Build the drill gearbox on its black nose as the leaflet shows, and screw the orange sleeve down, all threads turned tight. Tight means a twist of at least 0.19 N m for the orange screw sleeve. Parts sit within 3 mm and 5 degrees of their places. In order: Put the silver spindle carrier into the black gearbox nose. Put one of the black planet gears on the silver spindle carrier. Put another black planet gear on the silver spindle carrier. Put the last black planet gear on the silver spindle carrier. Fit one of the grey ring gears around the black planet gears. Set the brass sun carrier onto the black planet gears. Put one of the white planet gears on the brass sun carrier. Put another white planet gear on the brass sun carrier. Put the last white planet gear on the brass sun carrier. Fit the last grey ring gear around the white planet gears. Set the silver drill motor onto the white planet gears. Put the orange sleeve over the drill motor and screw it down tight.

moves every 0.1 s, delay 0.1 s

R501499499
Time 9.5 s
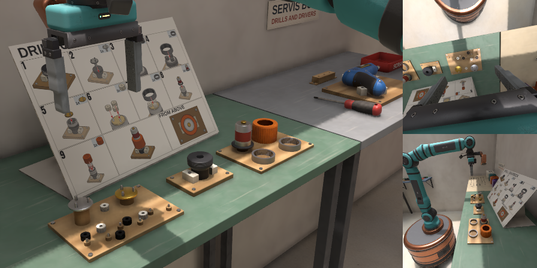C524 R466555402500600500432500426110

R499503500
R496510503
R490523507500501500500
R485536511500502500460
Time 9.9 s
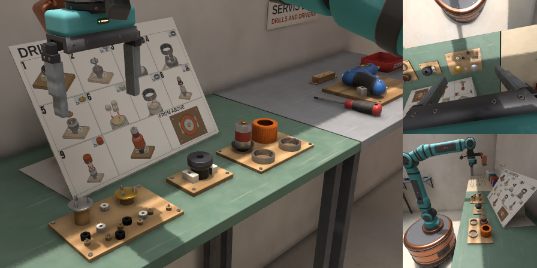C524 R465557402500600500432500426110

R481547513500502500460
R479553514500502500460
R480554513500502500465
R482553512
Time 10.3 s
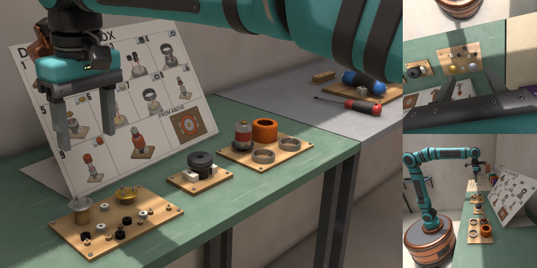C524 R457575408501600500430500428057

R486547510501502501500
R490540507501502501500
R494529503
R497519501500501500500
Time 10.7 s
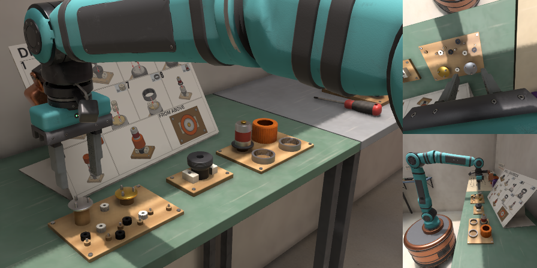C524 R452593411500600500429500430050

R500510500500501500500
R501504500
hold
hold
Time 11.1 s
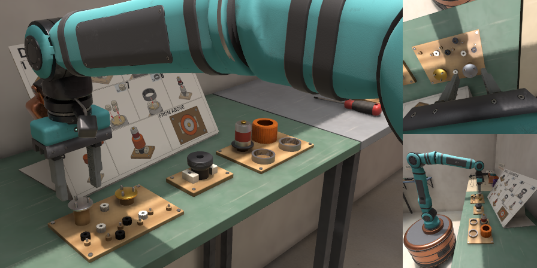C524 R452597412500600500428500431050

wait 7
R501498499
hold
hold
hold
R500504499
R500510500
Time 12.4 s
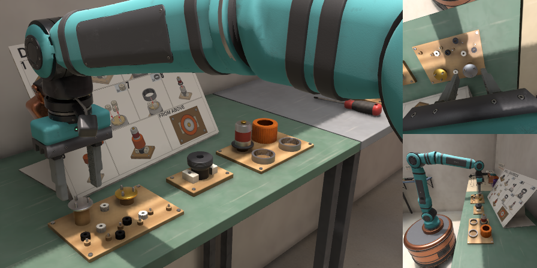C524 R452597412500600500428500431050

R499514500
R500514500
R500510499
R501506499
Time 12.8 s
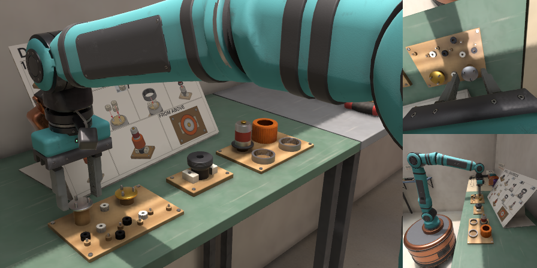C524 R451603412500600500428500431050

hold
hold
hold
R500499499500500500479
hold
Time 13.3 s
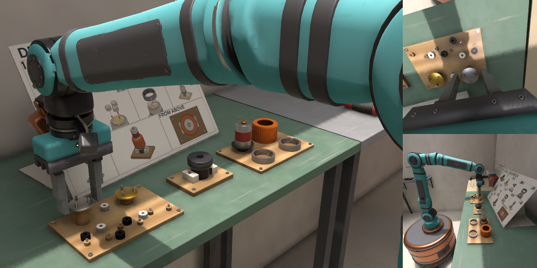C524 R451604412500600500428500431050

hold
hold
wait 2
R501494500
R501488500
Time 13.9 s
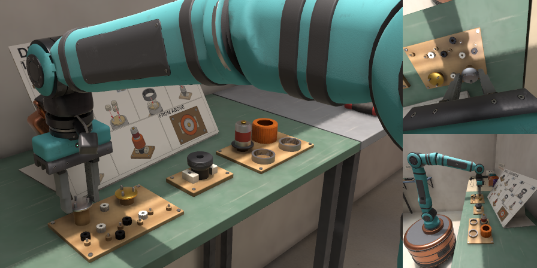C524 R451604412500600500428500431039

R501479499
R502474500
R512472509
R525475519
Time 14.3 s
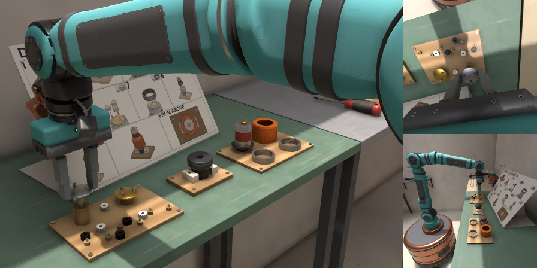C524 R452596412500600500428500431039

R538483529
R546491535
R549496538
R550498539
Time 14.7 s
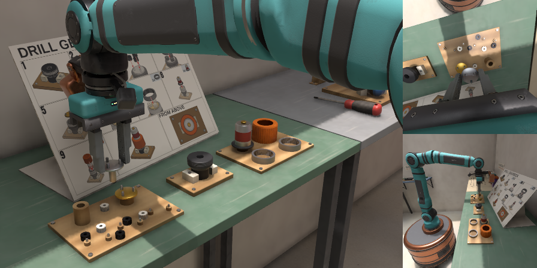C524 R466591423500600499428499431039

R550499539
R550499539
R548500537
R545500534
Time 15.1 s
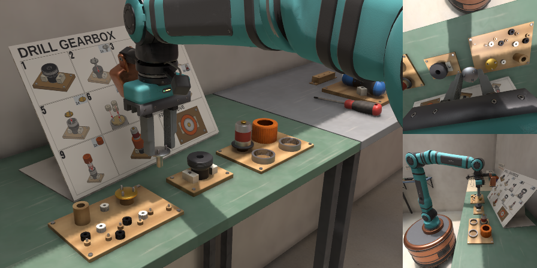C524 R485591438500600499428499431029

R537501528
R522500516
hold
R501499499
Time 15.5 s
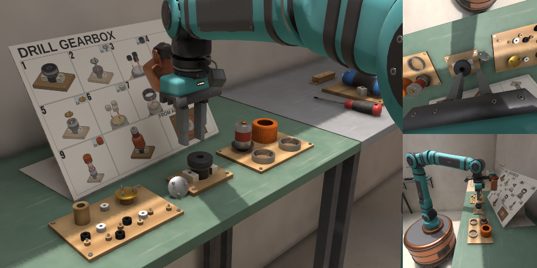C524 R497591448500600499428499431029

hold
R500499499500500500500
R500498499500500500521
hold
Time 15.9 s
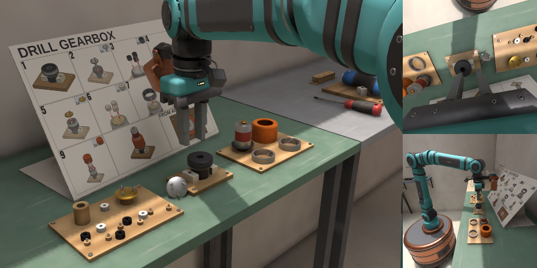C524 R497591448500600499428500431029

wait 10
R500499498
hold
hold
hold
R499500496502501502500
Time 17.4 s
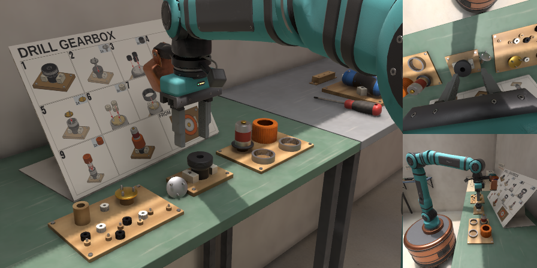C524 R497591448500600499428500431050

R498501494505503504500
R497502489509506508500
R495503486512508511500
R495505482515509512500
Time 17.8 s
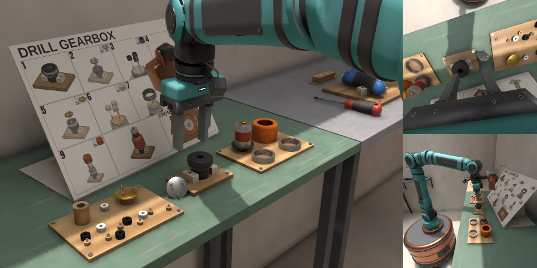C524 R496592445494600507424500434050

R494507480516509512500
R494507478517509512500
R495507477517509512500
R496508477517509511500
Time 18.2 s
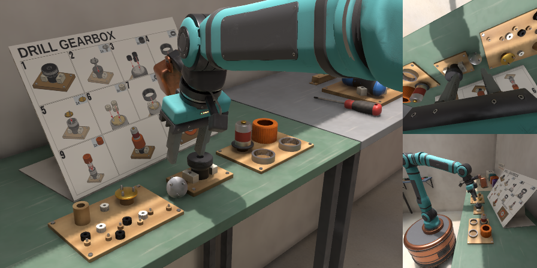C524 R493595438480594529417500444050

R495510479517509510500
R495513484518509510500
R496515489518510509500
R497515496518510509500
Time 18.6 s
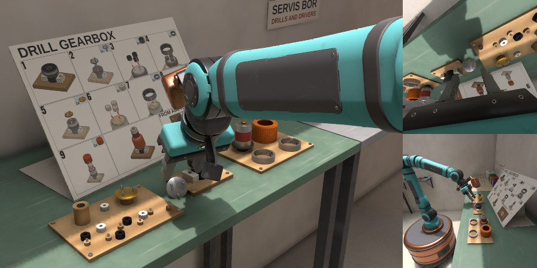C524 R491600431474581552411500455050

R498514501518509508500
R499510503516508506500
R499505503512506505500
R499502503510505504500
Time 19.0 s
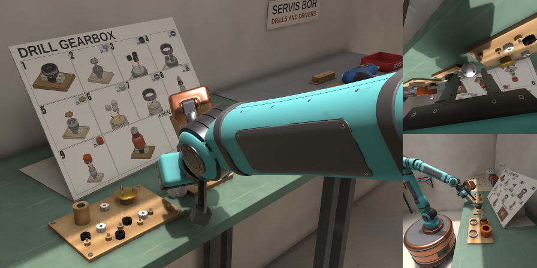C524 R491605432474565571406500465050

R500502503509504503500
R500502502509504503500
R500501502507503502500
R500499501504502502500
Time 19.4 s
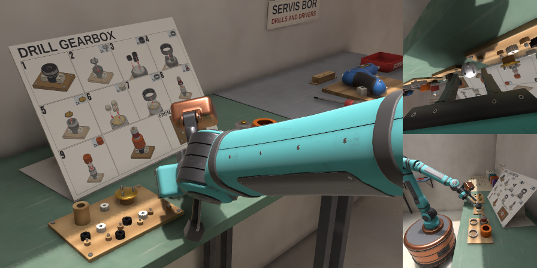C524 R490606433475555579404500470050

hold
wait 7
R501499500
hold
hold
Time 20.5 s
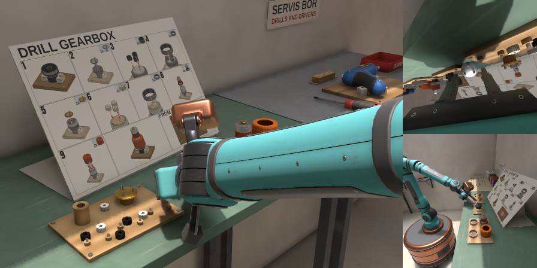C524 R490606433476553581404499472050

hold
R500501502
R499504505
R499505508
R498505508
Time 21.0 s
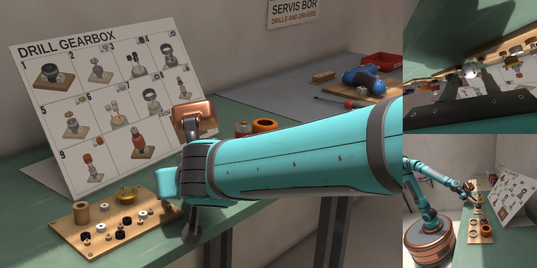C524 R490607435476553581404499472050

R499503506
R499501503
R500500501
hold
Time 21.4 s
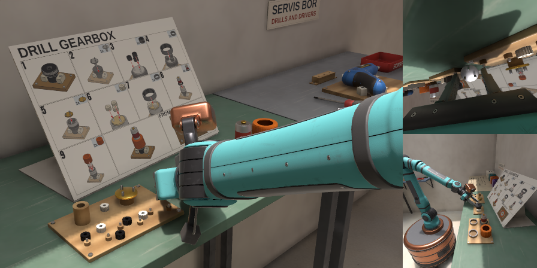C524 R489609437476553581404499472050

hold
hold
R501499499500500500478
hold
hold
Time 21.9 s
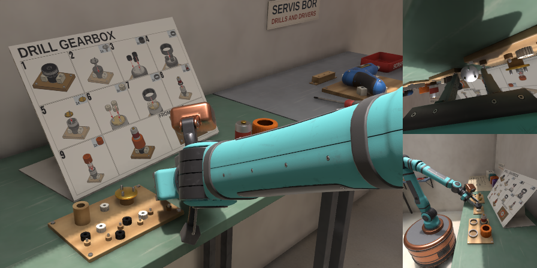C524 R489609437476554581404499472049

R500498499
hold
hold
hold
R500496499
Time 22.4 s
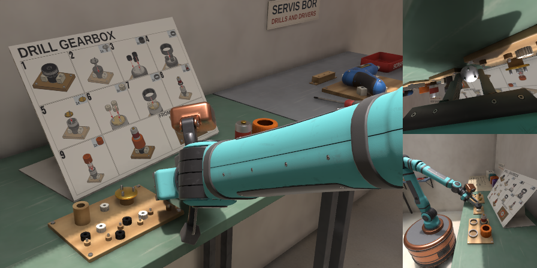C524 R489609437476554581404499472038

R500493499
R501489499499500499500
R501486499497499499500
R501485499495497498500
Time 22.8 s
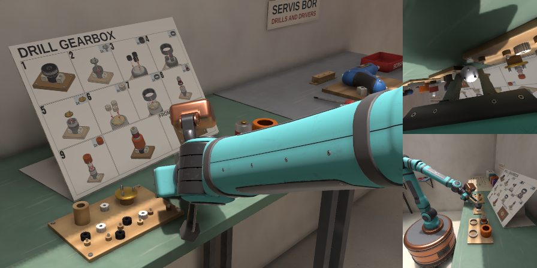C524 R489607437476554581404500472038

R500486498494496498500
R500488498493496497500
R499488498492496497500
R499486498489494496500
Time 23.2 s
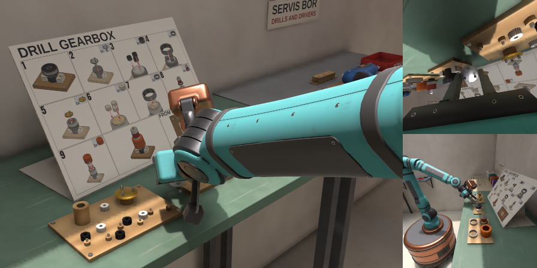C524 R489603437474561575405500468038

R499482497486492495500
R500479498484490494500
R501477500483490493500
R503479505482490492500
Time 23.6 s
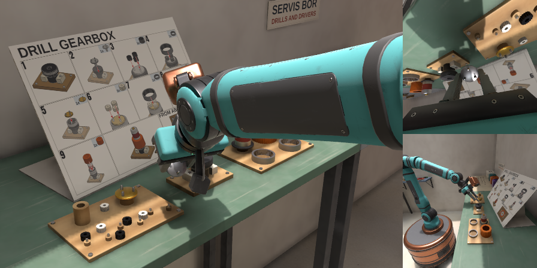C524 R489598436473572564408500461038

R506482509482490491500
R509488513483490490500
R511493516484490489500
R512497518484490489500
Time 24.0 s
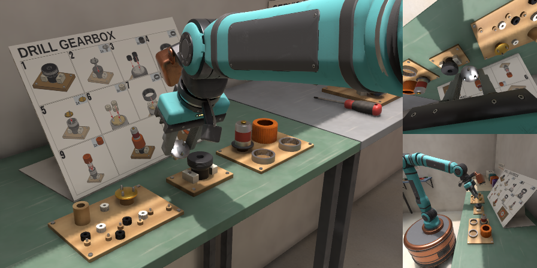C524 R491590439475589539415499447038

R512499518484490488500
R512500517485491488500
R512501515485491487500
R511502513486491487500
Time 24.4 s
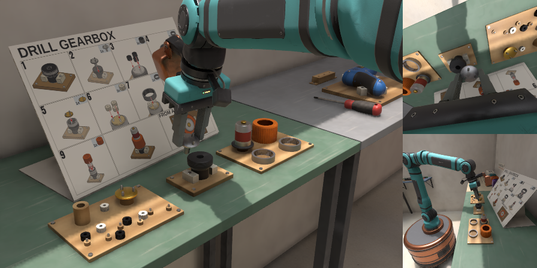C524 R495590446486598517423499437038

R510503510487491487500
R508503507490492489500
R506504504492494492500
R503504502
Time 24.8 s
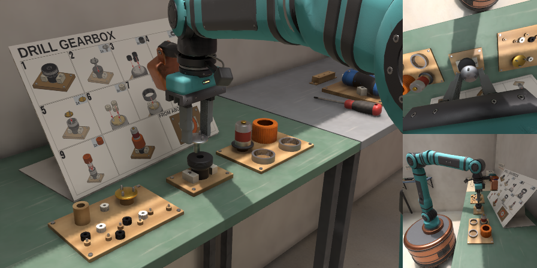C524 R499591451501600499431500428038

R501504500498499498500
hold
R500499499
hold
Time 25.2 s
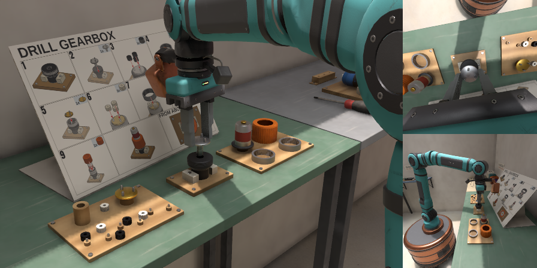C524 R500593451505600495433499426038

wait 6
R500498498
hold
hold
hold
R500499499
R500500499
R500502499
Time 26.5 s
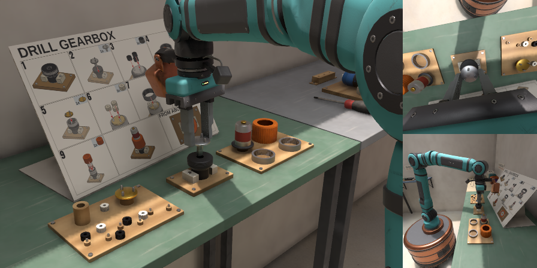C524 R500593451505600495433499426038

R500503499
R500504499
R500504499
R500504499
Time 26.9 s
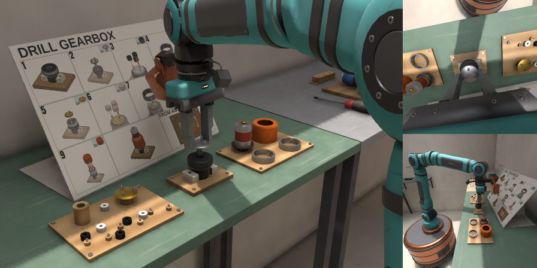C524 R500595452505600495433500426039

R500504498
R500504498
R500504498
R500504498
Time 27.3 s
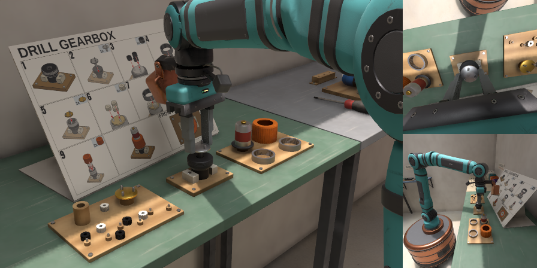C524 R500597452505600495433500426038

R500504498
R500504498
R500504498
R500504498
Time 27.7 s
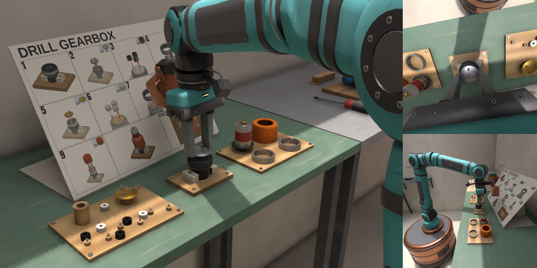C524 R500599452505600495433500426038

R500505498
R500504498
hold
hold
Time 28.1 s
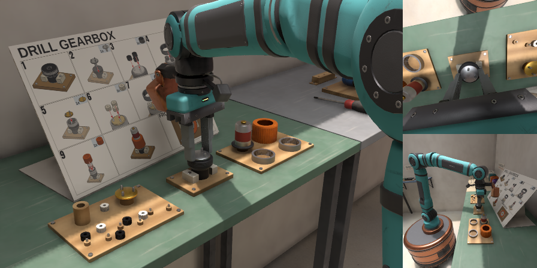C524 R500601452505600495433500426038

R500498499500500500500
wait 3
R500499499500500500510
R500499499500500500508
hold
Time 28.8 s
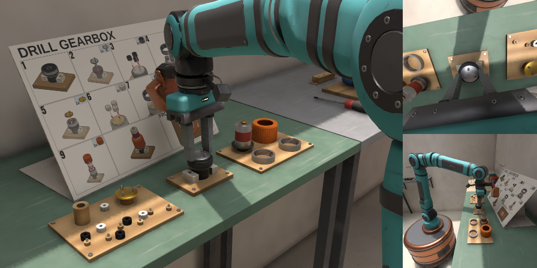C524 R500601452505600495433500426039

hold
R500497498
R500490498
R497484495
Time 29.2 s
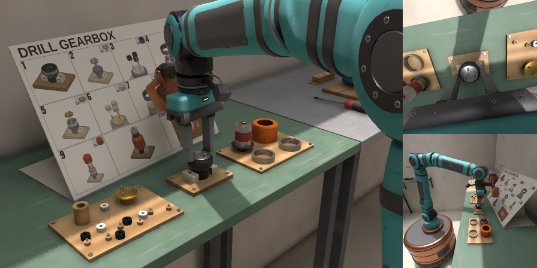C524 R500601452505600495433500426046

R489484485
R478487473
R468492462501499501500
R462496456501499501475
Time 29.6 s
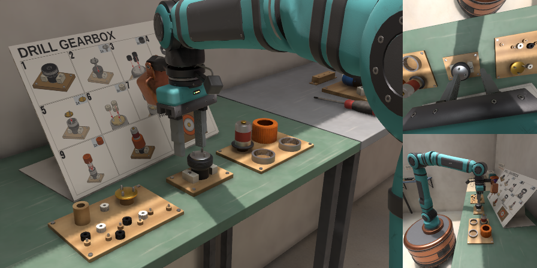C524 R494595445505600495433500426046

R459498452501499502500
R459499452
R459498452501500502500
R459499452
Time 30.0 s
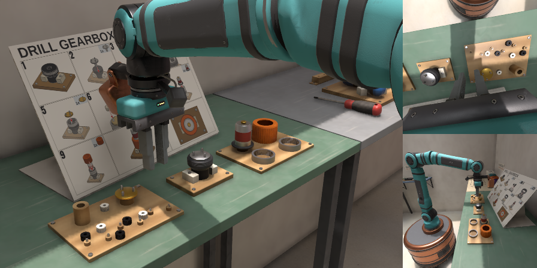C524 R479595428504600497434500425021

R459499452501499502500
R460502453
R462507456501499502500
R466514461
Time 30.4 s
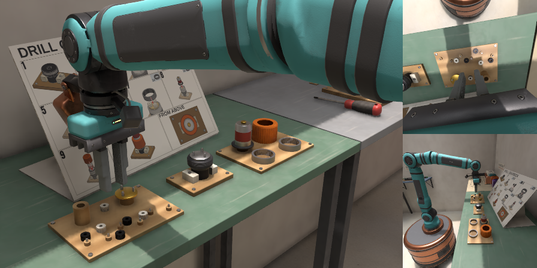C524 R464596411502600498434500425021

R476521471
R485524482500499502500
R493521491
R497514496
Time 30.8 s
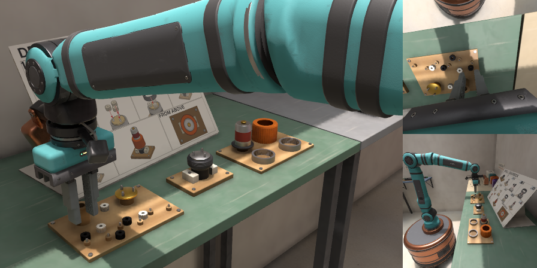C524 R455604401501600499435500424021

R500507499
hold
hold
R500499500501500500500
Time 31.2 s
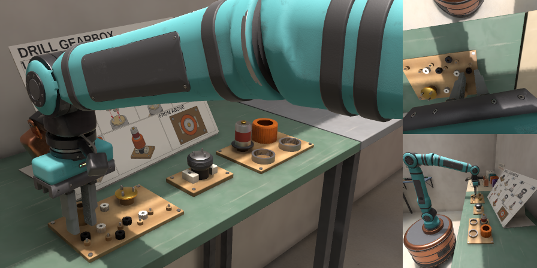C524 R454607400500600499435499424021

R500499500
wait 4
R501499500
hold
hold
R501499500
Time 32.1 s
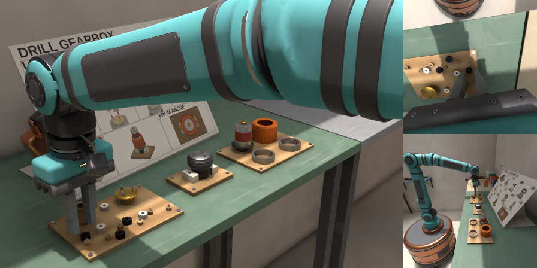C524 R454607401500600500435500424021

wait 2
R501502500
R501506500
R501509500
R501509499
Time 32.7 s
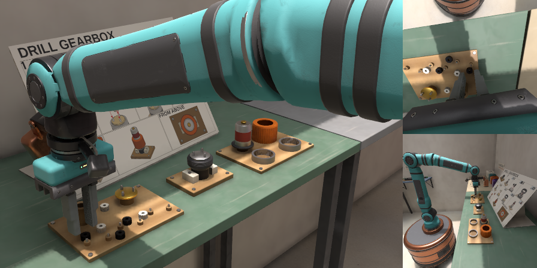C524 R455608401500600500435500424021

R501506499
R501504499
hold
hold
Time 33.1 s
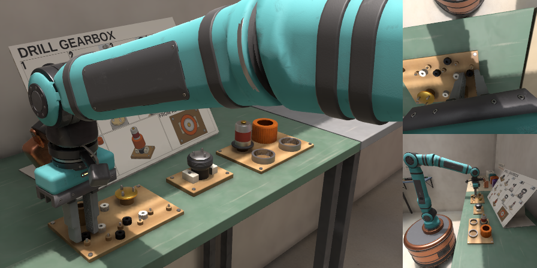C524 R455611401500600500435500424021

hold
R500499500500500500485
hold
hold
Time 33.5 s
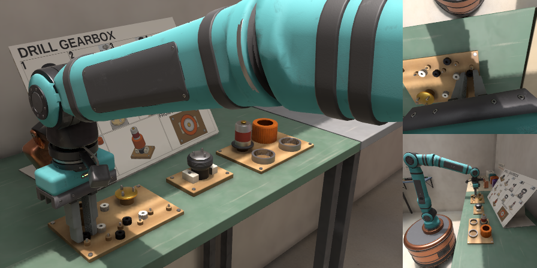C524 R455611401500600500435500424013

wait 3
R501493499
R501486499
R503475501500499500500
R506467506500497500500
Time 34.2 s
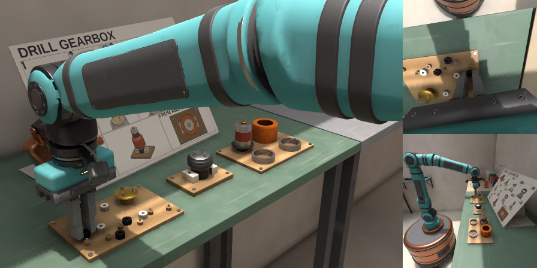C524 R455609401500600500435500424013

R515464517500494500500
R524466529500492500500
R533477540500491500500
R537488545500490500500
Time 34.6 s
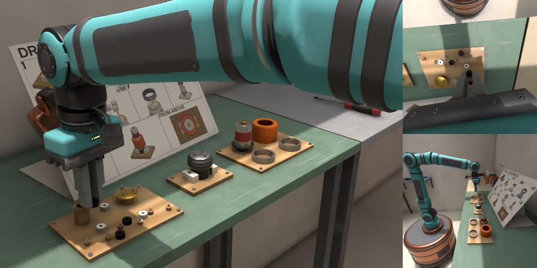C524 R458598405500600500439500421013

R539496547500490500500
R540498547501490500500
R540499547501491499500
R539500547501490499500
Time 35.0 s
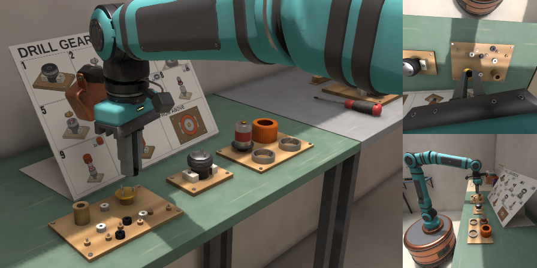C524 R472594422499600499450499413013

R537500546500490499500
R535500542500490500500
R530501535501491500500
R524502528501491499500
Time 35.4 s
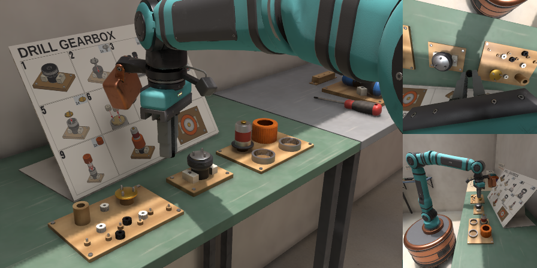C524 R487594442500600499463499407013

R516503519501493499500
R510503511500495499500
R505502504500497500500
hold
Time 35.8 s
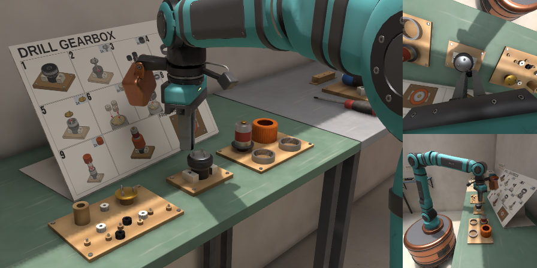C524 R494595450500600499471499404013

hold
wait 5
R500499498
R499499497
hold
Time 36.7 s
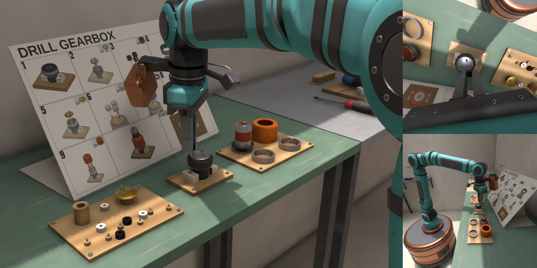C524 R495596451500600499473499404013

hold
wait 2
R502499498
R504499498
R504501498
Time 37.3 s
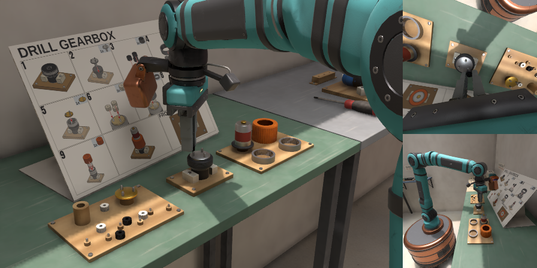C524 R495596451500600499473499404013

R502503498
R500504499
R500504499
R500506499
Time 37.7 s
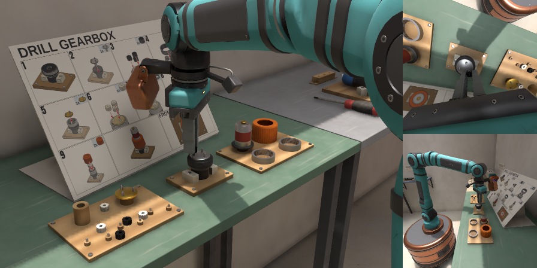C524 R496597450500600499473499404013

R500499499
hold
hold
hold
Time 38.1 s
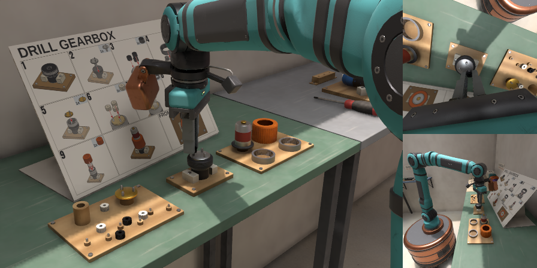C524 R496597451500600499473499404013

hold
hold
R498496499
R496494500
hold
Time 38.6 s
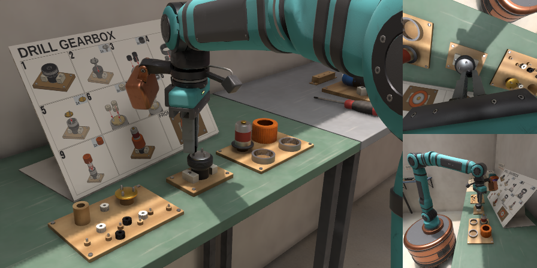C524 R496597451500600499473499404013

hold
R500498499
hold
hold
hold
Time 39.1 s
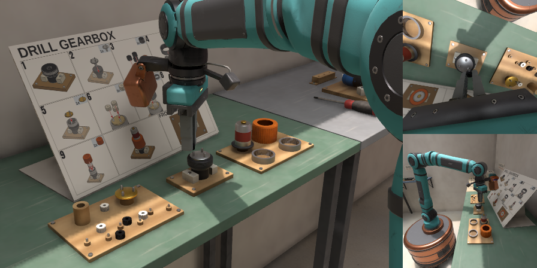C524 R495596451500600499473499404013

hold
R501499498
R503500498
R504501498
R503502498
R501503498
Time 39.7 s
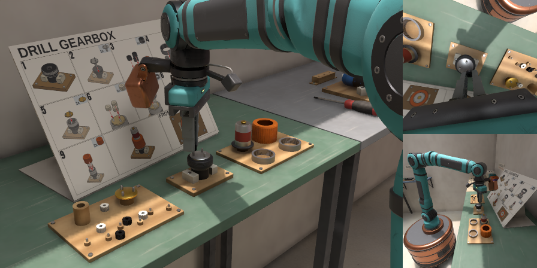C524 R496596451500600499473499404013

R500503499
R500504499
R500504499
R500503498
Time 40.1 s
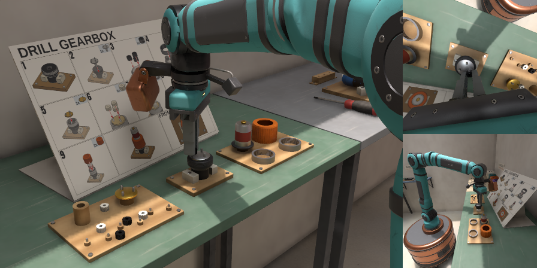C524 R496598451500600499473499404013

hold
hold
hold
hold
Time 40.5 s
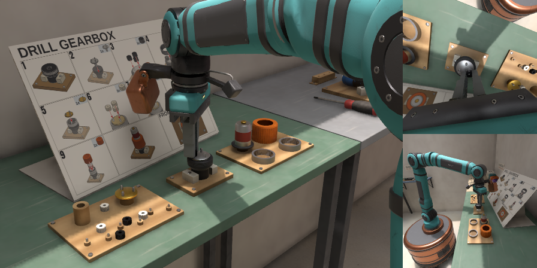C524 R496599450500600499473499404013

R500499499500500500510
R500499499500500500506
hold
hold
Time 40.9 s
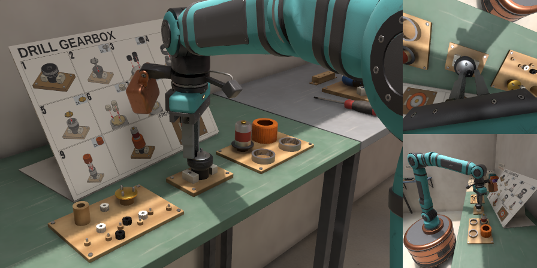C524 R496599451500600499473499404019

R500496499
R500491499
R497487492
R491487481501501500500
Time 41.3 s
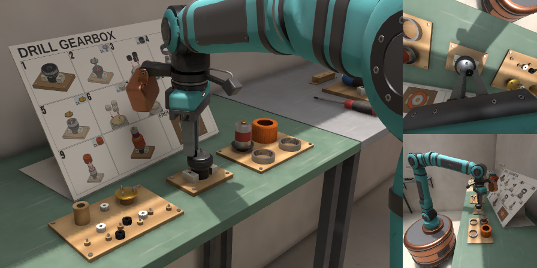C524 R496598451500600499473499404019

R483490466501502500500
R477493454500504500500
R473496446500505500503
R471498443500505500500
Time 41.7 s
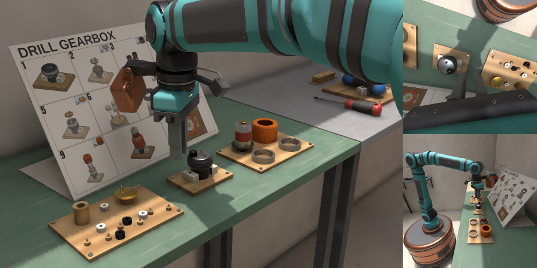C524 R489595438500600500470500405019

R471499442500504500500
R471500442500504501500
R472503444500505501500
R474509448499505501500
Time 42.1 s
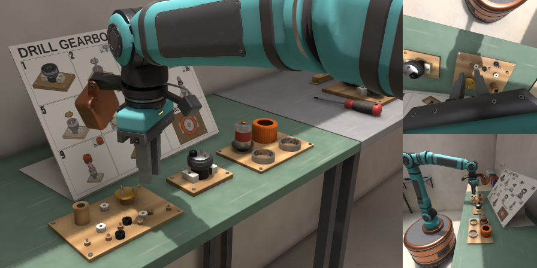C524 R478595416500600500464501407022

R478517457499505500500
R485524470499505500500
R491524482500504500500
R497520492500503501500
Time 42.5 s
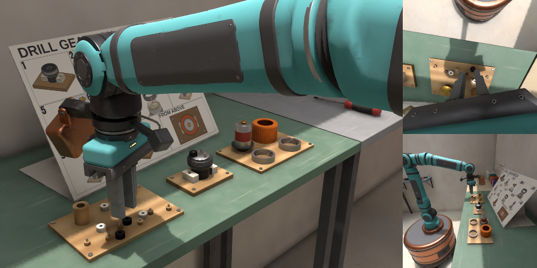C524 R471601402501600500459500409022

R500512497500502501500
hold
R500500499
hold
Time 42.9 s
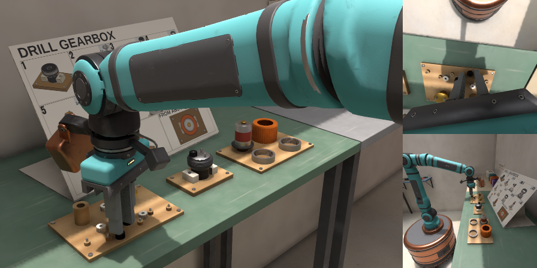C524 R470606400500600500456500410022

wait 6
R501499500
hold
hold
R501499500
hold
hold
R500503500
R500507500
R500510500
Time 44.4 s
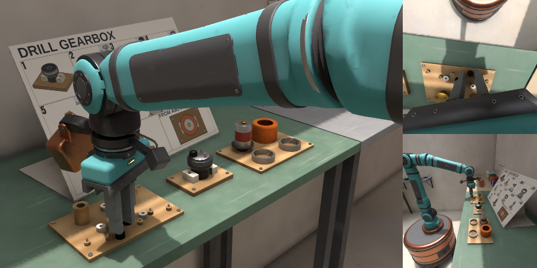C524 R470607401500600500456500410022

R500509500
R501507499
R501504499
hold
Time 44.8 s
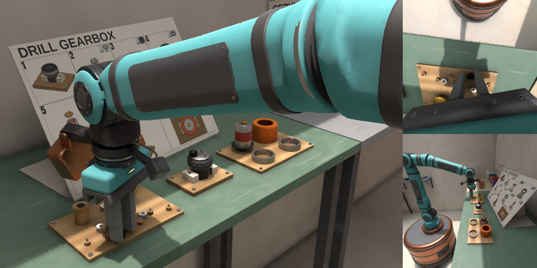C524 R470611401500600500456500410022

R500500500
R500499500500500500485
hold
hold
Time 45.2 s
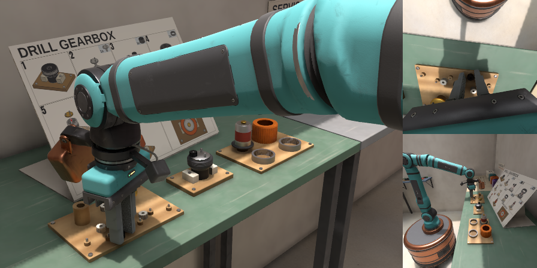C524 R470611401500600500456500410019

hold
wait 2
R501493499
R501486499
R502477501
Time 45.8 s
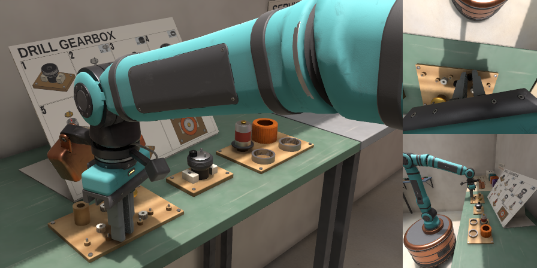C524 R470610401500600500456500410013

R504470505
R511466516
R519466527
R527475537
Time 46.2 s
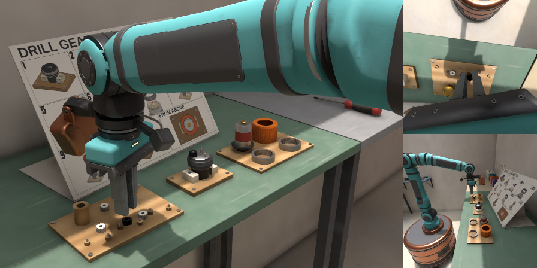C524 R472599405500600500456500410013

R531486543
R533494546
R533498548
R533499547
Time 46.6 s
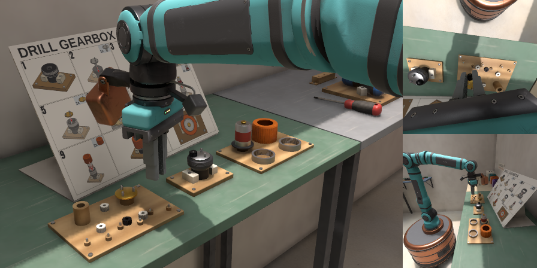C524 R484594421500600499456499410013

R533499547
R531500544
R528501540
R524502533
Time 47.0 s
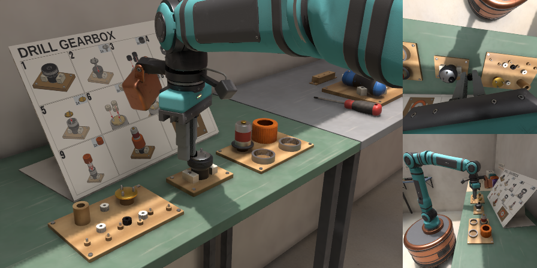C524 R496594439500600499456499410013

R519502526
R513503517
R507503510
R503502503
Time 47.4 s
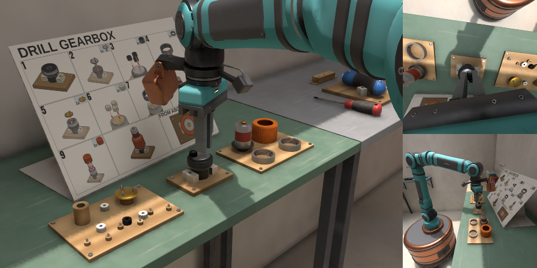C524 R502596448500600499456499410013

hold
hold
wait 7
R499498498
hold
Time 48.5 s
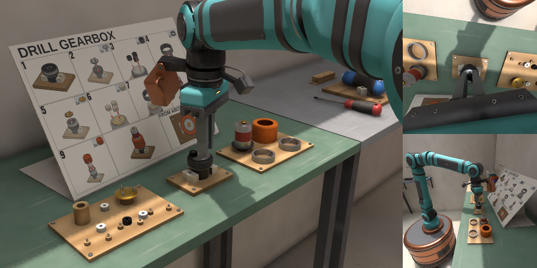C524 R503596449500600500456500410013

hold
hold
R501499499
R503499498
R504500497
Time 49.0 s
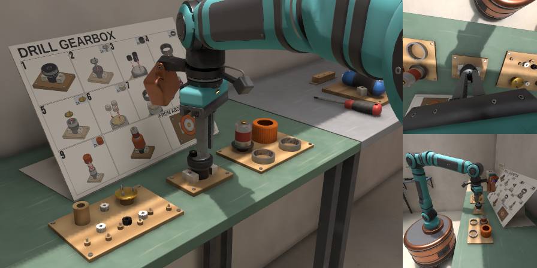C524 R503596449500600500456500410013

R503501497
R502503498
R501504499
R500504499
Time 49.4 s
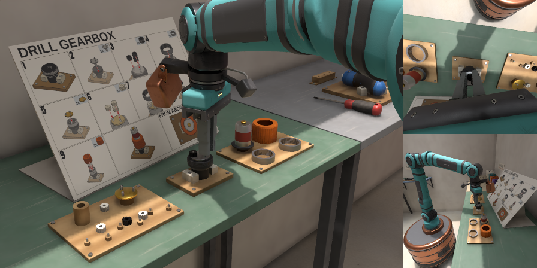C524 R504597448500600500456500410013

R500504499
R500503499
R500502499
hold
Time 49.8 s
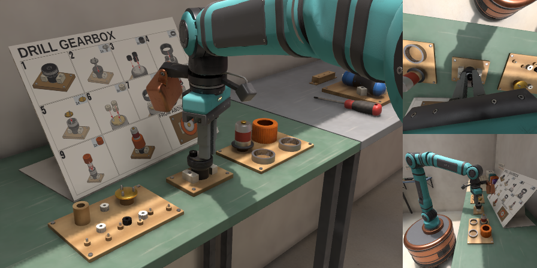C524 R504599449500600500456500410013

R500499498
hold
hold
R500499499500500500510
R500499499500500500506
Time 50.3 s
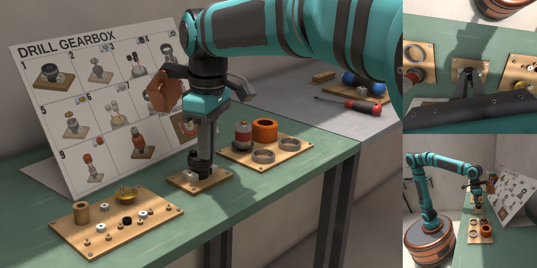C524 R504599448500600500456500410013

hold
hold
R500496498
R500491498
R496487494500499500500
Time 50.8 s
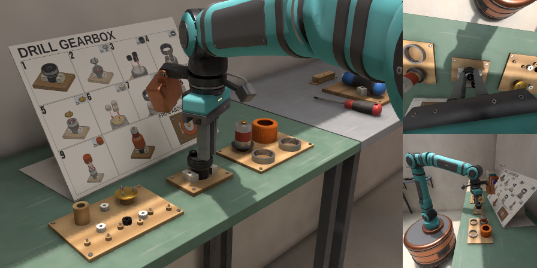C524 R504599448500600500456500410019

R489487486500496500500
R479490474500491500500
R470493464500487500500
R465496458500484500503
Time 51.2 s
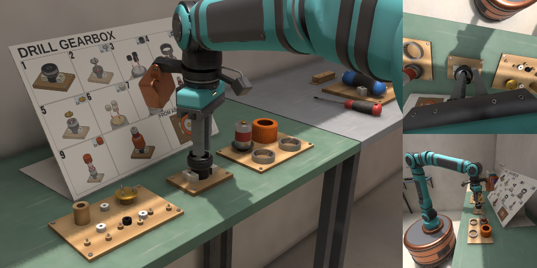C524 R500595444500600499461500408019

R463498455500483500500
R462499455500483501500
R462501454500483501500
R464505457500483501500
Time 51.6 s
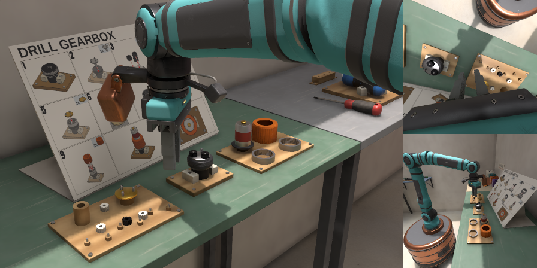C524 R486595428501600500481500402022

R468513461500483500500
R475519470499484500500
R484524479499484500500
R491522489499485501500
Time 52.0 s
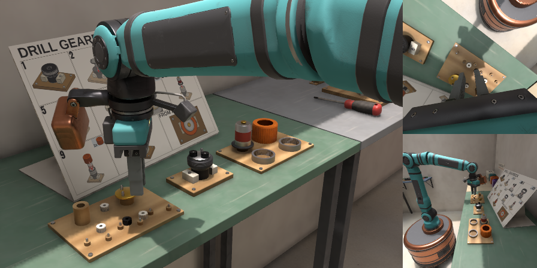C524 R475598415501600500501500400022

R497517495500488501500
R499509498500492501500
hold
R500500499
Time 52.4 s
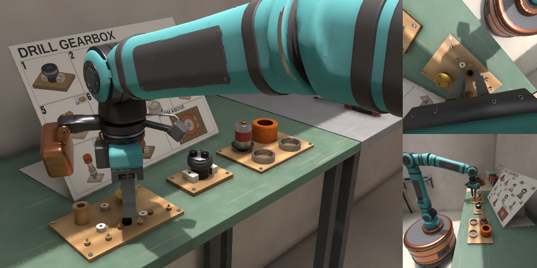C524 R472606411500600500520500402022

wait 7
R501499500
hold
hold
hold
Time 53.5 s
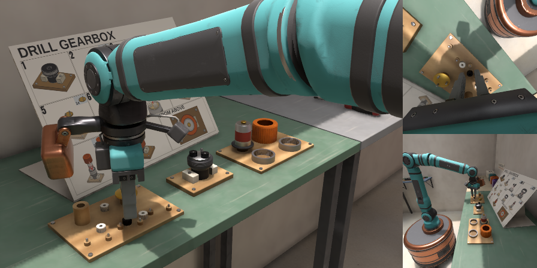C524 R471607411500600500521500402022

R501503500
R501506501
R500509501
R500508500
R500507499
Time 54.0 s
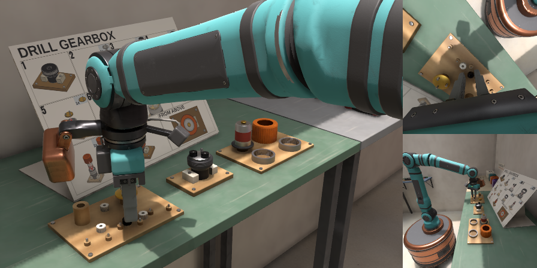C524 R472609411500600500521500402022

R501504499
R501502499
hold
R500499499500500500485
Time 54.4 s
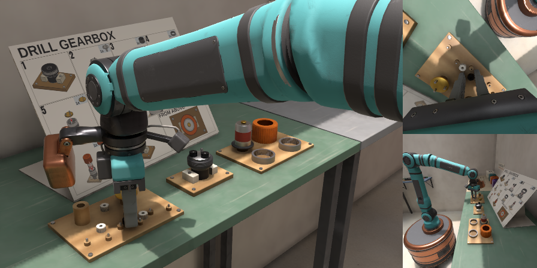C524 R472611411500600500521500402022

R500499499
hold
hold
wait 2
R501492499
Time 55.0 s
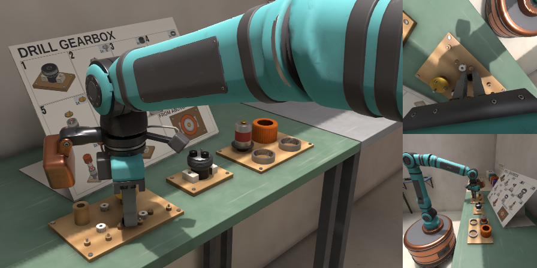C524 R471611411500600500521500402013

R501483499
R501471499
R502463502500499500500
R510463514500496500500
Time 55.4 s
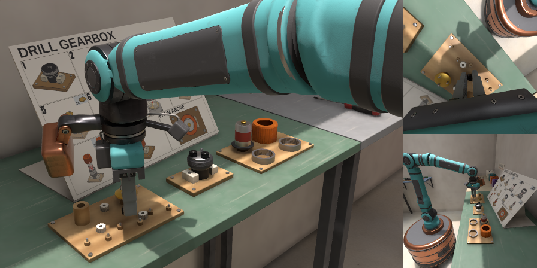C524 R472604411500600500521500402013

R520469529500491500500
R530481542500486500500
R534491548500482499500
R536497551501480499500
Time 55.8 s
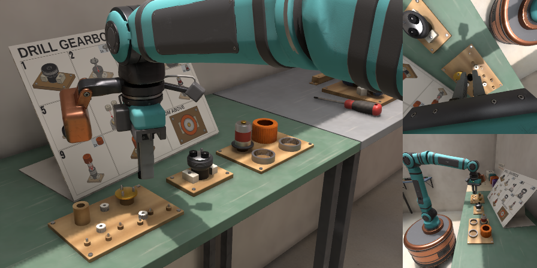C524 R479594423500600499534499406013

R536499552501480499500
R535499550501480500500
R533500546500479500500
R528501539500479499500
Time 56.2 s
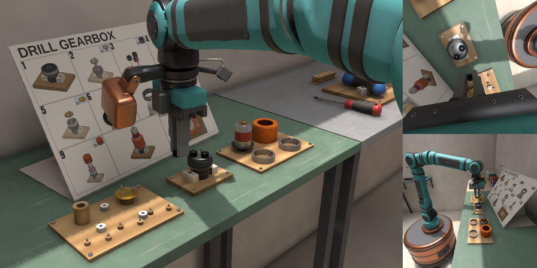C524 R493594442500600500557500418013

R522502531501480499500
R515504521501483499500
R509504512501487500500
R504502505500492500500
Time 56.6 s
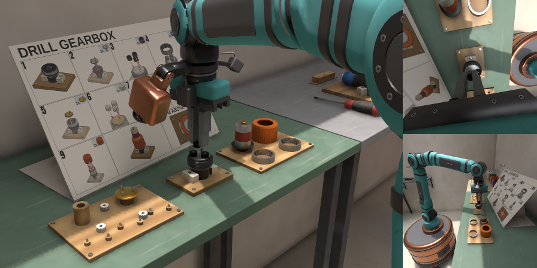C524 R500595454500600500576500435013

R501500501
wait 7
R500498498
hold
hold
hold
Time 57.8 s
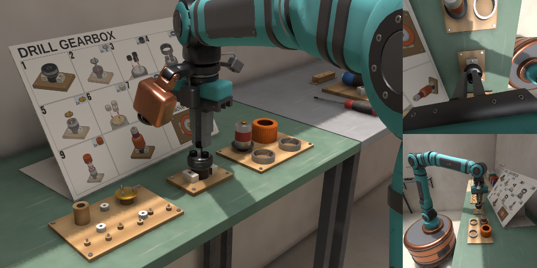C524 R501596455500600500579500439013

R500499499
R501499500
R503500502
R503501502
R502503501
R501503499
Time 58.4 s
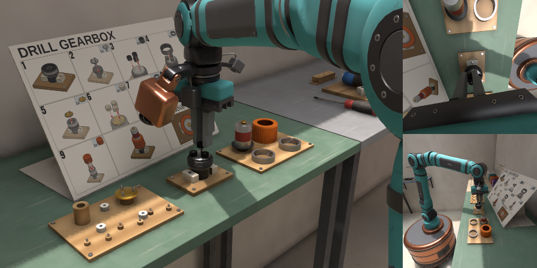C524 R502596455500600500579499439013

R501504499
R500504499
R500505499
R500503498
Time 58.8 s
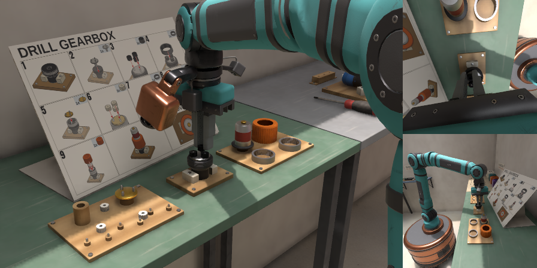C524 R502598456500600500579500439013

hold
hold
R500499499500500500510
R500499499500500500506
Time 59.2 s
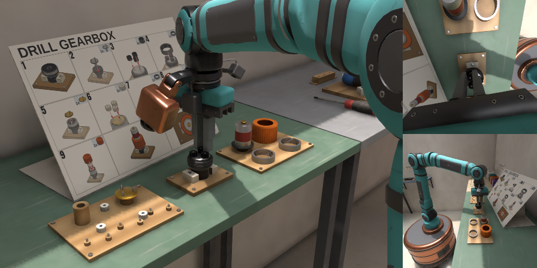C524 R502599456500600500579500439013

hold
R500499498
hold
R500495498
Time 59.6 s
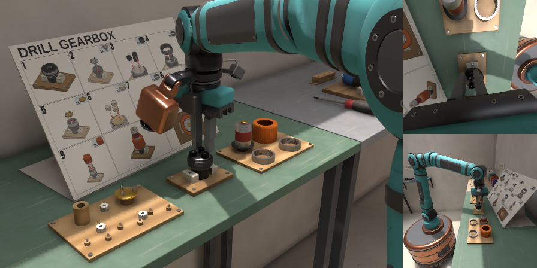C524 R502599456500600500579499439019

R500490499
R501486499501502500500
R501485499500506500500
R504484500500511500500
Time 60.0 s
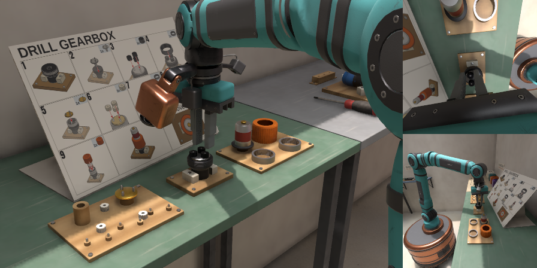C524 R502596456500600500578500437019

R507482501500516500540
R514483501500520500540
R521485502500521500533
R526490504500521500500
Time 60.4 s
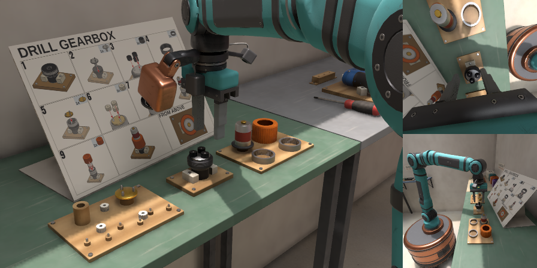C524 R506590456500600500563500422058

R528494505500521500500
R529497506501521500500
R529499508501521499500
R528499510500521499500
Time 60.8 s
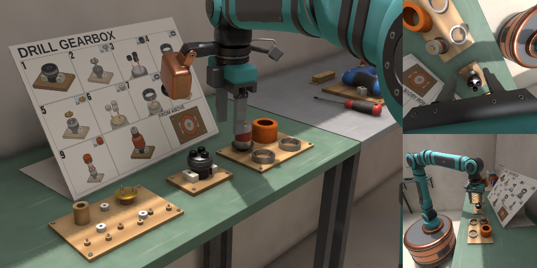C524 R516589459500600500539500408060

R527499512500521500500
R526499514500520500500
R525500515501519500500
R521506515500516499500
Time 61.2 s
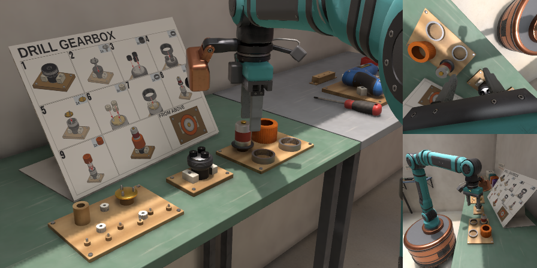C524 R526589464500600499512499401060

R518513513500511499500
R513519510500506500500
R509520506501502500500
R505519503
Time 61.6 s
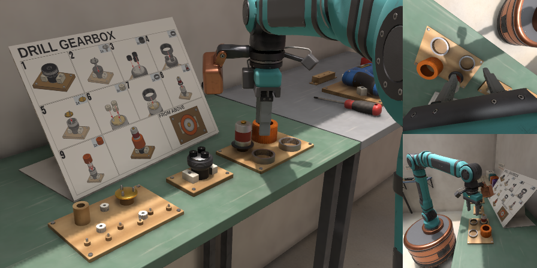C524 R533594469500600499498499400060

R502518501
R501516500
R501513500
R501511499
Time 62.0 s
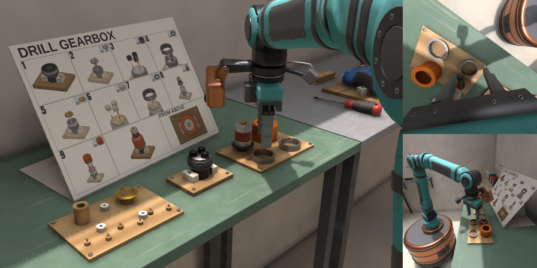C524 R534601470500600500499500400060

R501509499
R500506499
R500503499
hold
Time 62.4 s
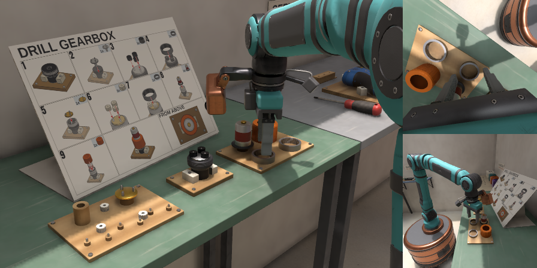C524 R534605470500600500499500400060

R500500498
hold
hold
R500498499
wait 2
R500503500
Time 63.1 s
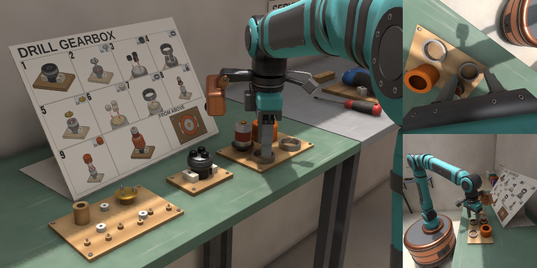C524 R534606470500600500499500400060

R499507500
R499510500
R500510499
R500507498
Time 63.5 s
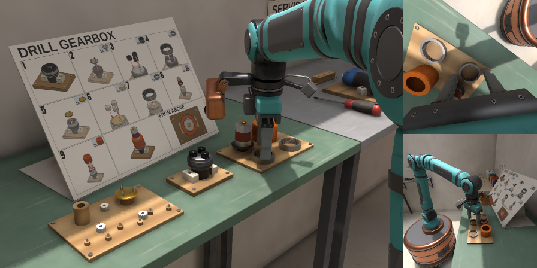C524 R534608471500600500499500400060

R500504499
R500501499
hold
hold
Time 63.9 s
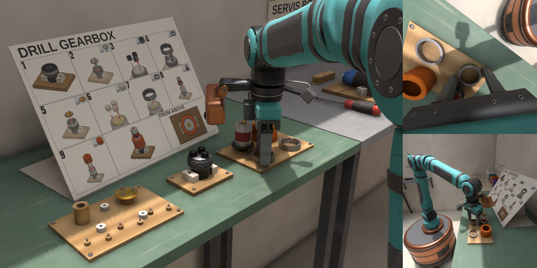C524 R534611471500600500499500400060

R500498499500500500480
hold
hold
hold
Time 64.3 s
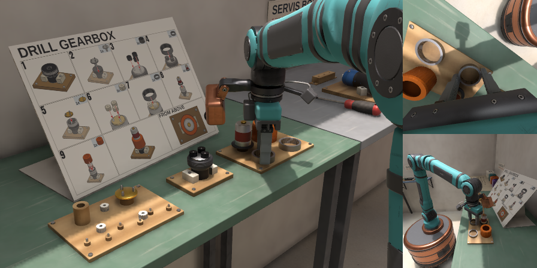C524 R534611471500600500499500400049

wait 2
R500491498
R500482498
R500470499
R499462498
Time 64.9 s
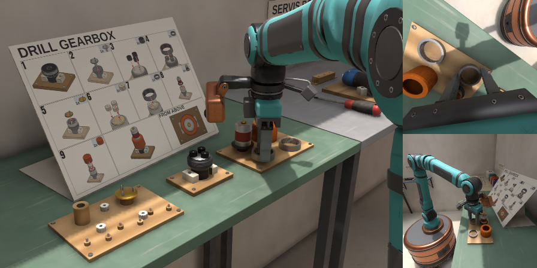C524 R534608471500600500499500400049

R494454496
R486451491
R473458483
R461469475
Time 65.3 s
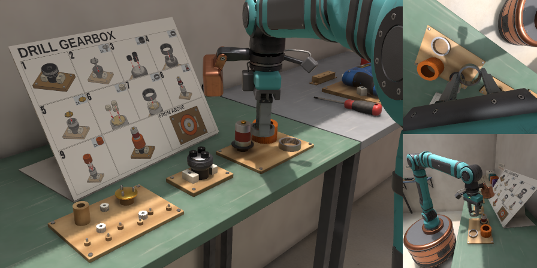C524 R532593469500600500499500400049

R451483470
R448494469
R451504471
R456512473
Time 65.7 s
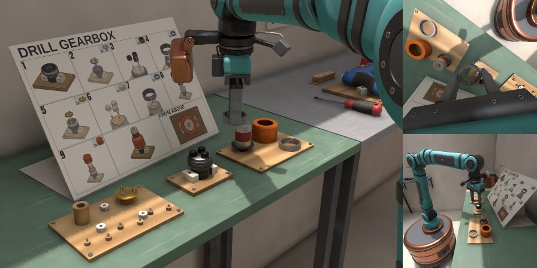C524 R515585460501600500499500400049

R467519480
R478523486
R490519492
R496514496
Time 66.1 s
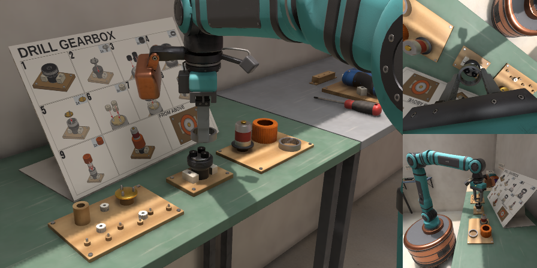C524 R501591452501600500499500400049

R499506498
hold
hold
hold
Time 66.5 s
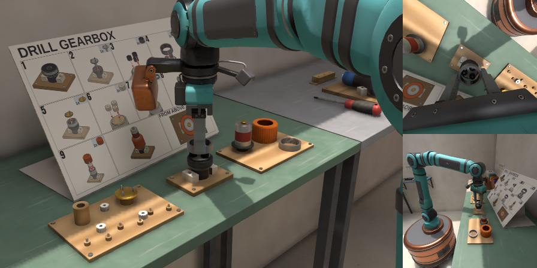C524 R500596451500600500499500400049

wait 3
R500499499
R500500499
R500502499
R500503498
R500503498
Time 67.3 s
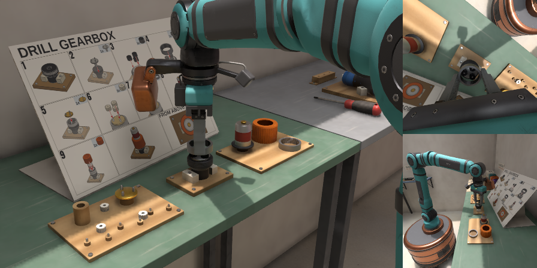C524 R500596451500600500499500400049

R500503499
R500504499
R500504499
R500504498
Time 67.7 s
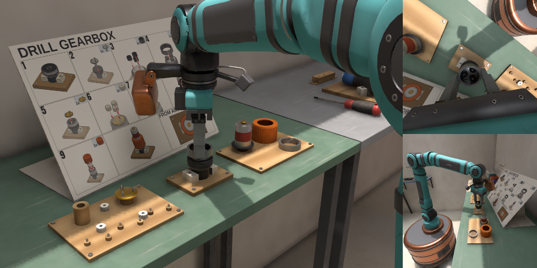C524 R500598451500600500499500400049

R500503498
R500503499
hold
hold
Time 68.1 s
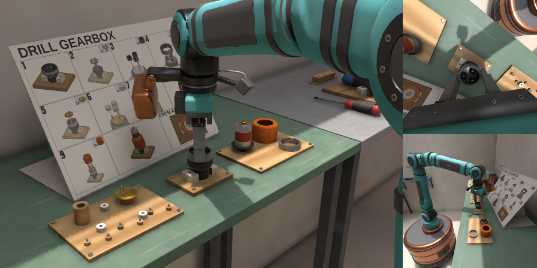C524 R500600451500600500499500400049

R500499499500500500510
R500499499500500500507
R500498498
R500492498
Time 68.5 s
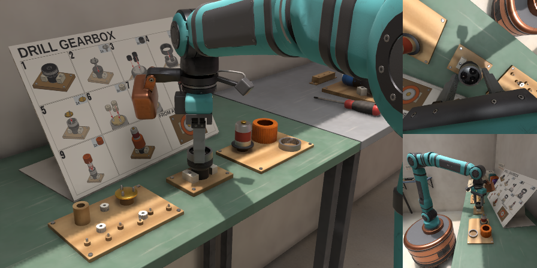C524 R500600451500600500499500400056

R499487497
R490485491
R480488484
R467491475
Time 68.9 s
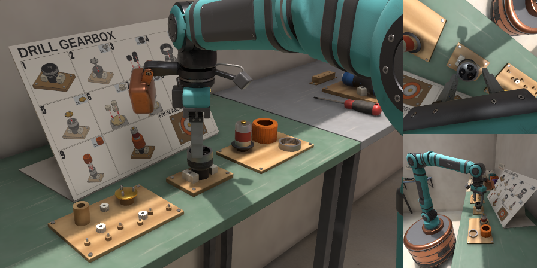C524 R498596449500600499499499400056

R459495469500500500494
R455498466
R455500466
R458504468
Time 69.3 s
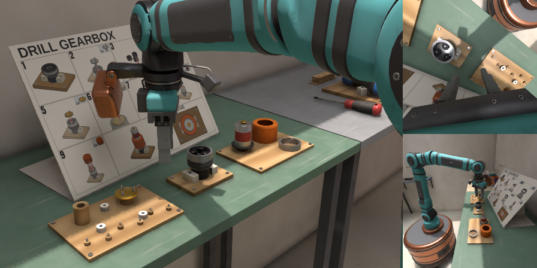C524 R485595440501600500499500400050

R462508471
R471514478
R481517484
R491516491
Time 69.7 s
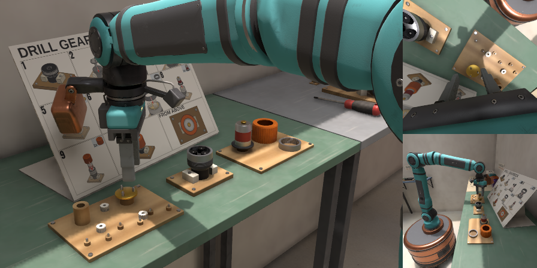C524 R469599429501600500499500400050

R496511496
R499506498
R500502499
hold
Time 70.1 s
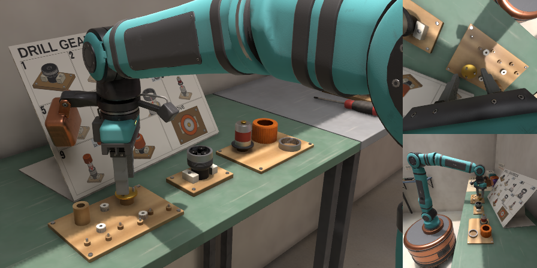C524 R468603427501600499499499400050

hold
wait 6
R501499500
hold
hold
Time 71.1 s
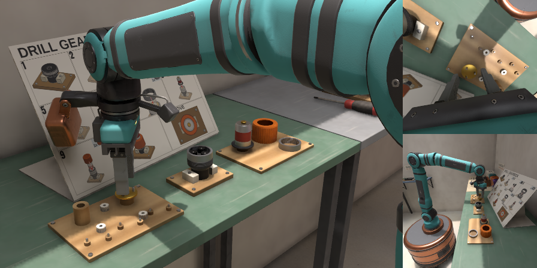C524 R468603427501600499499499400050

hold
R500503500
R500507500
R500509500
R500509500
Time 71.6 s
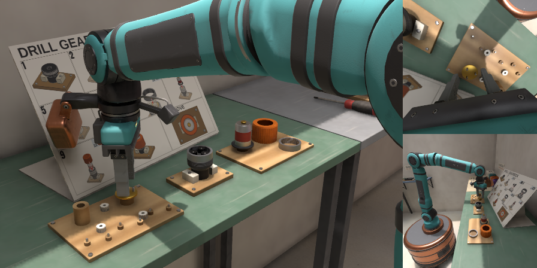C524 R468605428501600499499499400050

R501507499
R501505499
hold
hold
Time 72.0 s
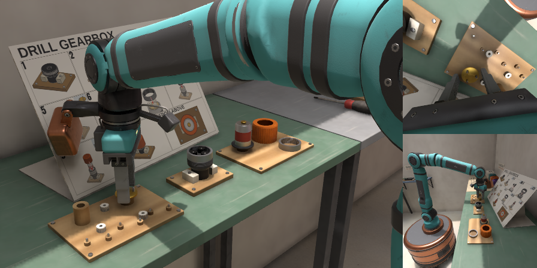C524 R468608428501600499499499400050

R500499499500500500479
hold
hold
hold
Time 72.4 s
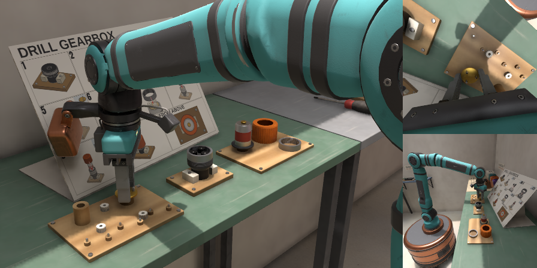C524 R468608428501600499499499400039

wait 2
R500492499
R501485499
R502479500500503500500
R504477502500506500500
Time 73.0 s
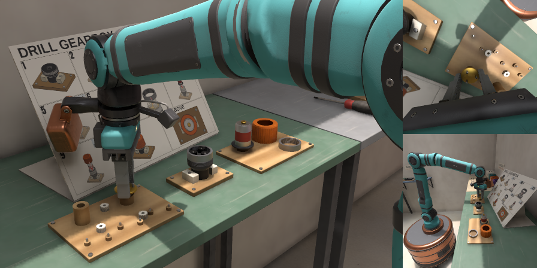C524 R468606428501600499499499400039

R508474506500512500500
R514474509500516500500
R522477514501519500500
R528483518501520500500
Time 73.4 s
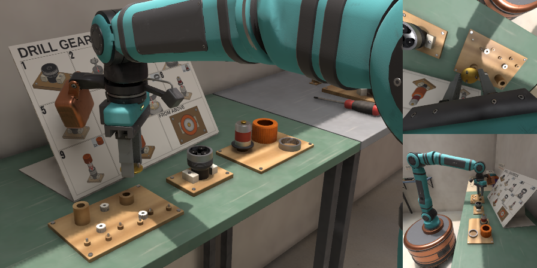C524 R471596431500600499482499402039

R531489521501521500500
R532494522500521500500
R532497521500520499500
R531498521500520499500
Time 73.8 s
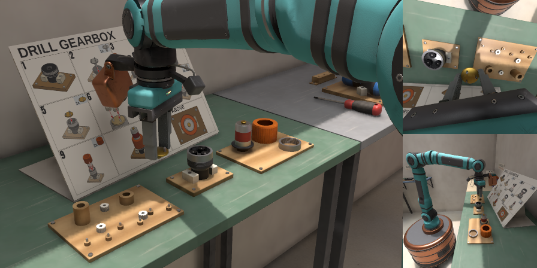C524 R483593439500600499456499410039

R529499520500520499500
R527500518501520500500
R523501515501520500500
R520500512501520500500
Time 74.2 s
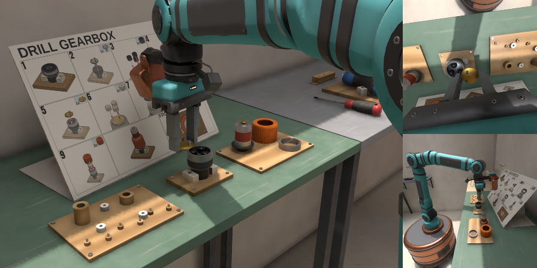C524 R494593447500600499434499425039

R516501510500520499500
R512502508500519499500
R508502505500515500500
R505501502500511500500
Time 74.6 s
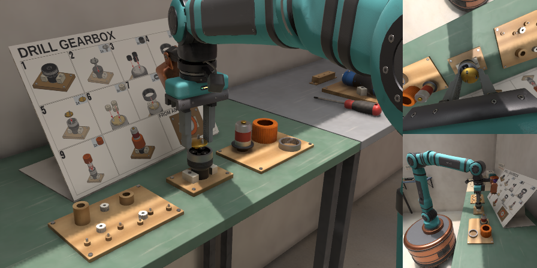C524 R499594451500600499417500445039

hold
R501500499
hold
hold
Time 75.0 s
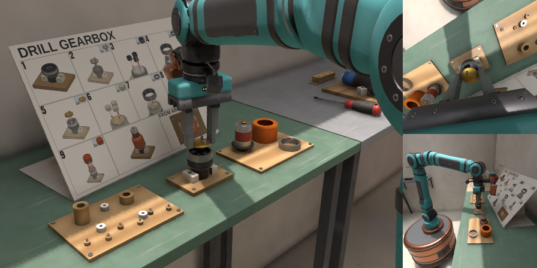C524 R500595451500600499413500451039

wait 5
R499498498
hold
hold
hold
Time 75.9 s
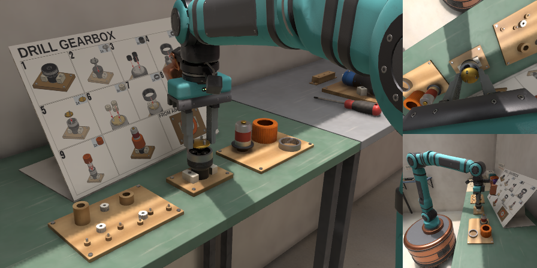C524 R500595451500600499413500450039

hold
R500500498
R501501497
R501502497
R500502498
R500503499
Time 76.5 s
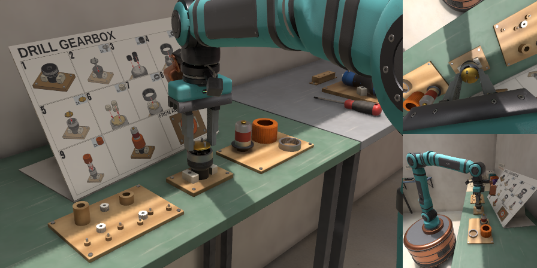C524 R500596451500600499413500450039

R500503499
R500503499
R500502499
R500501499
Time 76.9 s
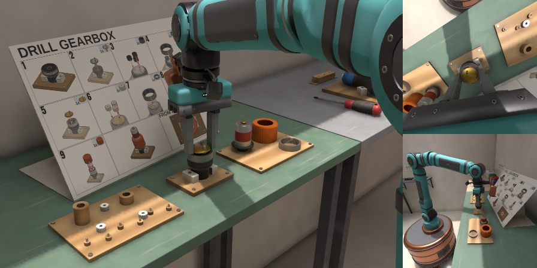C524 R500597451500600499413500450039

hold
hold
R500499498501500500510
R500499498500500500507
hold
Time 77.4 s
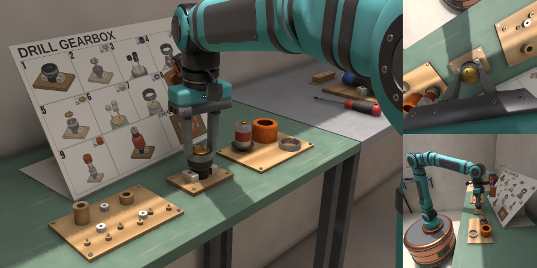C524 R500598451500600499413500450042

hold
R500495499
R500487499
R495483493
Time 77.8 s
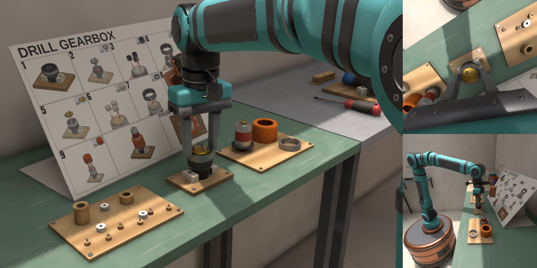C524 R500597451500600499413500450046

R486484483
R475489470
R467493461
R463496457501500500475
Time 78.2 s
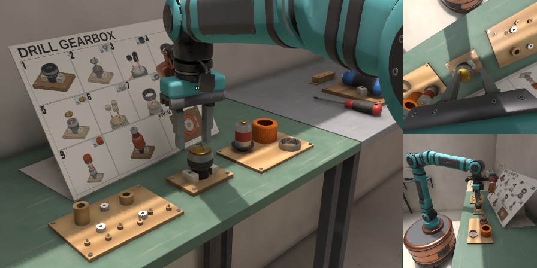C524 R497593447500600499413500450046

R462498455
R462499455
R461499454
R461500454499500501500
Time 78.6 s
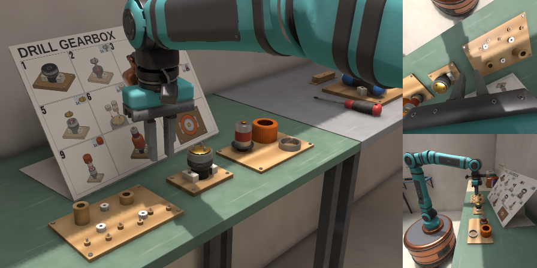C524 R483592431501600500413501450021

R462503455
R465510459
R470520465
R478527474
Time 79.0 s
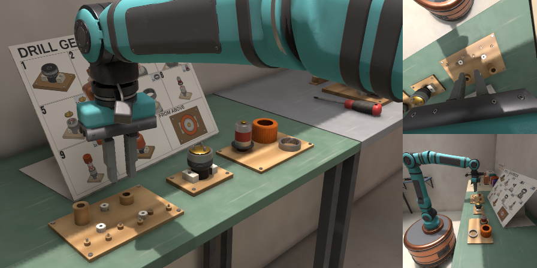C524 R467593413500600500413500450021

R487529483
R494524491
R498517496
R500510499
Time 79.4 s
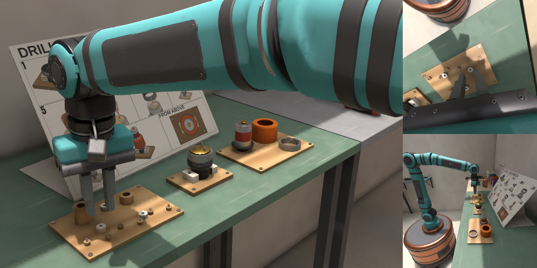C524 R461604405500600500413500450021

hold
hold
hold
R500499499
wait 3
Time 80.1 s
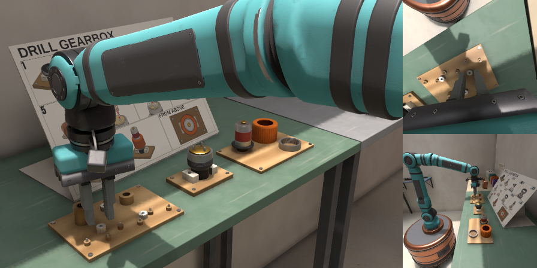C524 R460607405500600499413500450021

hold
R501499500
hold
R501499500
R501499500
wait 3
R500503500
R500506501
R500509501
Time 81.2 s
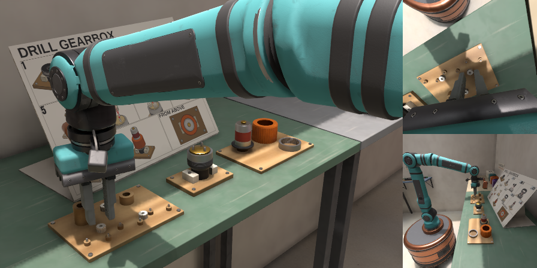C524 R461607406500600499413500450021

R501509500
R501507499
R501504499
R500501499
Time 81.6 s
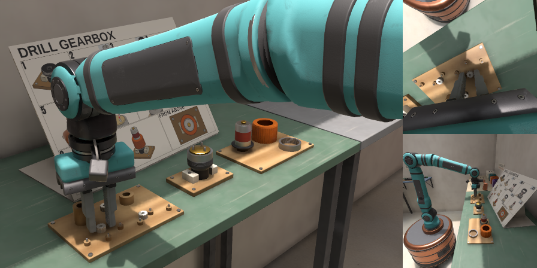C524 R461611406500600499413500450021

hold
R500499499500500500486
hold
hold
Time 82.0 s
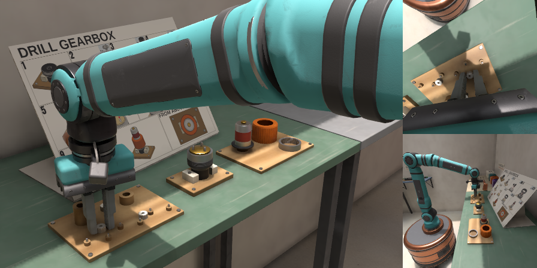C524 R460611406500600499413500450013

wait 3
R501493500
R501486500
R502475501
R505467503
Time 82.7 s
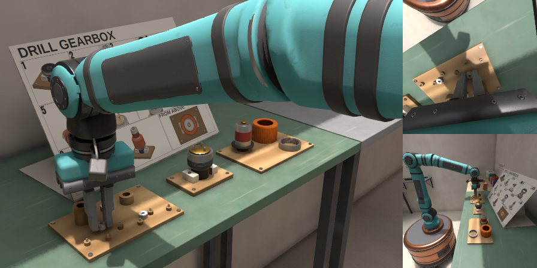C524 R460609406500600499413500450013

R512460511
R521458520
R531468531
R538480539
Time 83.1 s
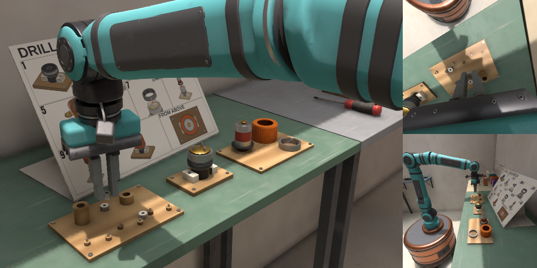C524 R464596410500600499413499450013

R541492543
R542497544
R543499543
R543499543
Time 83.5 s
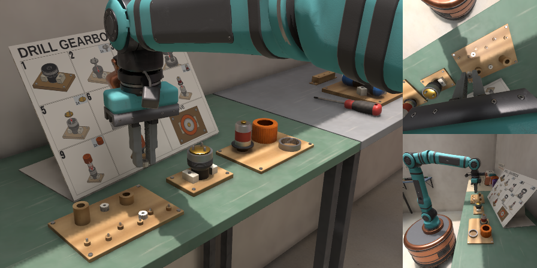C524 R479591425499600499413499450013

R541500541
R538501538
R532501532
R526503526
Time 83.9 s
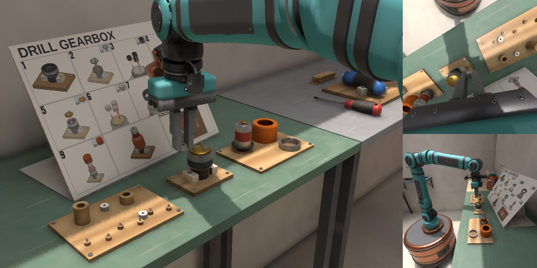C524 R494591441499600499413499450013

R517504517
R510504510
hold
hold
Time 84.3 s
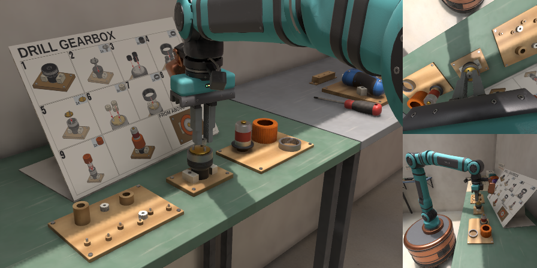C524 R502592449500600499413499450013

R500499499
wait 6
R500498498
hold
hold
R500499498
hold
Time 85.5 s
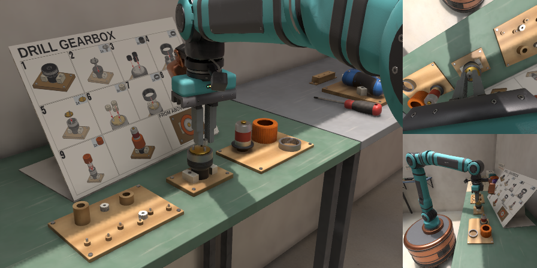C524 R502593450500600499413499450013

hold
R500499498
R501499496
R501500495
R501502496
R501504498
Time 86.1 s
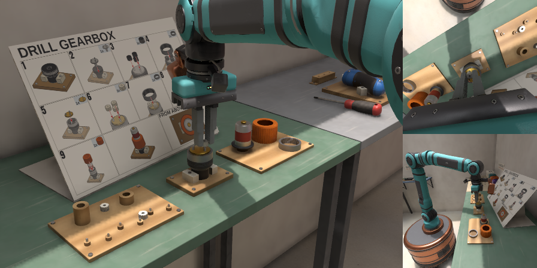C524 R502593449500600499413499450013

R500504499
R500504499
R500504499
R500503499
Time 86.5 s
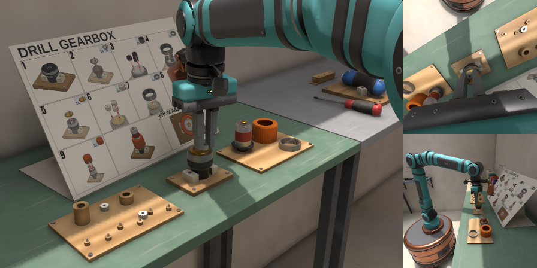C524 R502595449500600499413499450013

hold
hold
hold
R500499498500500500510
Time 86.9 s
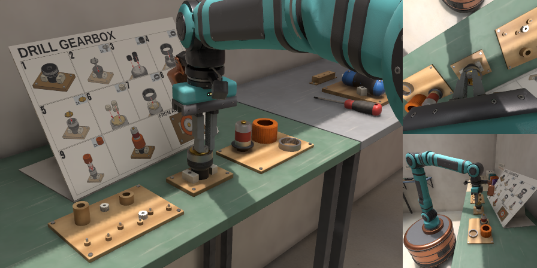C524 R502596449500600499413499450013

R500499498500500500506
hold
hold
R500496499
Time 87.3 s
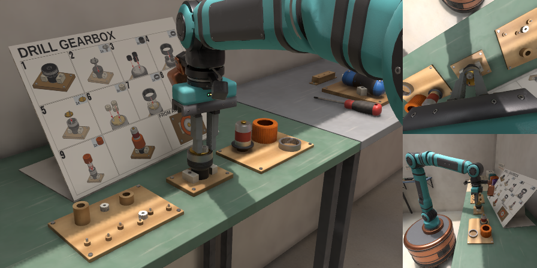C524 R502596449500600499413499450019

R500491499
R495488495501502500500
R485488488501505500500
R471490480500509500500
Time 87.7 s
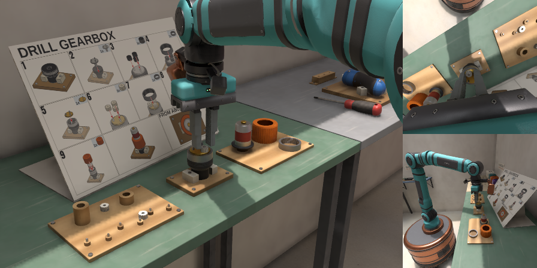C524 R501593448500600500412500452019

R459493473500513500500
R451496468500516500503
R449498466500518500500
R448500465500518500500
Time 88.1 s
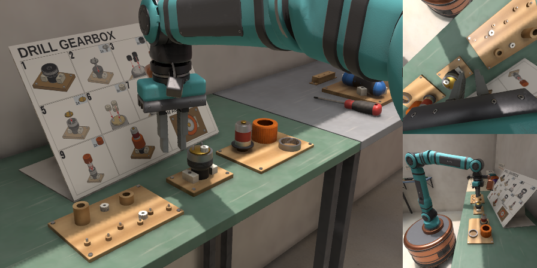C524 R488592440500600500406500465022

R448502466500518501500
R451508468500517501500
R457517472500517501500
R468526478499518500500
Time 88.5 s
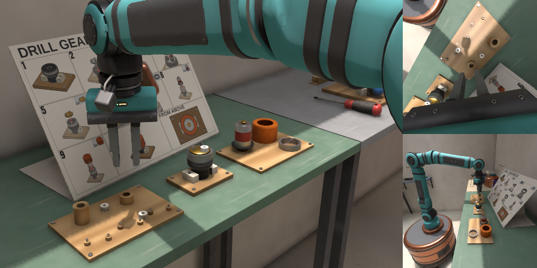C524 R467594426500600500400500491022

R480529486499518501500
R490526492500516501500
R496519497500512501500
R499511498500508500500
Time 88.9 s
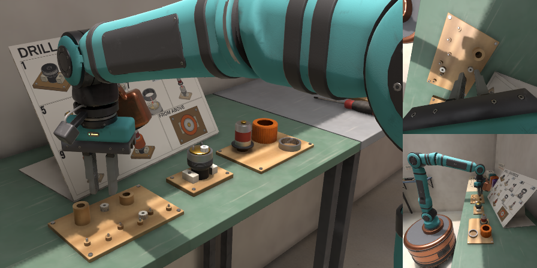C524 R459603421500600500401500511022

hold
R501500499
hold
hold
hold
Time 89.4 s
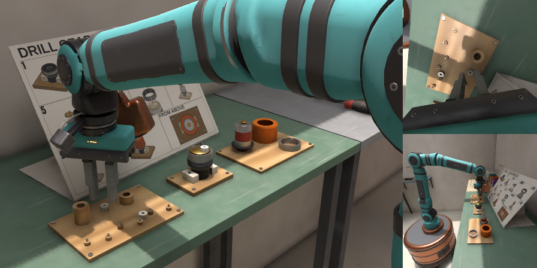C524 R459606421500600500402500518022

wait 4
R501499500
hold
hold
hold
R500503500
R500507501
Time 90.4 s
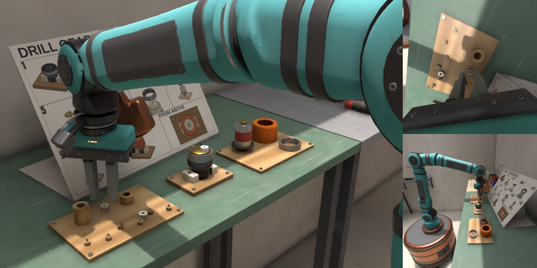C524 R459606421500600500402500518022

R500510501
R501509500
R501507499
R500504499
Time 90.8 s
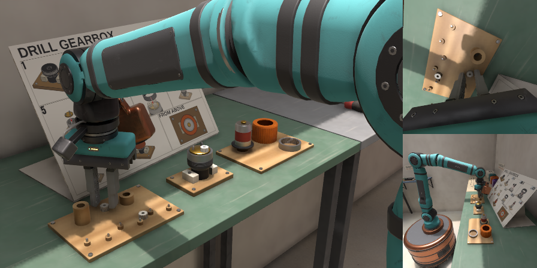C524 R459610421500600500402500518022

hold
R500500499
R501499499500500500485
hold
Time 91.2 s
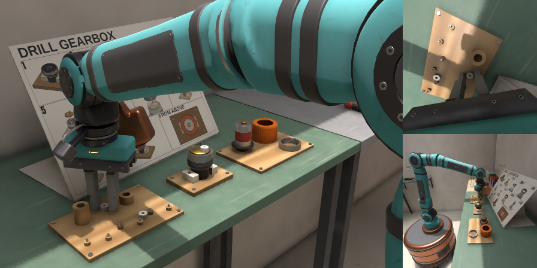C524 R459611421500600500402500518022

hold
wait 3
R500493499
R501486500
R502474501
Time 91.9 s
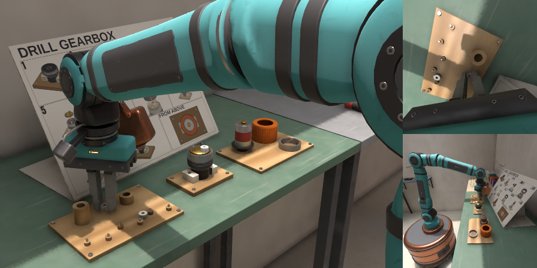C524 R459611421500600499402500518013

R506465504
R516458511
R527457520
R539468530
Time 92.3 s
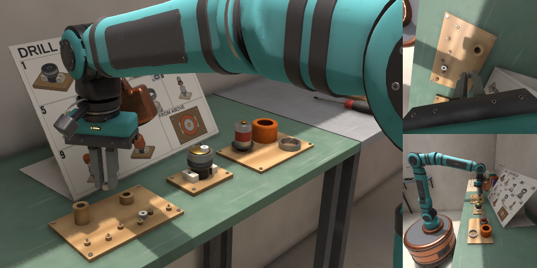C524 R461599423500600499402500518013

R546482536
R551494539
R551497540
R550499538
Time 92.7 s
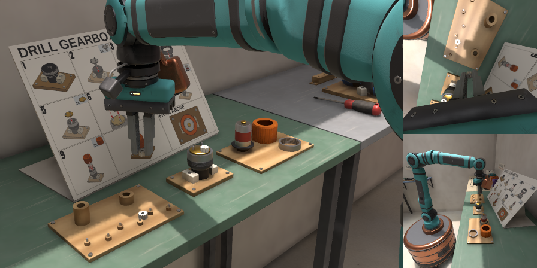C524 R477591436499600499402500518013

R547501536
R540502531
R532503525
R522504516
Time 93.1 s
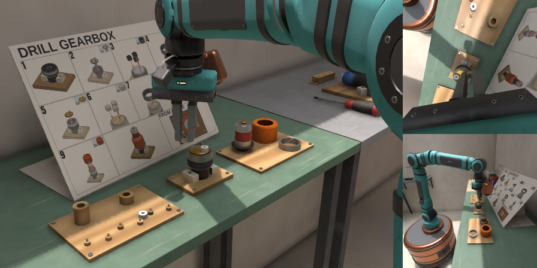C524 R493591449499600499402500518013

R514504509
R506502504
hold
hold
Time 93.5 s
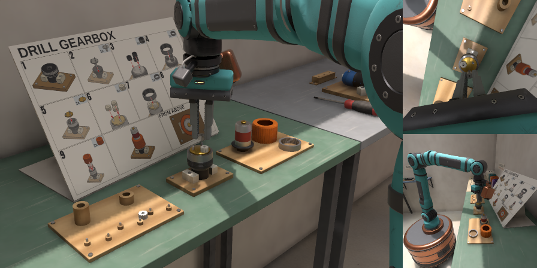C524 R501593455500600499402500518013

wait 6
R500499498
hold
hold
hold
R500499497
R500499496
R500500495
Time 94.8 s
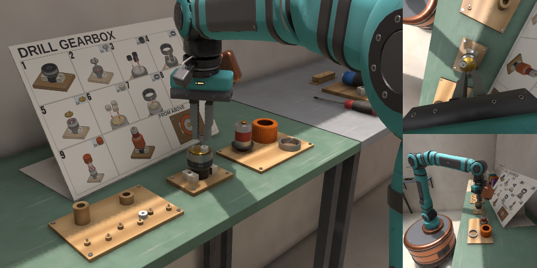C524 R501593455500600499402500518013

R500502496
R500504498
R500504499
R500504499
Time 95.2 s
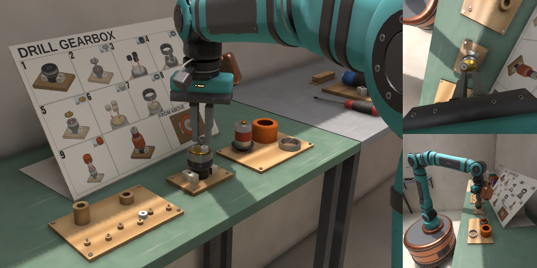C524 R501594454500600499402500518013

R500504498
hold
R500501499
R500499499
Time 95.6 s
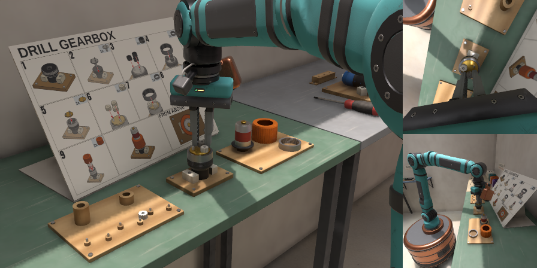C524 R501596454500600499402500518013

hold
hold
R500499499500500500510
R500499499500500500506
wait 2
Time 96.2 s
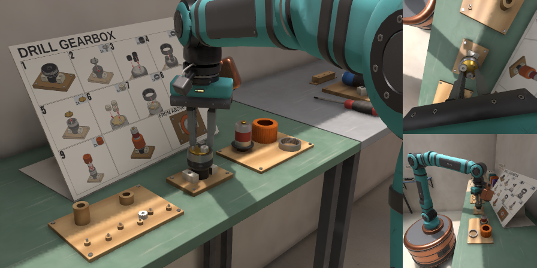C524 R501596454500600499402500518020

R500496498
R500491498
R497487493
R491487484501501500500
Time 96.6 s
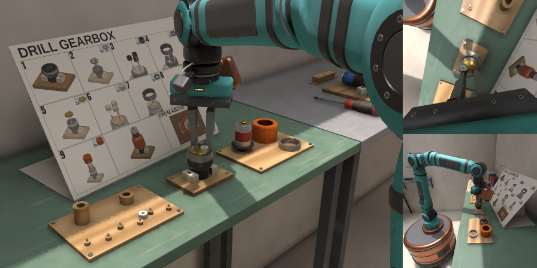C524 R501595454500600499402500518019

R483490472
R476494460500502500500
R472496453500503500503
R469498450
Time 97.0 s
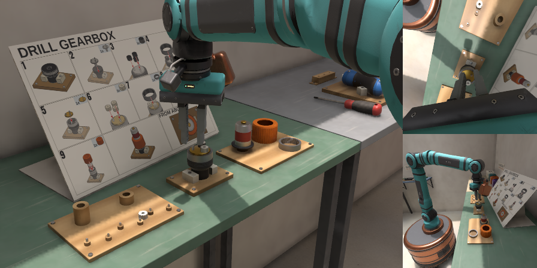C524 R496592445500600500402500519019

R469500449500502501500
R469503449499502501500
R472510454499503501500
R476520461500503500500
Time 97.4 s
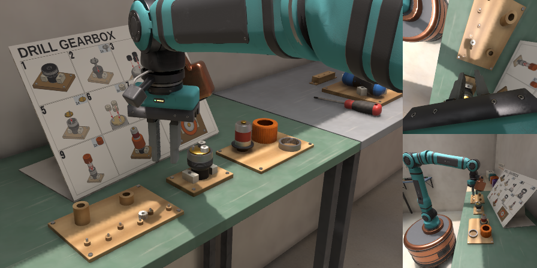C524 R484592427500600500403500522022

R483528472500503500500
R490529482
R495524491499502501500
R499517496500502501500
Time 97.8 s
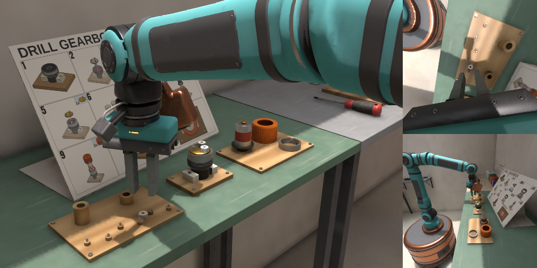C524 R477600416500600500403500526022

R500510498
R501504499500501500500
hold
hold
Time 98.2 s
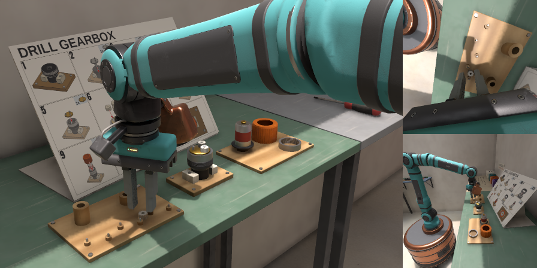C524 R476607414500600500404500528022

hold
hold
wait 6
R500503500
R500506500
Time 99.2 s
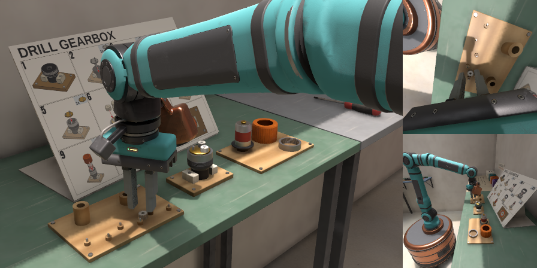C524 R476607414500600500404500528022

R500509500
R501508500
R501507499
R501505499
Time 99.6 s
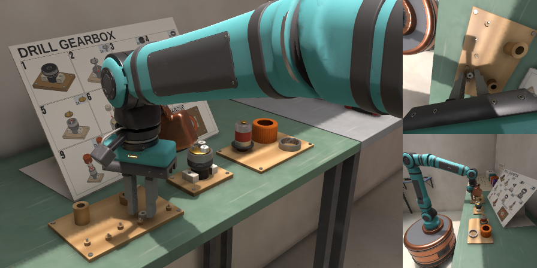C524 R476610415500600500404500528022

R500502499
hold
R500499499500500500485
hold
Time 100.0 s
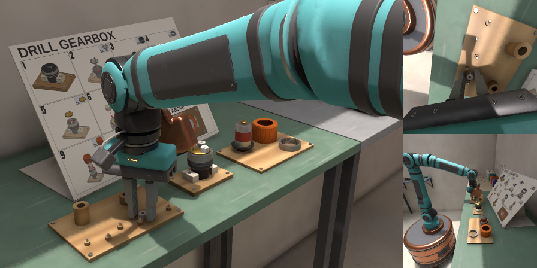C524 R476611415500600500404500528022

hold
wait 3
R500493499
R501486500
R501476501500504500500
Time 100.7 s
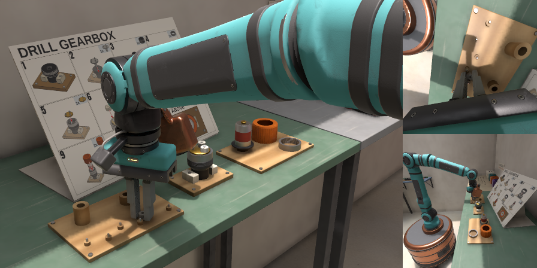C524 R476611414500600499404500528013

R503470503500508500500
R507463510500514500500
R513460519500519500500
R519466531500521500500
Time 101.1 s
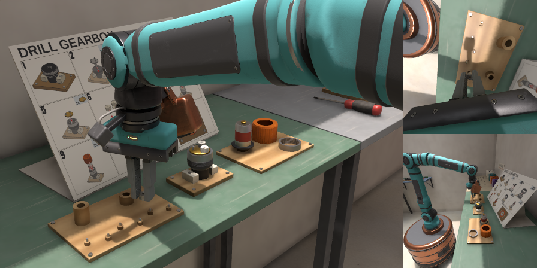C524 R477601416500600500407500537013

R524477539500522500500
R527489544500522499500
R528495546500522499500
R526499543501522499500
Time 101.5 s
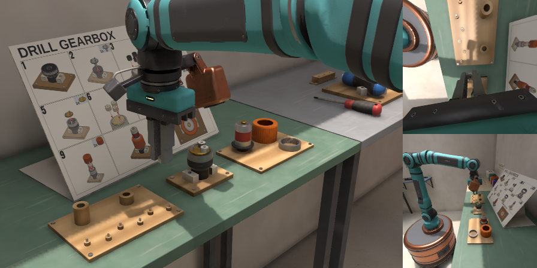C524 R485591430499600499422500562013

R524501539501522500500
R520501531501522500500
R516502525500521500500
R510503516500518499500
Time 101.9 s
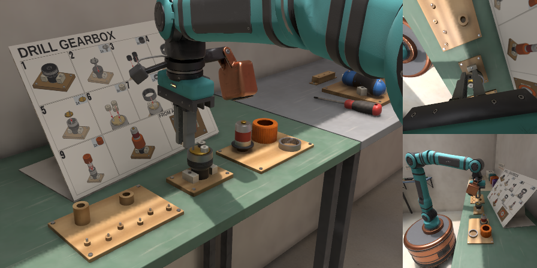C524 R493591444499600500440500580013

R506504510500513499500
R503502503501507500500
R501499500
hold
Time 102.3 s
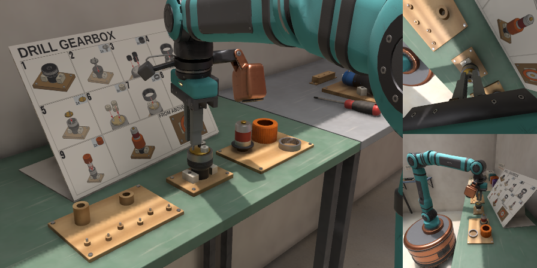C524 R497593451500600500459500591013

hold
hold
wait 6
R499499497
R497499497
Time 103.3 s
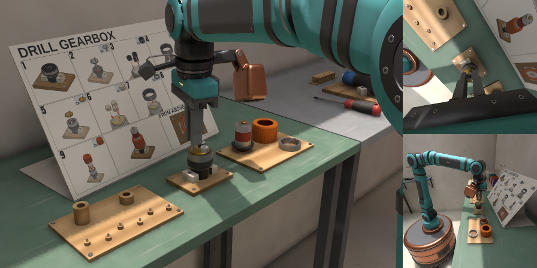C524 R497593450499600500459500591013

R496500496
R498502498
R499504498
R500504499
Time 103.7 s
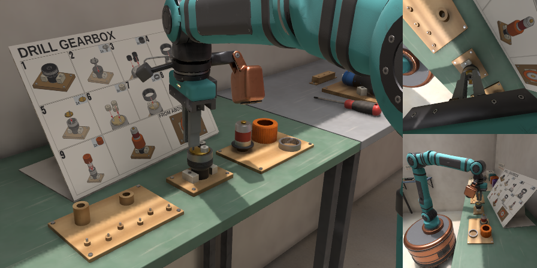C524 R496594450499600500459500591013

R500504498
R500504499
R500503499
R500501499
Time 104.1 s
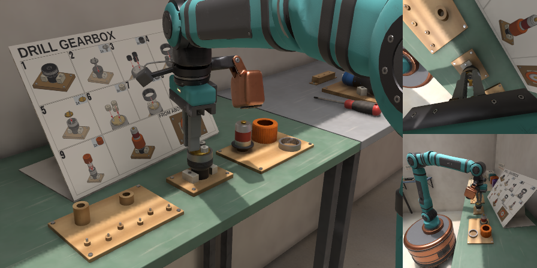C524 R496596450499600500459500591013

hold
hold
R500499499500500500510
R500499499500500500506
hold
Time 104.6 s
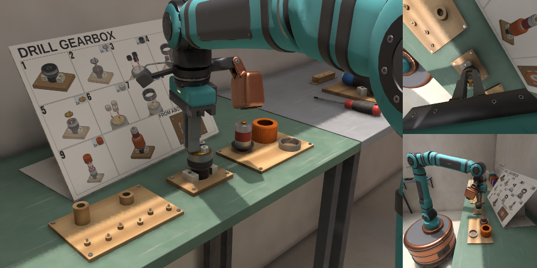C524 R496596450499600500459500591014

hold
R500496498
R500491498
R504488501500499500500
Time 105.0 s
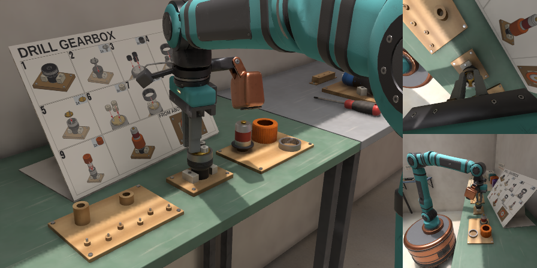C524 R496596450499600500459500591019

R511488506500497500500
R521491512500492500500
R529494518500487500500
R535496522500483500540
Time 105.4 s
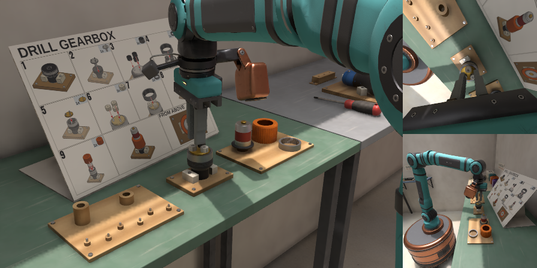C524 R499593451499600500457500590019

R539498524500481500540
R540499525501480499538
R540498525501480499500
R540498524501480499500
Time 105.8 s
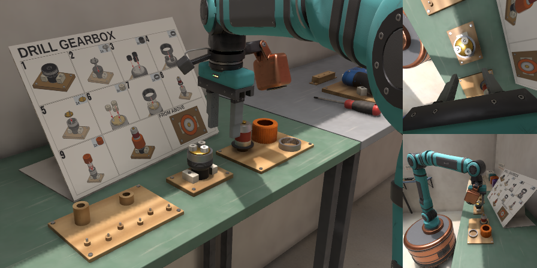C524 R514592461499600499435500576060

R540499525500480500500
R540499525500479500500
R540499525500479500500
R540500524501480500500
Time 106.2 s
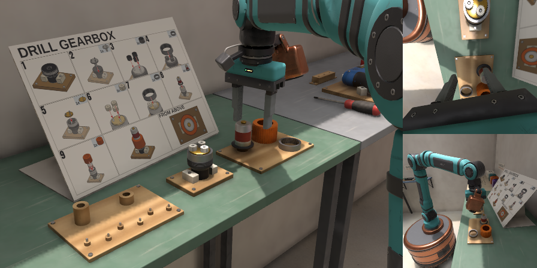C524 R529592471499600499417500556060

R539501523501480500500
R535504521501480499500
R530509519500480499500
R523512514500481500500
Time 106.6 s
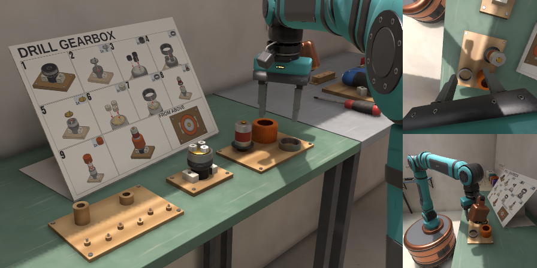C524 R544593481499600499405499532060

R516515509500481500500
R509513504501484500500
R503510501501488500500
R501505500501493500500
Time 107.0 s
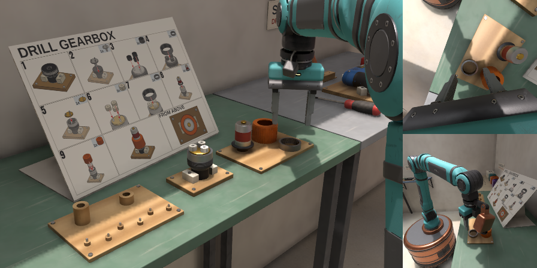C524 R550598485499600499400500508060

hold
hold
R500499498
hold
hold
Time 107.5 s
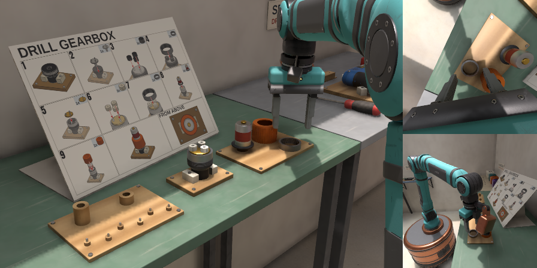C524 R551600486500600500400500501060

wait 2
R500504499
R500510499
R500516500
R500518500
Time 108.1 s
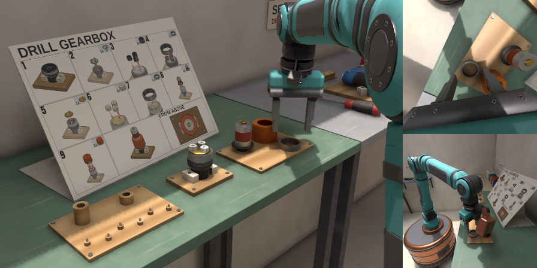C524 R551603486500600500400500501060

R500517499
R500514498
R500510498
R500506499
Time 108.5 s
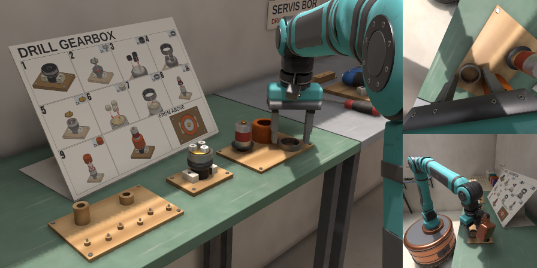C524 R551609486500600500400500501060

hold
hold
R500498499500500500480
hold
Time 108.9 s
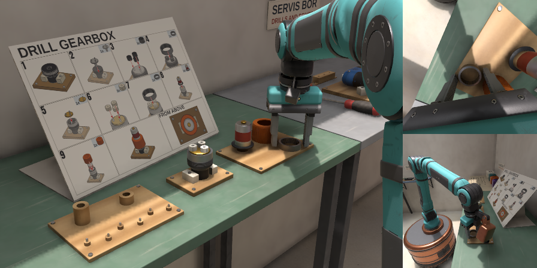C524 R551611486500600500400500501060

hold
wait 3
R500491498
R500482498
R500470499
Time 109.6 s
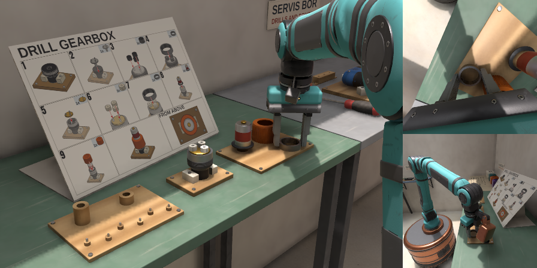C524 R551611486500600500400500501049

R499462498
R489459491
R477459483
R463470474
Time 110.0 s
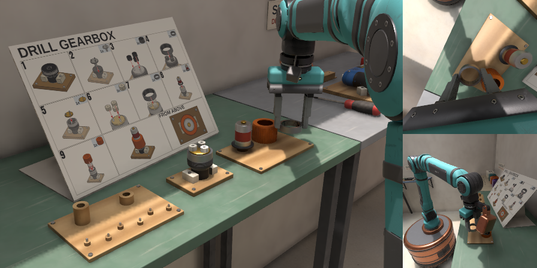C524 R550600486500600500400500502049

R455482468
R450493464
R449496463
R449498463
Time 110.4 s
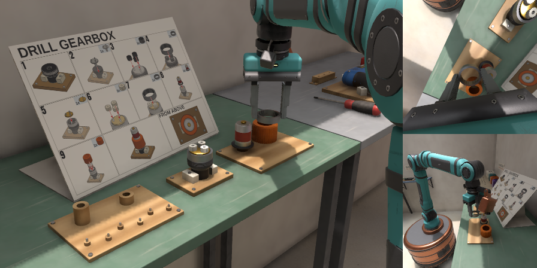C524 R534590474500600500400500501049

R449499464
R451499465
R454500467
R461501472
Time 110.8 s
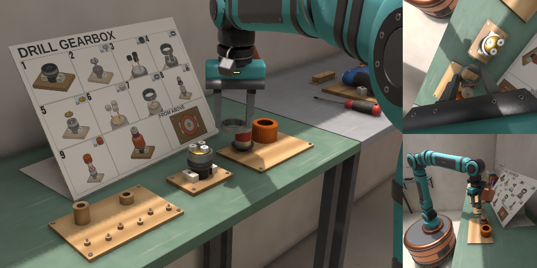C524 R517590463500600500400500501049

R468501477
R478503484
R487503490
R494502495
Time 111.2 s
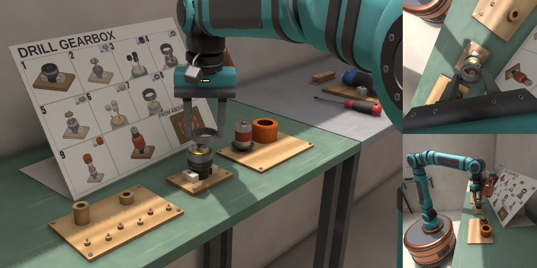C524 R502591452500600500400500501049

hold
hold
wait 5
R500499497
R500500497
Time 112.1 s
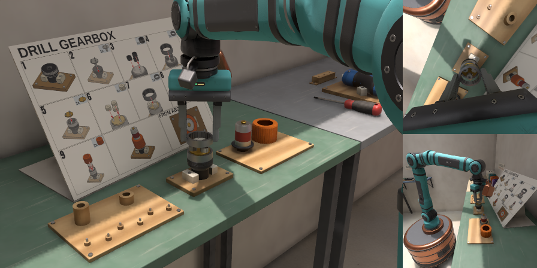C524 R500592451500600500400500501049

R500502497
R500504498
R500505498
R500505499
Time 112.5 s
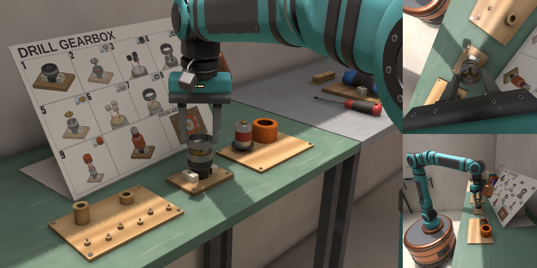C524 R500593451500600500400500501049

R500505499
R501504499
R501503499
R501502500
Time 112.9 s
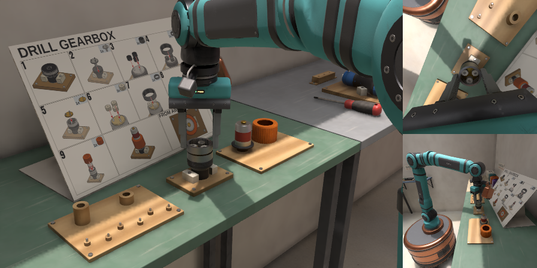C524 R500596451500600499400500501049

R500500500
hold
hold
R500499498500500500510
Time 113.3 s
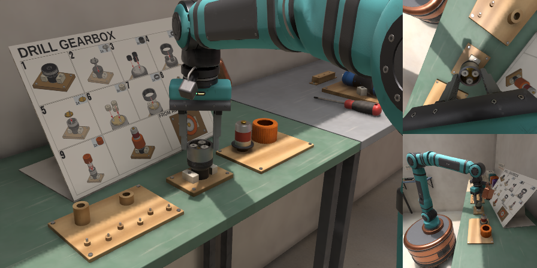C524 R500596451500600500400500501049

R500499498500500500507
hold
hold
R500498499
R500492499
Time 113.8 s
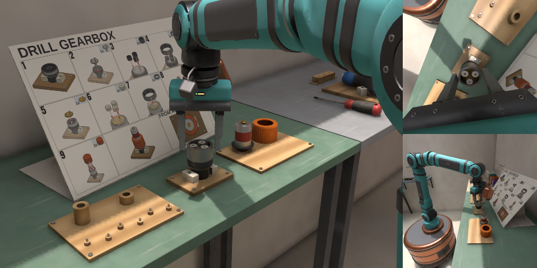C524 R500597451500600499400500501056

R501487501
R508483510
R517484521
R528488535
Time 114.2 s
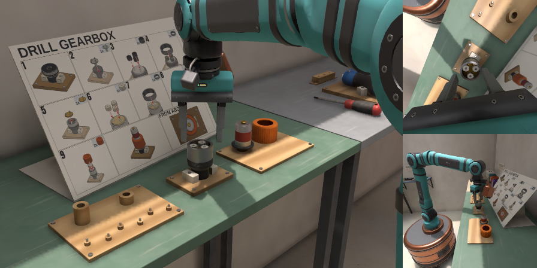C524 R502592453500600499400500501056

R535493544500500500490
R537497547
R536499545
R531500539
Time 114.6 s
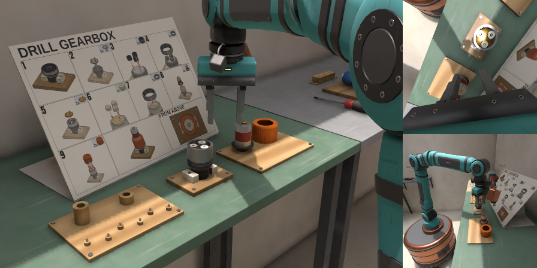C524 R513590468499600499400499501046

R525502531
R517503521
R510504512
hold
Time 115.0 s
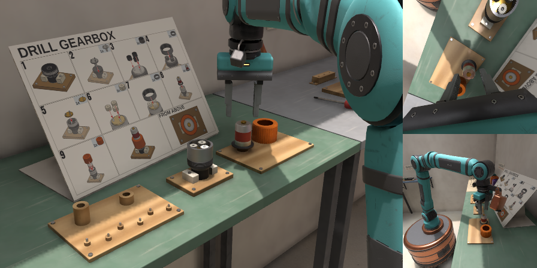C524 R523591481499600499400499502046

hold
hold
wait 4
R500506500
R500513501
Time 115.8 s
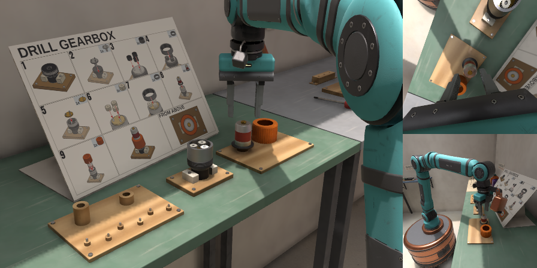C524 R524592482499600499400499501046

R500519500
R500518499
R500514498
R500509499
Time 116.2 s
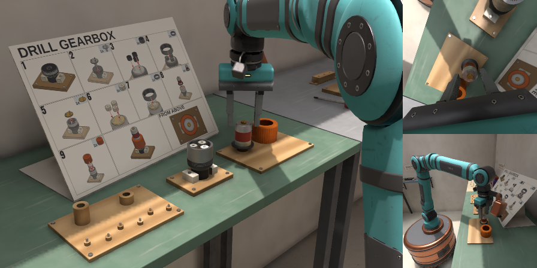C524 R524597483499600499400499501046

R500504499
hold
hold
R500499499500500500479
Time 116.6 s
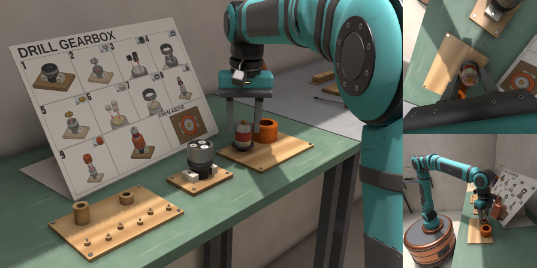C524 R524601483499600499400499501046

hold
hold
hold
hold
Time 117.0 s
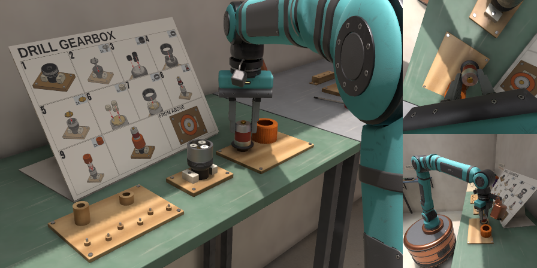C524 R524601483499600499400499501035

hold
R500492498
R500484498
R499471496
R496462493
R488457483
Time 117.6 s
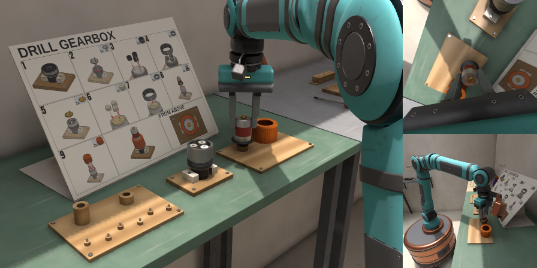C524 R524598483499600499400500501035

R480458472
R471469460
R466483454
R465494453
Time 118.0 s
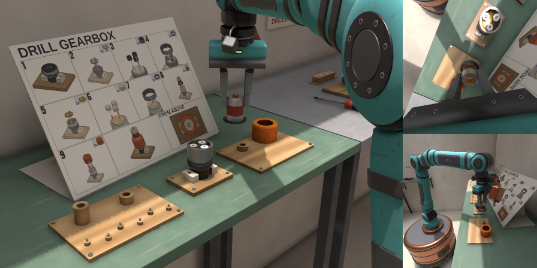C524 R517582474500600500400500501035

R468497455
R473500462
R478501469
R485503479500500500500
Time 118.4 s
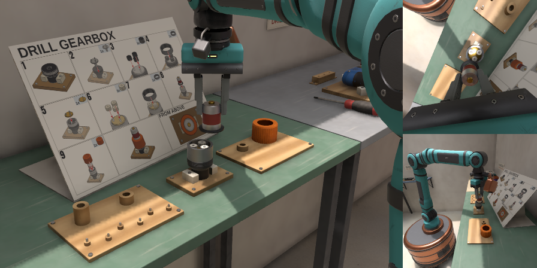C524 R505581457500600500400500501035

R491503487
R496501493
hold
hold
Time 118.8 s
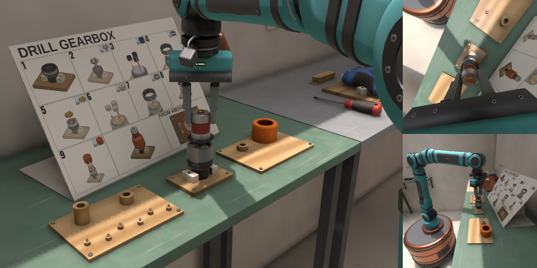C524 R501583452500600499400500501035

R500498499
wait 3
R500499498
R500500498
R500501498
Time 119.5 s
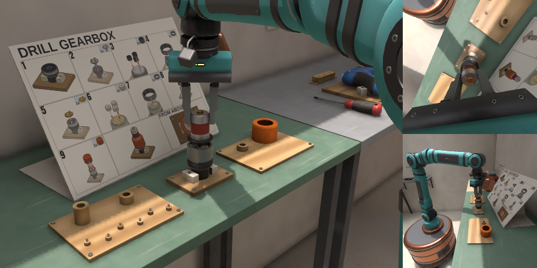C524 R500583451500600499400500501035

R500502498
R500503498
R500503498
R500503498
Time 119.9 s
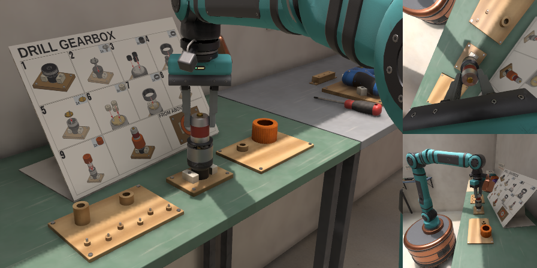C524 R500585451500600500400500501035

R500503499
R500502499
hold
hold
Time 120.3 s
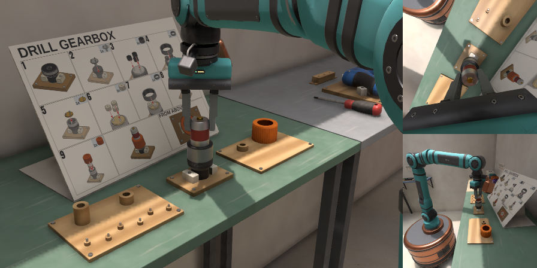C524 R500586451500600499400500501035

R500499499500500500510
R500499499500500500508
hold
hold
R500496498
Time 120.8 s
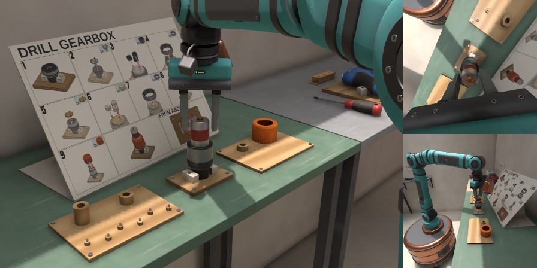C524 R500587451500600499400500501043

R500492498
R500485498
R500478499
R506477506500498500500
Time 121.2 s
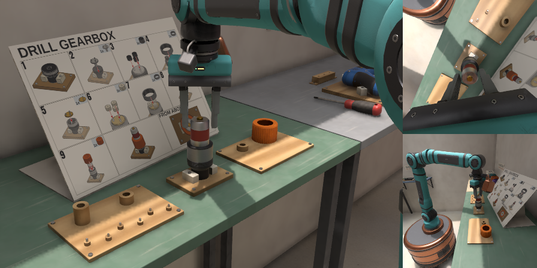C524 R500584451500600499400500501043

R516482518500495500500
R527489531500490500500
R535494540500485500500
R538497545500481500525
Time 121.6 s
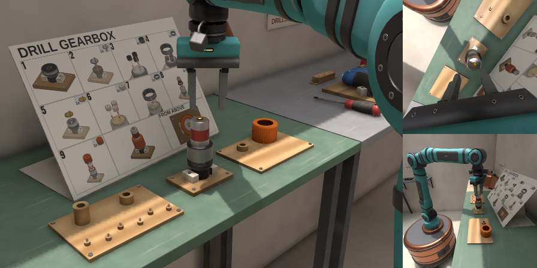C524 R505577457500600499400499495043

R539499546501479500500
R539499546501479500500
R540499545501479499500
R539503544500479499500
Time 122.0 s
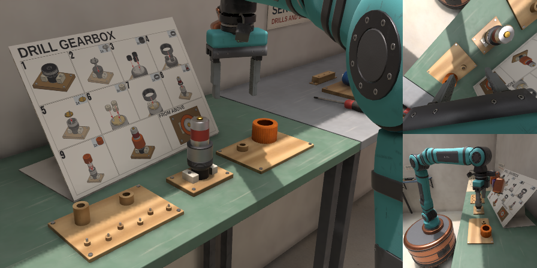C524 R520577475499600499405499469068

R537511543500478500500
R531523537500478500500
R524535528501479500500
R516539517501479499500
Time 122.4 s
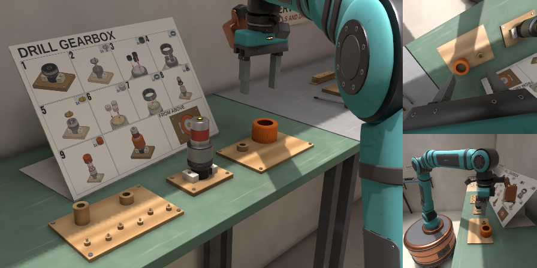C524 R532580490499600499415499447068

R509536508501479500500
R503528503500482500500
R501519500500486500500
R500510499500491500500
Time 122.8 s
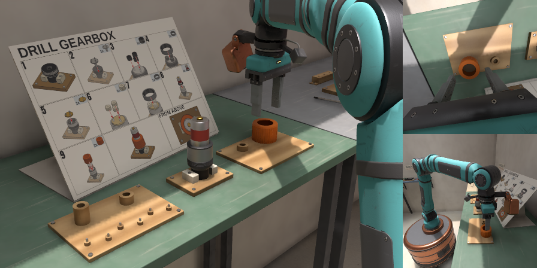C524 R538596497500600499435499424068

R500503499501496500500
R500499499
hold
hold
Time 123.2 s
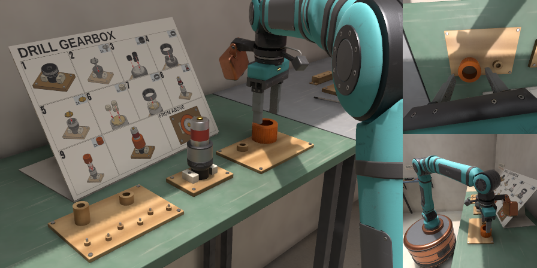C524 R538599497500600500442500419068

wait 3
R500505499
R500511500
R500516500
R500515499
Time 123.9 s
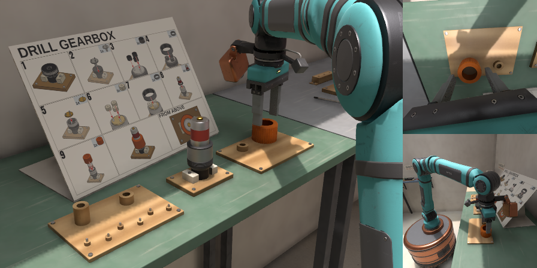C524 R538601497500600500442500419068

R500511499
R500507499
R500503499
hold
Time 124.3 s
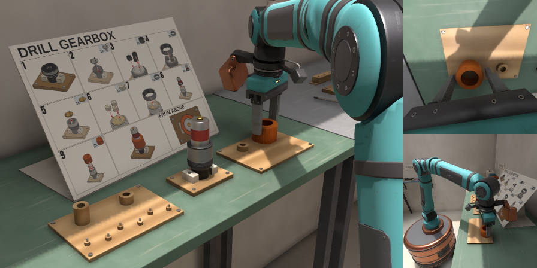C524 R538606497500600500441500419068

hold
R500498499500500500479
hold
hold
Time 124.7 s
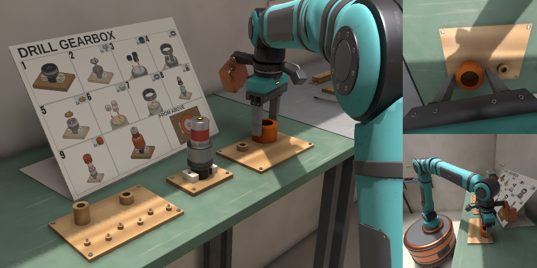C524 R538606497500600500441500419068

hold
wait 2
R500493498
R500486498
R500474498500497500500
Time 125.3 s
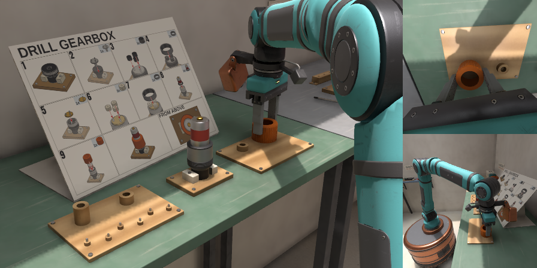C524 R538605497500600499441500419057

R500463498500494500500
R498450496500488500500
R495442493500483500500
R491439487500480500500
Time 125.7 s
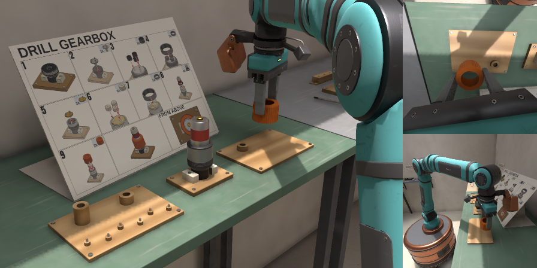C524 R537591497500600499450500413057

R486441482500479500500
R478451472500478500500
R471463463500478500500
R465478455500478500500
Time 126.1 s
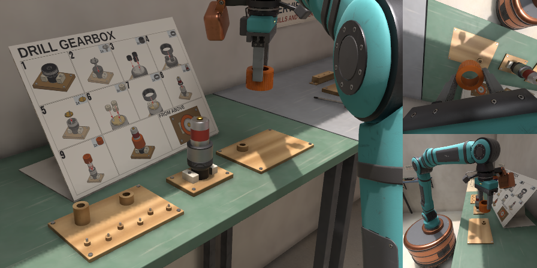C524 R531571489500600500477500403057

R462490452500478500500
R460498451499478500500
R460500450499478501500
R460500450500478501500
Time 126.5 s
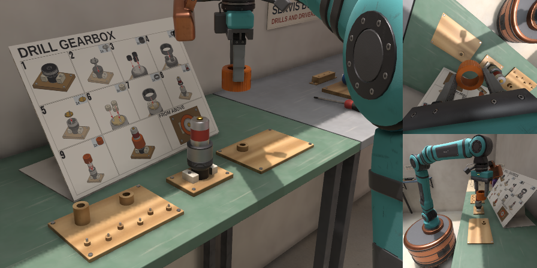C524 R517567471501600500506500400057

R462503451500478501500
R466513457500478500500
R474525466499478500500
R485532480499479501500
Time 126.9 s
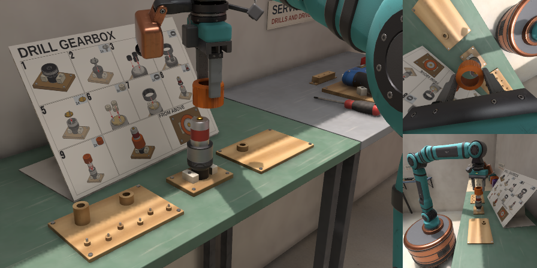C524 R503571454501600500535500406057

R494532492499480501500
R499525498500485501500
R500516499500490500500
R500507498500495500500
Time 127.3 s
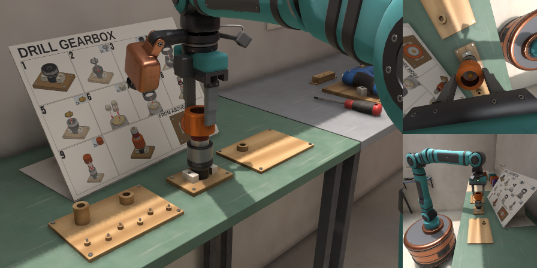C524 R500582451500600499556499417057

hold
R500499499
R500498499501500500500
hold
hold
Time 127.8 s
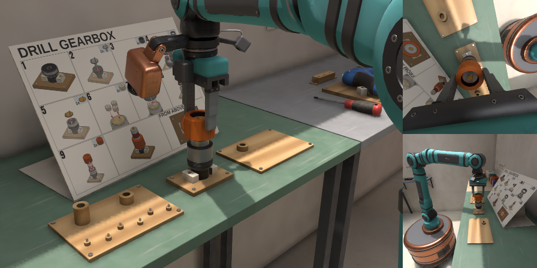C524 R500584451500600500559499419057

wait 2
R501500499
R501502499
R501503499
R500504499
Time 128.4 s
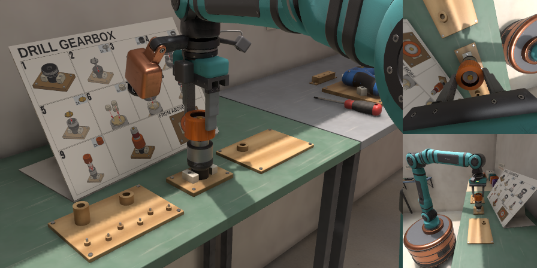C524 R500584451500600500559500419057

R500505499
R500505499
R500505498
R500504498
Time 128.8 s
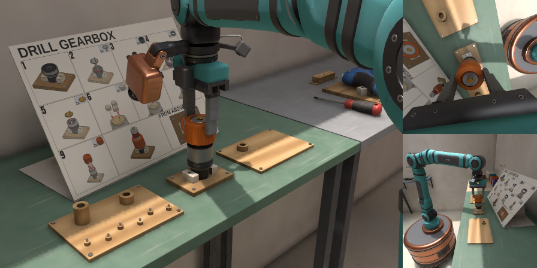C524 R500586451500600500559500419057

R500505499
R500505499
R500505499
R500505498
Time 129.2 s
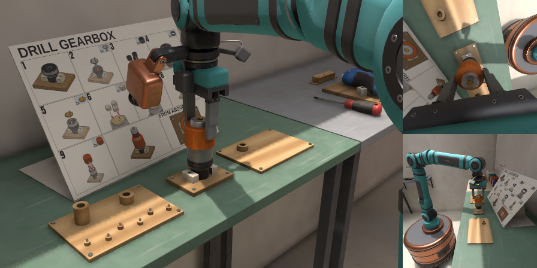C524 R500589451500600500559500419057

R500505498
R500505499
R500504499
R500505499
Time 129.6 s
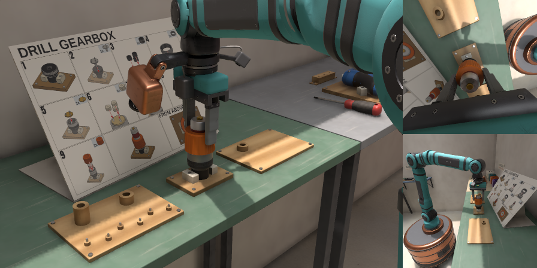C524 R500591451500600500559500419057

R500505498
R500505499
R500505499
R500505499
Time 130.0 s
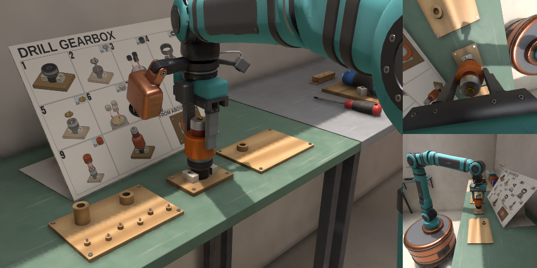C524 R500594451500600500559500419057

R500505498
R500504498
R500502499
hold
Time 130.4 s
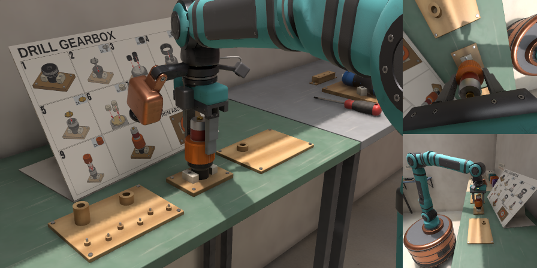C524 R500596451500600500559500419057

hold
R500500499500521500500
R500500499500543500500
R500500499500557500500
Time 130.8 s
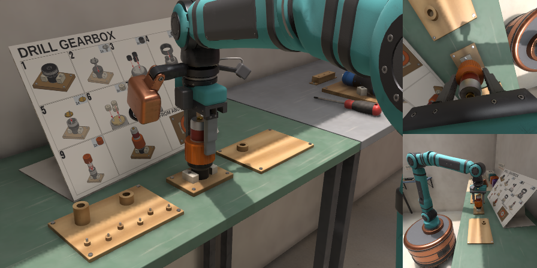C524 R500596451501600500545500411057

R500500499500559500500
R500500499500560500500
R500500499500560500500
R500500499500560500500
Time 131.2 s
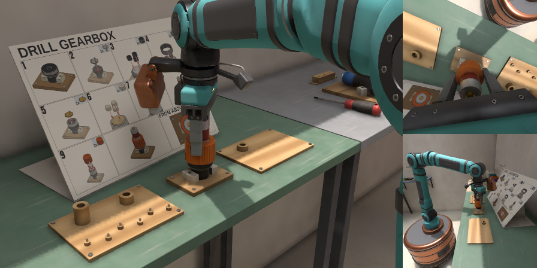C524 R500596451500600500470500404057

R500500499500559500500
R500500499500559500500
R500500499500560500500
R500499499500560500500
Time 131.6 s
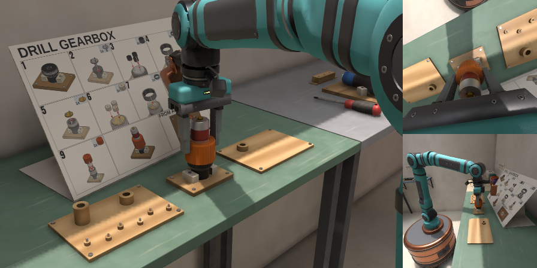C524 R500596451500600499412500452057

R500499499500560500500
R500499499500559500500
R500499499500559500500
R500499499500559500500
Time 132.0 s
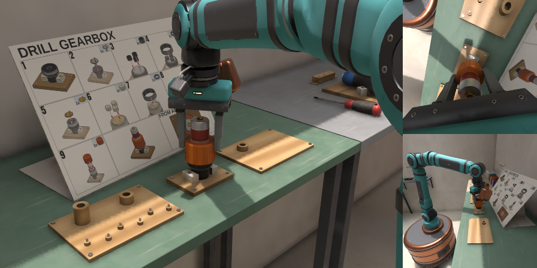C524 R500596451500600500404500529057

R500499499500559500500
R500499499500559500500
R500499499500559500500
R500499499500559500500
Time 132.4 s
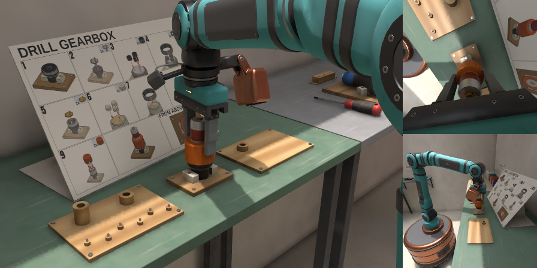C524 R500596451500600500452500588057

R500499499500559500500
R500499499500559500500
R500499499500559500500
R500499499500559500500
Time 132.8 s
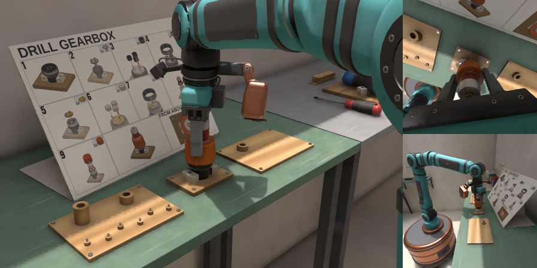C524 R500596451500600500527500596057

R501499499500555500500
R501499499500537500500
R500499499500517500500
hold
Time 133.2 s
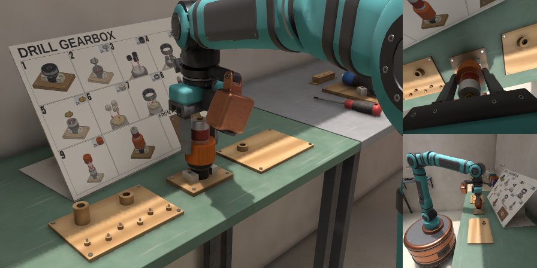C524 R500596451500600500576500565057

hold
hold
R500499499500500500510
R500499499500500500509
hold
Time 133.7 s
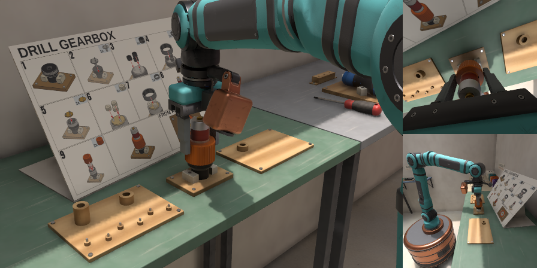C524 R500596451500600500578500562068

hold
R500498498500488500500
R500498498500468500500
R500498498500450500500
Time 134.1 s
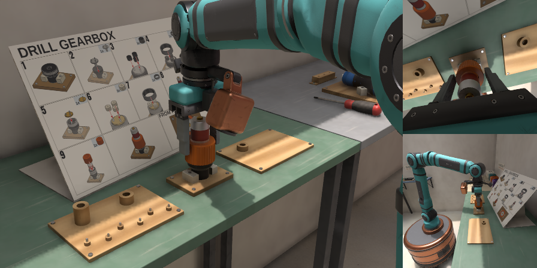C524 R500597451500600500576500565066

R500499499500442500500
R500499499501440500500
R500499499501441500500
R500498498501441500500
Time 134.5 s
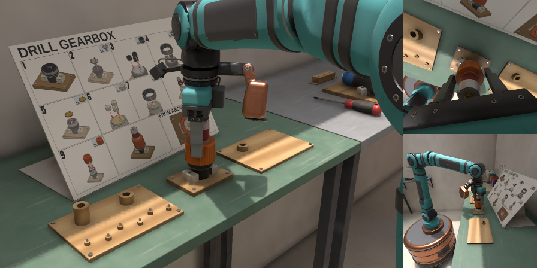C524 R500597452500600500506500600066

R500498498500441500500
R500498499500440500500
R501499499500440500500
R501499499501441500500
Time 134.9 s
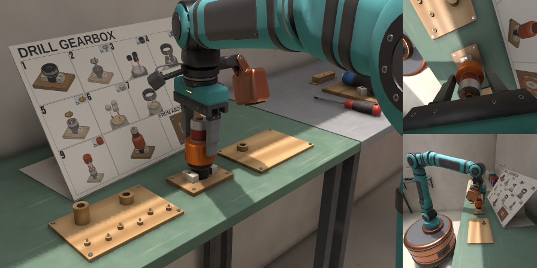C524 R500596451500600499434500575066

R500499498501441500500
R500498498501441500500
R500498499500441500500
R500499499500441500500
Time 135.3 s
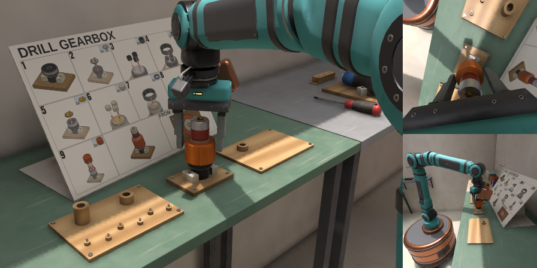C524 R500596451500600500400500506066

R500499499500441500500
R500499498500440501500
R500498498500440501500
R500498499500441500500
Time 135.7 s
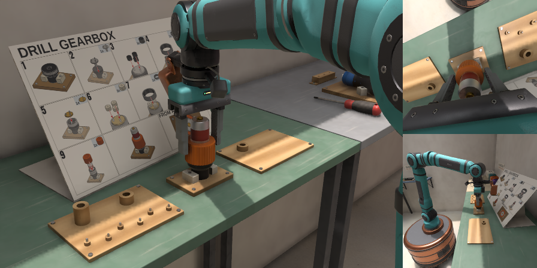C524 R500597451500600500419500442066

R500498499500441500500
R500499499500441500500
R501499499500441500500
R501499499500441500500
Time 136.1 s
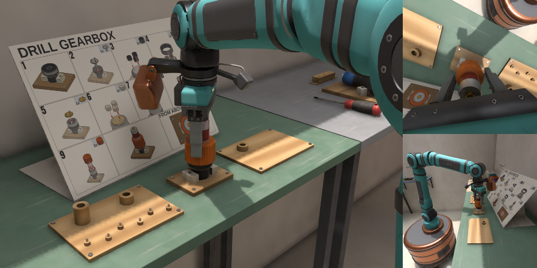C524 R500597451501600500493500400066

R500498499500440500500
R500499499500452500500
R500498498500473500500
R500499498
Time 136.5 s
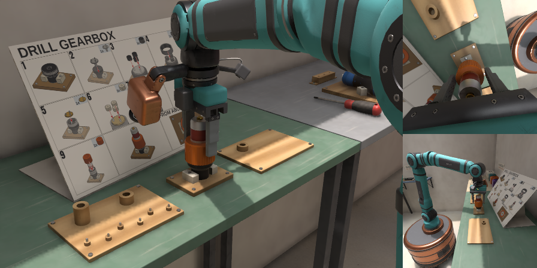C524 R500596451501600500555500417066

hold
hold
R500498499500500500481
hold
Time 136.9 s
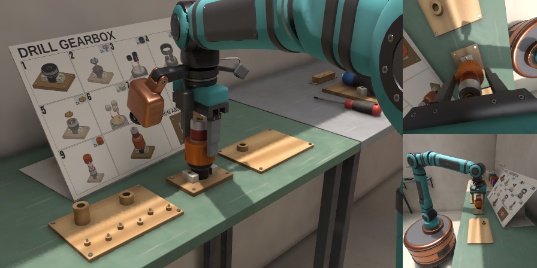C524 R500597451501600500561500421065

hold
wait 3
R500498499500522500500
R500498499500544500500
R500498498500558500500
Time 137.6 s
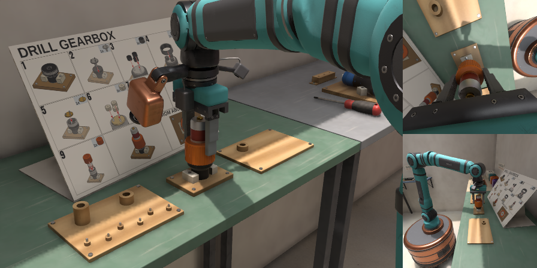C524 R500597451501600500556500417057

R500498498500559500500
R500498498500559500500
R500498498500559500500
R500498498500559500500
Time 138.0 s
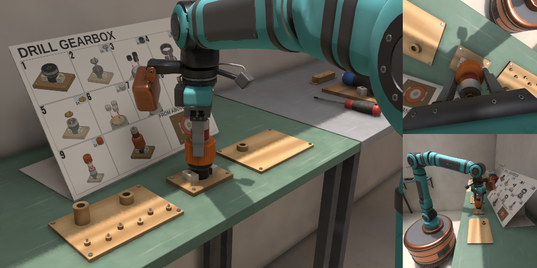C524 R500597451500600500482500402057

R500498498500560500500
R500498498500560500500
R500498498500560500500
R500498498500559500500
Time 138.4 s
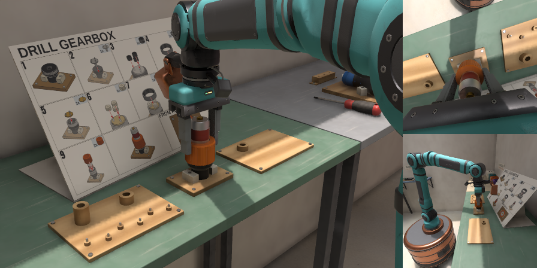C524 R500597451500600499418500443057

R500498498500559500500
R500498498500559500500
R500498498500559500500
R500498498500559500500
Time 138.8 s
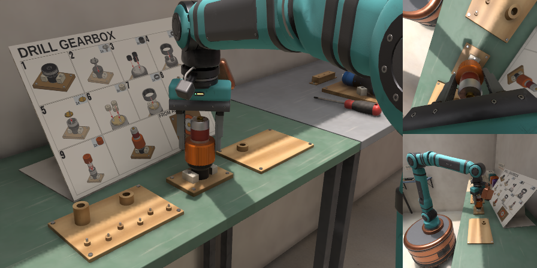C524 R500597451500600500400500508057

R499498498500560500500
R499498498500560500500
R499498498500559500500
R499498498500559500500
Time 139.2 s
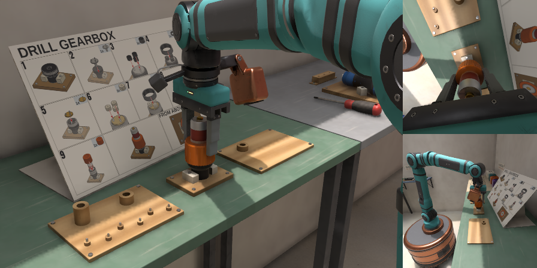C524 R500597451499600500443500582057

R500498498500559500500
R500498498500560500500
R499497499500560500500
R499497499500559500500
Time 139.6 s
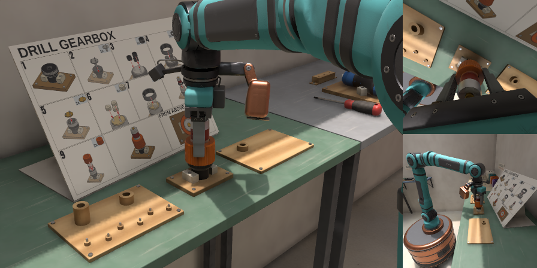C524 R500597451500600500517500598057

R499497499500555500500
R499497499500537500500
R500497499500518500500
hold
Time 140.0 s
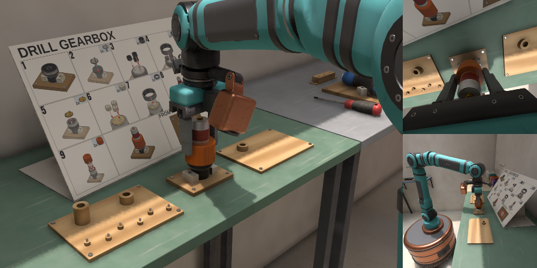C524 R500597451500600500576500565057

hold
hold
R499497499500499500510
R499497499500499500509
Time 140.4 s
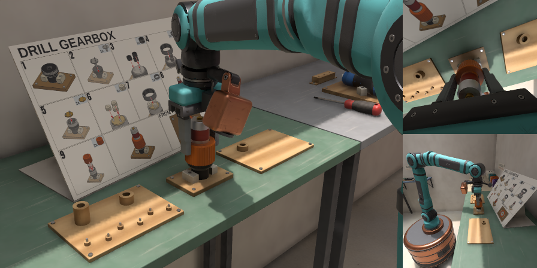C524 R500597451500600500579500561057

hold
hold
R501499498500488500500
R501499498500467500500
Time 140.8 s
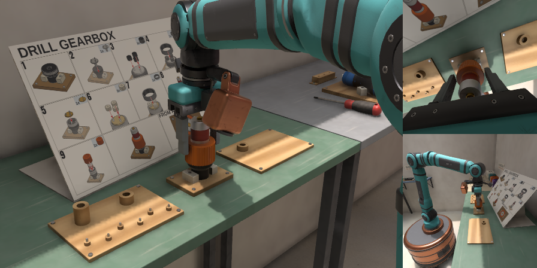C524 R500596451500600500578500562066

R500499499500450500500
R500499499500442500500
R500499499500441500500
R500498498501441500500
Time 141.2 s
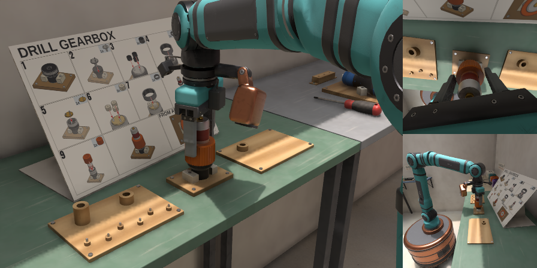C524 R500597451500600500535500594066

R500498498501441500500
R500498498501440500500
R500499499500440500500
R500499499500441500500
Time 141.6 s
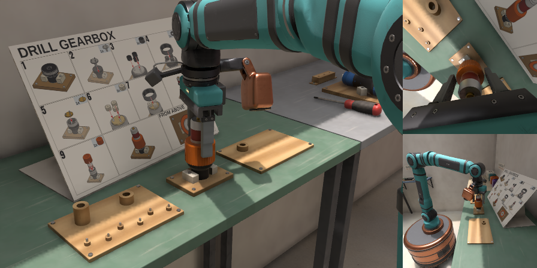C524 R500596451500600500458500591066

R500499499500441500500
R500498498501441500500
R500498499501441500500
R500498499500441500500
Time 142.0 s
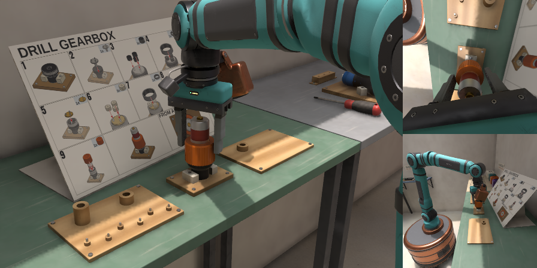C524 R500597451500600499406500535066

R500499499500440500500
R500499499500440501500
R500499498500441501500
R501498498500441500500
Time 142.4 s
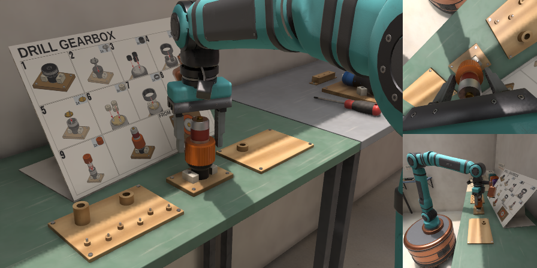C524 R500597451500600499409500458066

R500499499500441500500
R500498499500441500500
R500499499500441500500
R500498499500440500500
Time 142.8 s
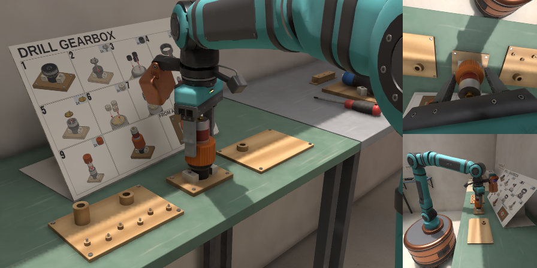C524 R500597451501600499465500406066

R500499499500440501500
R500499499500441500500
R501499499500453500500
R500498498500473500500
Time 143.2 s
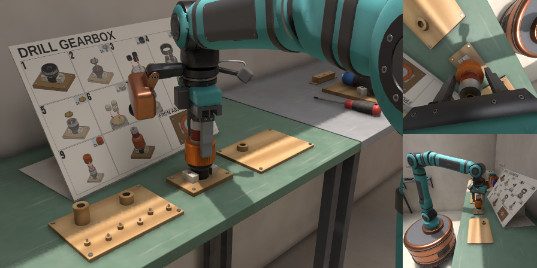C524 R500597451500600500541500409066

hold
hold
hold
R500499499500501500481
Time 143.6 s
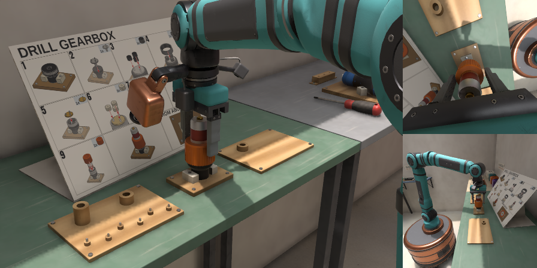C524 R500596451500600500562500421066

hold
R500499499500500500500
hold
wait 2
R500499499500522500500
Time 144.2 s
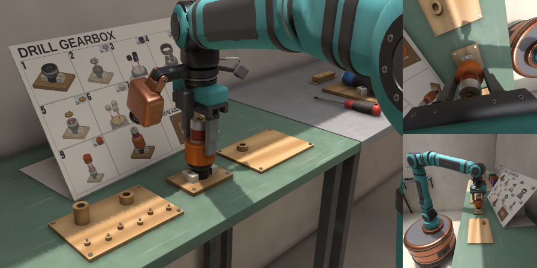C524 R500596451500600500561500421057

R500499499500544500500
R501498499500557500500
R501498499500559500500
R501498498500559500500
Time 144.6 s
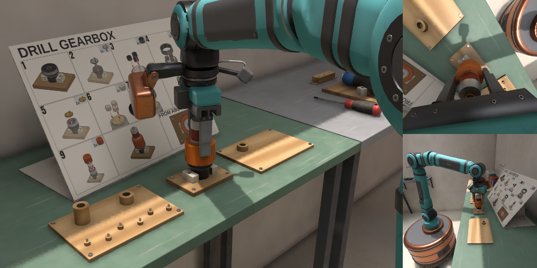C524 R500597451500600500521500402057

R500498498500559500500
R500498498500559500500
R500498498500560500500
R500498498500560500500
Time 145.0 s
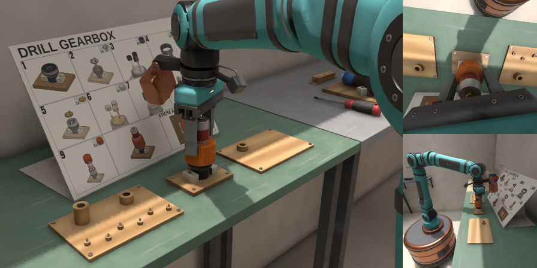C524 R500597451500600500446500416057

R500498498500559500500
R500498498500559500500
R500498498500559500500
R500498498500560500500
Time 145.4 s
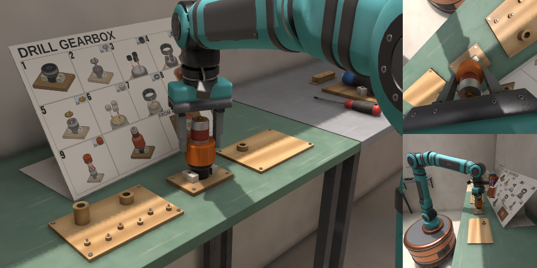C524 R500597452500600500402500478057

R500498498500560500500
R500498498500559500500
R499498498500559500500
R499498498500559500500
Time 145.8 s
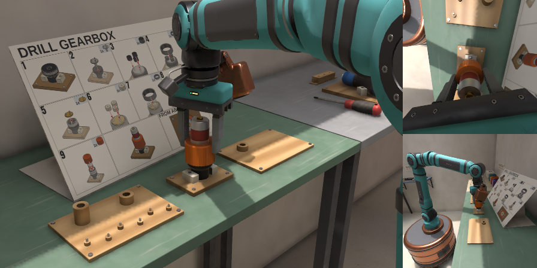C524 R500597452500600500416500554057

R499498498500560500500
R499498498500560500500
R499498498500559500500
R499498498500559500500
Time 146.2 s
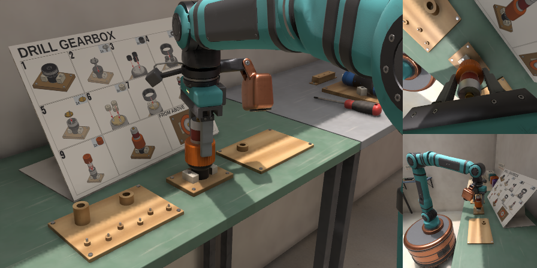C524 R501597451500600500479500598057

R499498498500559500500
R499498499500559500500
R499498499500556500500
R499497499500538500500
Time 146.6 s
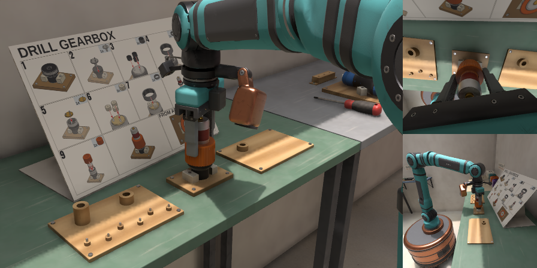C524 R500597451500600500554500584057

hold
hold
R499497499500500500500
hold
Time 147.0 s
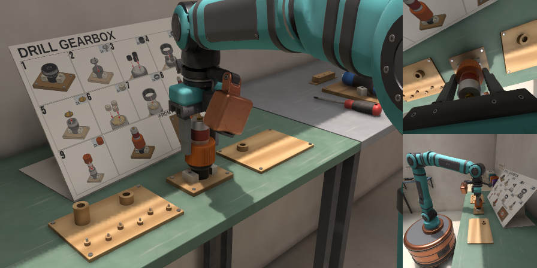C524 R500597451500600500579500562057

hold
R500499499
hold
hold
hold
R500499499500500500500
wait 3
R500499499500500500510
R500499499500500500509
hold
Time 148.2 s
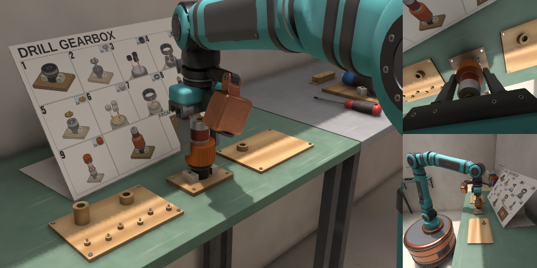C524 R500597451500600500579500561067

hold
R500498498500494500500
R500497498500475500500
R499497499501455500500
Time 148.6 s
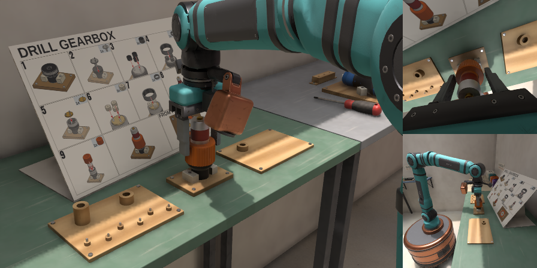C524 R500597451500600500578500563066

R499498499501444500500
R499498499500441500500
R500498499500441500500
R500499499500440500500
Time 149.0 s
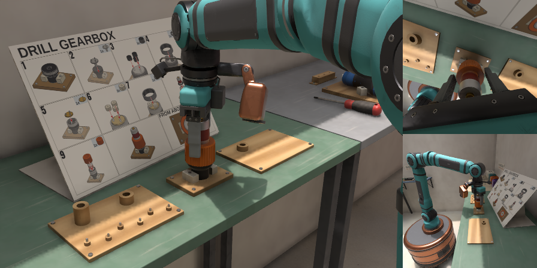C524 R500596451500600500514500599066

R500499498501440500500
R500499498501440500500
R500498498501441500500
R501498499500441500500
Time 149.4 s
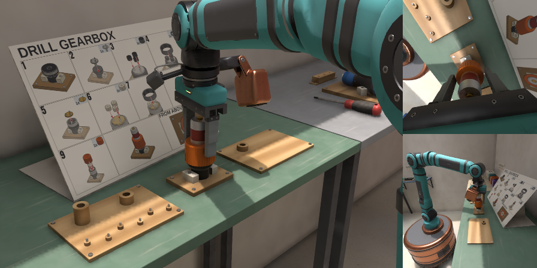C524 R500597451500600500439500580066

R500498499500441500500
R500499499500441500500
R500499499501441500500
R500499499500440500500
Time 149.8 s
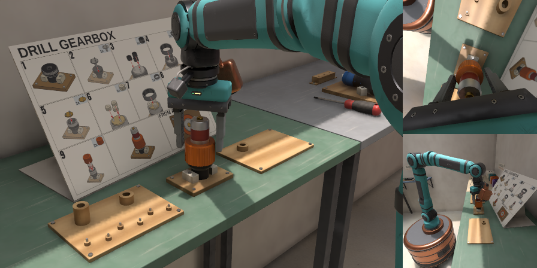C524 R500596451500600499401500514066

R500498498500440500500
R500499498500441501500
R501498498500441501500
R501498499500441500500
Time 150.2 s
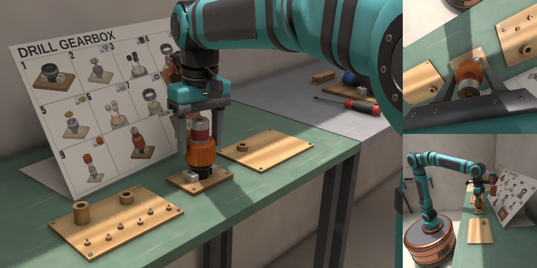C524 R500597451500600499420500440066

R500498499500440500500
R500499499500440500500
R500499499500441501500
R500499499500441500500
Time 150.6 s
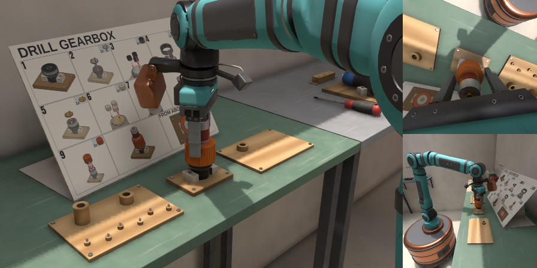C524 R500596451501600500486500401066

R500499499500441500500
R500499499500440500500
R501498499500441500500
R500498499500446500500
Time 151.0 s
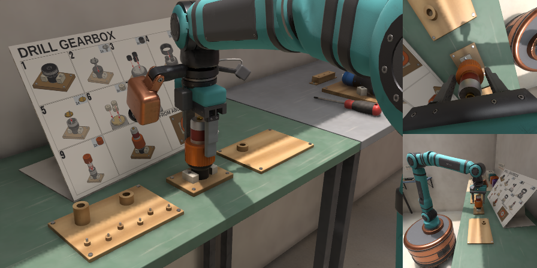C524 R500597451501600500552500415066

R500498499500465500500
R500499499500484500500
hold
hold
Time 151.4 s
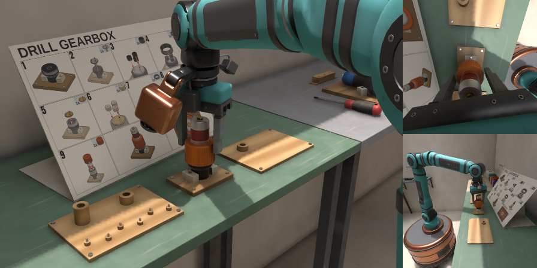C524 R500597451500600500587500452066

R500498498500501500481
hold
hold
hold
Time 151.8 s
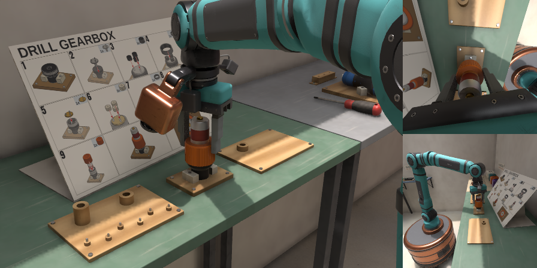C524 R500597451500600500587500451058

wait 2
R500498498500523500500
R500498498500546500500
R500498498500560500500
R500498498500562500500
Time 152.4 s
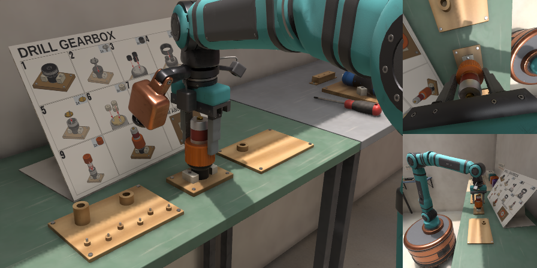C524 R500597451500600500564500423058

R500498498500562500500
R500498498500563500500
R500498498500563500500
R500498498500563500500
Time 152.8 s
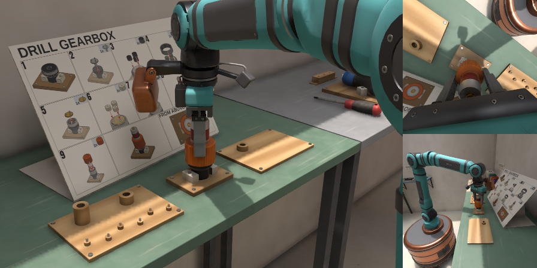C524 R500597451500600500488500401058

R500498498500563500500
R500498498500563500500
R500498498500563500500
R500498498500562500500
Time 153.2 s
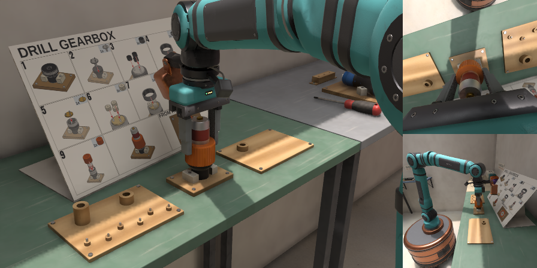C524 R500597451500600500419500442058

R500498498500562500500
R500498499500563500500
R500498499500563500500
R500498499500563500500
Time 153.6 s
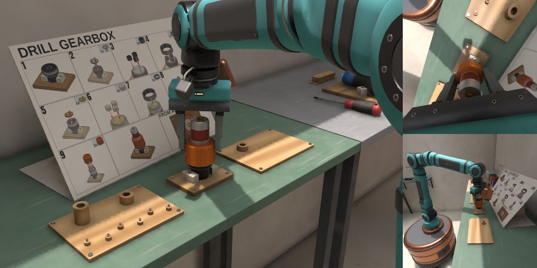C524 R500597451500600500402500520058

R500498499500562500500
R500498499500562500500
R500498499500562500500
R500498499500561500500
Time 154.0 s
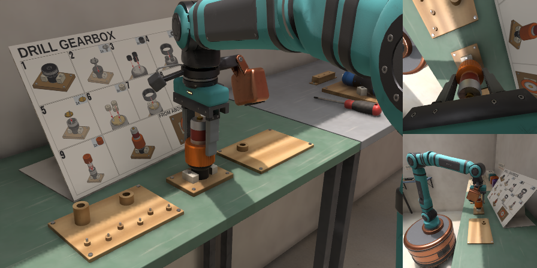C524 R500597451500600500447500585058

R500498498500556500500
R500497498500550500500
R500497498500541500500
R500497499500534500500
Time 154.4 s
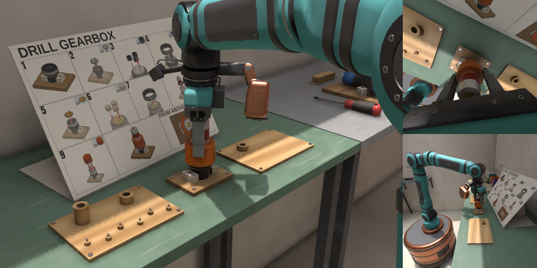C524 R500597451500600500516500599058

R500497499500526500500
R500497499500519500500
R500497498500511500500
hold
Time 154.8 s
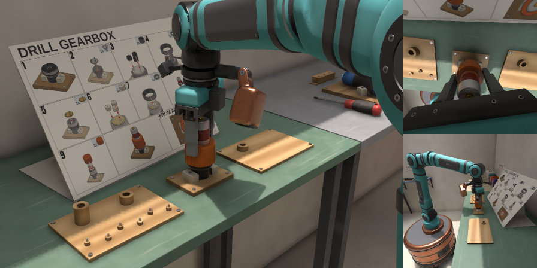C524 R500597451500600500546500589058

hold
hold
R500497499500501500515
hold
hold
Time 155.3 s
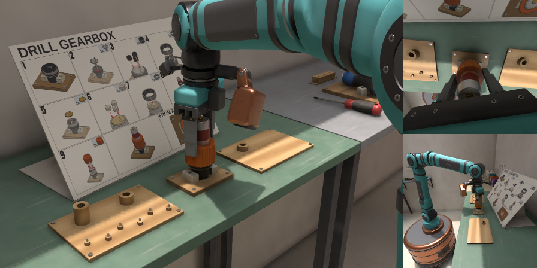C524 R500597451500600500547500588058

hold
R500496499
R500490498
R500481498
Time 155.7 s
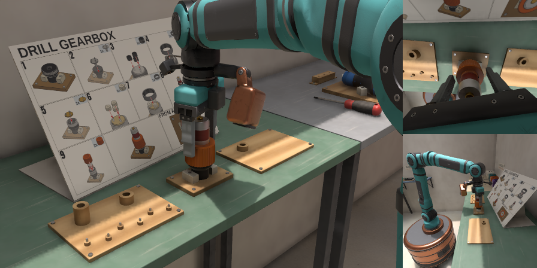C524 R500596451500600500548500588073

R500472498
R500464499500500500538
R500457499
R502453497
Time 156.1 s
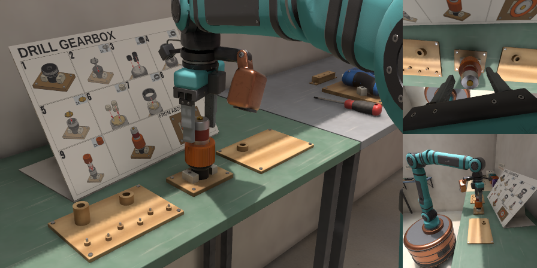C524 R500587451500600500548500588075

R504450494
R511453488
R519461479
R524472474
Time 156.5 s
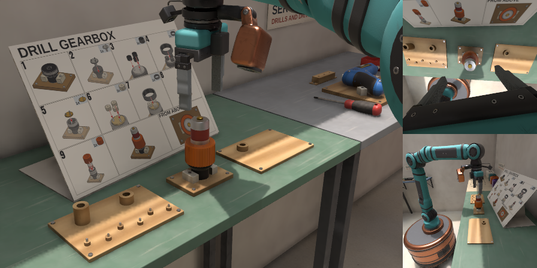C524 R502569450500600500548500588110

R524481473
R519488479
R513493485
R508495491
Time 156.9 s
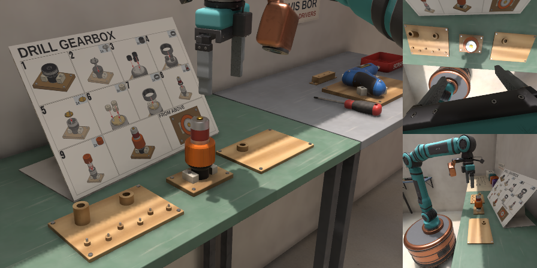C524 R510561441499600500548500588110

hold
hold
hold
hold
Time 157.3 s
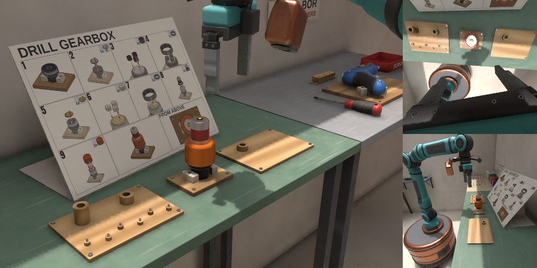C524 R512560439500600500548500588110

hold
hold
hold
hold
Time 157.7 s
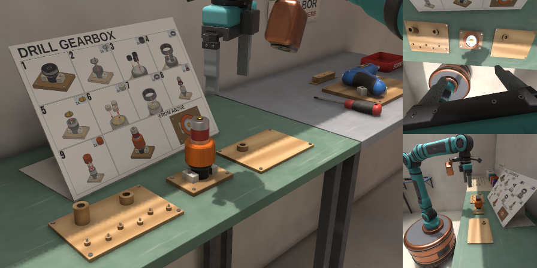C524 R512560439500600500548500588110

hold
hold
hold
hold
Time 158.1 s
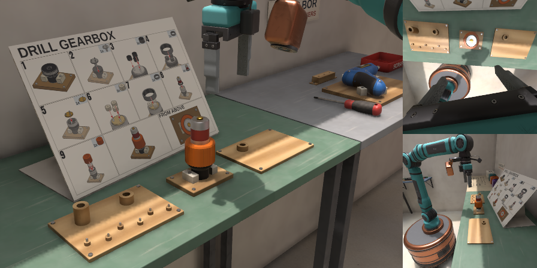C524 R512560439500600500548500588110

done
